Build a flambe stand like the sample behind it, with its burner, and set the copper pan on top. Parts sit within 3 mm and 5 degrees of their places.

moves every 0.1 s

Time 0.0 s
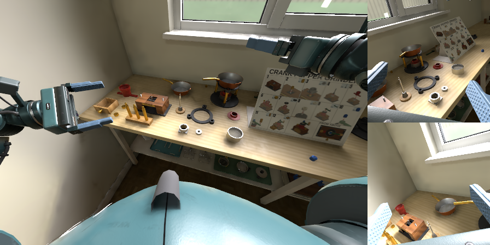C547 R552523342456507589589514543110e630554253 L445555321590507544537542417110e379586233 E494546

hold
Le506508503
Le517520508
L500500500e524526512
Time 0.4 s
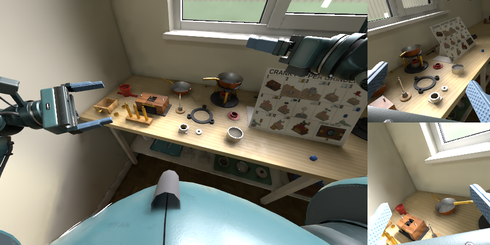C547 R552523342456507589589514543110e630554253 L445555321590507544537542417110e382590234 E494546

Le527526514
L500501499e529525515
Le531523517
L499501500e533520518
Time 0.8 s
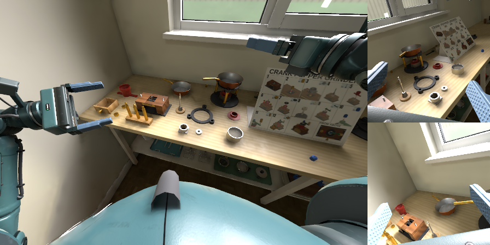C547 R552523342456507589589514543110e630554253 L445555321590507544537542417110e395601241 E494546

Le534517520
L500501500e534515521
Le533512521
Le522506514
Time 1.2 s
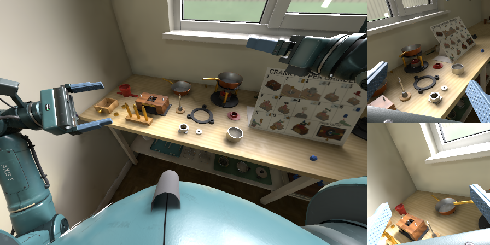C547 R552523342456507589589514543110e630554253 L445555321590507544537542417110e409608249 E494546

hold
hold
hold
L493500499498498500500
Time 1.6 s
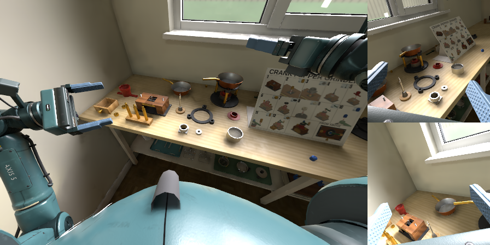C547 R552523342456507589589514543110e630554253 L445555321589508544537542417110e412608251 E494546

L485500497496495500500
L477500494494491500500
L470500493492489500500
L464500493491487500500
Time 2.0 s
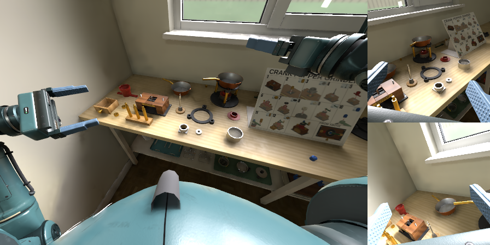C547 R552523342456507589589514543110e630554253 L433555319582513555549533419110e407607246 E494546

L462500492490487500500e485495487
L464501492490487500500
L468501493491488500500
L476500495494491501500
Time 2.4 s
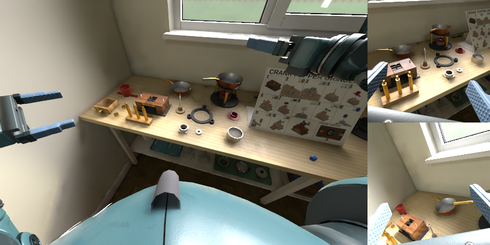C547 R552523342456507589589514543110e630554253 L418556316571521568564522426110e400605240 E494546

L484500497496495501500
L493500499498498500500
hold
L500500500
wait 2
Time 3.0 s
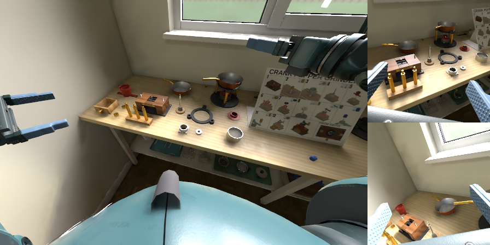C547 R552523342456507589589514543110e630554253 L415556315568523569566521428110e398604239 E494546

B501497498
B503493493
B506488488
B508483483
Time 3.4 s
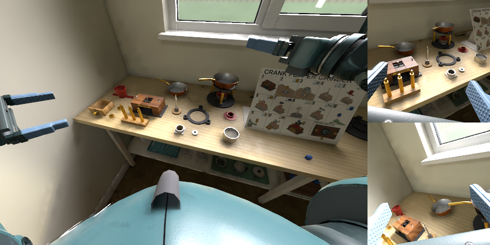C546 R552523342456507589589514543110e629554253 L415556315568523569566521428110e397604238 E494546

B510478479
B512474476
B514470473
B515468469
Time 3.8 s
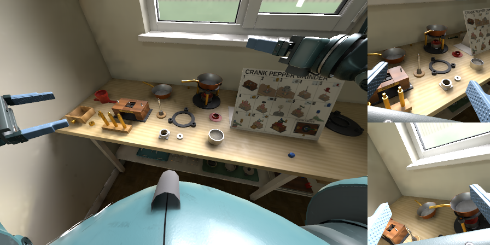C547 R552523342456507589589514543110e628554253 L415556315569523569566521428110e396604236 E494546

B515466467
B515464466
B516463465
B517462464
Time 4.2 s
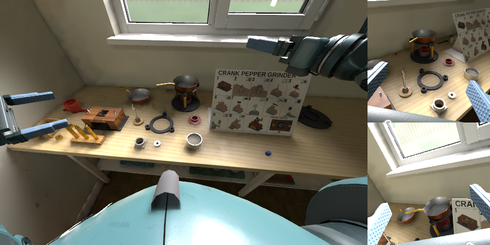C547 R552523342456507589589514543110e627554253 L415556315568523569566521428110e396604236 E494546

B516463465
B516465467
B515467469
B514470471
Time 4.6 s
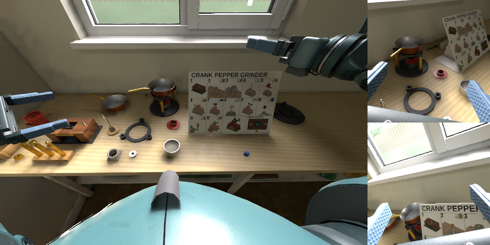C547 R552523342456507589589514543110e628554253 L415556315568523569566521428110e396604236 E494546

B512473474
B510476477
B509480481
B507486486
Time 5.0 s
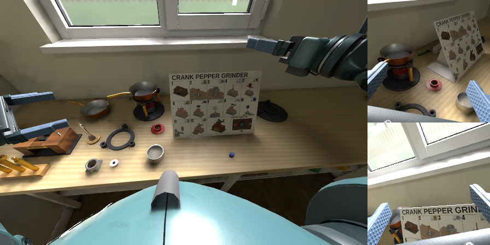C547 R552523342456507589589514543110e628554253 L415556315568523569566521428110e397604238 E494546

B504491491
B502496496
hold
hold
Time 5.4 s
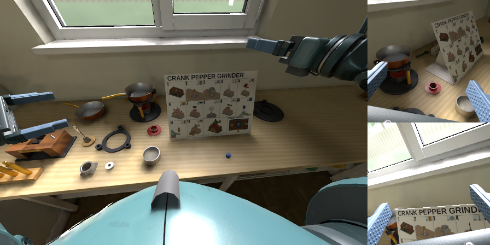C547 R552523342456507589589514543110e630554253 L415556315568523569566521428110e398604239 E494546

hold
hold
hold
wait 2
E511496
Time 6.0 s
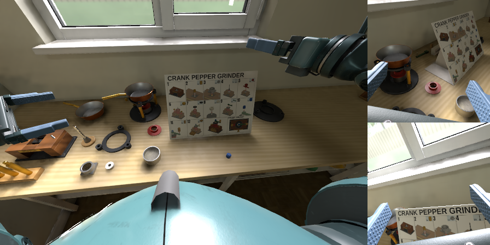C546 R552523342456507589589514543110e630554253 L415556315569523569566521428110e398604239 E494546

E532489
E553483
E557482
E541487
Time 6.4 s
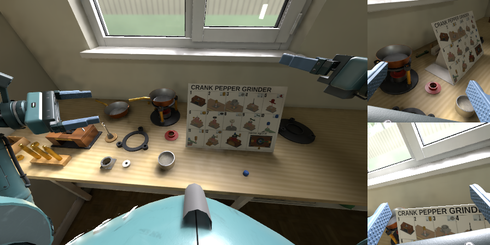C543 R574524329474507596596514524110e632555225 L434557330581523554550521416110e402605258 E506542

hold
hold
hold
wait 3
B501501500
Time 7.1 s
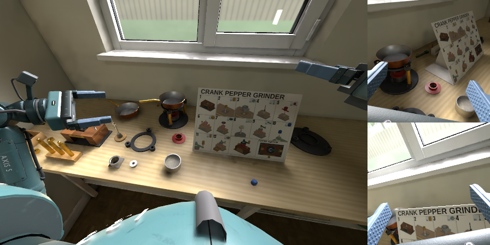C542 R579525325479507598597514520110e632556219 L439557332583523550546521414110e403606262 E509542

B508505499
B520513498
B529519498
B530520498
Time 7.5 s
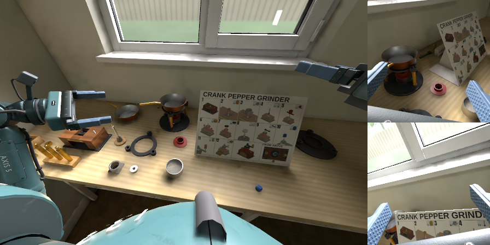C542 R579525325479507598597514520110e631556219 L439557332583523550546521414110e403606262 E509542

B522514499
hold
hold
hold
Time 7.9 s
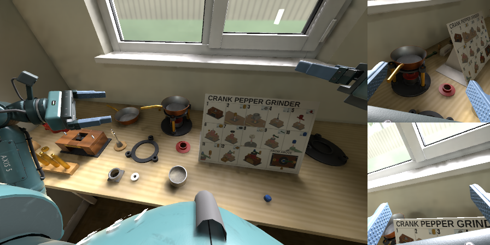C542 R579525325479507598597514520110e632556219 L439557332583523550546521414110e403606262 E509542

hold
hold
hold
hold
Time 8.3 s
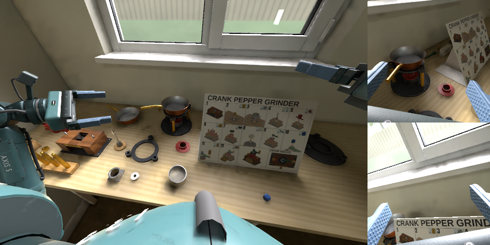C542 R579525325479507598597514520110e632556219 L439557332583523550546521414110e403606262 E509542

B500499500
B500494500
B500486500
B500478500
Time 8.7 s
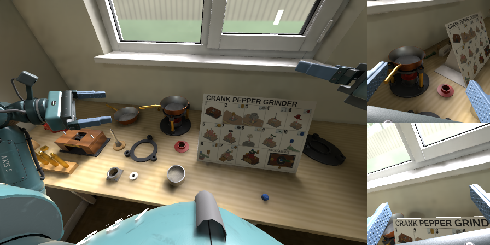C542 R579524325479507598597514520110e632556219 L439558332583523550546521414110e404606262 E509542

B501473500
B501471500
B500472499
B500475499
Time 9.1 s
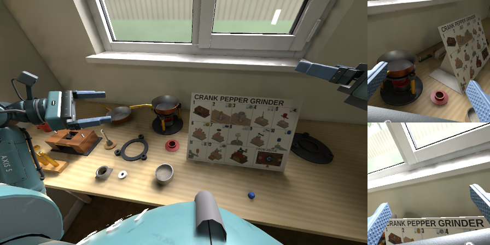C542 R579525325479507598597514520110e631556219 L439557332583523550546521414110e403606262 E509542

B500481500
B500489500
hold
hold
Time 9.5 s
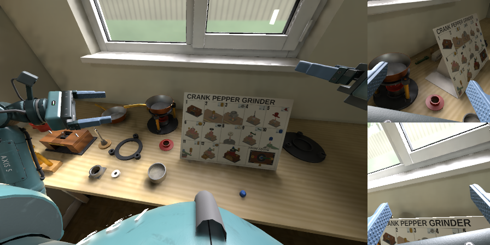C542 R579525325479507598597514520110e631556219 L439557332583523550546521414110e403606262 E509542

hold
hold
hold
hold
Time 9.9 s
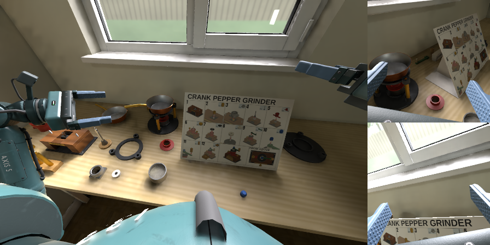C542 R579525325479507598597514520110e632556219 L439557332583523550546521414110e403606262 E509542

hold
E503500
E509500
E514500
hold
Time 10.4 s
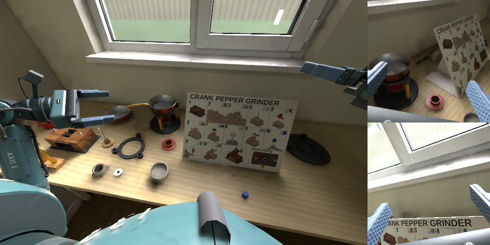C542 R581525322482507598598514517110e631556215 L442557334585523548543521412110e404606265 E510542

hold
hold
hold
hold
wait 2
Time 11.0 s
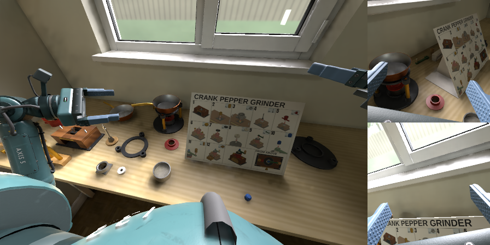C542 R583525320484507599598514515110e631556212 L444557335586523546542521411110e405606267 E511542

R497509504499499499490
R494518508498498499500
R492521509497498499500
R492520508497499498500e503478500
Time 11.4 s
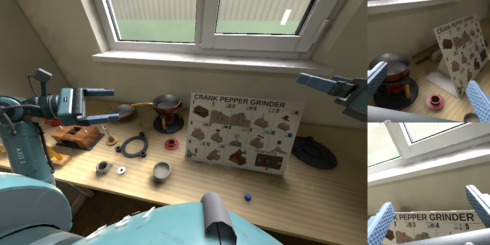C542 R581532324482510598598513517100e631553212 L444557335586523546542521411110e405606267 E511542

R491520507497498498500e502480502
R491520507497498498500
R488524508497498498500
R478535511495496497500
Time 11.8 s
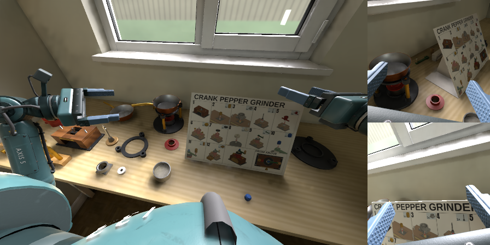C542 R576542327480515597598510519100e632553216 L444557335586523546542521411110e405606267 E511542

R468543512493495496500
R462543510491494494500
R458540505490493494500
R456536501491493494500
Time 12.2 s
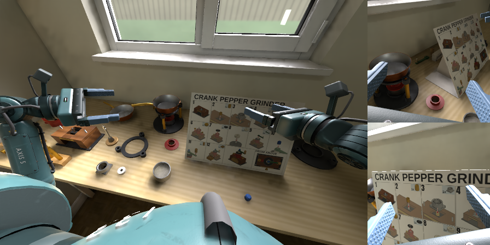C542 R559561331473530591596506527100e627570232 L444557335586523546542521411110e405606267 E511542

R454534499491494494500e477530538
R452531497491494494500e474528539
R452530495491494495500e472524537
R452529493491494495500e470520534
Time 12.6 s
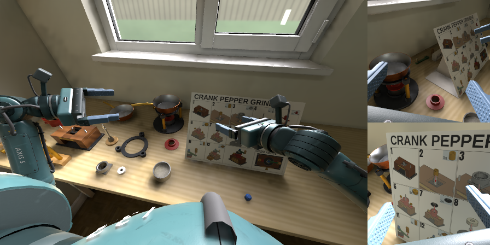C542 R538574330468544584594502535100e616582248 L444557335586523546542521411110e405606267 E511542

R452529491491494494500e468518532
R452529490491493494500e466516530
R453530488490493494500
R453529486490493494500
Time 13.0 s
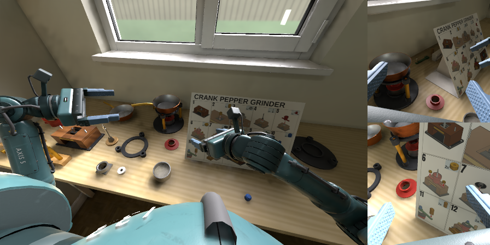C542 R517587325465559573590499544100e601590262 L444557335586523546542521411110e405606267 E511542

R454529485489493494500
R455529484489493494500
R455529482490493494500e460510517
R455528481490493494500e458510514
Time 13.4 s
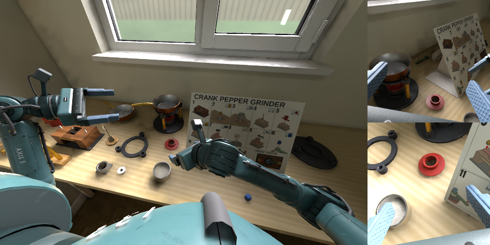C542 R497600318464572559585499553100e584593271 L444557335586523546542521411110e405605267 E511542

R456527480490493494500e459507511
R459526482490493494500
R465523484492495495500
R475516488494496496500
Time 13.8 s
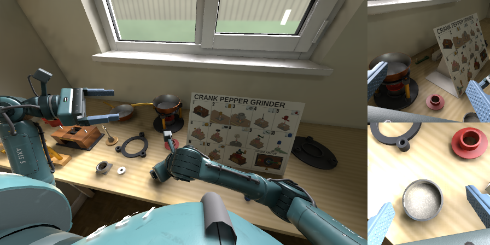C542 R480611311466582545580499561100e568596276 L444557335586523546542521411110e405606267 E511542

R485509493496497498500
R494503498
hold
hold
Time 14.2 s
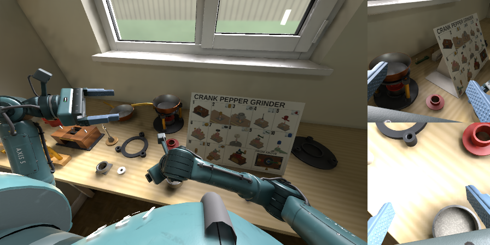C542 R477612310466584543578500562100e564596276 L444557335586523546542521411110e405606267 E511542

hold
R508500496
R517500492
R525501490
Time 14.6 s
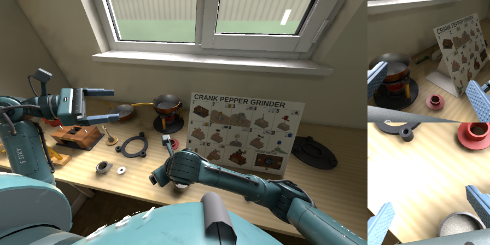C542 R482612308466584543578500562100e568596275 L444557335586523546541521411110e405606267 E511542

R527502489e525505488
R521506492e520505488
R512511497e513504490
R504517502
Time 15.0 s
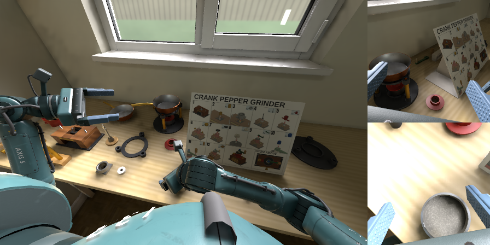C542 R490616305466584543578500562100e577598270 L444557335586523546541521411110e405606267 E511542

R499521505
R497520504
R498514502500500500460
R499508500500500500460
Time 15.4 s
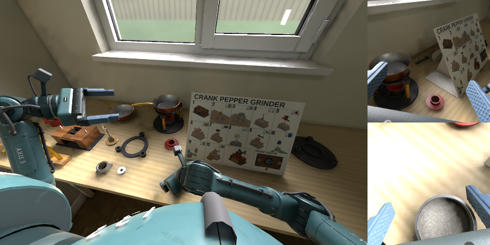C542 R489623307466584543578500562096e578599268 L444557335586523546542521411110e405606267 E511542

R500504500500500500460
R500502499500500500463
hold
hold
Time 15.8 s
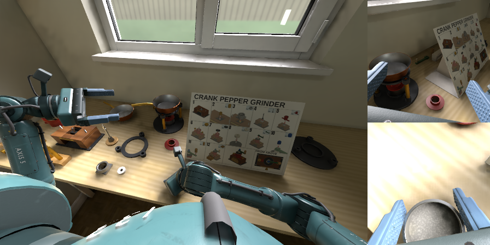C542 R489624307466583543578500562065e578600268 L444557335586523546542521411110e405606267 E511542

hold
hold
hold
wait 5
R500501500499500500537
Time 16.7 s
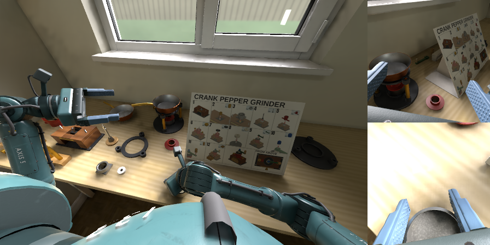C542 R489624306466584543578500562057e578600268 L444557335586523546542521411110e405606267 E511542

hold
R500500501500500500500
hold
hold
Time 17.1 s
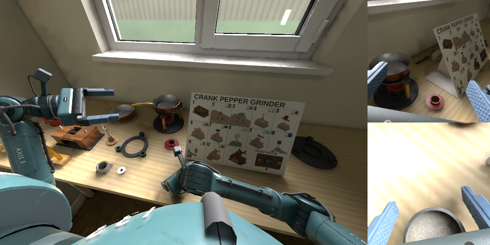C542 R489624307466584542578500562092e578600268 L444557335586523546542521411110e405606267 E511542

hold
R502499498
R506499493
R509501489
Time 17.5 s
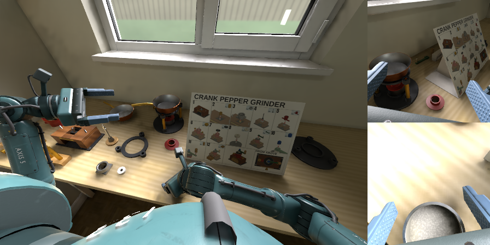C542 R491624305466584543578500562092e579600267 L444557335586523546541521411110e405606267 E511542

R511501487
R510500487
R509500489
R507501492
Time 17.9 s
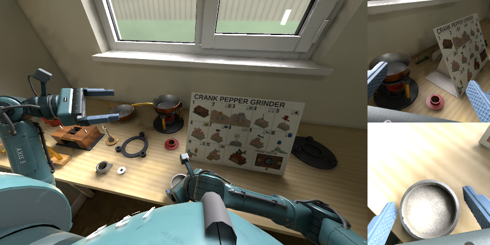C542 R495624300466584543578500562092e584600264 L444557335586523546541521411110e405606267 E511542

R503501496
R500500499
R500500500499500499463
Re498502498
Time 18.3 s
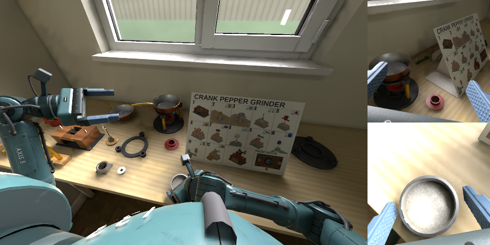C542 R495624299467584542578500562088e584600263 L444557335586523546542521411110e405606267 E511542

R500500500500500500500
hold
hold
hold
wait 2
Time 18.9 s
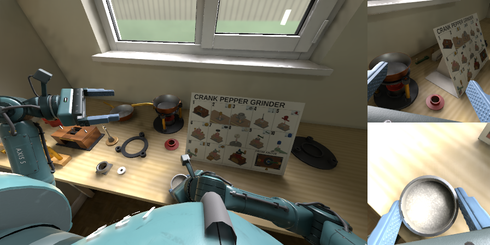C542 R495624299466584542578500562072e584601262 L444558335586523546542521411110e405606267 E511542

R500490501
R501481501
R504475502500501500500
R509475503500502500500
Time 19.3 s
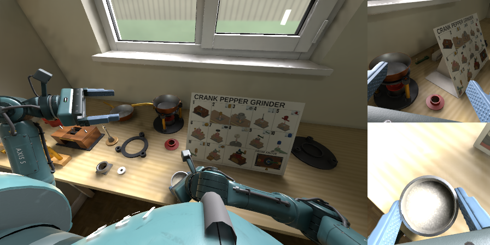C542 R496618299467584542579500562072e583599265 L444558335586523546542521411110e405606267 E511542

R518481507500504500500
R528488511500507500500
R539491514500509500500e527493489
R548492517500510500500e533491484
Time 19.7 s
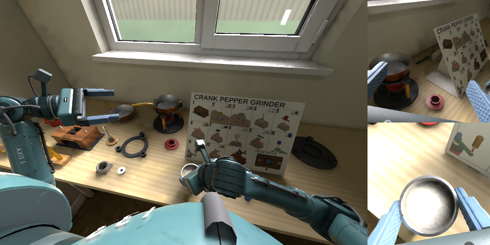C542 R508611303471584545584500554072e591595264 L444557335586523546542521411110e405606267 E511542

R551492517500511499500e536487483
R552491515500512499500e534484481
R552489511500512500500e533484478
R553489508499512500500
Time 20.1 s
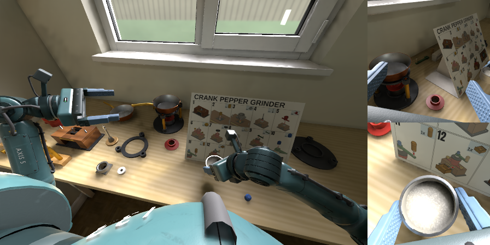C542 R531607309479584549592500539072e606589256 L444557335586523546541521411110e405606267 E511542

R554488505499513500500
R554488503500513500500
R553488499500513499500
R553487498500513499500
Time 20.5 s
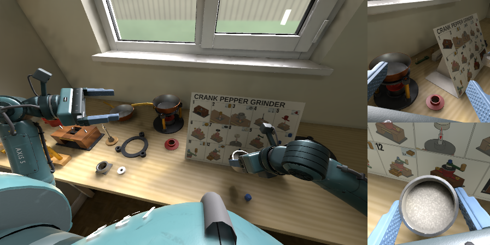C542 R555601310489585552598500520072e620578243 L444557335586523546541521411110e405606267 E511542

R554488498500513500500
R554489498500513500500
R555491497499514500500
R555493497499515500500
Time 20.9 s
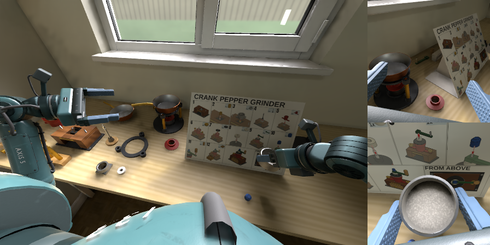C542 R578596309500585553600500500072e629563227 L444557335586523546541521411110e405606267 E511542

R555495497500515499500
R556496497501516499500
R556498498501517499500
R555500500501517499500
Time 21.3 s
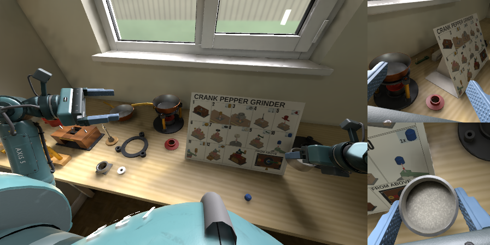C542 R603594308513585552597500476072e632547214 L444557335586523546541521411110e405606267 E511542

R555504505501517500500
R554508511500517500500
R549512519500515499500
R544514526500512499500
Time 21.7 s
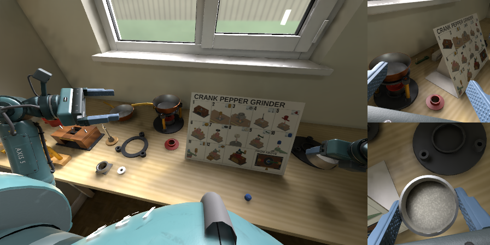C542 R626598312525584548588500453072e632548214 L444557335586523546542521411110e405606267 E511542

R539517532500510499500
R535519536501510499500
R531521537501509499500
R529520536500508499500
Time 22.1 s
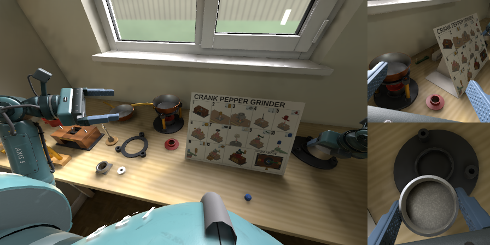C542 R643606326532584543580500440072e629564227 L444557335586523546542521411110e405606267 E511542

R523517531500507499500
R517515524500506499500
R510514515
R503513508501501500500
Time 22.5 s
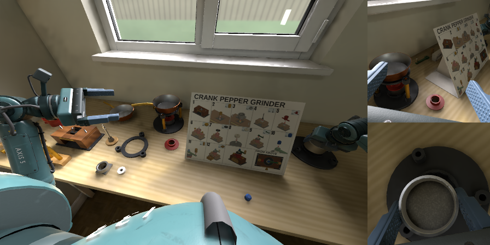C542 R651614336536584540575499433072e625571239 L444557335586523546542521411110e405606267 E511542

R500509503
hold
hold
hold
hold
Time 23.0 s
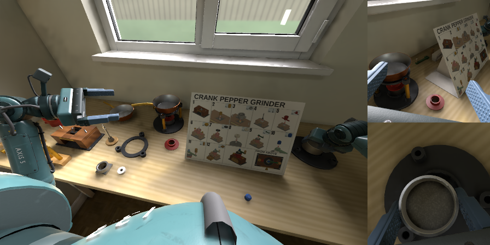C542 R652616337536584540574500433072e624572240 L444557335586523546542521411110e405606267 E511542

hold
R499499501
hold
R499499500
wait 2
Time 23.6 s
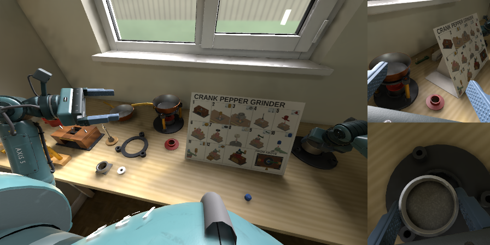C542 R651616337536584540574500433072e624572240 L444557335586523546542521411110e405606267 E511542

R501500500
R503500500
R504500500
R504500501
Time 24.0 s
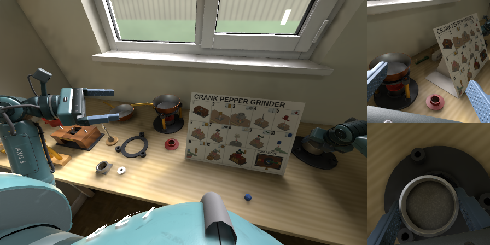C542 R652616337536584540574500433072e624572240 L444557335586523546542521411110e405606267 E511542

R505501501
R505501501
R505501500
R505500500
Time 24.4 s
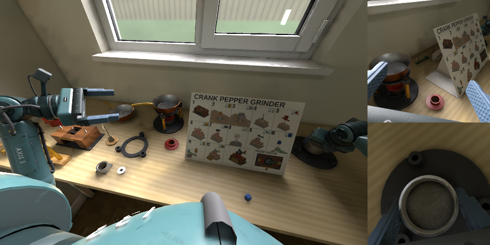C542 R655617337536584540574500433072e624572241 L444557335586523546542521411110e405606267 E511542

R505501501
R504502501
R503504500
R502504500
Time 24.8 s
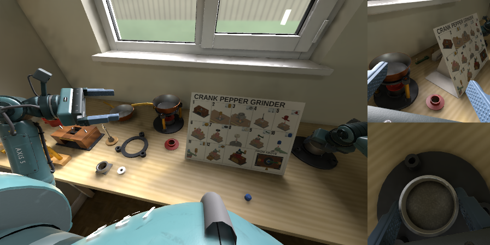C542 R656618337536584540574500433072e624572241 L444557335586523546542521411110e405606267 E511542

R500505500
R499505500
R499505500
R500505500
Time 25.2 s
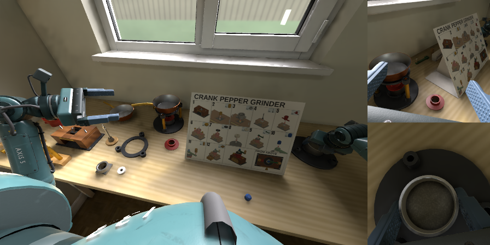C542 R656620338536584540574500433072e623573241 L444557335586523546542521411110e405606267 E511542

R500505500
R500505500
R500505500
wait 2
R500501500
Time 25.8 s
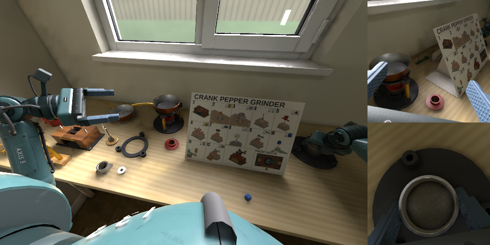C542 R656621338536584541574500433072e623574242 L444557335586523546542521411110e405606267 E511542

hold
hold
hold
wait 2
R499501500499500500517
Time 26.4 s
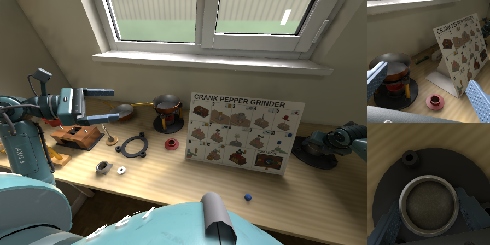C542 R656621338536584541574500433072e623573242 L444557335586523546542521411110e405606267 E511542

hold
R500500500
hold
R501494500
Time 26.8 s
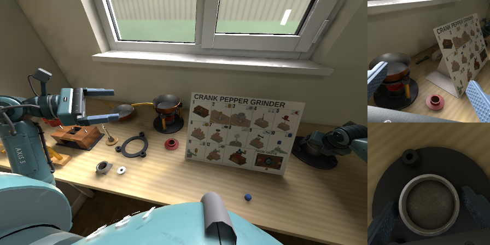C542 R656621338536584540574500433089e623574242 L444557335586523546542521411110e405606267 E511542

R501485500
R498477498
R495473494
R489474488500498500500
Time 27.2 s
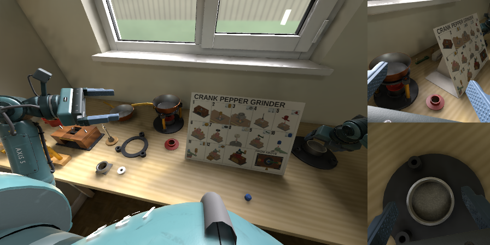C542 R655611336536584540575500433089e625570240 L444557335586523546541521411110e405606267 E511542

R481479480500497500500
R474482471500497500474
R468482466500497501500
R465482464500496501500
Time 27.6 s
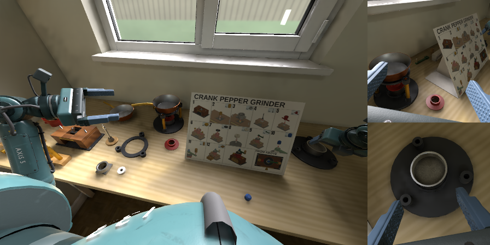C542 R642602323534584543578500437070e629563227 L444557335586523546541521411110e405606267 E511542

R463482465500496501500
R459483468500496500500
R454485472500496500500
R451489479500496501500
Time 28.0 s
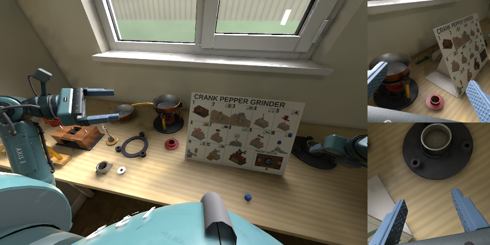C542 R624595310532583545582500442063e632551216 L444557335586523546541521411110e405606267 E511542

R448492486500496501500
R446495493500496500500
R445498500500496500500
R445500504500496500500
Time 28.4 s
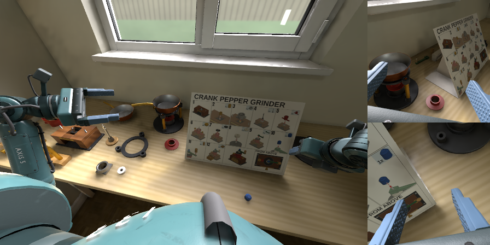C542 R600593308529583547585500447063e631560223 L444557335586523546542521411110e405606267 E511542

R445501506500497500500
R445502507500497500500
R445503508500497500500
R445503508500497500500e474516551
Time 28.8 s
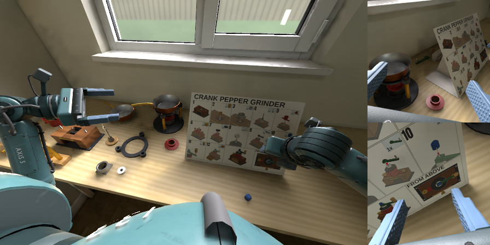C542 R576595312527583548587500451063e621576244 L444557335586523546542521411110e405606267 E511542

R445503508500496500500e476500551
R447503508500496500500e475492550
R447504509500497500500e471488550
R446504510500497500500e468483548
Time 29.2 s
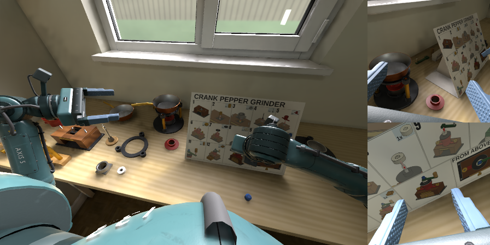C542 R552596316525583550589500455063e609574267 L444557335586523546542521411110e405606267 E511542

R446504510500496500500e465479545
R447505510500496500500e463477541
R447506511500497500500e460474538
R447505512500497500500e458473533
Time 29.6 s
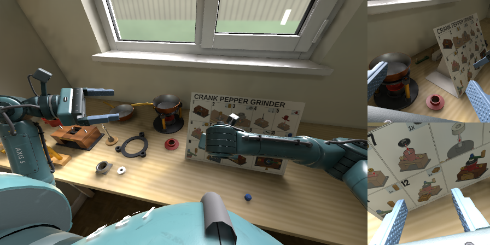C542 R528598321523582552591499460063e592564286 L444557335586523546542521411110e405606267 E511542

R447505512500497500500e455469529
R448506513500496501500e453470523
R448506514501496501500e453484516
R448506514501496501500e452497510
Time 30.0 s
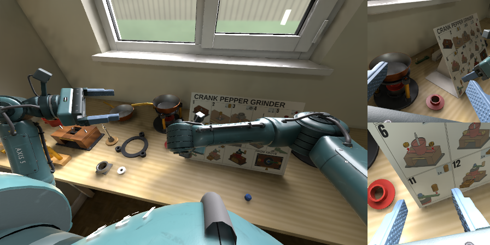C542 R505601327521582553593500464063e571553296 L444557335586523546542521411110e405606267 E511542

R448507515500496500500
R452509518500496500500
R461514522500495501500
R472518528501494501500
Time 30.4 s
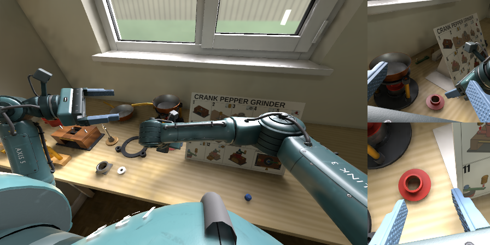C542 R487606336518582554595499470063e552554298 L444557335586523546542521411110e405606267 E511542

R482522533501492500500e486515496
R491522530501492500500
R498518523501494501500
R501511515500496501500
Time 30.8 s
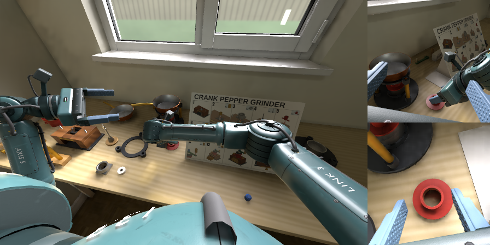C542 R483614347513581557598499479063e548559297 L444557335586523546542521411110e405606267 E511542

hold
hold
hold
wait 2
R501500500
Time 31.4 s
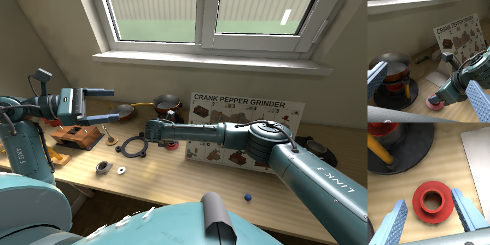C542 R483615348512582557598500480063e548559297 L444557335586523546542521411110e405606267 E511542

hold
hold
hold
R501506501501500500500
R502512502
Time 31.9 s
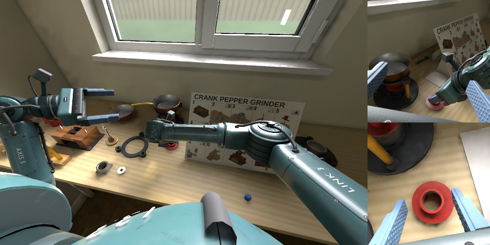C542 R484615348512581557598500480063e548560297 L444557335586523546542521411110e405606267 E511542

R502515504501500500500
R501515505
R500513503
R500510501500500500460
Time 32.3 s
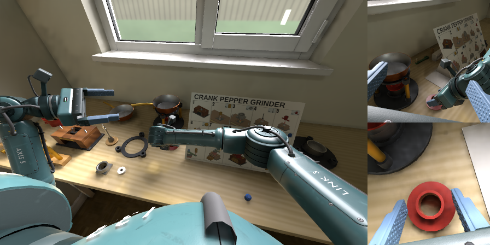C542 R484622350512581558598500480063e548563296 L444557335586523546542521411110e405606267 E511542

R500507500
hold
R500501500
hold
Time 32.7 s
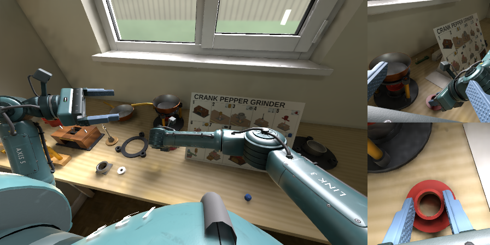C542 R484624350512581558598500480040e547564295 L444557335586523546542521411110e405606267 E511542

hold
R500491500
R500481500
R501473496
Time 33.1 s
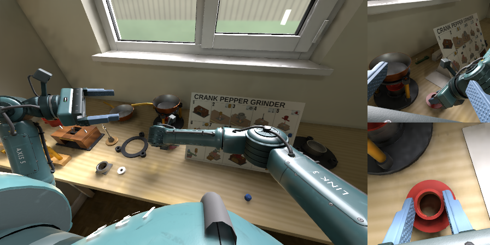C542 R484620350512581558598500480039e548562296 L444557335586523546542521411110e405606267 E511542

R502470490500501500500
R502470480500502500500
R504473470500503499500
R508476465500504499500
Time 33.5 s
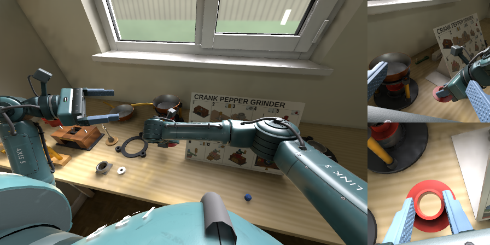C542 R485607341513581558597500477039e551557297 L444557335586523546541521411110e405606267 E511542

R513478464499504500500
R521482470499504500500
R529486476500504500500
R540491483500504500500e535485500
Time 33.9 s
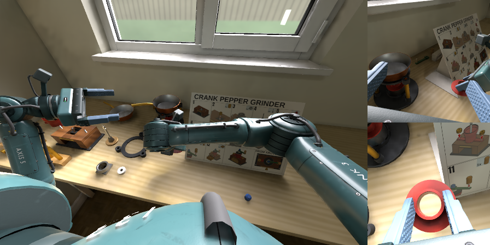C542 R494599328516581557596500472039e560554298 L444557335586523546541521411110e405606267 E511542

R549495488499504499500e542479498
R553497490499504499500
R554498491499504500500
R554497491500505500500
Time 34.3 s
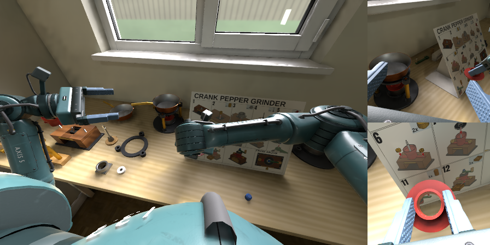C542 R516596323519581555595500467039e580548295 L444556335586523546541521411110e405605268 E511542

R553497491500505500500
R553497491500504499500
R553497492499504499500
R553497492499504500500
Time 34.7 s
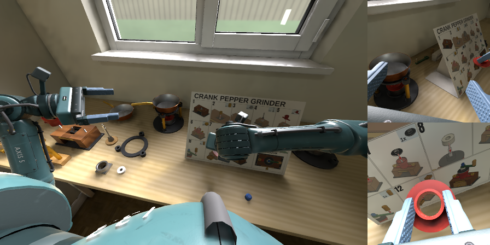C542 R539594319523581554592500461039e601546284 L444556335586523546541521411110e405605268 E511542

R553497491500504500500
R553497491500504500500
R552496491500504500500
R552496492500505500500
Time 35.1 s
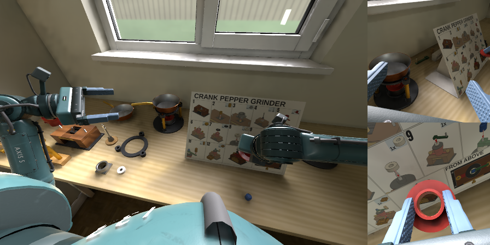C542 R562593315526581553590500456039e620544265 L444556335586523546541521411110e405605268 E511542

R552496492500505500500
R552496492500505500500
R553496492500505499500
R553497492500505499500
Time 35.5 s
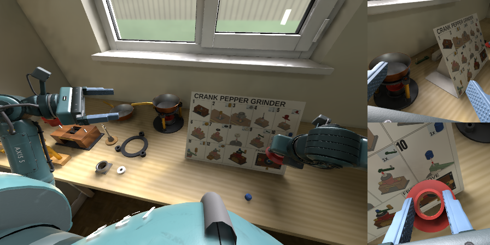C542 R585591311530581551586500450039e630543241 L444556335586523546541521411110e405605268 E511542

R553497492500505500500
R553498494500505500500
R553499498501504500500
R552502505501505500500
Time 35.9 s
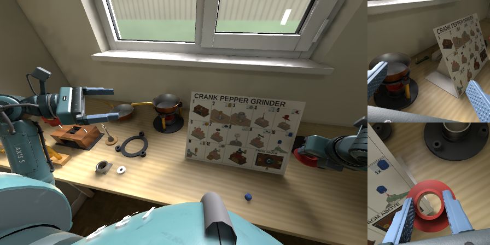C542 R609590309533581549583500444039e633542220 L444556335586523546541521411110e405605268 E511542

R551505510500505499500
R549509517500504499500
R547512523500504500500e500499509
R542514528500503500500e501499519
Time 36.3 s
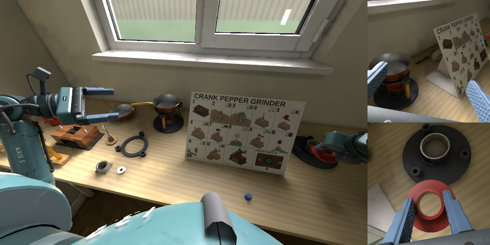C542 R631595315536581546579500438039e633543219 L444557335586523546541521411110e405605267 E511542

R538516532500503499500e500501526
R536517533501503499500
R534516533501503500500
R527514527500503500500
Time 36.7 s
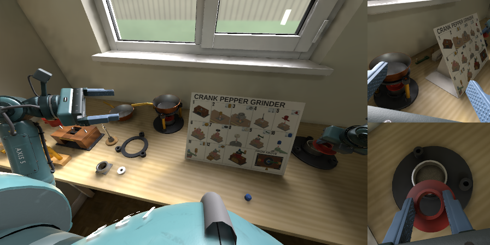C542 R648602329539581545576500435039e632544231 L444557335586523546542521411110e405606267 E511542

R519513520
R511513513
R504514506
R501509502
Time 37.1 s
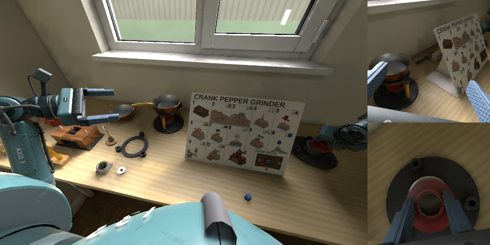C542 R654608334539581544575499434039e631547237 L444557335586523546542521411110e405606267 E511542

hold
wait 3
R500500501
R502501503
R503501504
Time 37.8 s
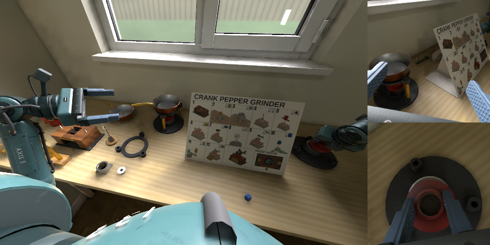C542 R654609335539581544575499434039e631547238 L444557335586523546542521411110e405606267 E511542

R503501505
R502501505
R502501505
R502502504
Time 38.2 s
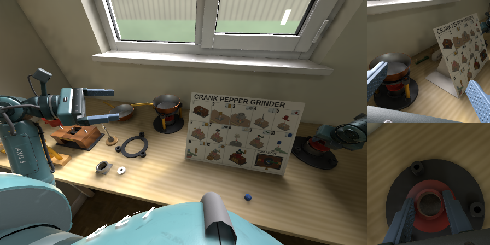C542 R655610337539581544575500434039e630548240 L444557335586523546542521411110e405606267 E511542

R502504502
R501505501
R500505501
R500505500
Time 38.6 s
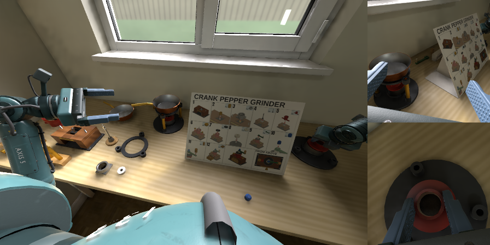C542 R656612338539581544575500434039e630548242 L444557335586523546542521411110e405606267 E511542

R500505500
R500506500
R500506500
R500505499
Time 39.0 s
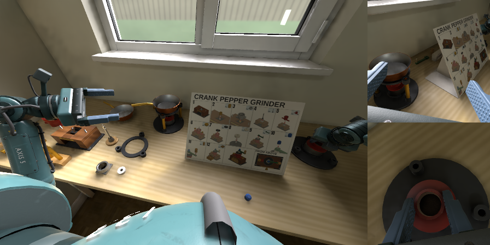C542 R656613338540580544575500434039e630549242 L445557335586523546542521411110e405606267 E511542

R500506499500500500500
hold
R500501500
hold
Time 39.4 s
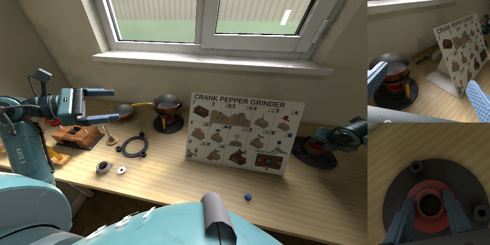C542 R656613338540580545575500434039e630549242 L444557335586523546542521411110e405606267 E511542

hold
hold
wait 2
R500501500500500500517
hold
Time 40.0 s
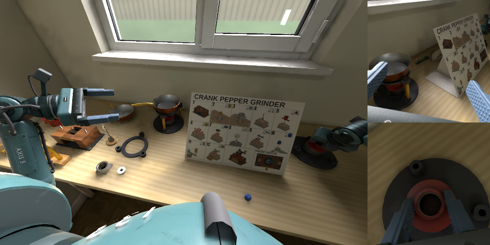C542 R656614338540580545575500434047e630549242 L444557335586523546542521411110e405606267 E511542

hold
hold
R500496500 L496501500499499500460
R500488500 L488503499498496501460
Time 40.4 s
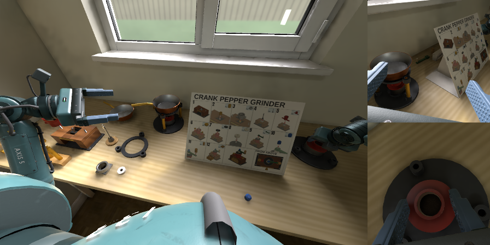C542 R656613338540580544575500434056e630549242 L443558335585524547543520412105e405606267 E511542

R499478498 L477506498495493502460
R495468494 L464510498493490502460
R491460490 L454513498491487503460
R486457485 L449514497490485504460
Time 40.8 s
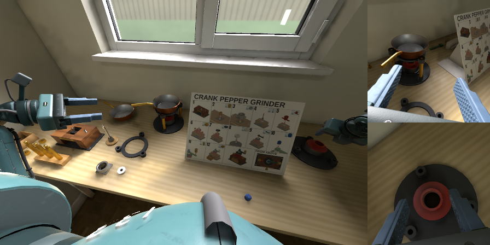C542 R653598335540580545575500434056e631545237 L426562335575533557556512418069e400604261 E511542

R484457482 L448514497489485504465
R484457480 L448514497489485503500e480489479
R483457481 L448514497490485503500e480487477
R483456481 L447514496490485504500
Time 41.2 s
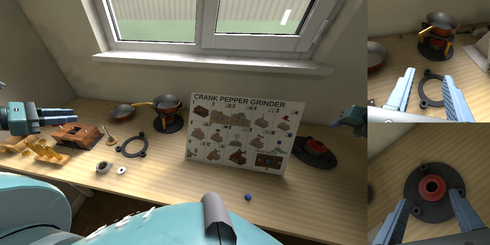C542 R645578326540580545575500434056e633541228 L403569333559546566573503432039e392600253 E511542

R483456481 L447514496489484504500
R483457481 L448515496489484504500e485486487
R484458481 L448514496489485504500e482482482
R485460483 L447514496490485504500e483482485
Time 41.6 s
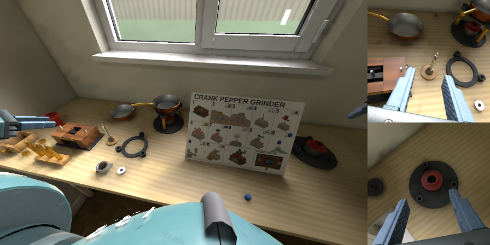C542 R638560318540580545575500434056e633538224 L379575331540561569587498451039e385593246 E511542

R487466486 L447515496490484504500e488485492
R490476490499500500500 L448516496489484504500
R494486494 L449518496489484503500
R498494497 L450521497490484503500
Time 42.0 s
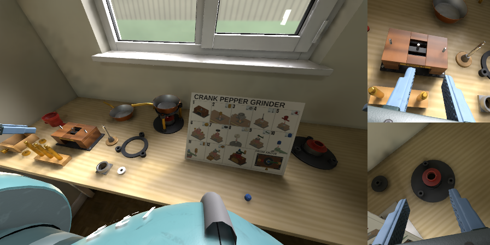C542 R634550314540580544575500434056e633536224 L356583329521573565596496473039e380587244 E511542

L452522498490485504500
L455523499490486504500
R500500501 L462522500491487503500
L473518500493490502500
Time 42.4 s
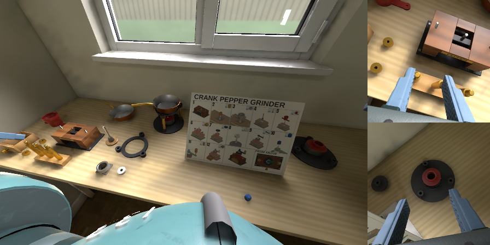C542 R634550314540580544575500434056e633536224 L338593329505582556600498493039e376581244 E511542

L483511501496494502500
L493505500
hold
L500500500
hold
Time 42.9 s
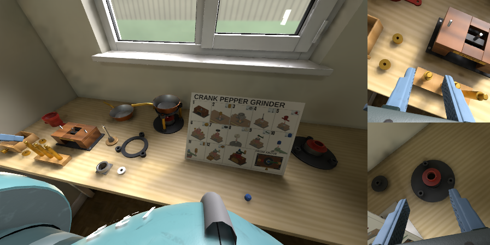C542 R634550314540580544575500434056e633536224 L335595329502584555600500497039e376580245 E511542

L501503501
L501511501
L501520501
L501528504500499500500
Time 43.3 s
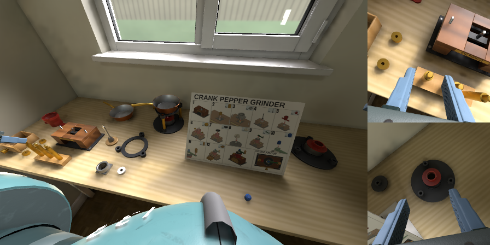C542 R634550314540580544575500434056e633536224 L336600329502584555600500497039e377582244 E511542

L501531506
L500529506e507511503
L500525505
L500518503
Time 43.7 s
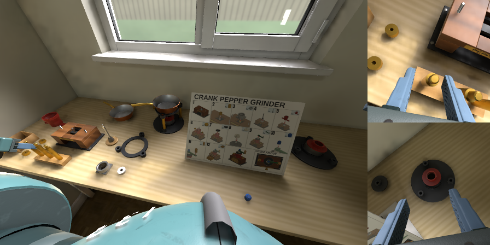C542 R634550314540580544575499434056e633536224 L336612332502584555600500497039e379586245 E511542

L500512501500500500462
L500507500
hold
hold
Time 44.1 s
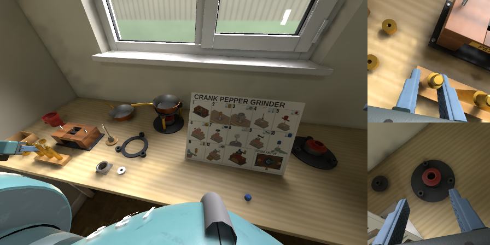C542 R634550314540580544575500434056e633536224 L336616332502584555600500497020e380587245 E511542

hold
hold
hold
hold
L500490500
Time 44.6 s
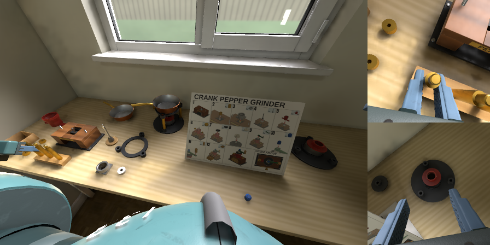C542 R634550314540580544575500434056e633536224 L336616332502584555600500497016e380587245 E511542

L500480501
L501470501
L503467502
L508470507
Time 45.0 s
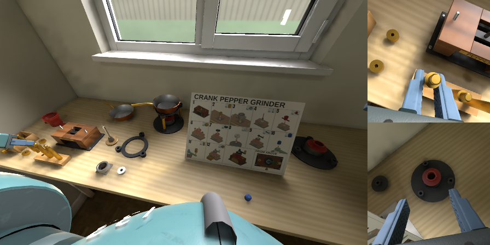C542 R634550314540580544575500434056e633536224 L337604332501584554600500497016e377583245 E511542

L514476513500501500500
L522482518
L530487518500502500500
L537490511500502500500e503506503
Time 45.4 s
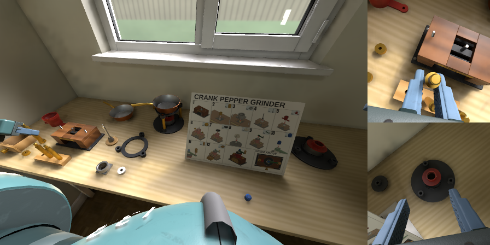C542 R634550314540580544575499434056e633536224 L346596339502584554600500496016e376580248 E511542

L543493504500502500500
L548495499500503499500
L551495496500503499500
L553495493500502500500
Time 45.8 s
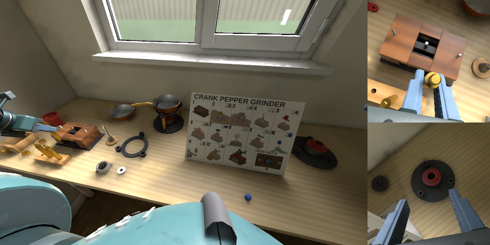C542 R634550314540580544575499434056e633536224 L366593340504584555600500492016e378584246 E511542

L552496491499502500500
L549496492499503499500
L544497493
L533498494500502500500
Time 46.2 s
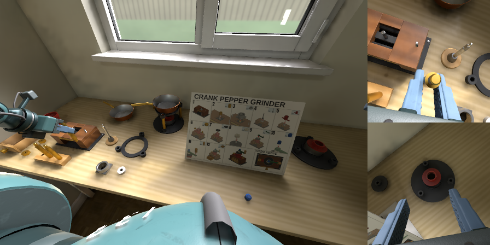C542 R634550314540580544575499434056e633536224 L387591336506584554599500490016e380587245 E511542

L522498496
L511499498
hold
hold
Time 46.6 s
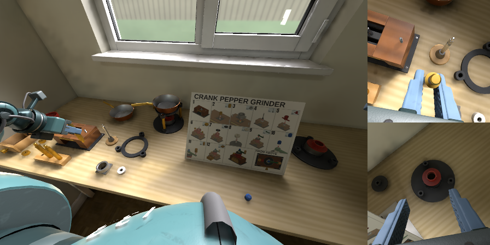C542 R634550314540580544575499434056e633536224 L393590335506584554599500488016e380587245 E511542

hold
B500499500
B501496500
B501492500
B502487500
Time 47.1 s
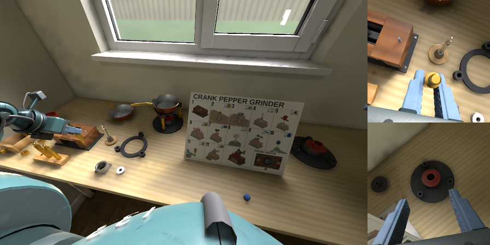C542 R634550314540580544575499434056e633536224 L393590335506584554599500488016e381587245 E511542

L501499500 B502483500
B503479500
B503476500
B504473500
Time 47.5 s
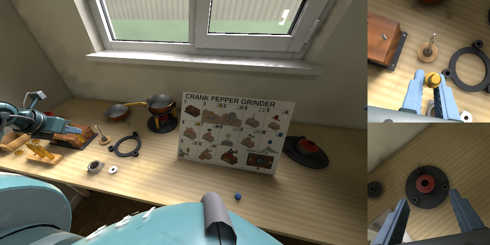C542 R634550314540580544575499434056e633536224 L393590335506584554599500488016e380587245 E511542

B505470500
B505467500
B505465501
B505464501
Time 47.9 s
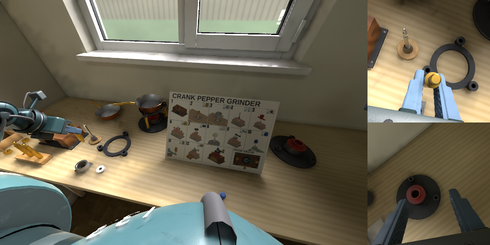C542 R634550314540580544575499434056e633536224 L393590335506584554599500488016e380587245 E511542

B505463500
B505462500
B505462500
B506463500
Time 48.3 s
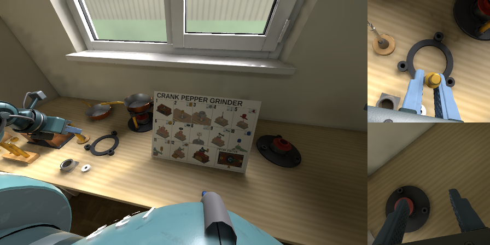C542 R634550314540580544575500434056e633536224 L393590335506584554599500488016e380587245 E511542

B505465500
B505466500
B505468500
B504470500
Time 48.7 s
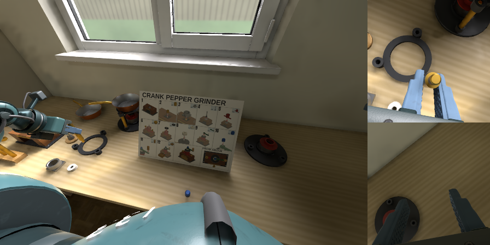C542 R634550314540580544575500434056e633536224 L393590335506584554599500488016e380587245 E511542

B504473500
B503476500
B503480500
B502484501
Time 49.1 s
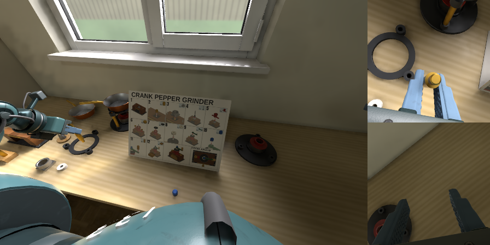C542 R634550314540580544575500434056e632536224 L393590335506584554599500488016e380587245 E511542

B502488501
B501492500
hold
hold
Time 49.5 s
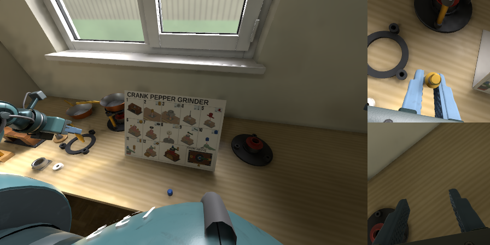C542 R634550314540580544575500434056e632536224 L393590335506584554599501488016e380587245 E511542

hold
hold
hold
hold
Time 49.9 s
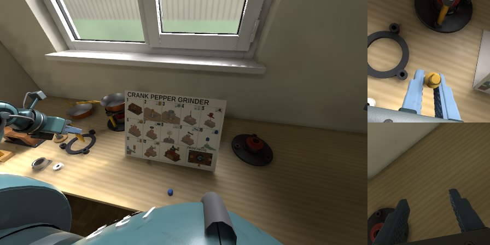C542 R634550314540580544575500434056e633536224 L393590335506584554599500488016e380587245 E511542

hold
E505501
E523504
E545509
E558511
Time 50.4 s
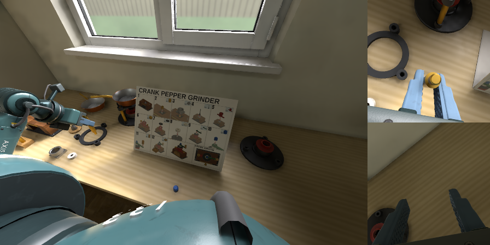C543 R643549298544580540567500426056e631536209 L406590346512584553597500477016e383587258 E518543

E549510
hold
hold
hold
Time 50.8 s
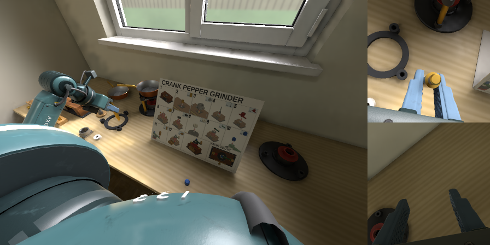C545 R651549278549580533556500417056e627535191 L423589358519584551593500464016e388586274 E526544

hold
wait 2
L502499500
L509497498
L519494496500501500500
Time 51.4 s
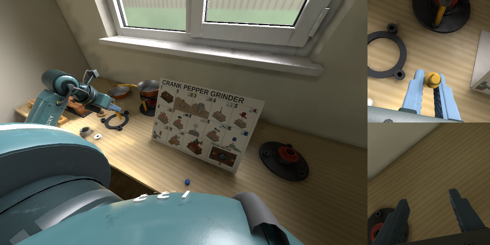C545 R651549278549580533556499417056e627535191 L426588358519584551593500464016e388586274 E526544

L532491493500502500500
L542488491499502500500
L548487490499502500500
L551487489500502500500
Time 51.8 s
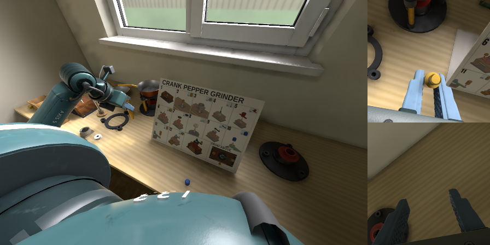C545 R651549278549580533556499417056e627535191 L444583354520584550592501461016e387580283 E526544

L552487487500503499500e499471534
L551488486e501464537
L544490487499502499500e503465534
L535492489e509477529
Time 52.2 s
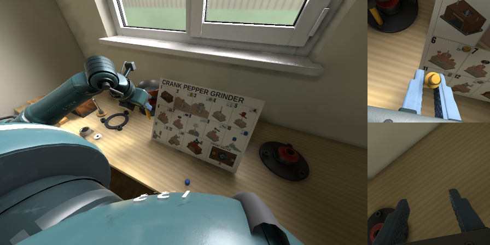C545 R651549278549580533556499417056e627535191 L464579348522584549591500459016e387565298 E526544

L531494490e523503529
L537494488500502499500e540521535
L547492485e550516542
L551491482500502500500e551500543
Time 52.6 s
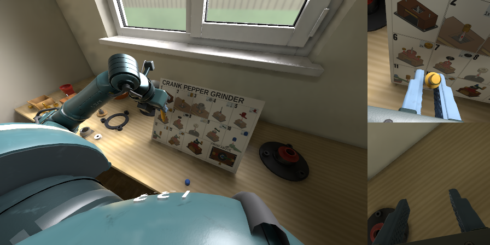C545 R651549278549580533556499417056e627535191 L482576342523584549590500457016e402569313 E526544

L551491481500503500500e550490539
L550493480e549485535
L550495480499502499500e550480529
L551496480499503499500e550476524
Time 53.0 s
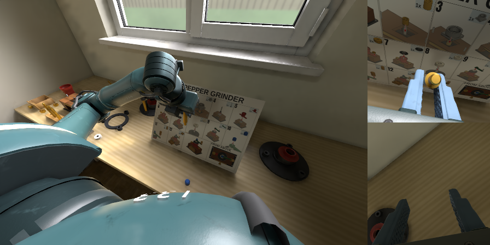C545 R651549278549580533556499417056e627535191 L504573333525584548589500454016e425563329 E526544

L551497480e549472520
L551498479500502499500e550469515
L551499479500503499500e550467509
L550501479e548467505
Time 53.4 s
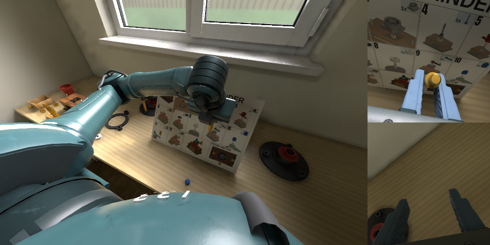C545 R651549278549580533556499417056e627535191 L526573324527584548587500451016e447550335 E526544

L550502478499502499500e548464500
L550503478499502500500e549470495
L550503478499502500500e549484491
L550506480499502499500e548495487
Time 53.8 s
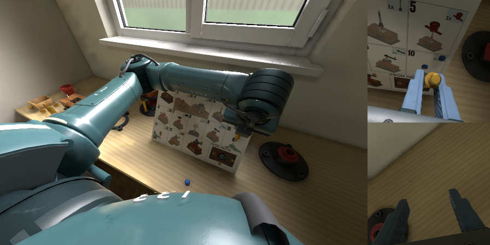C545 R651549278549580533556499417056e627535191 L548575315527584547586501449016e469538333 E526544

L551509483499502499500e546502484
L551512490499503499500e541506483
L550517497500503499500
L548523506500503499500
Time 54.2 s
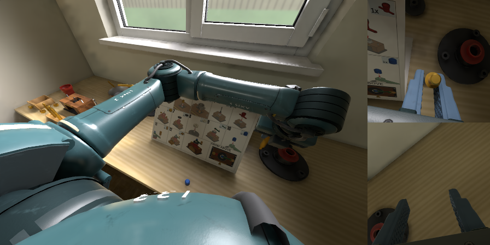C545 R651549278549580533556500417056e627535191 L570581311529584546584501446016e487539326 E526544

L544527514499504499500
L540529520499504499500
L537530523500503498500
L531529520500503498500
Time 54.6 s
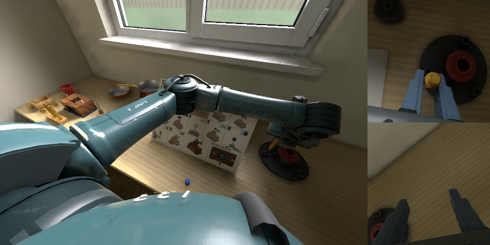C545 R651549278549580533556499417056e627535191 L587593320531584545582500443016e497545319 E526544

L523528516
L513525510
L506521505
L501514502499501500500
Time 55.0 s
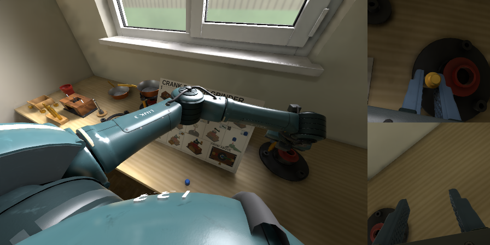C545 R651549278549580533556499417056e627535191 L592603323533583544581500441016e501551315 E526544

hold
hold
L500500499500500500500
hold
L499501501
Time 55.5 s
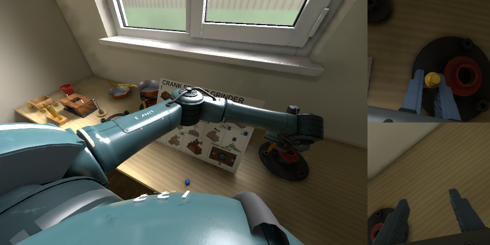C545 R651549278549580533556500417056e627535191 L592604323533584544581500441016e500552315 E526544

L498503502
L498504502
L499504501
L499505501
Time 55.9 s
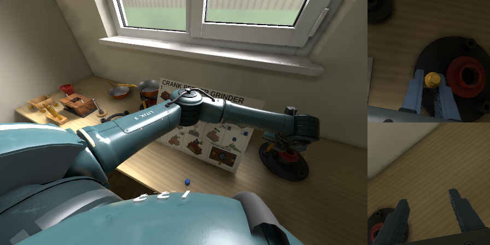C545 R651549278549580533556500417056e627535191 L592605324533584544581500441016e500553316 E526544

L499505501
L500504500
L500506501
L500507501
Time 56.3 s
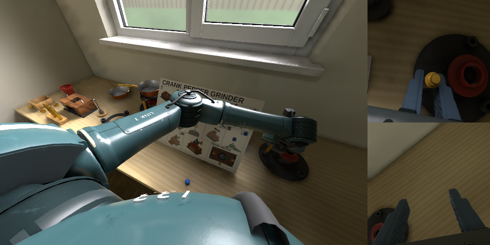C545 R651549278549580533556500417056e627535191 L591608324533584543580499441016e500554316 E526544

L500506502
L500505502
L500505502
L500505502
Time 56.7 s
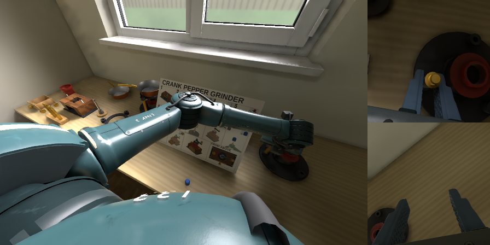C545 R651549278549580533556500417056e627535191 L591610324533584543580499441016e500555315 E526544

L500505502
L500507502
L500509502
L501501501
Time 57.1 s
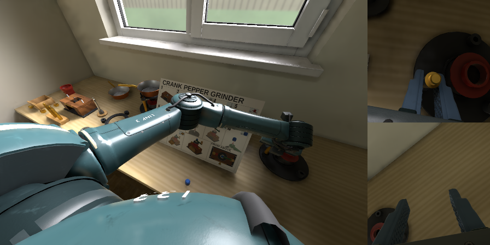C545 R651549278549580533556500417056e628535192 L592610324533583544580499441016e500556315 E526544

L500501502
hold
hold
hold
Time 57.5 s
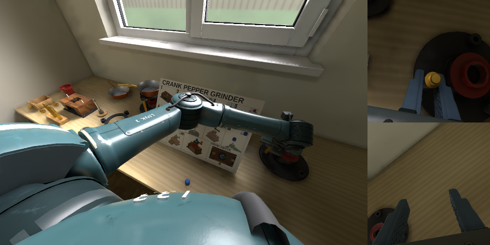C545 R651549278549580533556500417056e627535191 L592610324533584543580499441016e500555315 E526544

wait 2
L500502502
L499504502
L499505502
L500507502
L500509502
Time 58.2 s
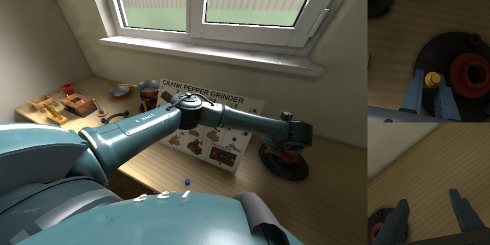C545 R651549278549580533556500417056e628535192 L592610324533583544580499441016e500556316 E526544

L500511502
hold
L501501501
L500501502
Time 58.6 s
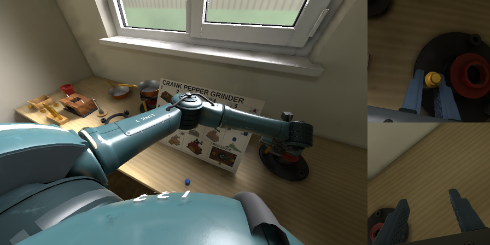C545 R651549278549580533556499417056e627535191 L592610323533584544580499441016e500555315 E526544

hold
hold
hold
hold
L499495502
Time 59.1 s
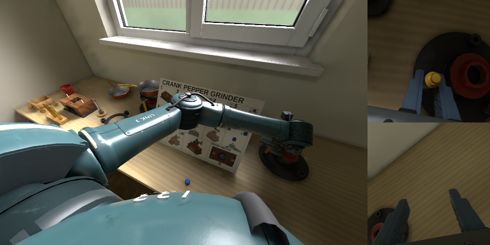C545 R651549278549580533556500417056e627535191 L592610324533584543580499441016e500555315 E526544

L499488502
L499484502
L498485502
L499490501
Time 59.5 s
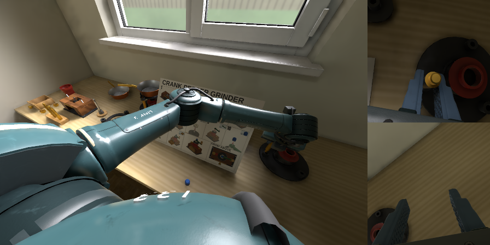C545 R651549278549580533556500417056e627535191 L591604324533584544581500441016e499553316 E526544

L501496499501500500500
hold
hold
hold
L500502499
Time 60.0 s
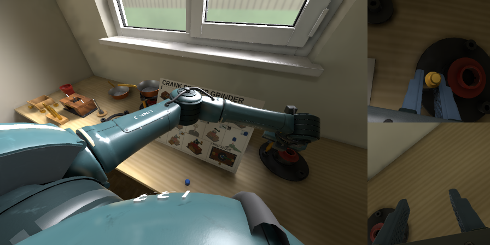C545 R651549278549580533556500417056e627535191 L591604324532583545581500441016e500552316 E526544

L501504499
L501505499
L501505499
L500505499
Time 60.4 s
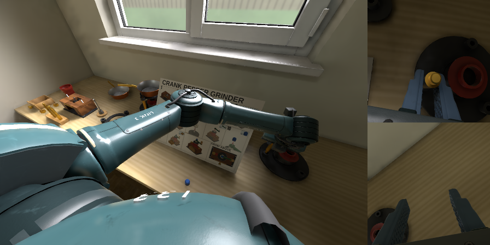C545 R651549278549580533556500417056e627535191 L591606324533583545581500441016e500553316 E526544

L500505500
L499505501
L499505501
L499506501
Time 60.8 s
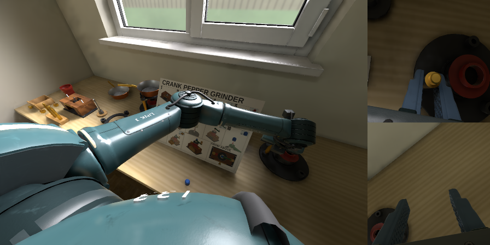C545 R651549278549580533556500417056e627535191 L591608324533584544581500441016e500554315 E526544

L500506501
L500505501
L500505501
L499506501
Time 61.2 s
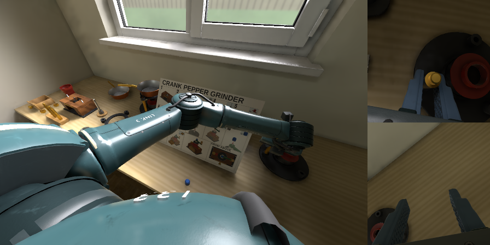C545 R651549278549580533556500417056e628535191 L592610324533583544581500441016e500555315 E526544

L499508502
hold
L500500501
hold
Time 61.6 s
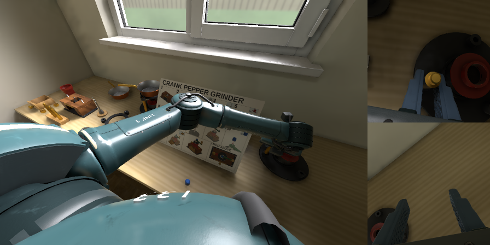C545 R651549278549580533556500417056e627535191 L592610324533583545580500441016e500555315 E526544

hold
hold
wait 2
L500501501
L499503501
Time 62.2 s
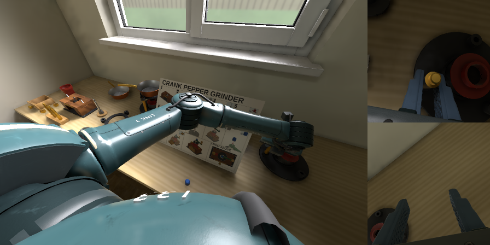C545 R651549278549580533556500417056e627535191 L592610324533583544581500441016e500555315 E526544

L499506502
L500508502
L500510502
hold
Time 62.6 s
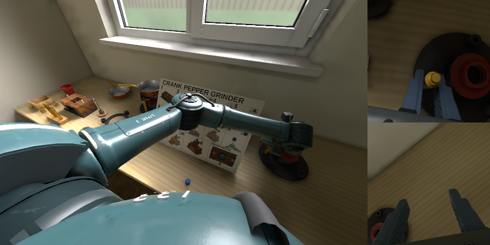C545 R651549278549580533556500417056e628535192 L592610324533583545581500441016e500556315 E526544

L501501501500500500500
L500501501499500501500
hold
hold
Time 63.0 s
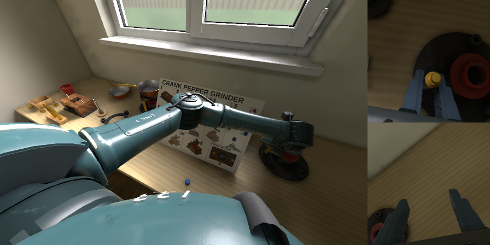C545 R651549278549580533556500417056e627535191 L592610324533583544581500441016e500555315 E526544

L500501501
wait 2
L499496501
L499489501
L499484501
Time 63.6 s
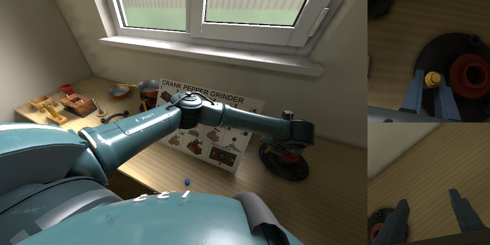C545 R651549278549580533556500417056e627535191 L591608324533584544580500441016e500554315 E526544

L499484501501499501500
L499490500
hold
hold
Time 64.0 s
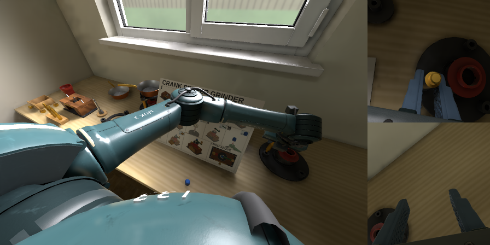C545 R651549278549580533556500417056e627535191 L591604324532584545581501441016e500552316 E526544

L500499500
hold
L500501500
L501504500
L501506500
L501505499
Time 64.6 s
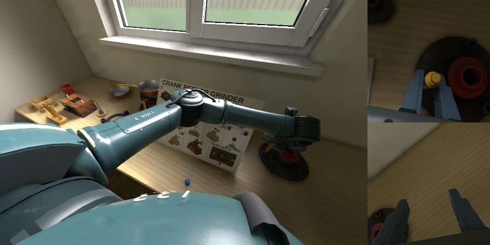C545 R651549278549580533556500417056e627535191 L591606324532584545581501441016e500553315 E526544

L500504500
L500505500
L500505500
L499506501
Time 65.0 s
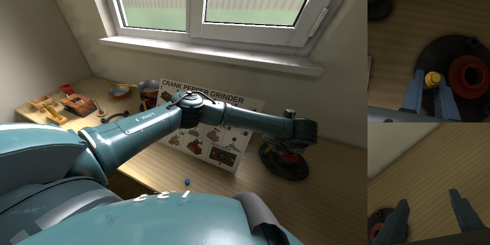C545 R651549278549580533556500417056e627535191 L592608324532584545581500441016e500554315 E526544

L499505501
L499505501
L499506501
L499506501
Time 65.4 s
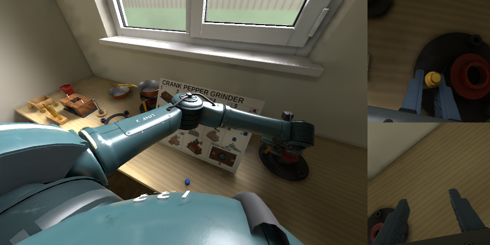C545 R651549278549580533556500417056e627535191 L592610324532584544581500441016e500555315 E526544

L499505501
L499507501
hold
L500500501500500500500
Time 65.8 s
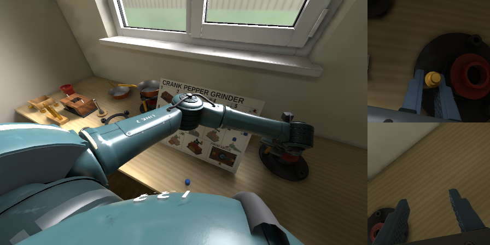C545 R651549278549580533556500417056e628535191 L592610324533583545581500441016e501556315 E526544

hold
hold
hold
hold
hold
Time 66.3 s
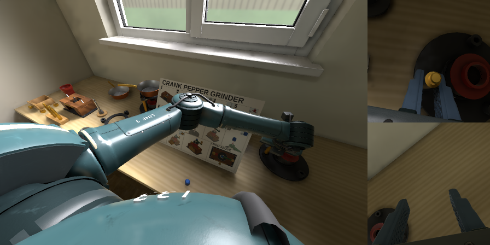C545 R651549278549580533556500417056e627535191 L592610324533583545581500441016e500555315 E526544

L500501501500500501521
hold
L499501501
hold
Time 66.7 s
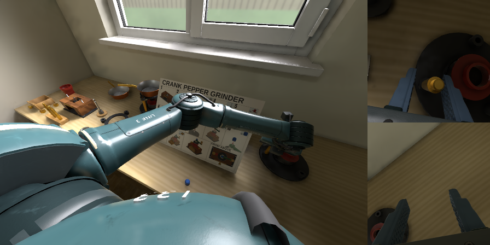C545 R651549278549580533556500417056e627535191 L591610324532584545581501441037e500555315 E526544

L500499500
L499493498
L498484495
L492478489
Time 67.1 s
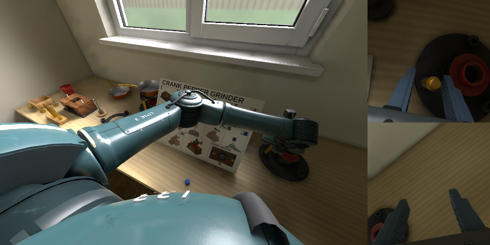C545 R651549278549580533556500417056e627535191 L590606322532583545581501441037e500554316 E526544

L486475481
L478476476499498500500
L470480473499496501500
L463485471498494503500
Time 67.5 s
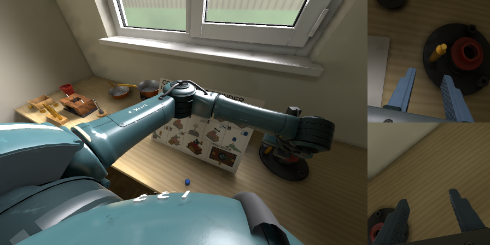C545 R651549278549580533556500417056e627535191 L579596312530584545583500444037e495549320 E526544

L457489471497493504500
L452493478497492503500
L450495487498491503500
L449498500499491503500e475490515
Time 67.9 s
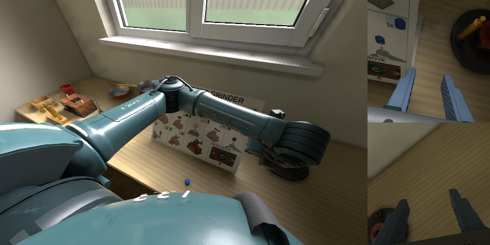C545 R651549278549580533556500417056e627535191 L559593304522587545589501455037e488549325 E526544

L449501511500492502500e465487519
L449502519500492501500e458494519
L449504523500491501500e454500517
L450504525500491501500e453501513
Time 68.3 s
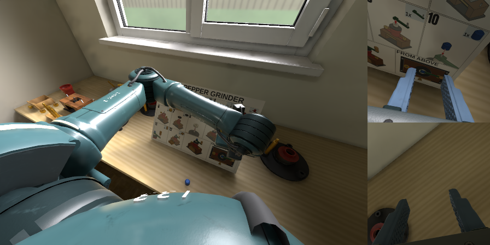C545 R651549278549580533556500417056e627535191 L536594313515587548594502466037e471545333 E526544

L450504525500492501500e450500510
L450504525500492501500e447500507
L450504525501492501500e446500503
L450503525501492501500e444497499
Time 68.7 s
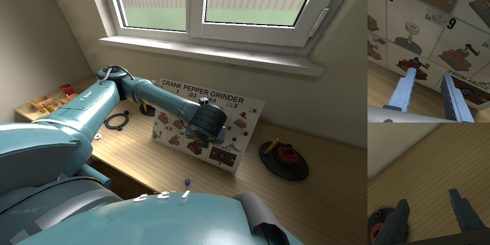C545 R651549278549580533556500417056e627535191 L515596324509587549597503477037e448546336 E526544

L450503525500492501500
L450503524500492500500
L450503523501493500500
L449502523501493501500
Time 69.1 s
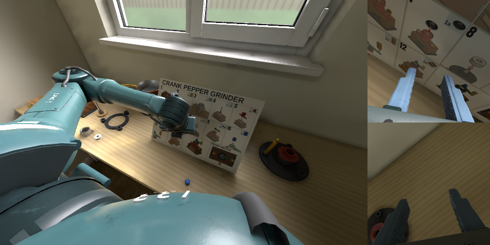C545 R651549278549580533556500417056e627535191 L493597334504586550599503488037e422545331 E526544

L449502522501492501500
L448502520501492500500
L448501520501492500500
L447500519502491501500
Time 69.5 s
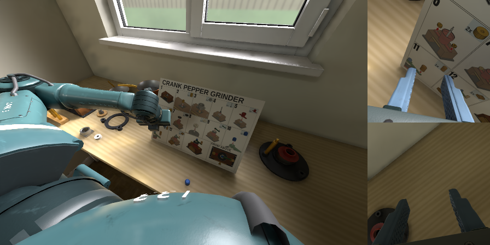C545 R651549278549580533556500417056e627535191 L470598344497586551600503501037e399544317 E526544

L447500518503491501500
L447499517504491501500
L446499516504491502500
L445498515504492502500
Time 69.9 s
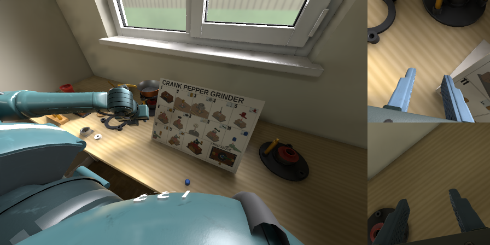C545 R651549278549580533556500417056e627535191 L447597351489583555599504514037e383542300 E526544

L445498514504492501500
L446498514504491501500
L446498513504491501500e486496464
L445497512504491501500e489499466
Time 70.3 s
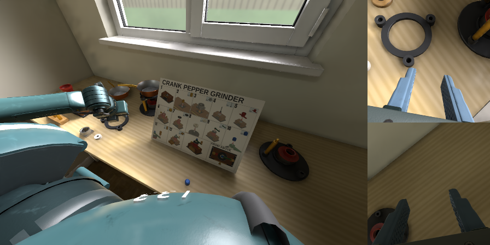C545 R651549278549580533556500417056e627535191 L423597357480580557596504527037e375539282 E526544

L445497512504491501500
L446498512504492501500
L446498512504492501500
L445497512504491501500
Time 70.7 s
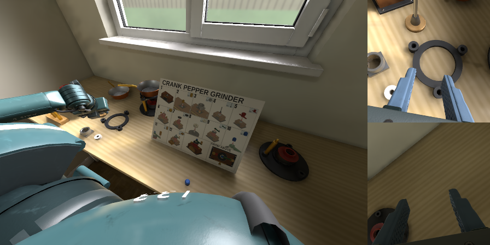C545 R651549278549580533556500417056e627535191 L399596363472576559592504539037e372538270 E526544

L445497511504491501500
L446497511503492500500e499501490
L445497511502492500500e499503493
L446498510502492501500
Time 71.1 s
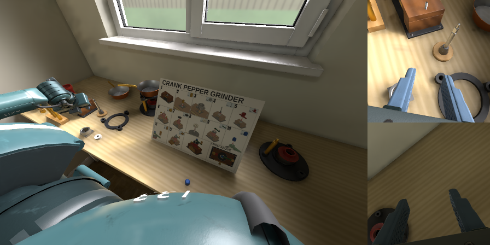C545 R651549278549580533556500417056e627535191 L375595368464574557586502551037e372538266 E526544

L446498509502492501500
L446499509502493500500
L446498510502493500500
L446498510501493500500e501505512
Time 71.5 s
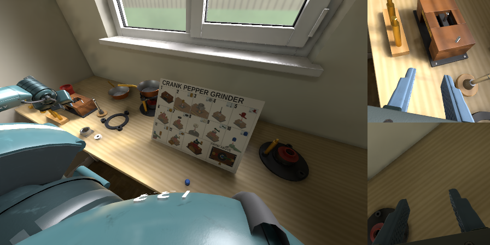C545 R651549278549580533556500417056e627535191 L351595372458572555580501560037e372537268 E526544

L446498510501493501500
L449498509502493501500
L453498508502493500500
L463499506501495500500
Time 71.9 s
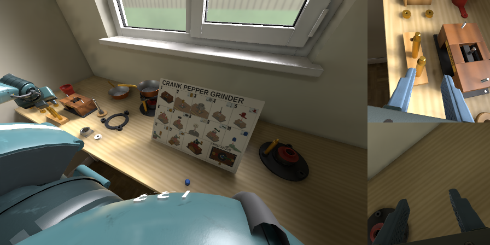C545 R651549278549580533556500417056e627535191 L329594376452571551574500568037e373539275 E526544

L475499505500497501500
L487500503500498500500
L496500501
hold
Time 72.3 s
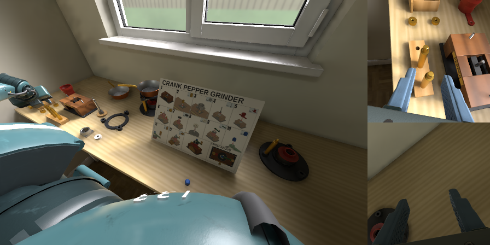C545 R651549278549580533556500417056e627535191 L324594377451571550572500569037e374539279 E526544

hold
L500508502501500501500
L499517505
L497526507
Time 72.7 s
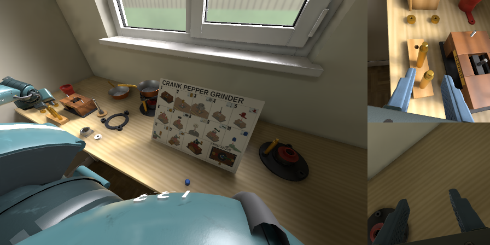C545 R651549278549580533556500417056e627535191 L323599379451571551572500569037e375540281 E526544

L496531507
L496530507
L496526505
L497520503
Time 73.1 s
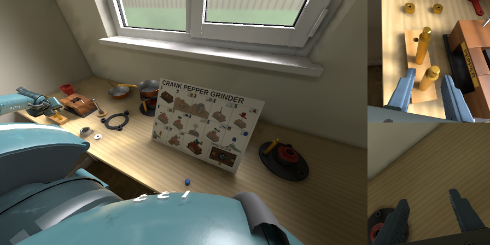C545 R651549278549580533556500417056e627535191 L322611381451571551572500569037e378541289 E526544

L498513501500500501464
L500507500
L500504500500500500500
hold
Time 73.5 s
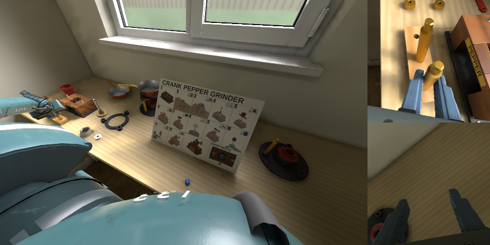C545 R651549278549580533556500417056e627535191 L321614381450570551572500569016e379542292 E526544

hold
hold
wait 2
L500490500
L501480500
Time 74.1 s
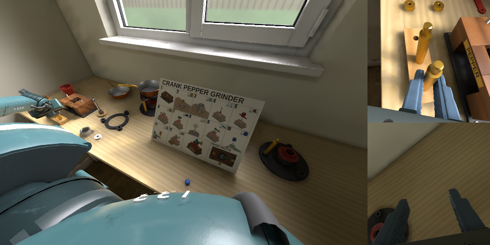C545 R651549278549580533556499417056e627535191 L322611381450570551572501569015e379542291 E526544

L502470499
L504466499
L511472498500502500500e492498481
L520480498500505500500e492499479
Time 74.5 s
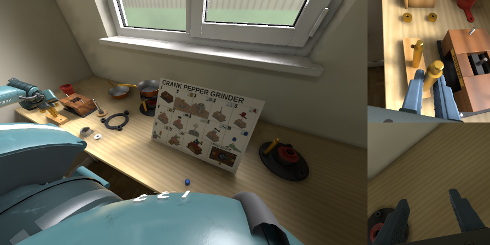C545 R651549278549580533556499417056e627535191 L325599381452571552574501568015e376540284 E526544

L533484498501508500500e493498476
L544487497500509500500e493499475
L551489496500510500500e495499477
L554489495500511500500
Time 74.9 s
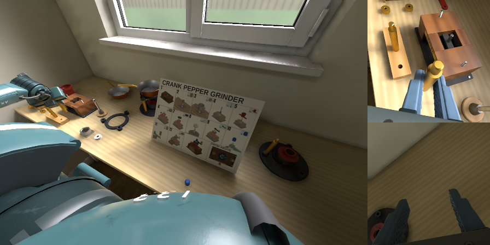C545 R651549278549580533556499417056e627535191 L345593379459570559582501557015e373540274 E526544

L555489495500511500500
L555490495500511500500
L555490495500512499500
L555490494500512499500e499500491
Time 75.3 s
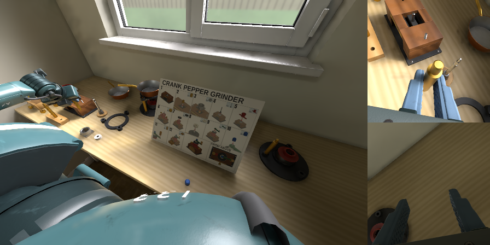C545 R651549278549580533556499417056e627535191 L368588376470570565591500542015e372538267 E526544

L556490493499511500500e499503494
L556490493499511500500
L555490493500512500500
L555491493500512500500
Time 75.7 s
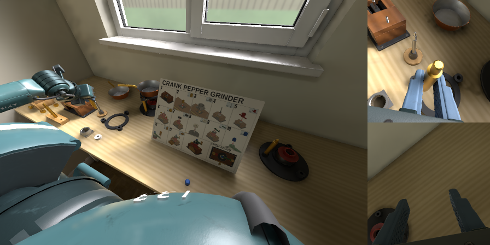C545 R651549278549580533556499417056e627535191 L392584373481570569597501526015e372539266 E526544

L555491492499511499500
L556491491499511499500
L555491491499512500500e502503514
L555491491499512500500e502503516
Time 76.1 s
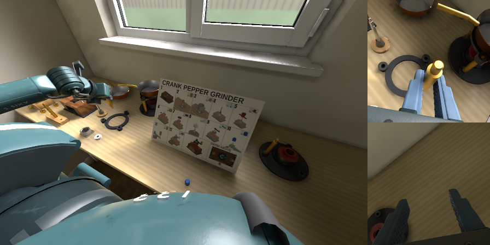C545 R651549278549580533556499417056e627535191 L417580369493571570600501509015e372538270 E526544

L555491490500512500500e504502520
L555492490500511500500e504504524
L555491490499511500500
L555491489499512500500
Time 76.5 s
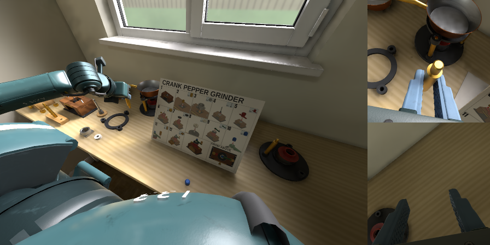C545 R651549278549580533556499417056e627535191 L441575364505571570600501492015e375540281 E526544

L554491489499512499500
L554492488500512499500
L555493486500511500500
L554494485499511500500
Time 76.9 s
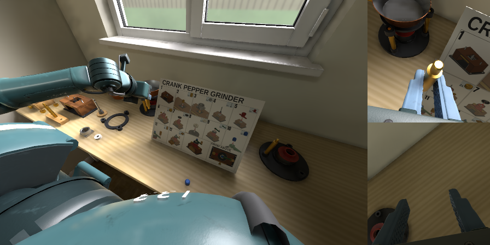C545 R651549278549580533556499417056e627535191 L464572358517572568597501475015e381540297 E526544

L554495484499512500500
L553495482500512500500
Re500501500 L553496480500512499500e532497536
L552497479500512499500e536496534
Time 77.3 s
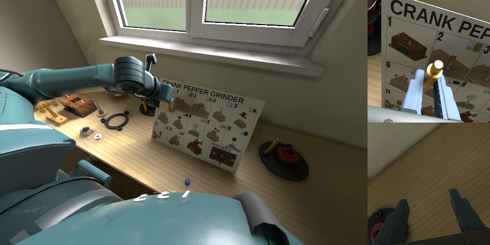C545 R651549278549580533556499417056e627535191 L488570349529572563591500458015e394540314 E526544

L552498478500512500500e538496533
L551499477500512500500
L551500476501512499500
L550501474500511499500
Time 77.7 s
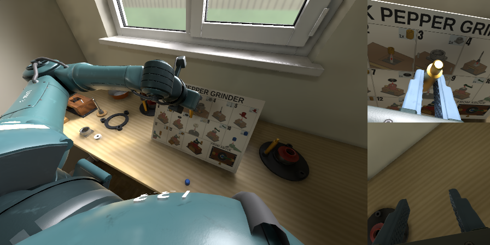C545 R651549278549580533556499417056e627535191 L510570339540571557582501442015e413538327 E526544

L549501473500511499500
L549501473500512499500e548498516
L549502472500512500500e549498513
L549502472500512500500e550498509
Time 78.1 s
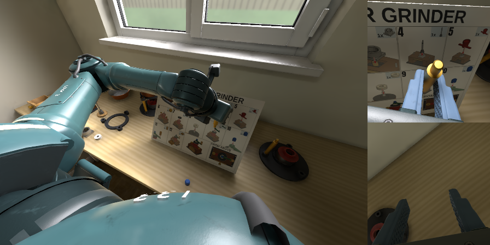C545 R651549278549580533556499417056e627535191 L532571326549571550570501429015e435538335 E526544

L549503473501512499500
L549502474501512499500
L550505475500512499500
L551507477500512499500
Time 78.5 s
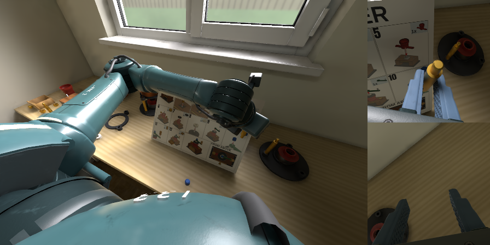C545 R651549278549580533556499417056e627535191 L553573315558571541557501418015e457539336 E526544

L551510479500512499500e540504494
L551512482500512499500
L551513485500512499500
L550516487500512499500
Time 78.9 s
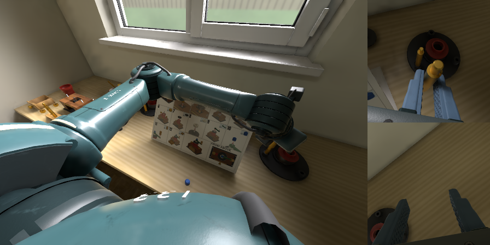C545 R651549278549580533556499417056e627535191 L576579307564571530541501409015e474542332 E526544

L550519490500512499500
L550520492500512499500
L549522493500512499500e530511483
L549522495500512499500e532509480
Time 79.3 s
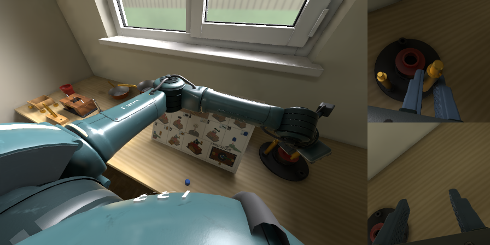C545 R651549278549580533556499417056e627535191 L598588303569570517523501403015e489548325 E526544

L548522496500511499500e530509478
L545522496500511499500
L536522497500509499500
L526521499500506499500
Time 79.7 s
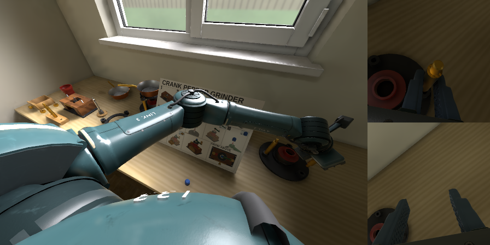C545 R651549278549580533556499417056e627535191 L616598300571570507509501400015e502552314 E526544

L514520500500503499500
L506518501
L501511502
L499504501
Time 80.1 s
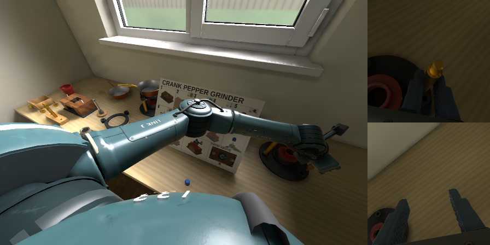C545 R651549278549580533556499417056e627535191 L618604300571570506507501400015e505557309 E526544

hold
hold
hold
L498500500
L496500499
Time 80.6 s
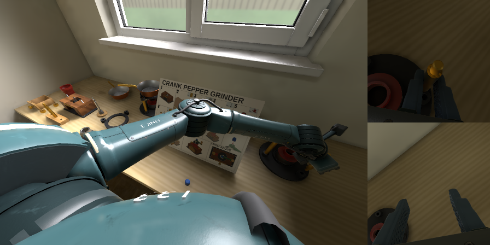C545 R651549278549580533556500417056e627535191 L618604300571570506507501400015e505557310 E526544

L495500498
L495500498
L495501498
L495501499
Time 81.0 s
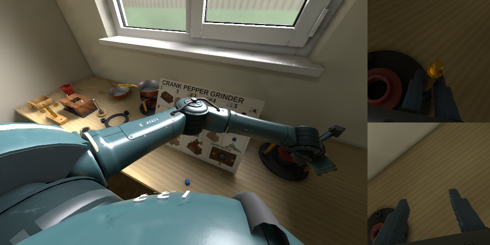C545 R651549278549580533556500417056e627535191 L616604299571570506507501400015e503557312 E526544

L496503499
L497504499
L499505499
L500505500
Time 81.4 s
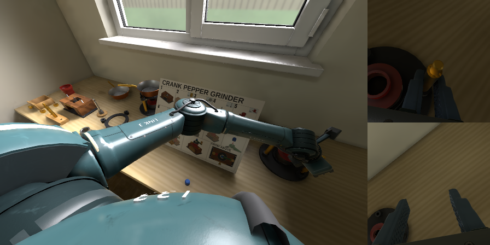C545 R651549278549580533556500417056e627535191 L615606299571570506507501400015e502558312 E526544

L500505500
L500505499
L500506499
L500509500
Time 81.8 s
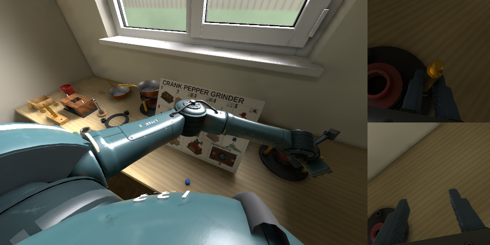C545 R651549278549580533556499417056e628535191 L615607299572569506507502400015e502559312 E526544

L500511500
L501500500
L500500500
hold
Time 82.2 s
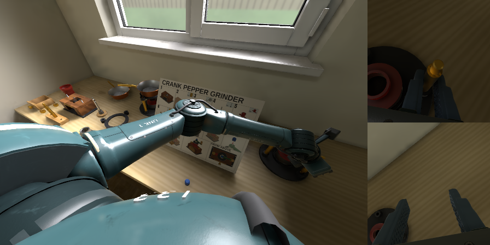C545 R651549278549581533556499417056e627535191 L615607299571570506507501400015e502558312 E526544

hold
hold
hold
hold
L500500498
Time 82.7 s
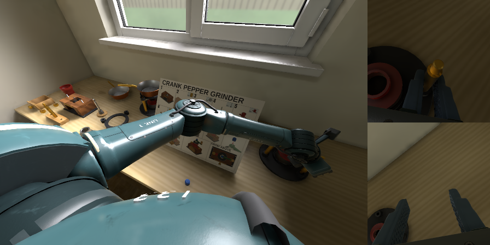C545 R651549278549580533556500417056e627535191 L615607299571570506507501400014e502558312 E526544

L500501498
L500502499
L500503499
L500505500
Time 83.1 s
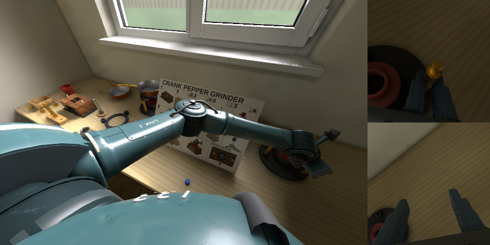C545 R651549278549580533556500417056e627535191 L615608299571570505507501400010e502559312 E526544

L501504500
L500504500
L500504500
L500504501
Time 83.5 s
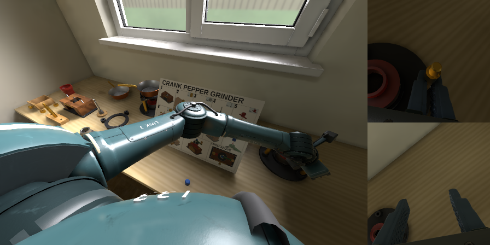C545 R651549278549580533556500417056e627535191 L615610298572570506507501400007e502560311 E526544

L500505501
L499507501
L499507500
L499506500
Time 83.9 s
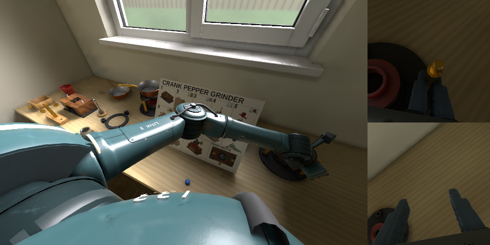C545 R651549278549580533556500417056e628535191 L615611299572569506507501400006e502561311 E526544

hold
hold
hold
L500500500500500500500
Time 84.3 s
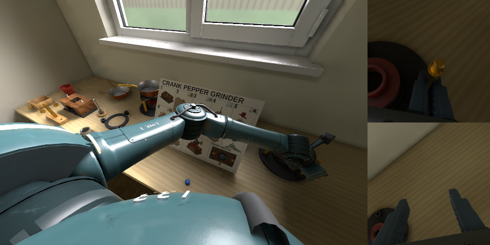C545 R651549278549580533556500417056e627535191 L615611299572569506507501400005e502561311 E526544

hold
hold
L500500500
hold
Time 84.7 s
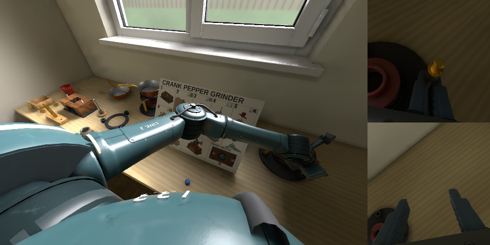C545 R651549278549580533556500417056e627535191 L615611298572569506507502400005e502561311 E526544

L500500500500500500500
hold
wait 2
L500501500500500500532
hold
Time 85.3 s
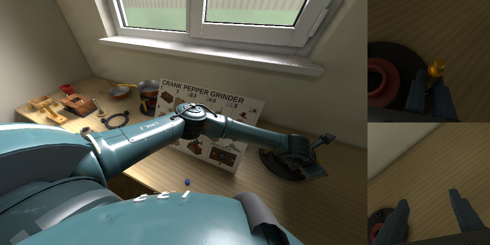C545 R651549278549580533556500417056e627535191 L615611298572569506507502400015e502561311 E526544

hold
hold
hold
hold
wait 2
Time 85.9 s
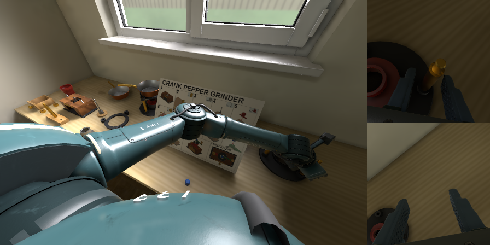C545 R651549278549580533556500417056e627535191 L615611298572569506507502400037e502561311 E526544

L498493500499500501500
L494485500
L485479499
L476475498
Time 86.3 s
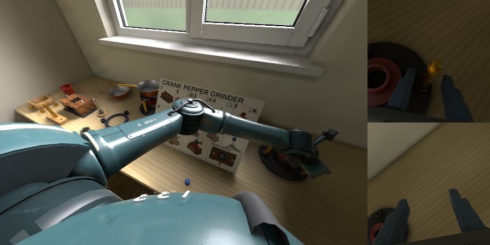C545 R651549278549580533556500417056e627535191 L611606298571570506507501400037e499558315 E526544

L467472500500499500500
L460471503500497501500
L456472506499495503500
L455473508498494504500
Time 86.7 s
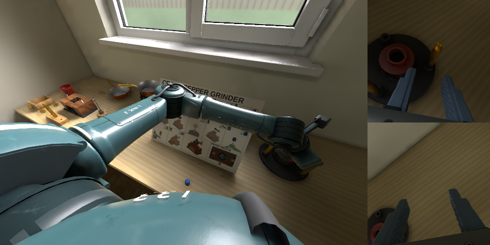C545 R651549278549580533556500417056e627535191 L595594300570571508511500401037e487552325 E526544

L455474511498493503500e466480519
L455475514499493503500e466481516
L455475516499493504500e464483514
L456476519498492504500e463482512
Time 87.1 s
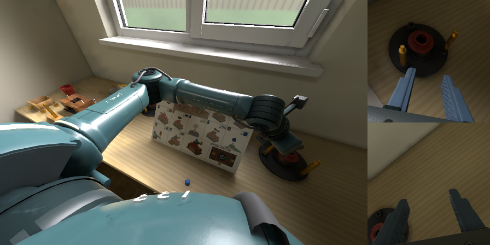C545 R651550278549580533556500417056e627535191 L575583305566574514522499402037e472545332 E526544

L457476521498492504500
L458476523498493504500
L458476525499493503500
L459477527499492503500
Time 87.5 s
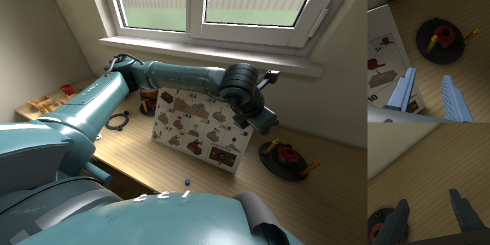C545 R651549278549580533556500417056e627535191 L557572316560577520533498406037e455538336 E526544

L461477529498492504500
L463478531498493504500
L464479534499493503500e465487495
L465479535499493503500
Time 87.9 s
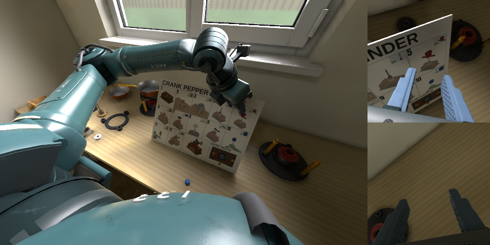C545 R651549278549580533556500417056e627535191 L540562329554581525544498410037e439532335 E526544

L466479537498492503500
L468481538498492503500
L469483540499493503500
L470483540499493503500
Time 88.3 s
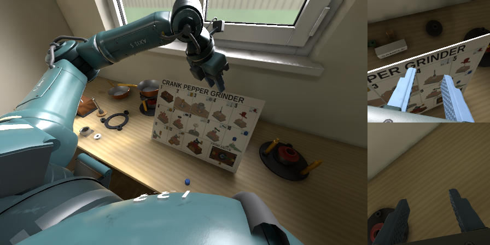C545 R651548278549580533556500417056e627535191 L526553346547583528554498416037e428530332 E526544

L473485539499493503500
L477487536499494503500
L483490528499496502500
L488494518500497501500
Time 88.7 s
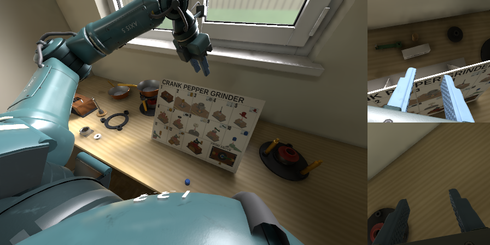C545 R651548278549580533556500417056e627535191 L516547361541586530561498421037e424528331 E526544

L494497509
hold
hold
hold
hold
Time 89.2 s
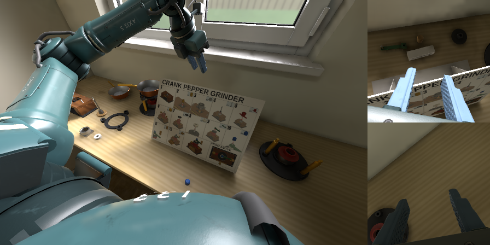C545 R651548278549580533556500417056e627535191 L514546364541586531562499422037e424528331 E526544

hold
B500501500
B500503500
B499505500
B499507500
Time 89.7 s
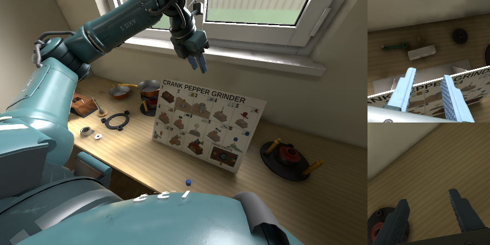C545 R651549278549580533556500417056e628535191 L514546364541586531562499422037e424528331 E526544

B499510500
B499512500
B498513500
B498515500
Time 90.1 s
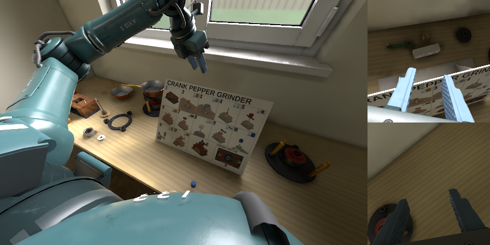C545 R651548278549580533556500417056e628535191 L514546364541586531562499422037e425528330 E526544

B498517500
B498519499
B497521499
B497523500
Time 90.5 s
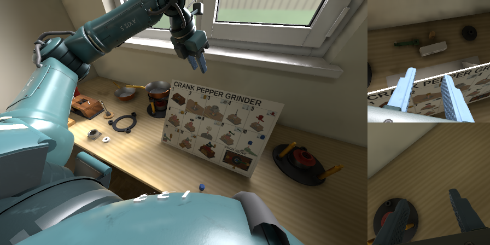C545 R651549278549580533556500417056e629535191 L514546364540586531562499422037e425528330 E526544

B497525500
B497527500
B496528500
B496529500
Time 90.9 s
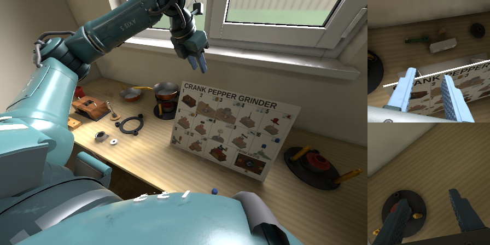C545 R651548278549580533556500417056e629535191 L514546364541586531562499422037e425528330 E526544

L500500500 B496530499
B496532499
B496533500
B496535500
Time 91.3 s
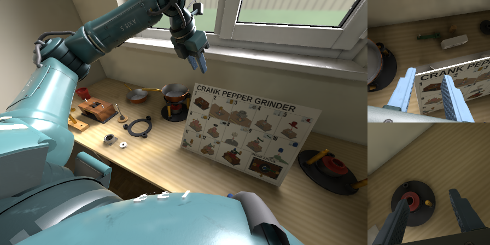C545 R651548278549580533556500417056e629535191 L514546364541586531562499422037e426528330 E526544

B496536500
B496537499
B495537499
B495538500
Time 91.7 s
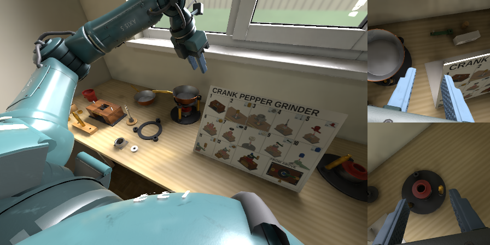C545 R651549278549580533556500417056e629535191 L514546364541586531562499422037e426528330 E526544

B495538500
B495539500
B495540499
B495540499
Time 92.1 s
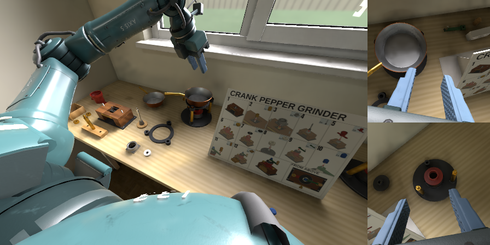C545 R651548278549580533556500417056e630535191 L514546364541586531562499422037e426528330 E526544

B495540500
B495540500
B495540499
B495540499
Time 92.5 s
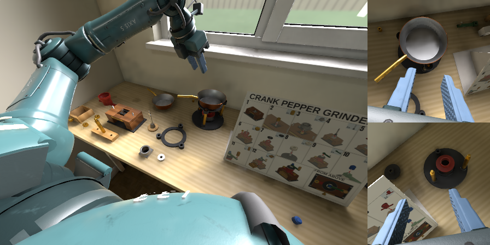C545 R651548278549580533556500417056e630535191 L514546364541586531562499422037e426528330 E526544

B495540500
B495540500
B495539500
B496538499
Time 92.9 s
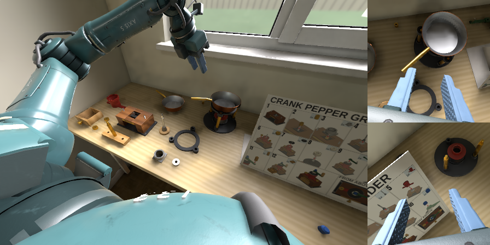C545 R651548278549580533556499417056e630535191 L514546364541586531562499422037e426528330 E526544

B496538499
B495537500
B495536500
B496535500
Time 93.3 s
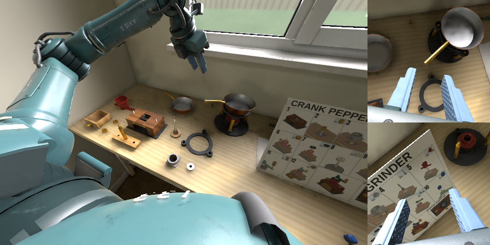C545 R651548278549580533556500417056e629535191 L514546364541586531562499422037e426528330 E526544

B496534499
B496533500
B496532500
B496530500
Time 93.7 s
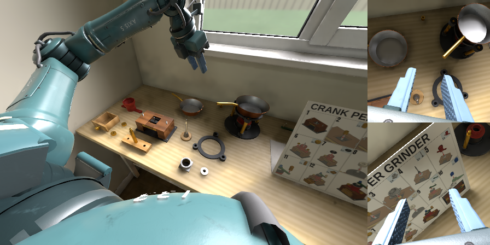C545 R651548278549580533556499417056e629535191 L514546364541586531562499422037e425528330 E526544

B496528499
B497527499
B497525500
B497524500
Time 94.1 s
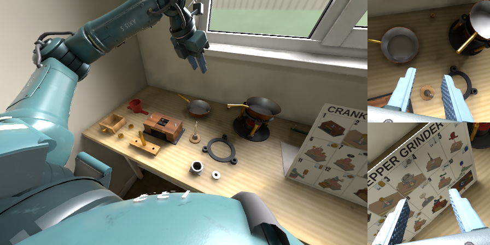C545 R651548278549580533556499417056e629535191 L514546364541586531562499422037e425528330 E526544

B497522500
B498520500
B498519500
B498517500
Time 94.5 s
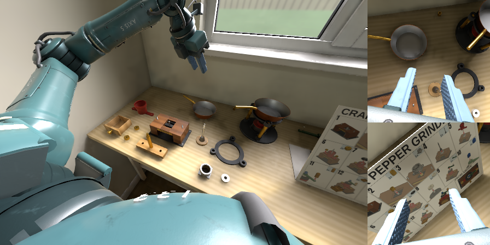C545 R651549278549580533556499417056e628535191 L514546364541586531562499422037e425528330 E526544

B498515500
B498512500
B499510499
B499508499
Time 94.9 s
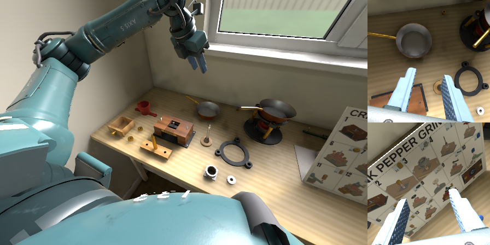C545 R651548278549580533556500417056e628535191 L514546364541586531562499422037e424528331 E526544

B499506500
B499504500
B500502500
hold
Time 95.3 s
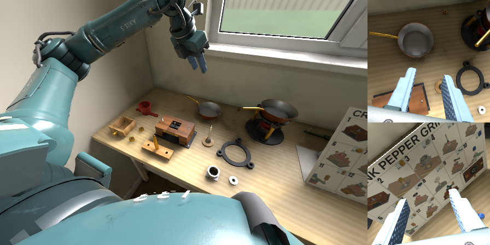C545 R651548278549580533556500417056e627535191 L514546364541586531562499422037e424528331 E526544

hold
hold
hold
E490500
E465500
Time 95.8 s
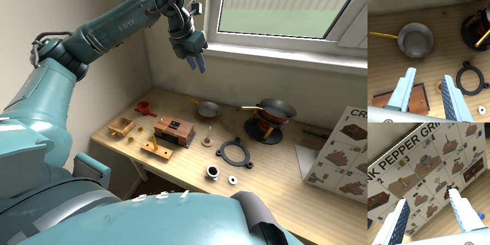C545 R650548281549580534558500419056e628535194 L512546364540586532564499423037e422528329 E525544

E432500
E402500
E386500
E387500
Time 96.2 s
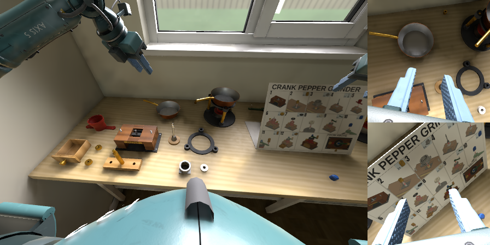C545 R617548337531580551586500448056e631535249 L457546358524586545589499455037e388528290 E501544

E407500
E440500
hold
hold
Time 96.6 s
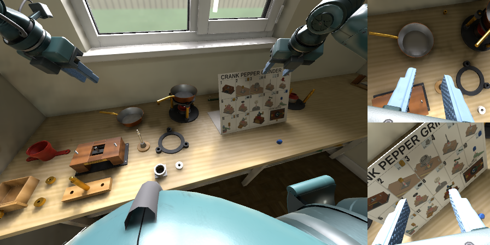C545 R584548364517580557596500472056e621535283 L424546343511586550598499480037e375528260 E486544

hold
hold
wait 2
R491502496500497500482
R480505491500494500500
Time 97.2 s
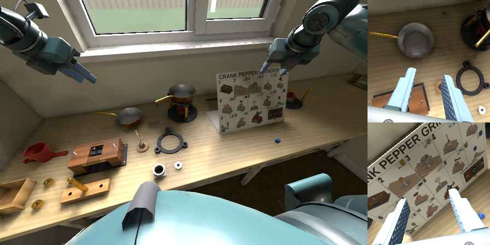C545 R582549364515580557597499475052e621535284 L423546342511586550598499481037e375528259 E486544

R468508486500491500500
R459511482500488500500
R454513479500486500500
R451513478499486500500
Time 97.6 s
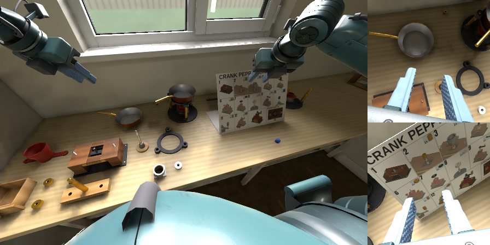C545 R565553357506580560600499491038e620536285 L423546342511586550598499481037e375528259 E486544

R450513477499485501500
R450514477499485501500
R451513477500485500500e488496517
R451513478500485500500
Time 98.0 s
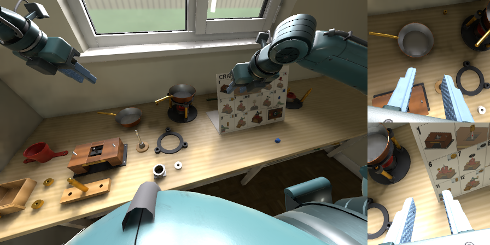C545 R543559347492580559599499514038e616535292 L423546342511586550598499481037e375528259 E486544

R451513477500485500500
R450514477499485500500
R451513477499486500500
R451513477499486501500
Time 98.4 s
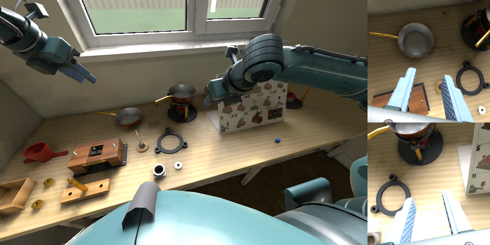C545 R521565338480581555594499535038e605535304 L423546342511586550598499481037e375528259 E486544

R451513477500485501500e469499525
R451513476500485500500
R451513476500485500500
R450513477500485500500
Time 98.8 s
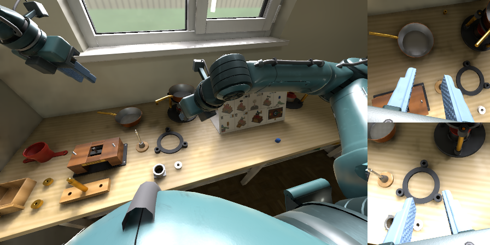C545 R499570328468581550583499555038e590534315 L423546342511586550598499481037e375528259 E486544

R451513476500485500500
R451512476500485501500
R451513476499485501500
R452513476500485500500
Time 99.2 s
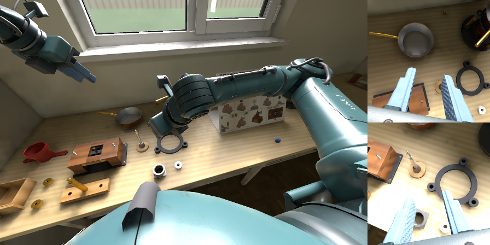C545 R477576317458581541569500572038e570537323 L423546342511586550598499481037e375528259 E486544

R452513476500485500500
R451513476500485501500
R451513476500485501500
R452513476500485500500
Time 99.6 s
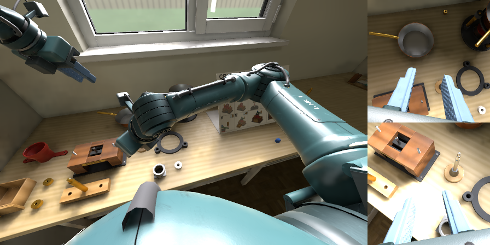C545 R456582307450581530551499586038e549540325 L423546342511586550598499481037e375528259 E486544

R452512476500485500500
R452512476500485501500
R452513476500485501500
R453513477500486500500
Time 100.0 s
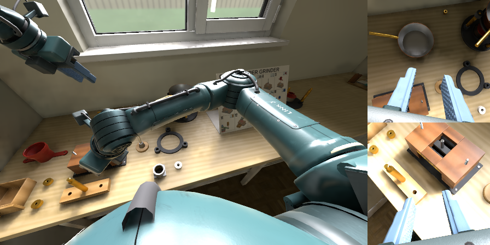C545 R434587296444581518530499595038e531544322 L423546342511586550598499481037e375528259 E486544

R455512478500486500500
R459510479499487501500
R469507485499491501500
R480505491500494501500
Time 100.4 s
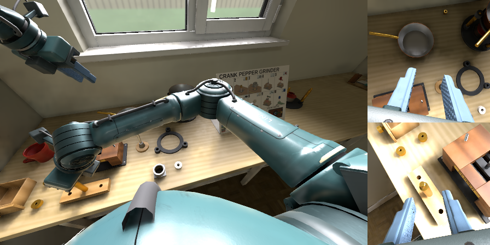C545 R417592287442581507512500599038e516547316 L423546342511586550598499481037e375528259 E486544

R490503496
R498501499500499500500
hold
hold
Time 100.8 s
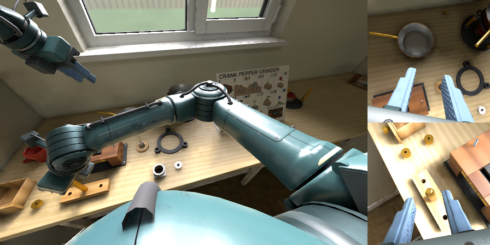C545 R414593286441581506509500600038e514547315 L423546342511586550598499481037e375528259 E486544

hold
hold
R496508501
R493517501
R491525501
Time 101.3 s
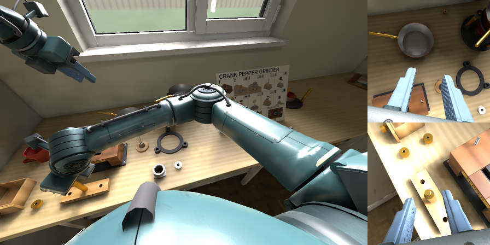C545 R413596286442581506509500600038e513549314 L423546342511586550598499481037e375528259 E486544

R490529501
R491530500
R493527500
R496520500
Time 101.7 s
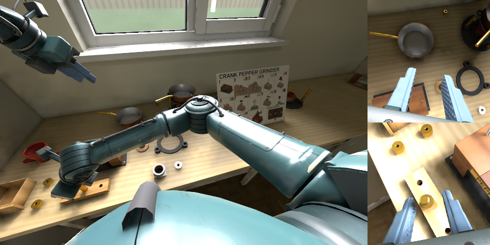C545 R409609287442581506509500600038e510556311 L423546342511586550598499481037e375528259 E486544

R498514500500500500462
R500508500
R500503500
hold
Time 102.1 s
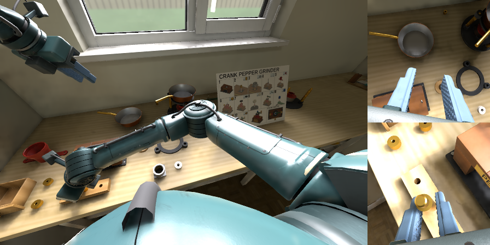C545 R408613287442581506509500600016e510558310 L423546342511586550598499481037e375528259 E486544

R500500500
hold
hold
R500492500
R500483500
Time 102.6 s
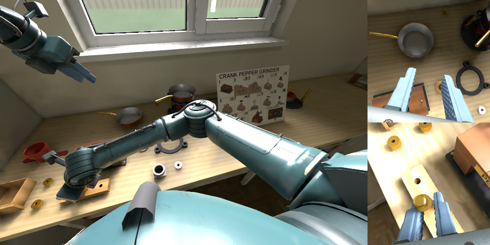C545 R409612287442581506509500600016e510557310 L423546342511586550598499481037e375528259 E486544

R500474500
R500470500
R501472500
R504478500
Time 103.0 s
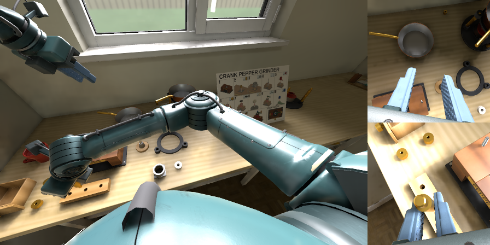C545 R409600287442581506509500600016e510551312 L423546342511586550598499481037e375528259 E486544

R511483500
R518485499
R525485498
R528484498
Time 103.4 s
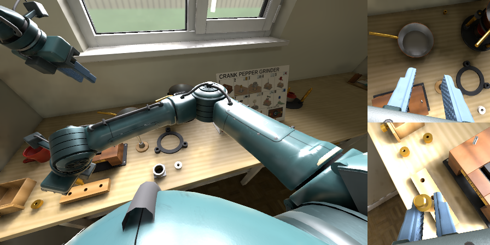C545 R416593286441581506509500600016e516547315 L423546342511586550598499481037e375528259 E486544

R523487498
R516491498
R508495499
hold
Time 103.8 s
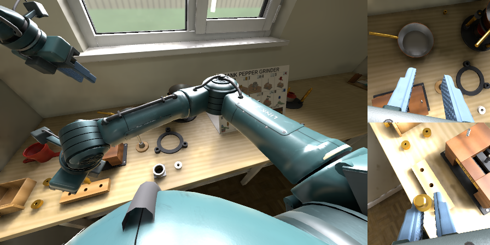C545 R423589285441581506509500600016e521545318 L423546342511586550598499481037e375528259 E486544

hold
hold
B500499500
B501496500
B502492500
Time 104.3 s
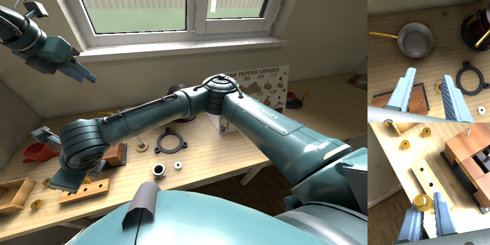C545 R424589286442581506509500600016e522545319 L423546343511586550598499481037e376528259 E486544

B503488500
B504485500
B505481500
B506478501
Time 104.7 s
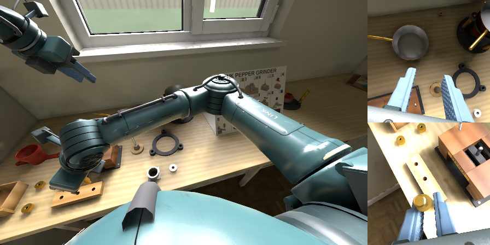C545 R423589286442581506509500600016e521545318 L423546342511586550598499481037e376528259 E486544

B507474501
B507472500
B508469500
B509467501
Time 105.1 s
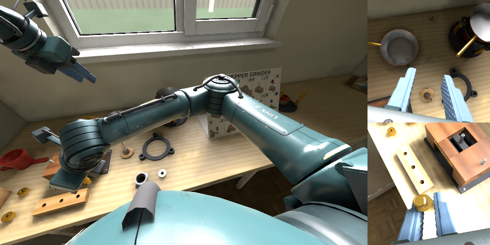C545 R423589286442581506509500600016e521545318 L423546342511586550598499481037e375528259 E486544

B509465501
B509464501
B510463500
B510462500
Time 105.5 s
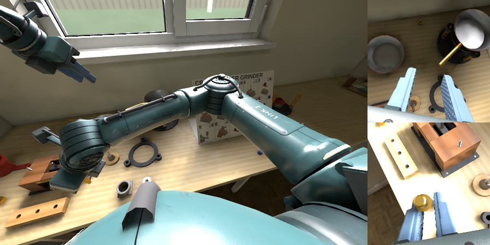C545 R423589286442581506509500600016e521545319 L423546343511586550598499481037e375528259 E486544

B510462501
B510462501
B510463501
B509464500
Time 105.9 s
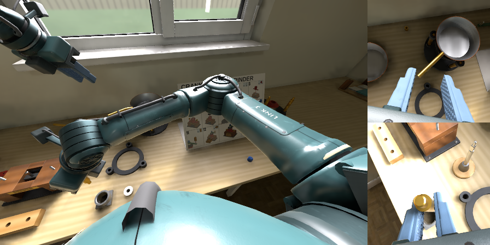C545 R423589285442581506509500600016e521545318 L423546342511586550598499481037e375528259 E486544

B508466500
B508468500
B508470501
B508473501
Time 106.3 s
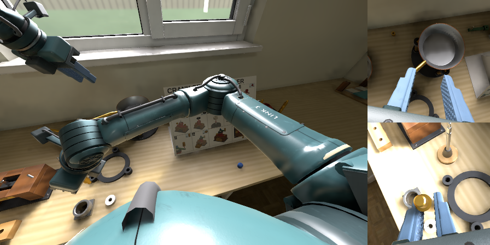C545 R423589285442581506509500600016e521545318 L423546342511586550598499481037e375528259 E486544

B507476501
B505479500
B504482500
B504486500
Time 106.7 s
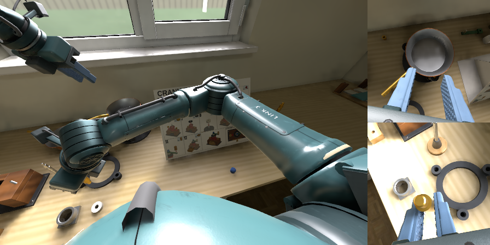C545 R423589285442581506509500600016e521545318 L423546342511586550598499481037e375528259 E486544

B503490500
B501494500
hold
hold
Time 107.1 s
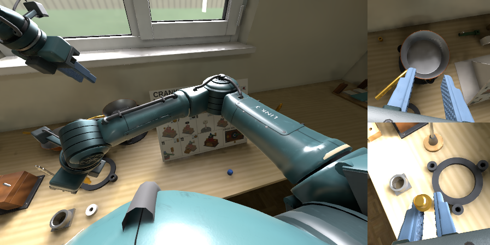C545 R423589285441581506509500600016e521545318 L423546342511586550598499481037e375528259 E486544

hold
hold
hold
hold
hold
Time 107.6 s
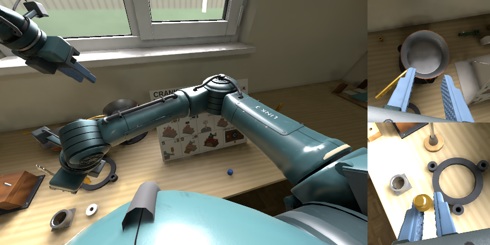C545 R423589285442581506509500600016e521545318 L423546342511586550598499481037e375528259 E486544

R509497505500502500500
R519494510500505500500
R530490516500508500500
R539487520500511500500
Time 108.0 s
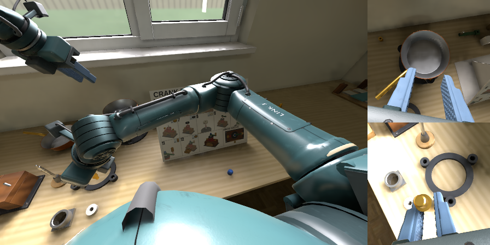C545 R431587289442581510516500599016e528543321 L423546342511586550598499481037e375528259 E486544

R545485523500512500500
R548485525500513499500
R549486525500513499500
R549486524500513500500
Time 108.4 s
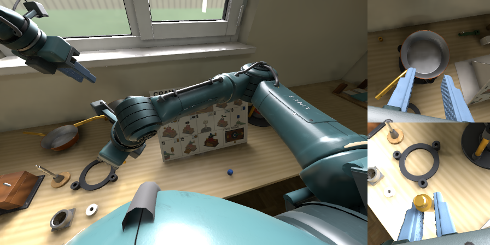C545 R452580300445581520534500594016e547539325 L423546342511586550598499481037e375528259 E486544

R549486524500513500500
R550486524500513499500
R550486524500513499500
R550487524500514499500
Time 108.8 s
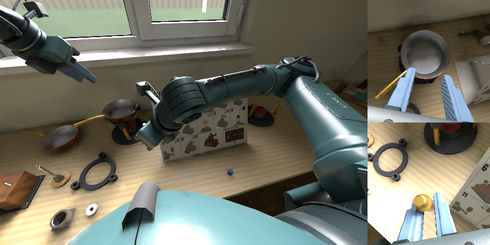C545 R473574310450581531552500585016e569536323 L423546342511586550598499481037e375528259 E486544

R550487523500514500500
R550487523499513500500
R550487523499513499500
R551488523500513499500
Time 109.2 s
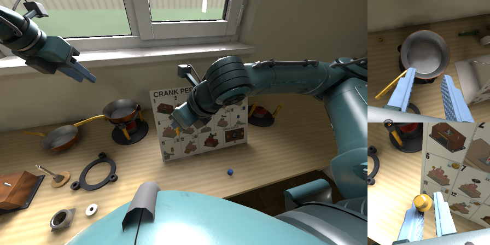C545 R495569320457581539568501573016e591534314 L423546342511586550598499481037e375528259 E486544

R551489523500513500500
R551489524500514500500
R550491524500514499500
R550492524500513499500
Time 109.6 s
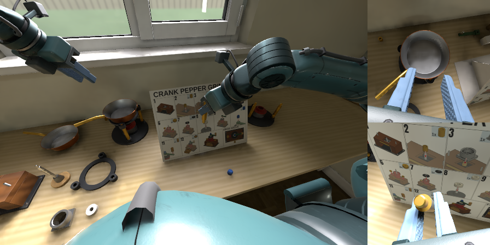C545 R518564330466582547581500558016e610535299 L423546342511586550598499481037e375528259 E486544

R550493525500513500500
R550494525500513500500
R550496526500514500500
R550497527500514499500
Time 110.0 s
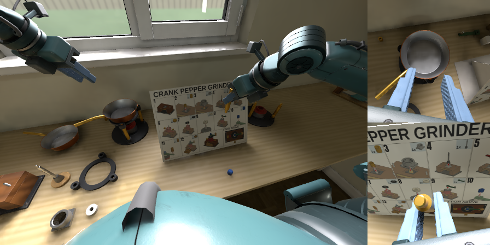C545 R540562340476582552591501541016e620537285 L423546342511586550598499481037e375528259 E486544

R550497527501513499500
R549498527501513500500
R549500528501514500500
R549501529500514500500
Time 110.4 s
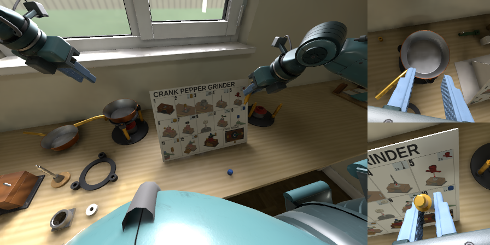C545 R562561352488581557598500521016e625539276 L423546342511586550598499481037e375528259 E486544

R547503530500514500500
R546505532501514499500
R543510534501514499500
R539514536500514500500
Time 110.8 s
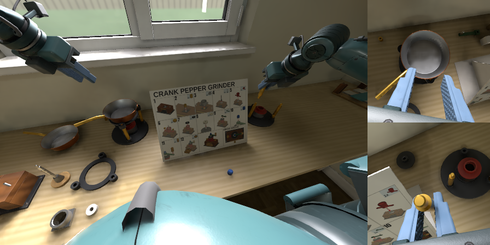C545 R583564366500581558600500500016e625539275 L423546342511586550598499481037e375528259 E486544

R534518539500513500500
R530522540501512499500e490500521 Le500501500
R524526541501512499500
R519527542501511500500
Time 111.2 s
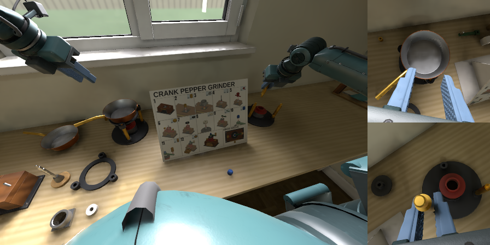C545 R597574383511582557598500481016e621540284 L423546342511586550598499481037e375528259 E486544

R515531542501511500500
R513533543501511499500
R511533542501510499500
R509532540501510500500
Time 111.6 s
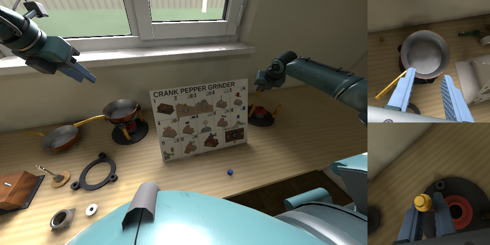C545 R604588401520582554594500466016e611544298 L423546342511586550598499481037e375528259 E486544

R508530534501508500500
R505527526501506499500
R502523515501504499500
R499519507
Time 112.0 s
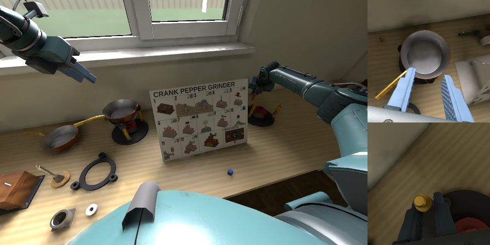C545 R608600412526581552590499456016e599549309 L423546342511586550598499481037e375528259 E486544

R498511502
hold
hold
hold
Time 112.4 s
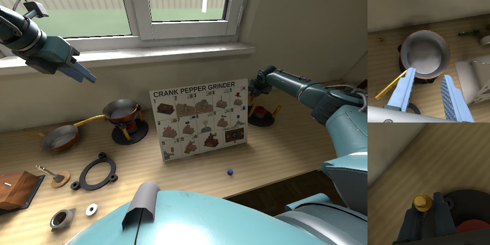C545 R607603413526581552590500456016e598550309 L423546342511586550598499481037e375528259 E486544

hold
hold
hold
R499499501
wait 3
R501499499
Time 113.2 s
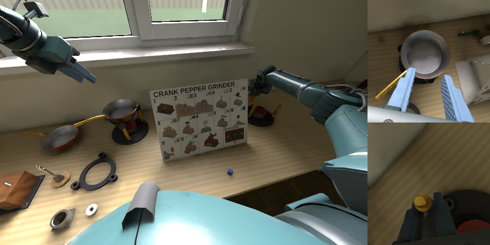C545 R607603413526581553590500456016e598550310 L423546342511586550598499481037e375528259 E486544

R503500498
R505501498
R505502498
R504501498
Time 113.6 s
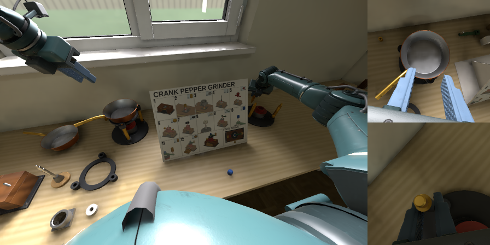C545 R609604412526581552590500456016e599550309 L423546342511586550598499481037e375528259 E486544

R504501498
R505501498
R505501498
R505501498
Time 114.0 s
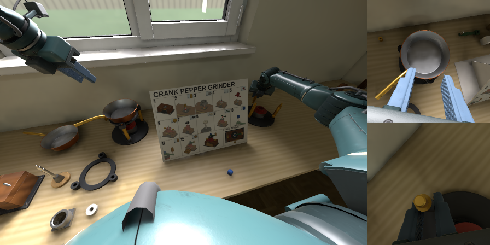C545 R611604411526581553590500456016e600550308 L423546342511586550598499481037e375528259 E486544

R505501498
R505502498
R505502498
R503502499
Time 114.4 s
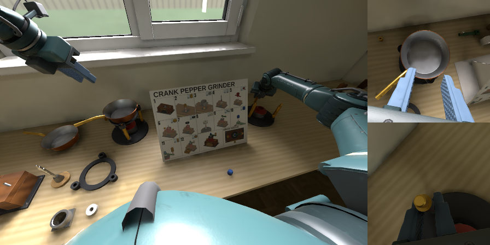C545 R613605410526581553590500456016e601551307 L423546342511586550598499481037e375528259 E486544

R502503499
R500504500
R500505500e499498502
R500505500
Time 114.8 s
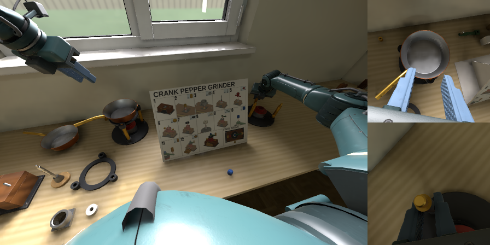C545 R614607410526581552590499456016e600551307 L423546342511586550598499481037e375528259 E486544

R500504500
R499505500
R500507500
R500505500
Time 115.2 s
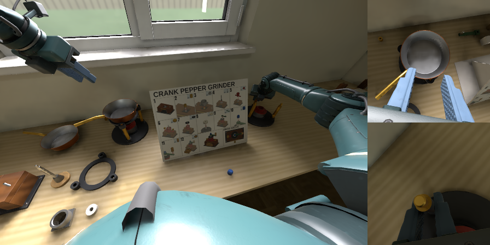C545 R614610410526581552590499456016e600551308 L423546342511586550598499481037e375528259 E486544

R500504500
R500505500
R500505500
R500504500
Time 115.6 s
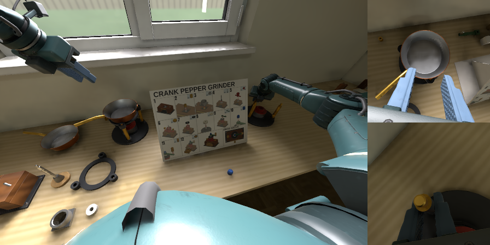C545 R614611411526581553590500456016e600552308 L423546343511586550598499481037e375528259 E486544

hold
hold
R500503500
R500503500499500500521
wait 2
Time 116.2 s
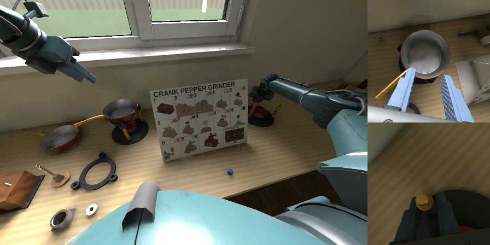C545 R614612410526581552590499456025e599553308 L423546342511586550598499481037e375528259 E486544

R500500500
hold
hold
R500498500
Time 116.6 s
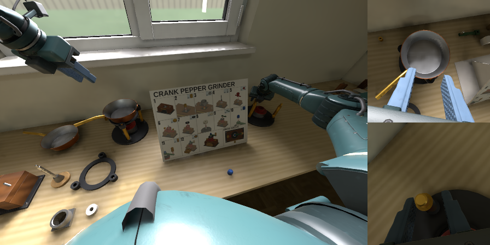C545 R614612410526581552590499456037e599553308 L423546342511586550598499481037e375528259 E486544

R499491498
R497483494
R494478485
R489475476500499501500
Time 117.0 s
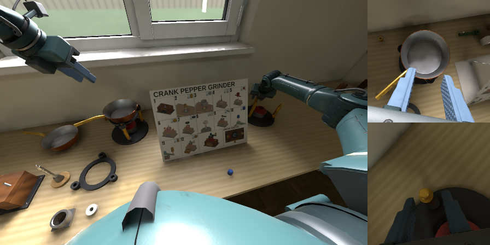C545 R612605407526581552590499456037e604549305 L423546342511586550598499481037e375528259 E486544

R486472467500496501500
R484469462500494500500
R484469459499491500500
R484470458499489500522
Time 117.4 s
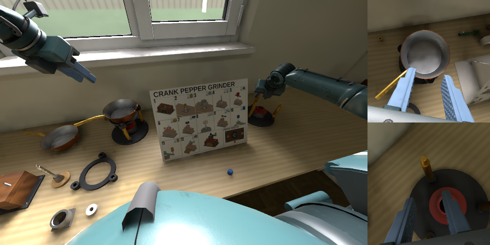C545 R605592392521581555593500464037e617544291 L423546342511586550598499481037e375528259 E486544

R483471457499488500500
R481471457499487500500
R478473458499487500500
R473476459499487501500
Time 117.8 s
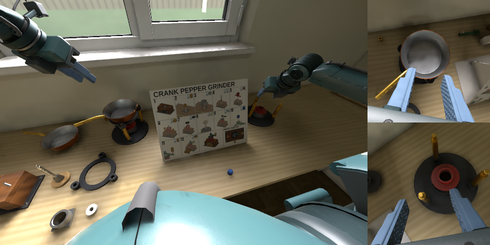C545 R597579373512581558598499482059e625541275 L423546342511586550598499481037e375528259 E486544

R466481461499486501500
R461485463499486500500
R456491467498486500500
R452496471498486500500
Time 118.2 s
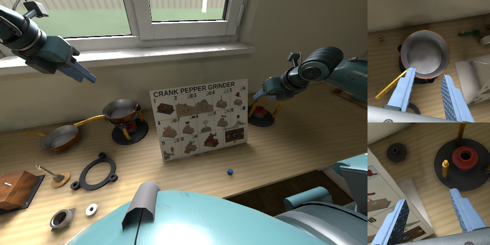C545 R581573357500582558600499502059e627539268 L423546342511586550598499481037e375528259 E486544

R449500475499486500500
R448503477499487500500
R448504478499487500500
R448505479499487500500
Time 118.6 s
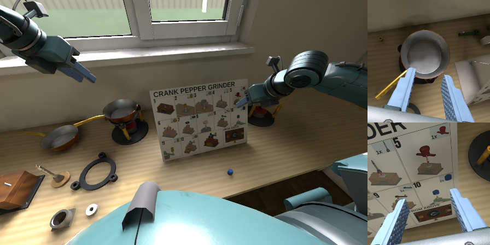C545 R558573347489582556598498522059e625540275 L423546342511586550598499481037e375528259 E486544

R448506479499487500500e487499529 Le500501500
R448507479499487500500
R448507479499488500500
R448508479499488500500
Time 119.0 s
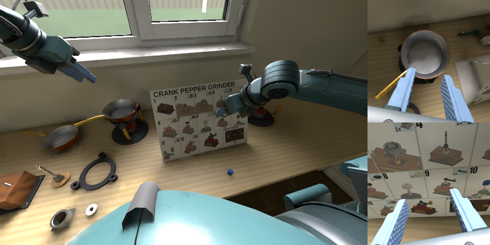C545 R535576338479583552592498540059e618540289 L423546342511586550598499481037e375528259 E486544

R449508480499487500500
R449510481499487500500
R449510481499488500500e464502537
R449511481500488500500
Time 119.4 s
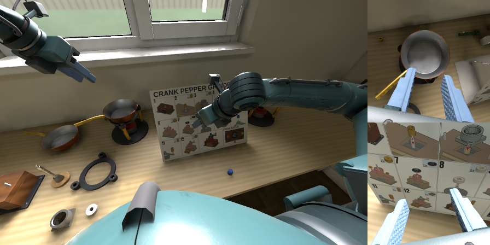C545 R512580330470584546582498557059e603542306 L423546342511586550598499481037e375528259 E486544

R449511482500487500500
R449512482500487501500
R449513483500487501500
R449514483499487500500
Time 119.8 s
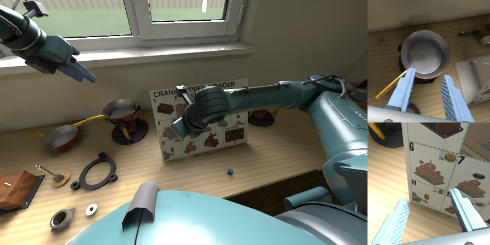C545 R489586322462583539570498571059e583545319 L423546342511586550598499481037e375528259 E486544

R449515483499488500500
R449515484500488500500
R450516485500487500500
R450516486500487501500
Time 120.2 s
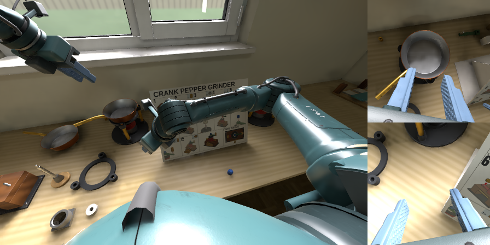C545 R467592315456584531555499583059e562549324 L423546342511586550598499481037e375528259 E486544

R450517486500487501500
R450518487500488501500
R450519489500488500500
R450519490500487500500
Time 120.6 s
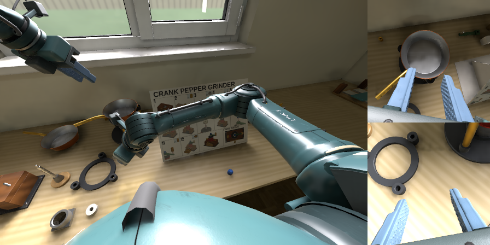C545 R444601310451584522539499592059e542554323 L423546342511586550598499481037e375528259 E486544

R450519490499487500500
R451520491499488501500
R453520492500489501500
R458518494500490500500
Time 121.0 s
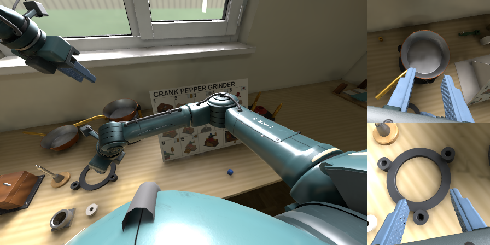C545 R423609305448584512521500598059e524558318 L423546342511586550598499481037e375528259 E486544

R468514496500492500500
R479509498500494501500
R490504500
hold
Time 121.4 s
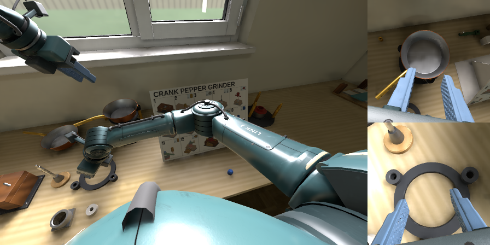C545 R413614304447584507512500599059e515560313 L423546342511586550598499481037e375528259 E486544

hold
hold
hold
R499507500
R497514499
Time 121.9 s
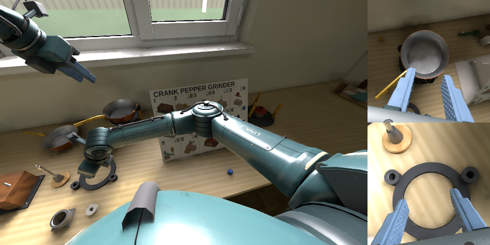C545 R412616304447584507512500599059e515561313 L423546342511586550598499481037e375528259 E486544

R495517499500500501500
R495518500
R496515501
R498511500500500500523
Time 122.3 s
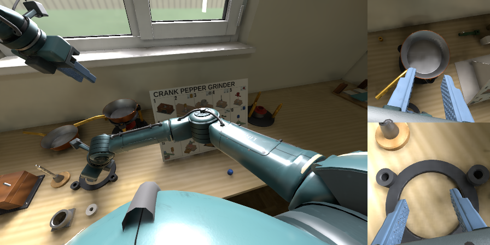C545 R410623304446584507512500599059e514564310 L423546342511586550598499481037e375528259 E486544

R500507500
R500503500
R500501501
hold
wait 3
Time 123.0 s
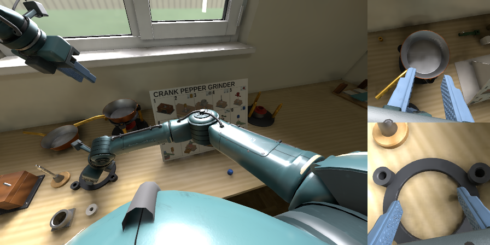C545 R410624304446584507512500599077e513565310 L423546342511586550598499481037e375528259 E486544

R500491500
R501480500
R504470500500501500500
R511468500500504500500
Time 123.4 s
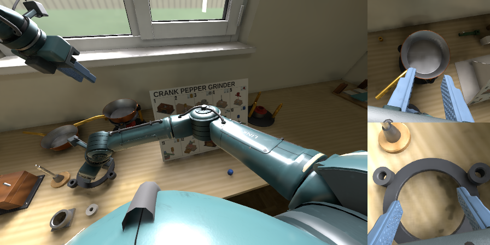C545 R411617304446584507513500599077e515562312 L423546342511586550598499481037e376528259 E486544

R522469500500507500500
R534471500500511500500
R542472501500513500500
R545471501500514500500
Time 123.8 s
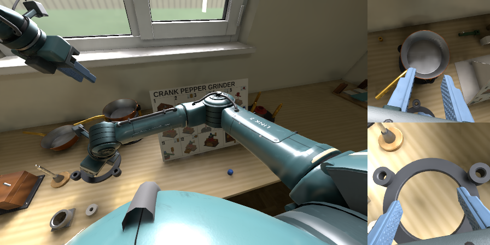C545 R425604304448584515528500596077e525556318 L423546342511586550598499481037e375528259 E486544

R547470502500515500500
R548470502500515500500
R548471504500515500500
R548472507500515500500
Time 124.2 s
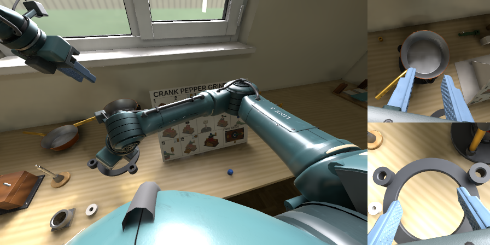C545 R445591305452584527549500587077e539549323 L423546342511586550598499481037e375528259 E486544

R549473510500515500500
R550474512500516500500
R550476513500516500500
R550477516500515500500
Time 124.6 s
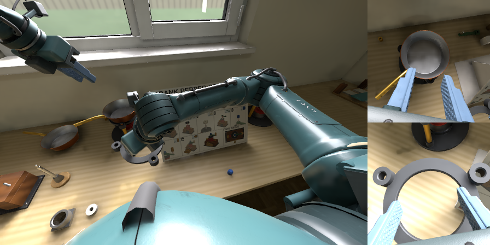C545 R467580310460584537568500574077e555543325 L423546342511586550598499481037e375528259 E486544

R549477518500515500500
R549478519500516499500
R550478520500516499500
R550479520500515500500
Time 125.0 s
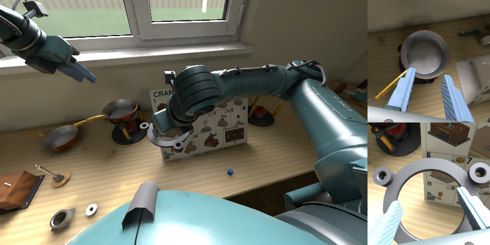C545 R489571317469584545583500556077e573537322 L423546342511586550598499481037e375528259 E486544

R550480520500515500500
R550480521500515500500
R550481522500516500500
R550482522500516500500
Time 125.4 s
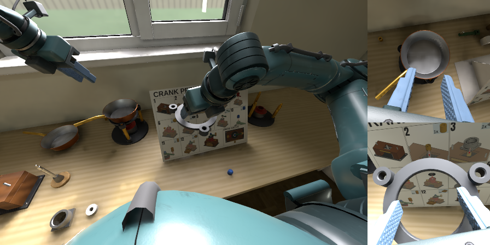C545 R511563326480584551593500536077e593535313 L423546342511586550598499481037e375528259 E486544

R550483523500515500500
R550484524500515499500
R550485524500516499500
R550485524501516500500
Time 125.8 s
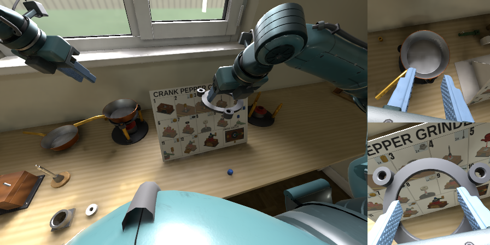C545 R533556336493584554599500514077e607535302 L423546342511586550598499481037e375528259 E486544

R550487524501516500500
R550488524501515500500
R549488525501515500500
R549489525501516499500
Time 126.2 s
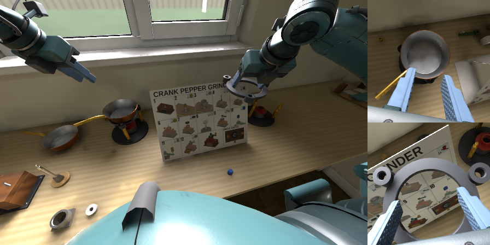C545 R555551347505584555600501490077e616536291 L423546342511586550598499481037e375528259 E486544

R549492526500516499500e509499487
R549494527501516500500e507499489
R548498528501517500500e504502494
R546505530501517500500e500501499
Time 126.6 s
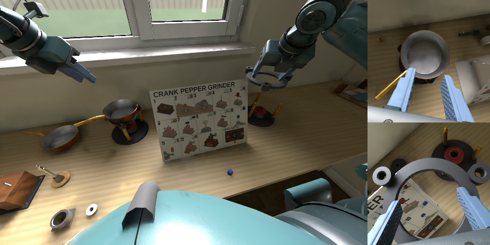C545 R577549358518584552594500466077e619536287 L423546342511586550598499481037e375528259 E486544

R543512532501516499500
R540517532501516499500
R535524532500515500500
R530529533500514500500
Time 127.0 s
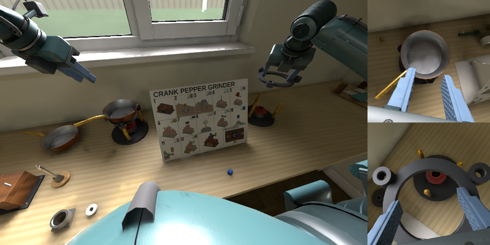C545 R595557372530584545583500444077e618538289 L423546342511586550598499481037e375528259 E486544

R526534532500513500500
R523536531501513500500
R521537531501513500500
R520537531500512500500
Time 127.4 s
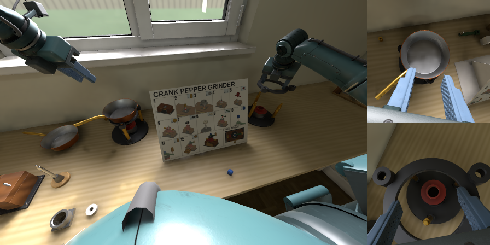C545 R607573385539584538570500428077e613541296 L423546342511586550598499481037e375528259 E486544

R518534528500511499500
R514530523501509499500
R507524514501505500500
R502518507501502500500
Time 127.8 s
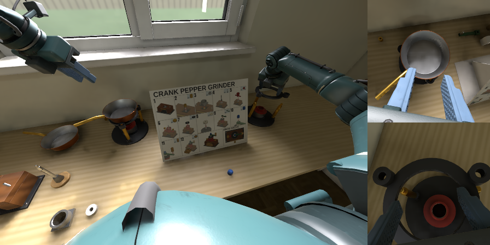C545 R615587394543584532560500420077e605545303 L423546342511586550598499481037e375528259 E486544

R499509503
hold
R498498500500500500500
hold
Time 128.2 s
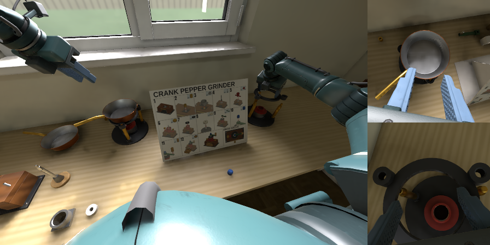C545 R615589395544584532559500419077e605546304 L423546342511586550598499481037e375528259 E486544

hold
R499499500
hold
R499499498
R498500496
R498500494
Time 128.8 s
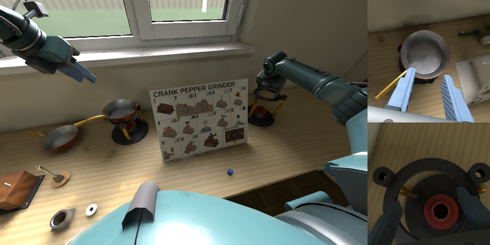C545 R614590395544584532559500419077e605546304 L423546342511586550598499481037e375528259 E486544

R498500494
R498500495
R497500495
R498500495500499500500
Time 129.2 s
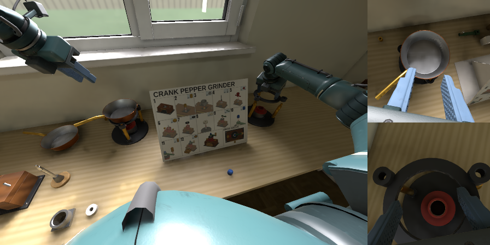C545 R613590393544584532559500419077e607547302 L423546342511586550598499481037e375528259 E486544

R498500495
R498501495
R498501496
R499502497
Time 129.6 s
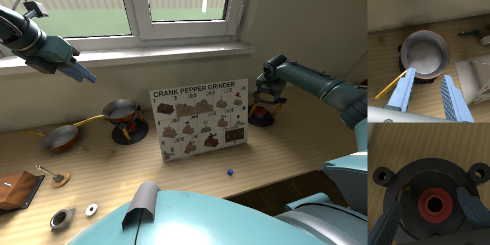C545 R612591391543584533560500420077e608547301 L423546342511586550598499481037e375528259 E486544

R499503498
R499504499
R500504500
R500504500e500496501
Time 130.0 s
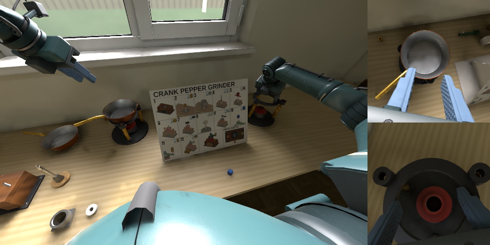C545 R612593390543584532560500420077e609548300 L423546342511586550598499481037e375528259 E486544

R499504500e500497500
R500503499
R499504499
R500503500
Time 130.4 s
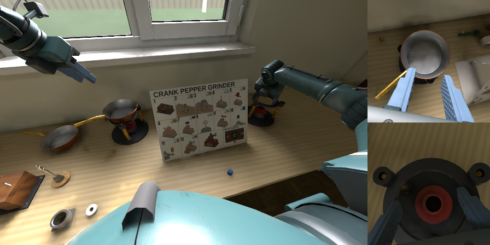C545 R612596390543584532560500420077e609547300 L423546342511586550598499481037e375528259 E486544

R499503500
R499504499
R500504499
R500504500
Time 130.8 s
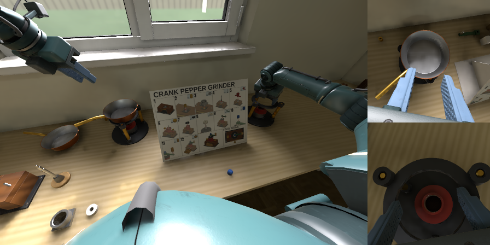C545 R612597391543584533560500420077e609548301 L423546343511586550598499481037e375529259 E486544

hold
hold
R500503500
R500502500500500500490
R500502500500500500490
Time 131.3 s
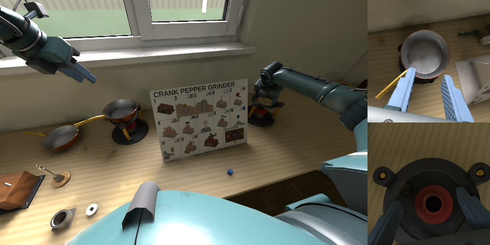C545 R612597391543584533560500420071e609548301 L423546342511586550598499481037e375529259 E486544

R500501499500500500491
R500500499
R500498500 L499501500500500500494
R500490500 L492506501499498501500
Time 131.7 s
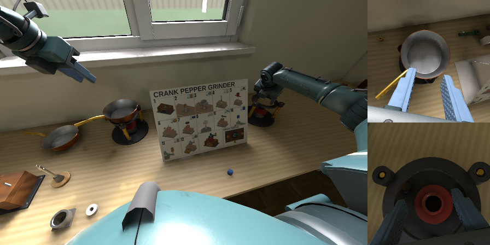C545 R612597390543584533560500420062e609548300 L423546343511586550598499481032e375529259 E486544

R500481499 L483513503498496502500
R499477497 L472521505497493504500
R498477495500499500500 L463527506496491505500
R496479492500495500500 L458531507495490505500
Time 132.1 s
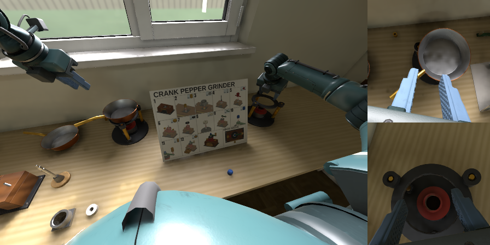C545 R612588389543584533561500420062e610545299 L412555344502588547599504490031e374531257 E486544

R493480489501490500540 L456532507495489505500
R490479481501486500540 L456533507495489506500
R487477476501484500540 L456533506495489506500
R486478476501484500536 L456534506495489506500e501504502
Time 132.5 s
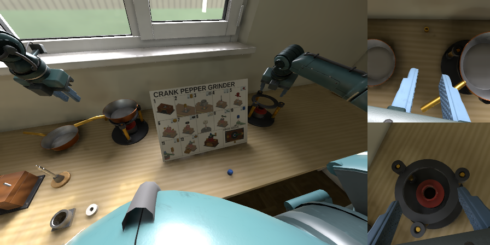C545 R608579382536583542575501434083e617543290 L392569348487591539599512506031e373535257 E486544

R486481479501485500500 L457534505495489506500e502504504
R486484482501486500500 L460536503495488507500e503508506
R485484484501487500500 L463540500495486508500e504511508
R482482482502485500500 L468542498495486508500e505513511
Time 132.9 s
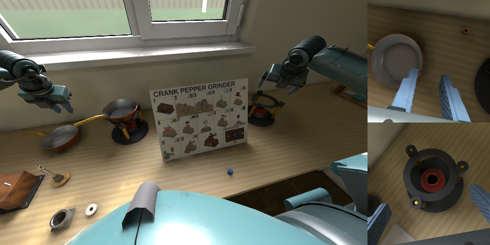C545 R601570373527582551587502451110e622541281 L374585349471592528595523523031e375538260 E486544

R478480480502482501500 L474541498495486508500
R475480479501481501500 L482536501496487508500
R474481481501482500500 L490530507496489507500
R475484484502483500500 L497528513495489505500
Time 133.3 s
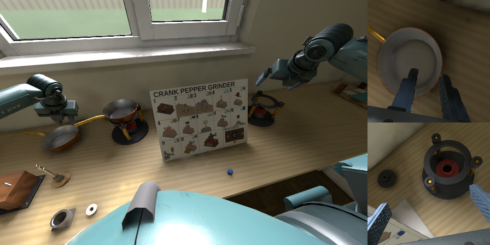C545 R591562365511580559597503477110e626539274 L366601350457589515586535538031e380544267 E486544

R477487487502485500500 L502527518494489505500
R478489489501487500500 L505521517494491504500
R477490491501488500500 L505514513496494503500
R470488490501486500500 L503507507
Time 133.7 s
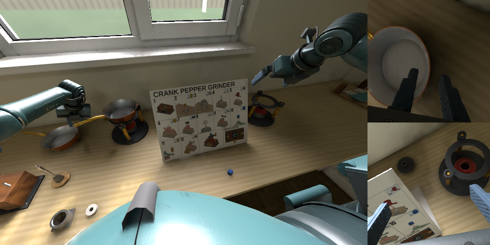C545 R580557359499579562600503498110e626539271 L367609357450587502577543546031e395549281 E486544

R462487489501483500500
R458488489502481500500 L500500500500500500500
R456489490502481500500
R456489491502481500500
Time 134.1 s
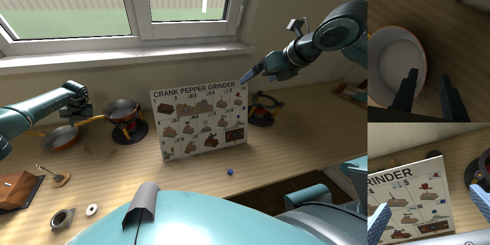C545 R563551355483577561597502525110e624538276 L367610357450586501577544547031e396550282 E486544

R456489491502481500500
R456489490502481500500e490495519
R457489490501481500500e489494520
R459490491501482500500e489495520
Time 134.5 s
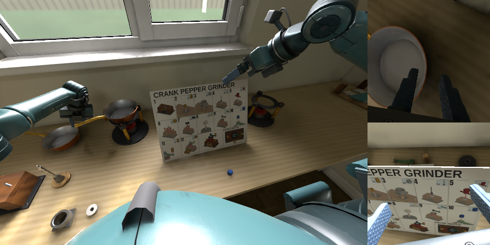C545 R543547351466576556586500552110e620537285 L367610357450587502577544547031e396550282 E486544

R463491492502484500500
R472493494501488501500
R481495495501492501500
R491498498501496500500
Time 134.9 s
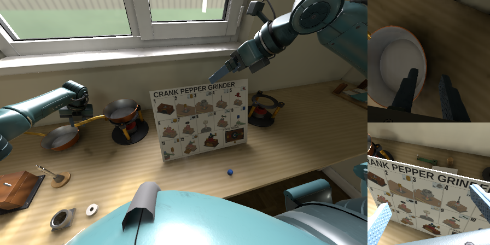C545 R531543348456574550574500567110e616536292 L367610357450587502577544547031e396550282 E486544

hold
R500500500
hold
L499501500
L497504497
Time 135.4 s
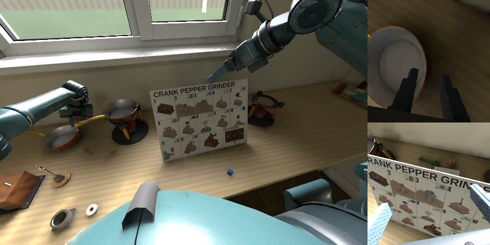C545 R530543348455574550574499568110e615536293 L367610357450587502577544547031e396550282 E486544

L495508493
L492514492
L491518494
L493517496
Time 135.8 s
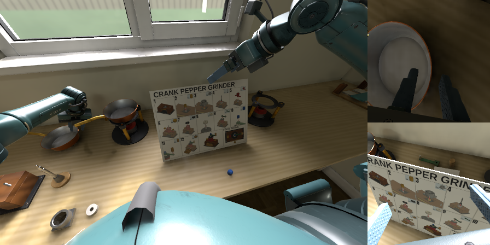C545 R530543348455574550574499568110e615536293 L364616355450587502577544547031e394552280 E486544

L495513497500500501470
L497507498
L499503499
hold
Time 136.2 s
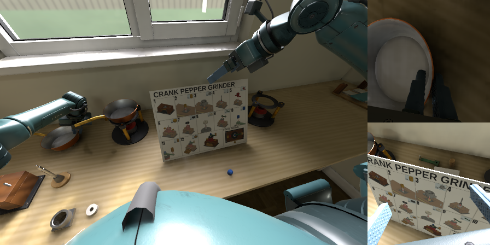C545 R530543348455574550574499568110e615536292 L363620354449586502577544547007e394554280 E486544

hold
hold
hold
L500492500
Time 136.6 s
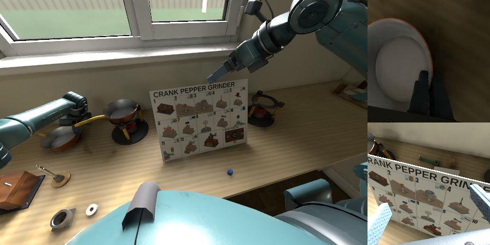C545 R530543348455574550574499568110e615536293 L363619354449586501576545547004e394554280 E486544

L500482500
L499474499
L499472496500501501500
L499475494500504501500
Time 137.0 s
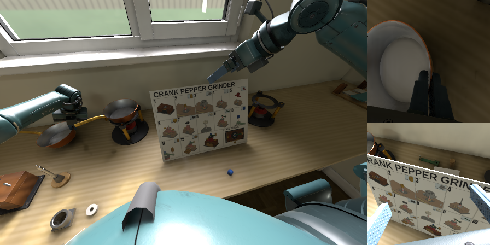C545 R530543348455574550574499568110e615536292 L363611353450587502577543546005e390549277 E486544

L497479492500507501500
L495478486500512501500
L494474480500515501500
L497473478500516501500
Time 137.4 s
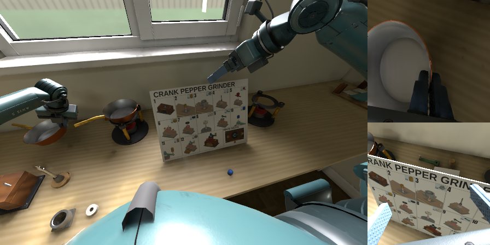C545 R530543348455574550574499568110e615536292 L361601347451586511584543533005e379544266 E486544

L500476480500516501500
L503481485500512501500
L505485488499509501500
L511484488499509501500
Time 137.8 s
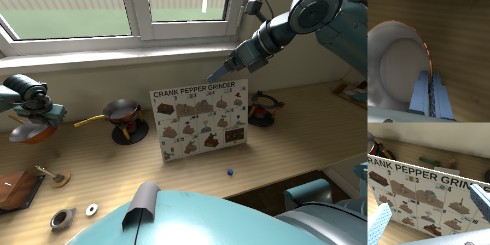C545 R530543348455574550574499568110e615536292 L362593340454587520589543516005e372540255 E486544

L517480486500511501500
L527476483500513501500
L537473481500515501500
L542472481500516501500
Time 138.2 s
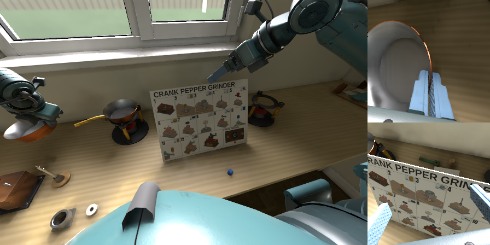C545 R530543348455574550574499568110e616536292 L373584332459586528590544499005e368537246 E486544

L543472482500517501500
L541474483500516500500
L539477484500515500500
L533482488500512501500
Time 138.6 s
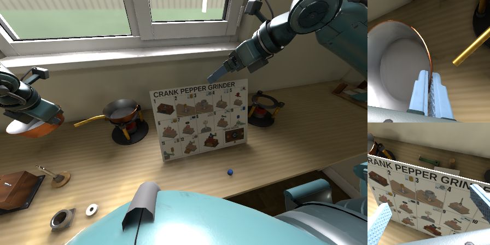C545 R530543348455574550574499568110e615536292 L391573325467587537587543477005e367535242 E486544

L528485491500511501500e500492499
L530485492501512501500e502491502
L535483490501514501500e502492503
L541481489500517500500e503491506
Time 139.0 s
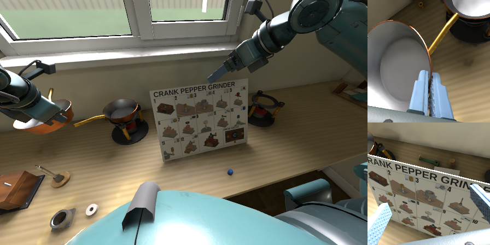C545 R530543348455574550574499568110e615536293 L405566320474586543581544461005e368531242 E486544

L544480488500518500500
L545481489501518501500
L545482489501518501500
L546481489501519501500
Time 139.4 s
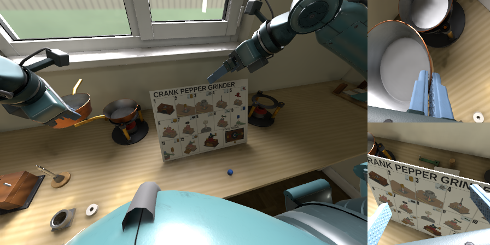C545 R530543348455574550574499568110e615536292 L424559315487587548568543440005e370527247 E486544

L546481490501519500500
L546482490501518500500e512484518
L545482490501518500500
L543482490501517500500
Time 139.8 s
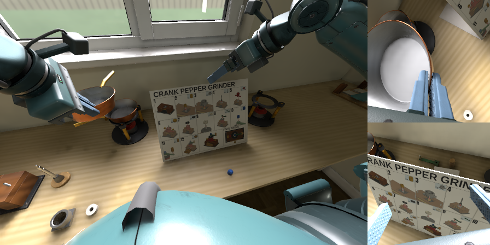C545 R530543348455574550574499568110e615536292 L444551310501587550548543424005e375521255 E486544

L539484491501515500500
L529487494501511500500
L519491496501508500500
L509495498
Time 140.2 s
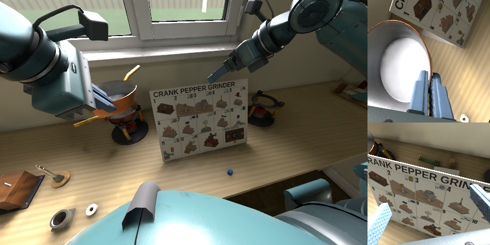C545 R530543348455574550574499568110e615536293 L457546307510587548534543416005e381516262 E486544

L503498500
L500499501502500500500
hold
hold
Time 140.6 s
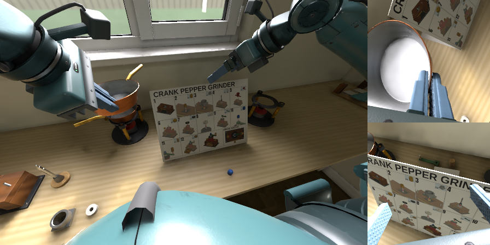C545 R530543348455574550574499568110e615536293 L458546307511586549533543416005e381516262 E486544

hold
B500499500
B500496500
B500493500
L501499500501500501500 B500490500
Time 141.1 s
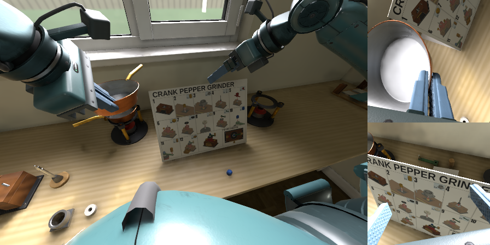C545 R530543348455574550574499568110e616536293 L458546307511586549533543416005e381516262 E486544

B500487500
B500484500
B500481500
B500478500
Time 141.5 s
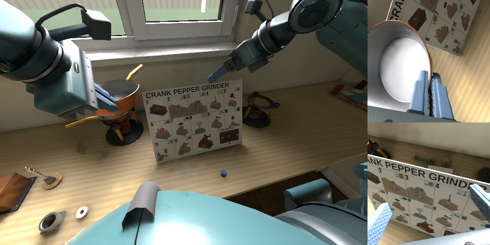C545 R530543348455574550574499568110e615536293 L458546307510587549533544416005e381516262 E486544

B500476500
B500474500
B500472500
B500470500
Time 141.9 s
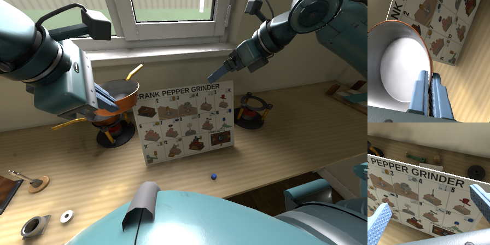C545 R530543348455574550574499568110e615536293 L458546307510587549533544416005e381516262 E486544

B500468500
B500467500
B501465500
B501464500
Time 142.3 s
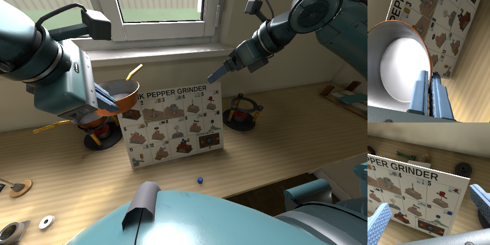C545 R530543348455574550574499568110e615536293 L458546307510587549533544416005e381516262 E486544

B500463500
B500462500
B500461501
B500461501
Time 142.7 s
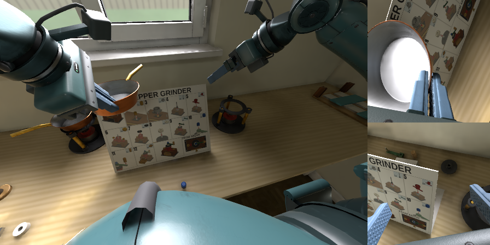C545 R530543348455574550574499568110e615536293 L458546307510587549533544416005e381516262 E486544

B500461500
B500461500
B500461500
B500462500
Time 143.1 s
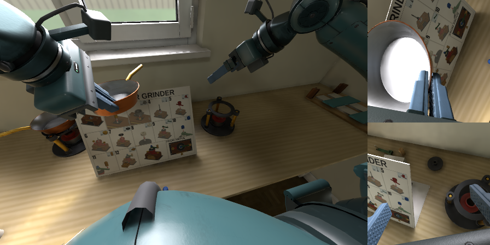C545 R530543348455574550574499568110e615536293 L458546307510587549533544416005e381516262 E486544

B500462500
B500463500
B500464500
B501466500
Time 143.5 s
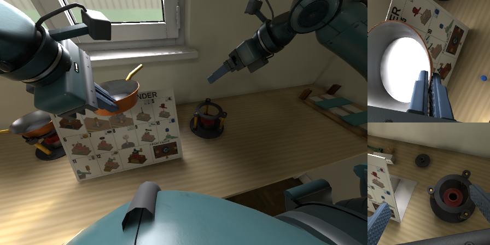C545 R530543348455574550574499568110e615536292 L458546307510587549533544416005e381516262 E486544

B501468500
B500470500
B500472500
B500474500
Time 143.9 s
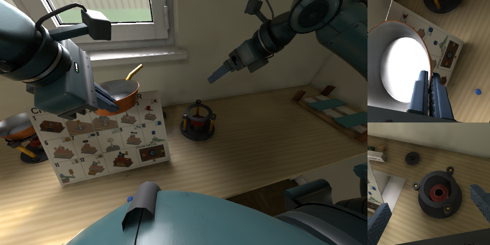C545 R530543348455574550574499568110e615536293 L458546307510587549533544416005e381516262 E486544

B500476500
B500478500
B500480500
B500483500
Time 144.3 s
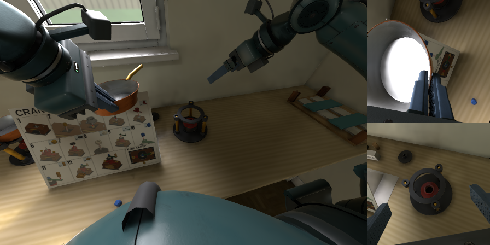C545 R530543348455574550574499568110e615536292 L458546307510587549533544416005e381516262 E486544

B500486500
B500489500
B500492500
B500496500
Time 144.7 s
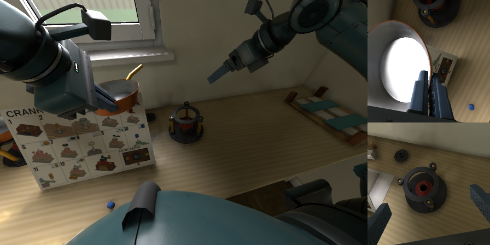C545 R530543348455574550574499568110e615536292 L458546307510587549533544416005e381516262 E486544

hold
hold
hold
hold
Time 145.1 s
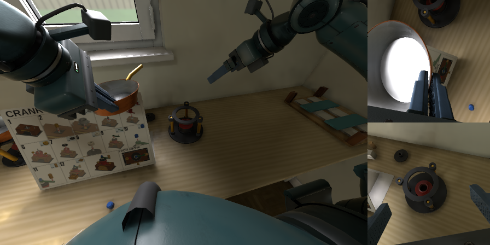C545 R530543348455574550574499568110e615536293 L458546307510587549533544416005e381516262 E486544

L508499503501503500500
L517500507502507500500
L527501512502510501500
L534503517503513501500
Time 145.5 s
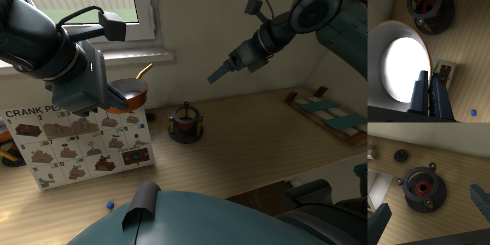C545 R530543348455574550574499568110e615536293 L465546310514586548525544414005e385516267 E486544

L535505520503514500500
L532508522503514500500
L530511524503515500500
L528514526503515499500
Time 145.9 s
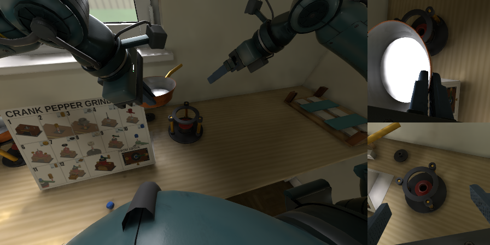C545 R530543348455574550574499568110e615536293 L480550319525585546505546412005e394520278 E486544

L522514523503513499500
L516513520503511500500
L513515521503510500500
L513520526503511500500
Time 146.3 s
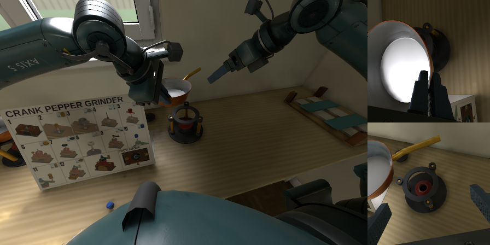C545 R530543348455574550574499568110e615536293 L488557329533584543489548413005e399526283 E486544

L514526531503513499500e511517510
L514530534503514499500e513522511
L513531535503514500500e516525512
L513531534503515500500e518522511
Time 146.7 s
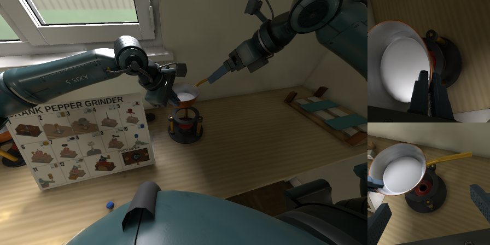C545 R530543348455574550574499568110e615536292 L494571343541584536470550419005e405536288 E486544

L511527530503513499500
L509522525503510499500
L506517516502507499500
L503514508
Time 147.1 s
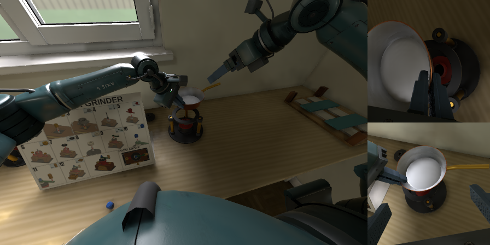C545 R530543348455574550574499568110e615536292 L499581354547583530457551426005e413543292 E486544

L500507502502501500500
L500501500
L500498500501500499500
hold
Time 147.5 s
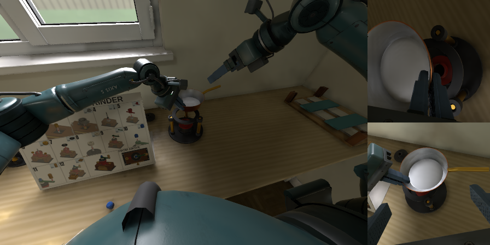C545 R530543348455574550574499568110e615536293 L499584354547583530456552427005e413544292 E486544

hold
L499500498
L498501496
L498501495500500499500
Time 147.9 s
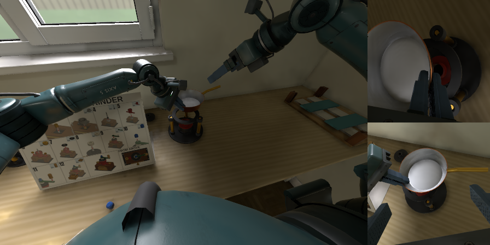C545 R530543348455574550574499568110e615536293 L498584354547583530456552426005e412544291 E486544

L498501496
L498501496
L498502496
L498502495
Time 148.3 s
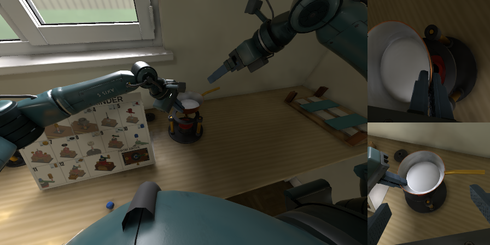C545 R530543348455574550574499568110e615536293 L498585352547583530457551426005e410545291 E486544

L498501495
L498501496
L498502496500500500500
L497502496
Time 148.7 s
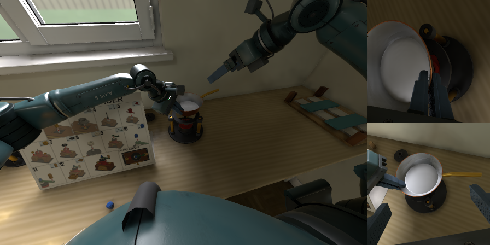C545 R530543348455574550574499568110e615536293 L497586350547583529456551426005e409546290 E486544

L498501495
L498501496
L498502496
L498504498
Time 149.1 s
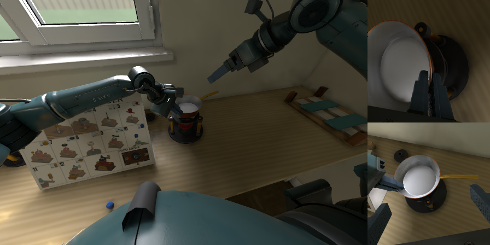C545 R530543348455574550574499568110e615536293 L496588348547583529456551426005e407546289 E486544

L499504499
L500504499
L500504499
L500505500
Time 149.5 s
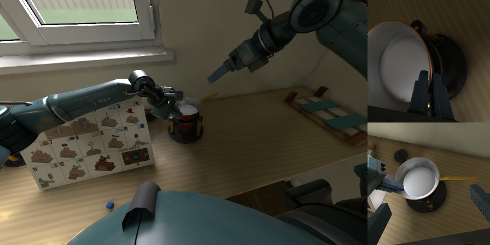C545 R530543348455574550574499568110e615536293 L495590348547583529456550425005e407547289 E486544

L500504501
L501504500
L501503500
L500502500
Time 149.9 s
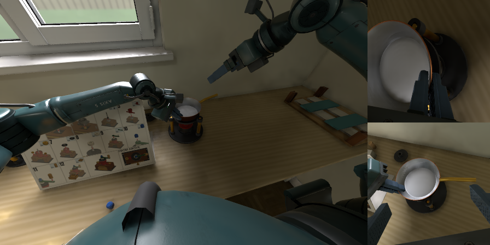C545 R530543348455574550574499568110e615536293 L496592348547583530456551426005e407548289 E486544

hold
hold
L500499500501500499500
hold
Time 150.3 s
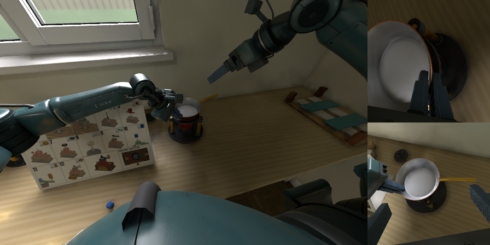C545 R530543348455574550574499568110e615536293 L495592348547583530456551426004e407548289 E486544

hold
hold
L500499500
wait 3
L500500500500500500518
hold
hold
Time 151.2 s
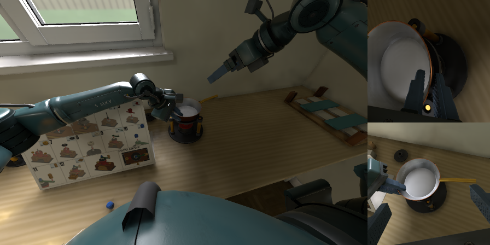C545 R530543348455574550574499568110e615536293 L496592348547583530456551426018e407548289 E486544

hold
hold
hold
L499498499
L497492495499500500500
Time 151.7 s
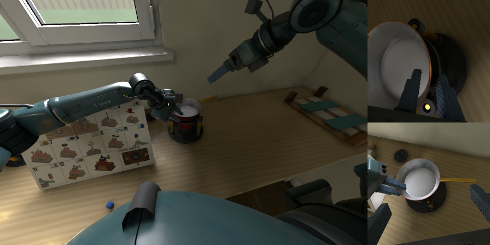C545 R530543348455574550574499568110e615536293 L495591347547583530456551426022e407548289 E486544

L495483491
L493473488
L493464487
L496456492500501501500
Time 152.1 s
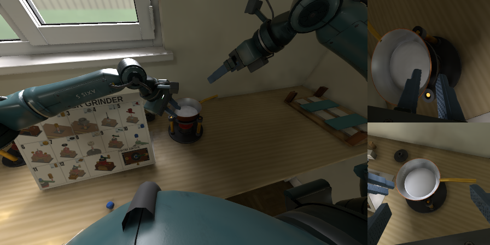C545 R530543348455574550574499568110e615536293 L492578342547583529457551426022e403543287 E486544

L498451497499501501540
L500447499499501500540
L501447499500500499540
L500449500500500500540
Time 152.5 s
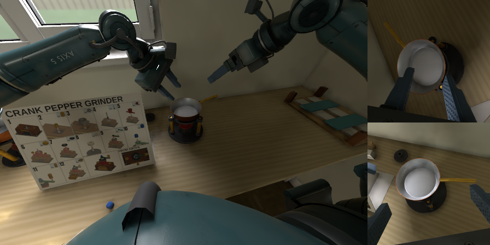C545 R530543348455574550574499568110e615536293 L492555342547583529456550425046e404532287 E486544

L500454500500500500540
L501465500500500500540
L500478500500500500540
L500490500500501500540
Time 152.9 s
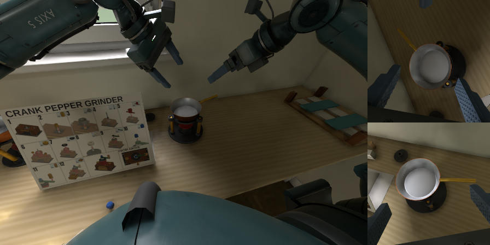C545 R530543348455574550574499568110e615536293 L492542342547584529456550425082e407524287 E486544

L500497500500500500533
hold
hold
hold
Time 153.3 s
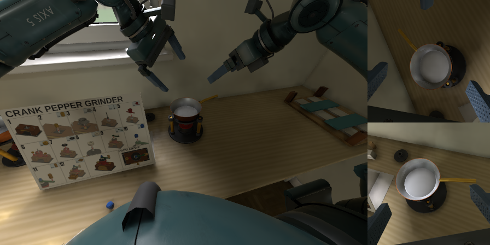C545 R530543348455574550574499568110e615536293 L492542342547584529456550425110e407523287 E486544

hold
hold
hold
hold
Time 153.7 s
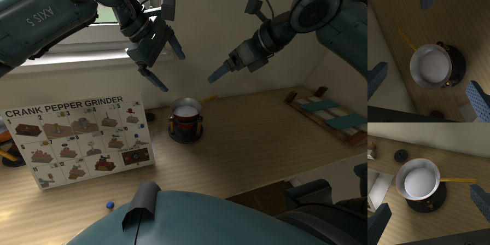C545 R530543348455574550574499568110e615536293 L492542342547584529456550425110e407523287 E486544

hold
hold
hold
hold
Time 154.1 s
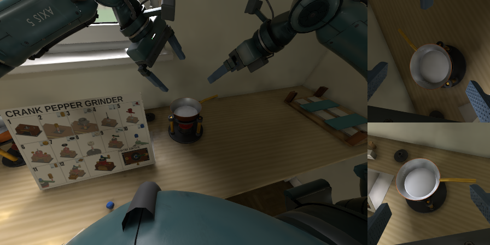C545 R530543348455574550574499568110e615536293 L492542342547584529456550425110e407523287 E486544

done
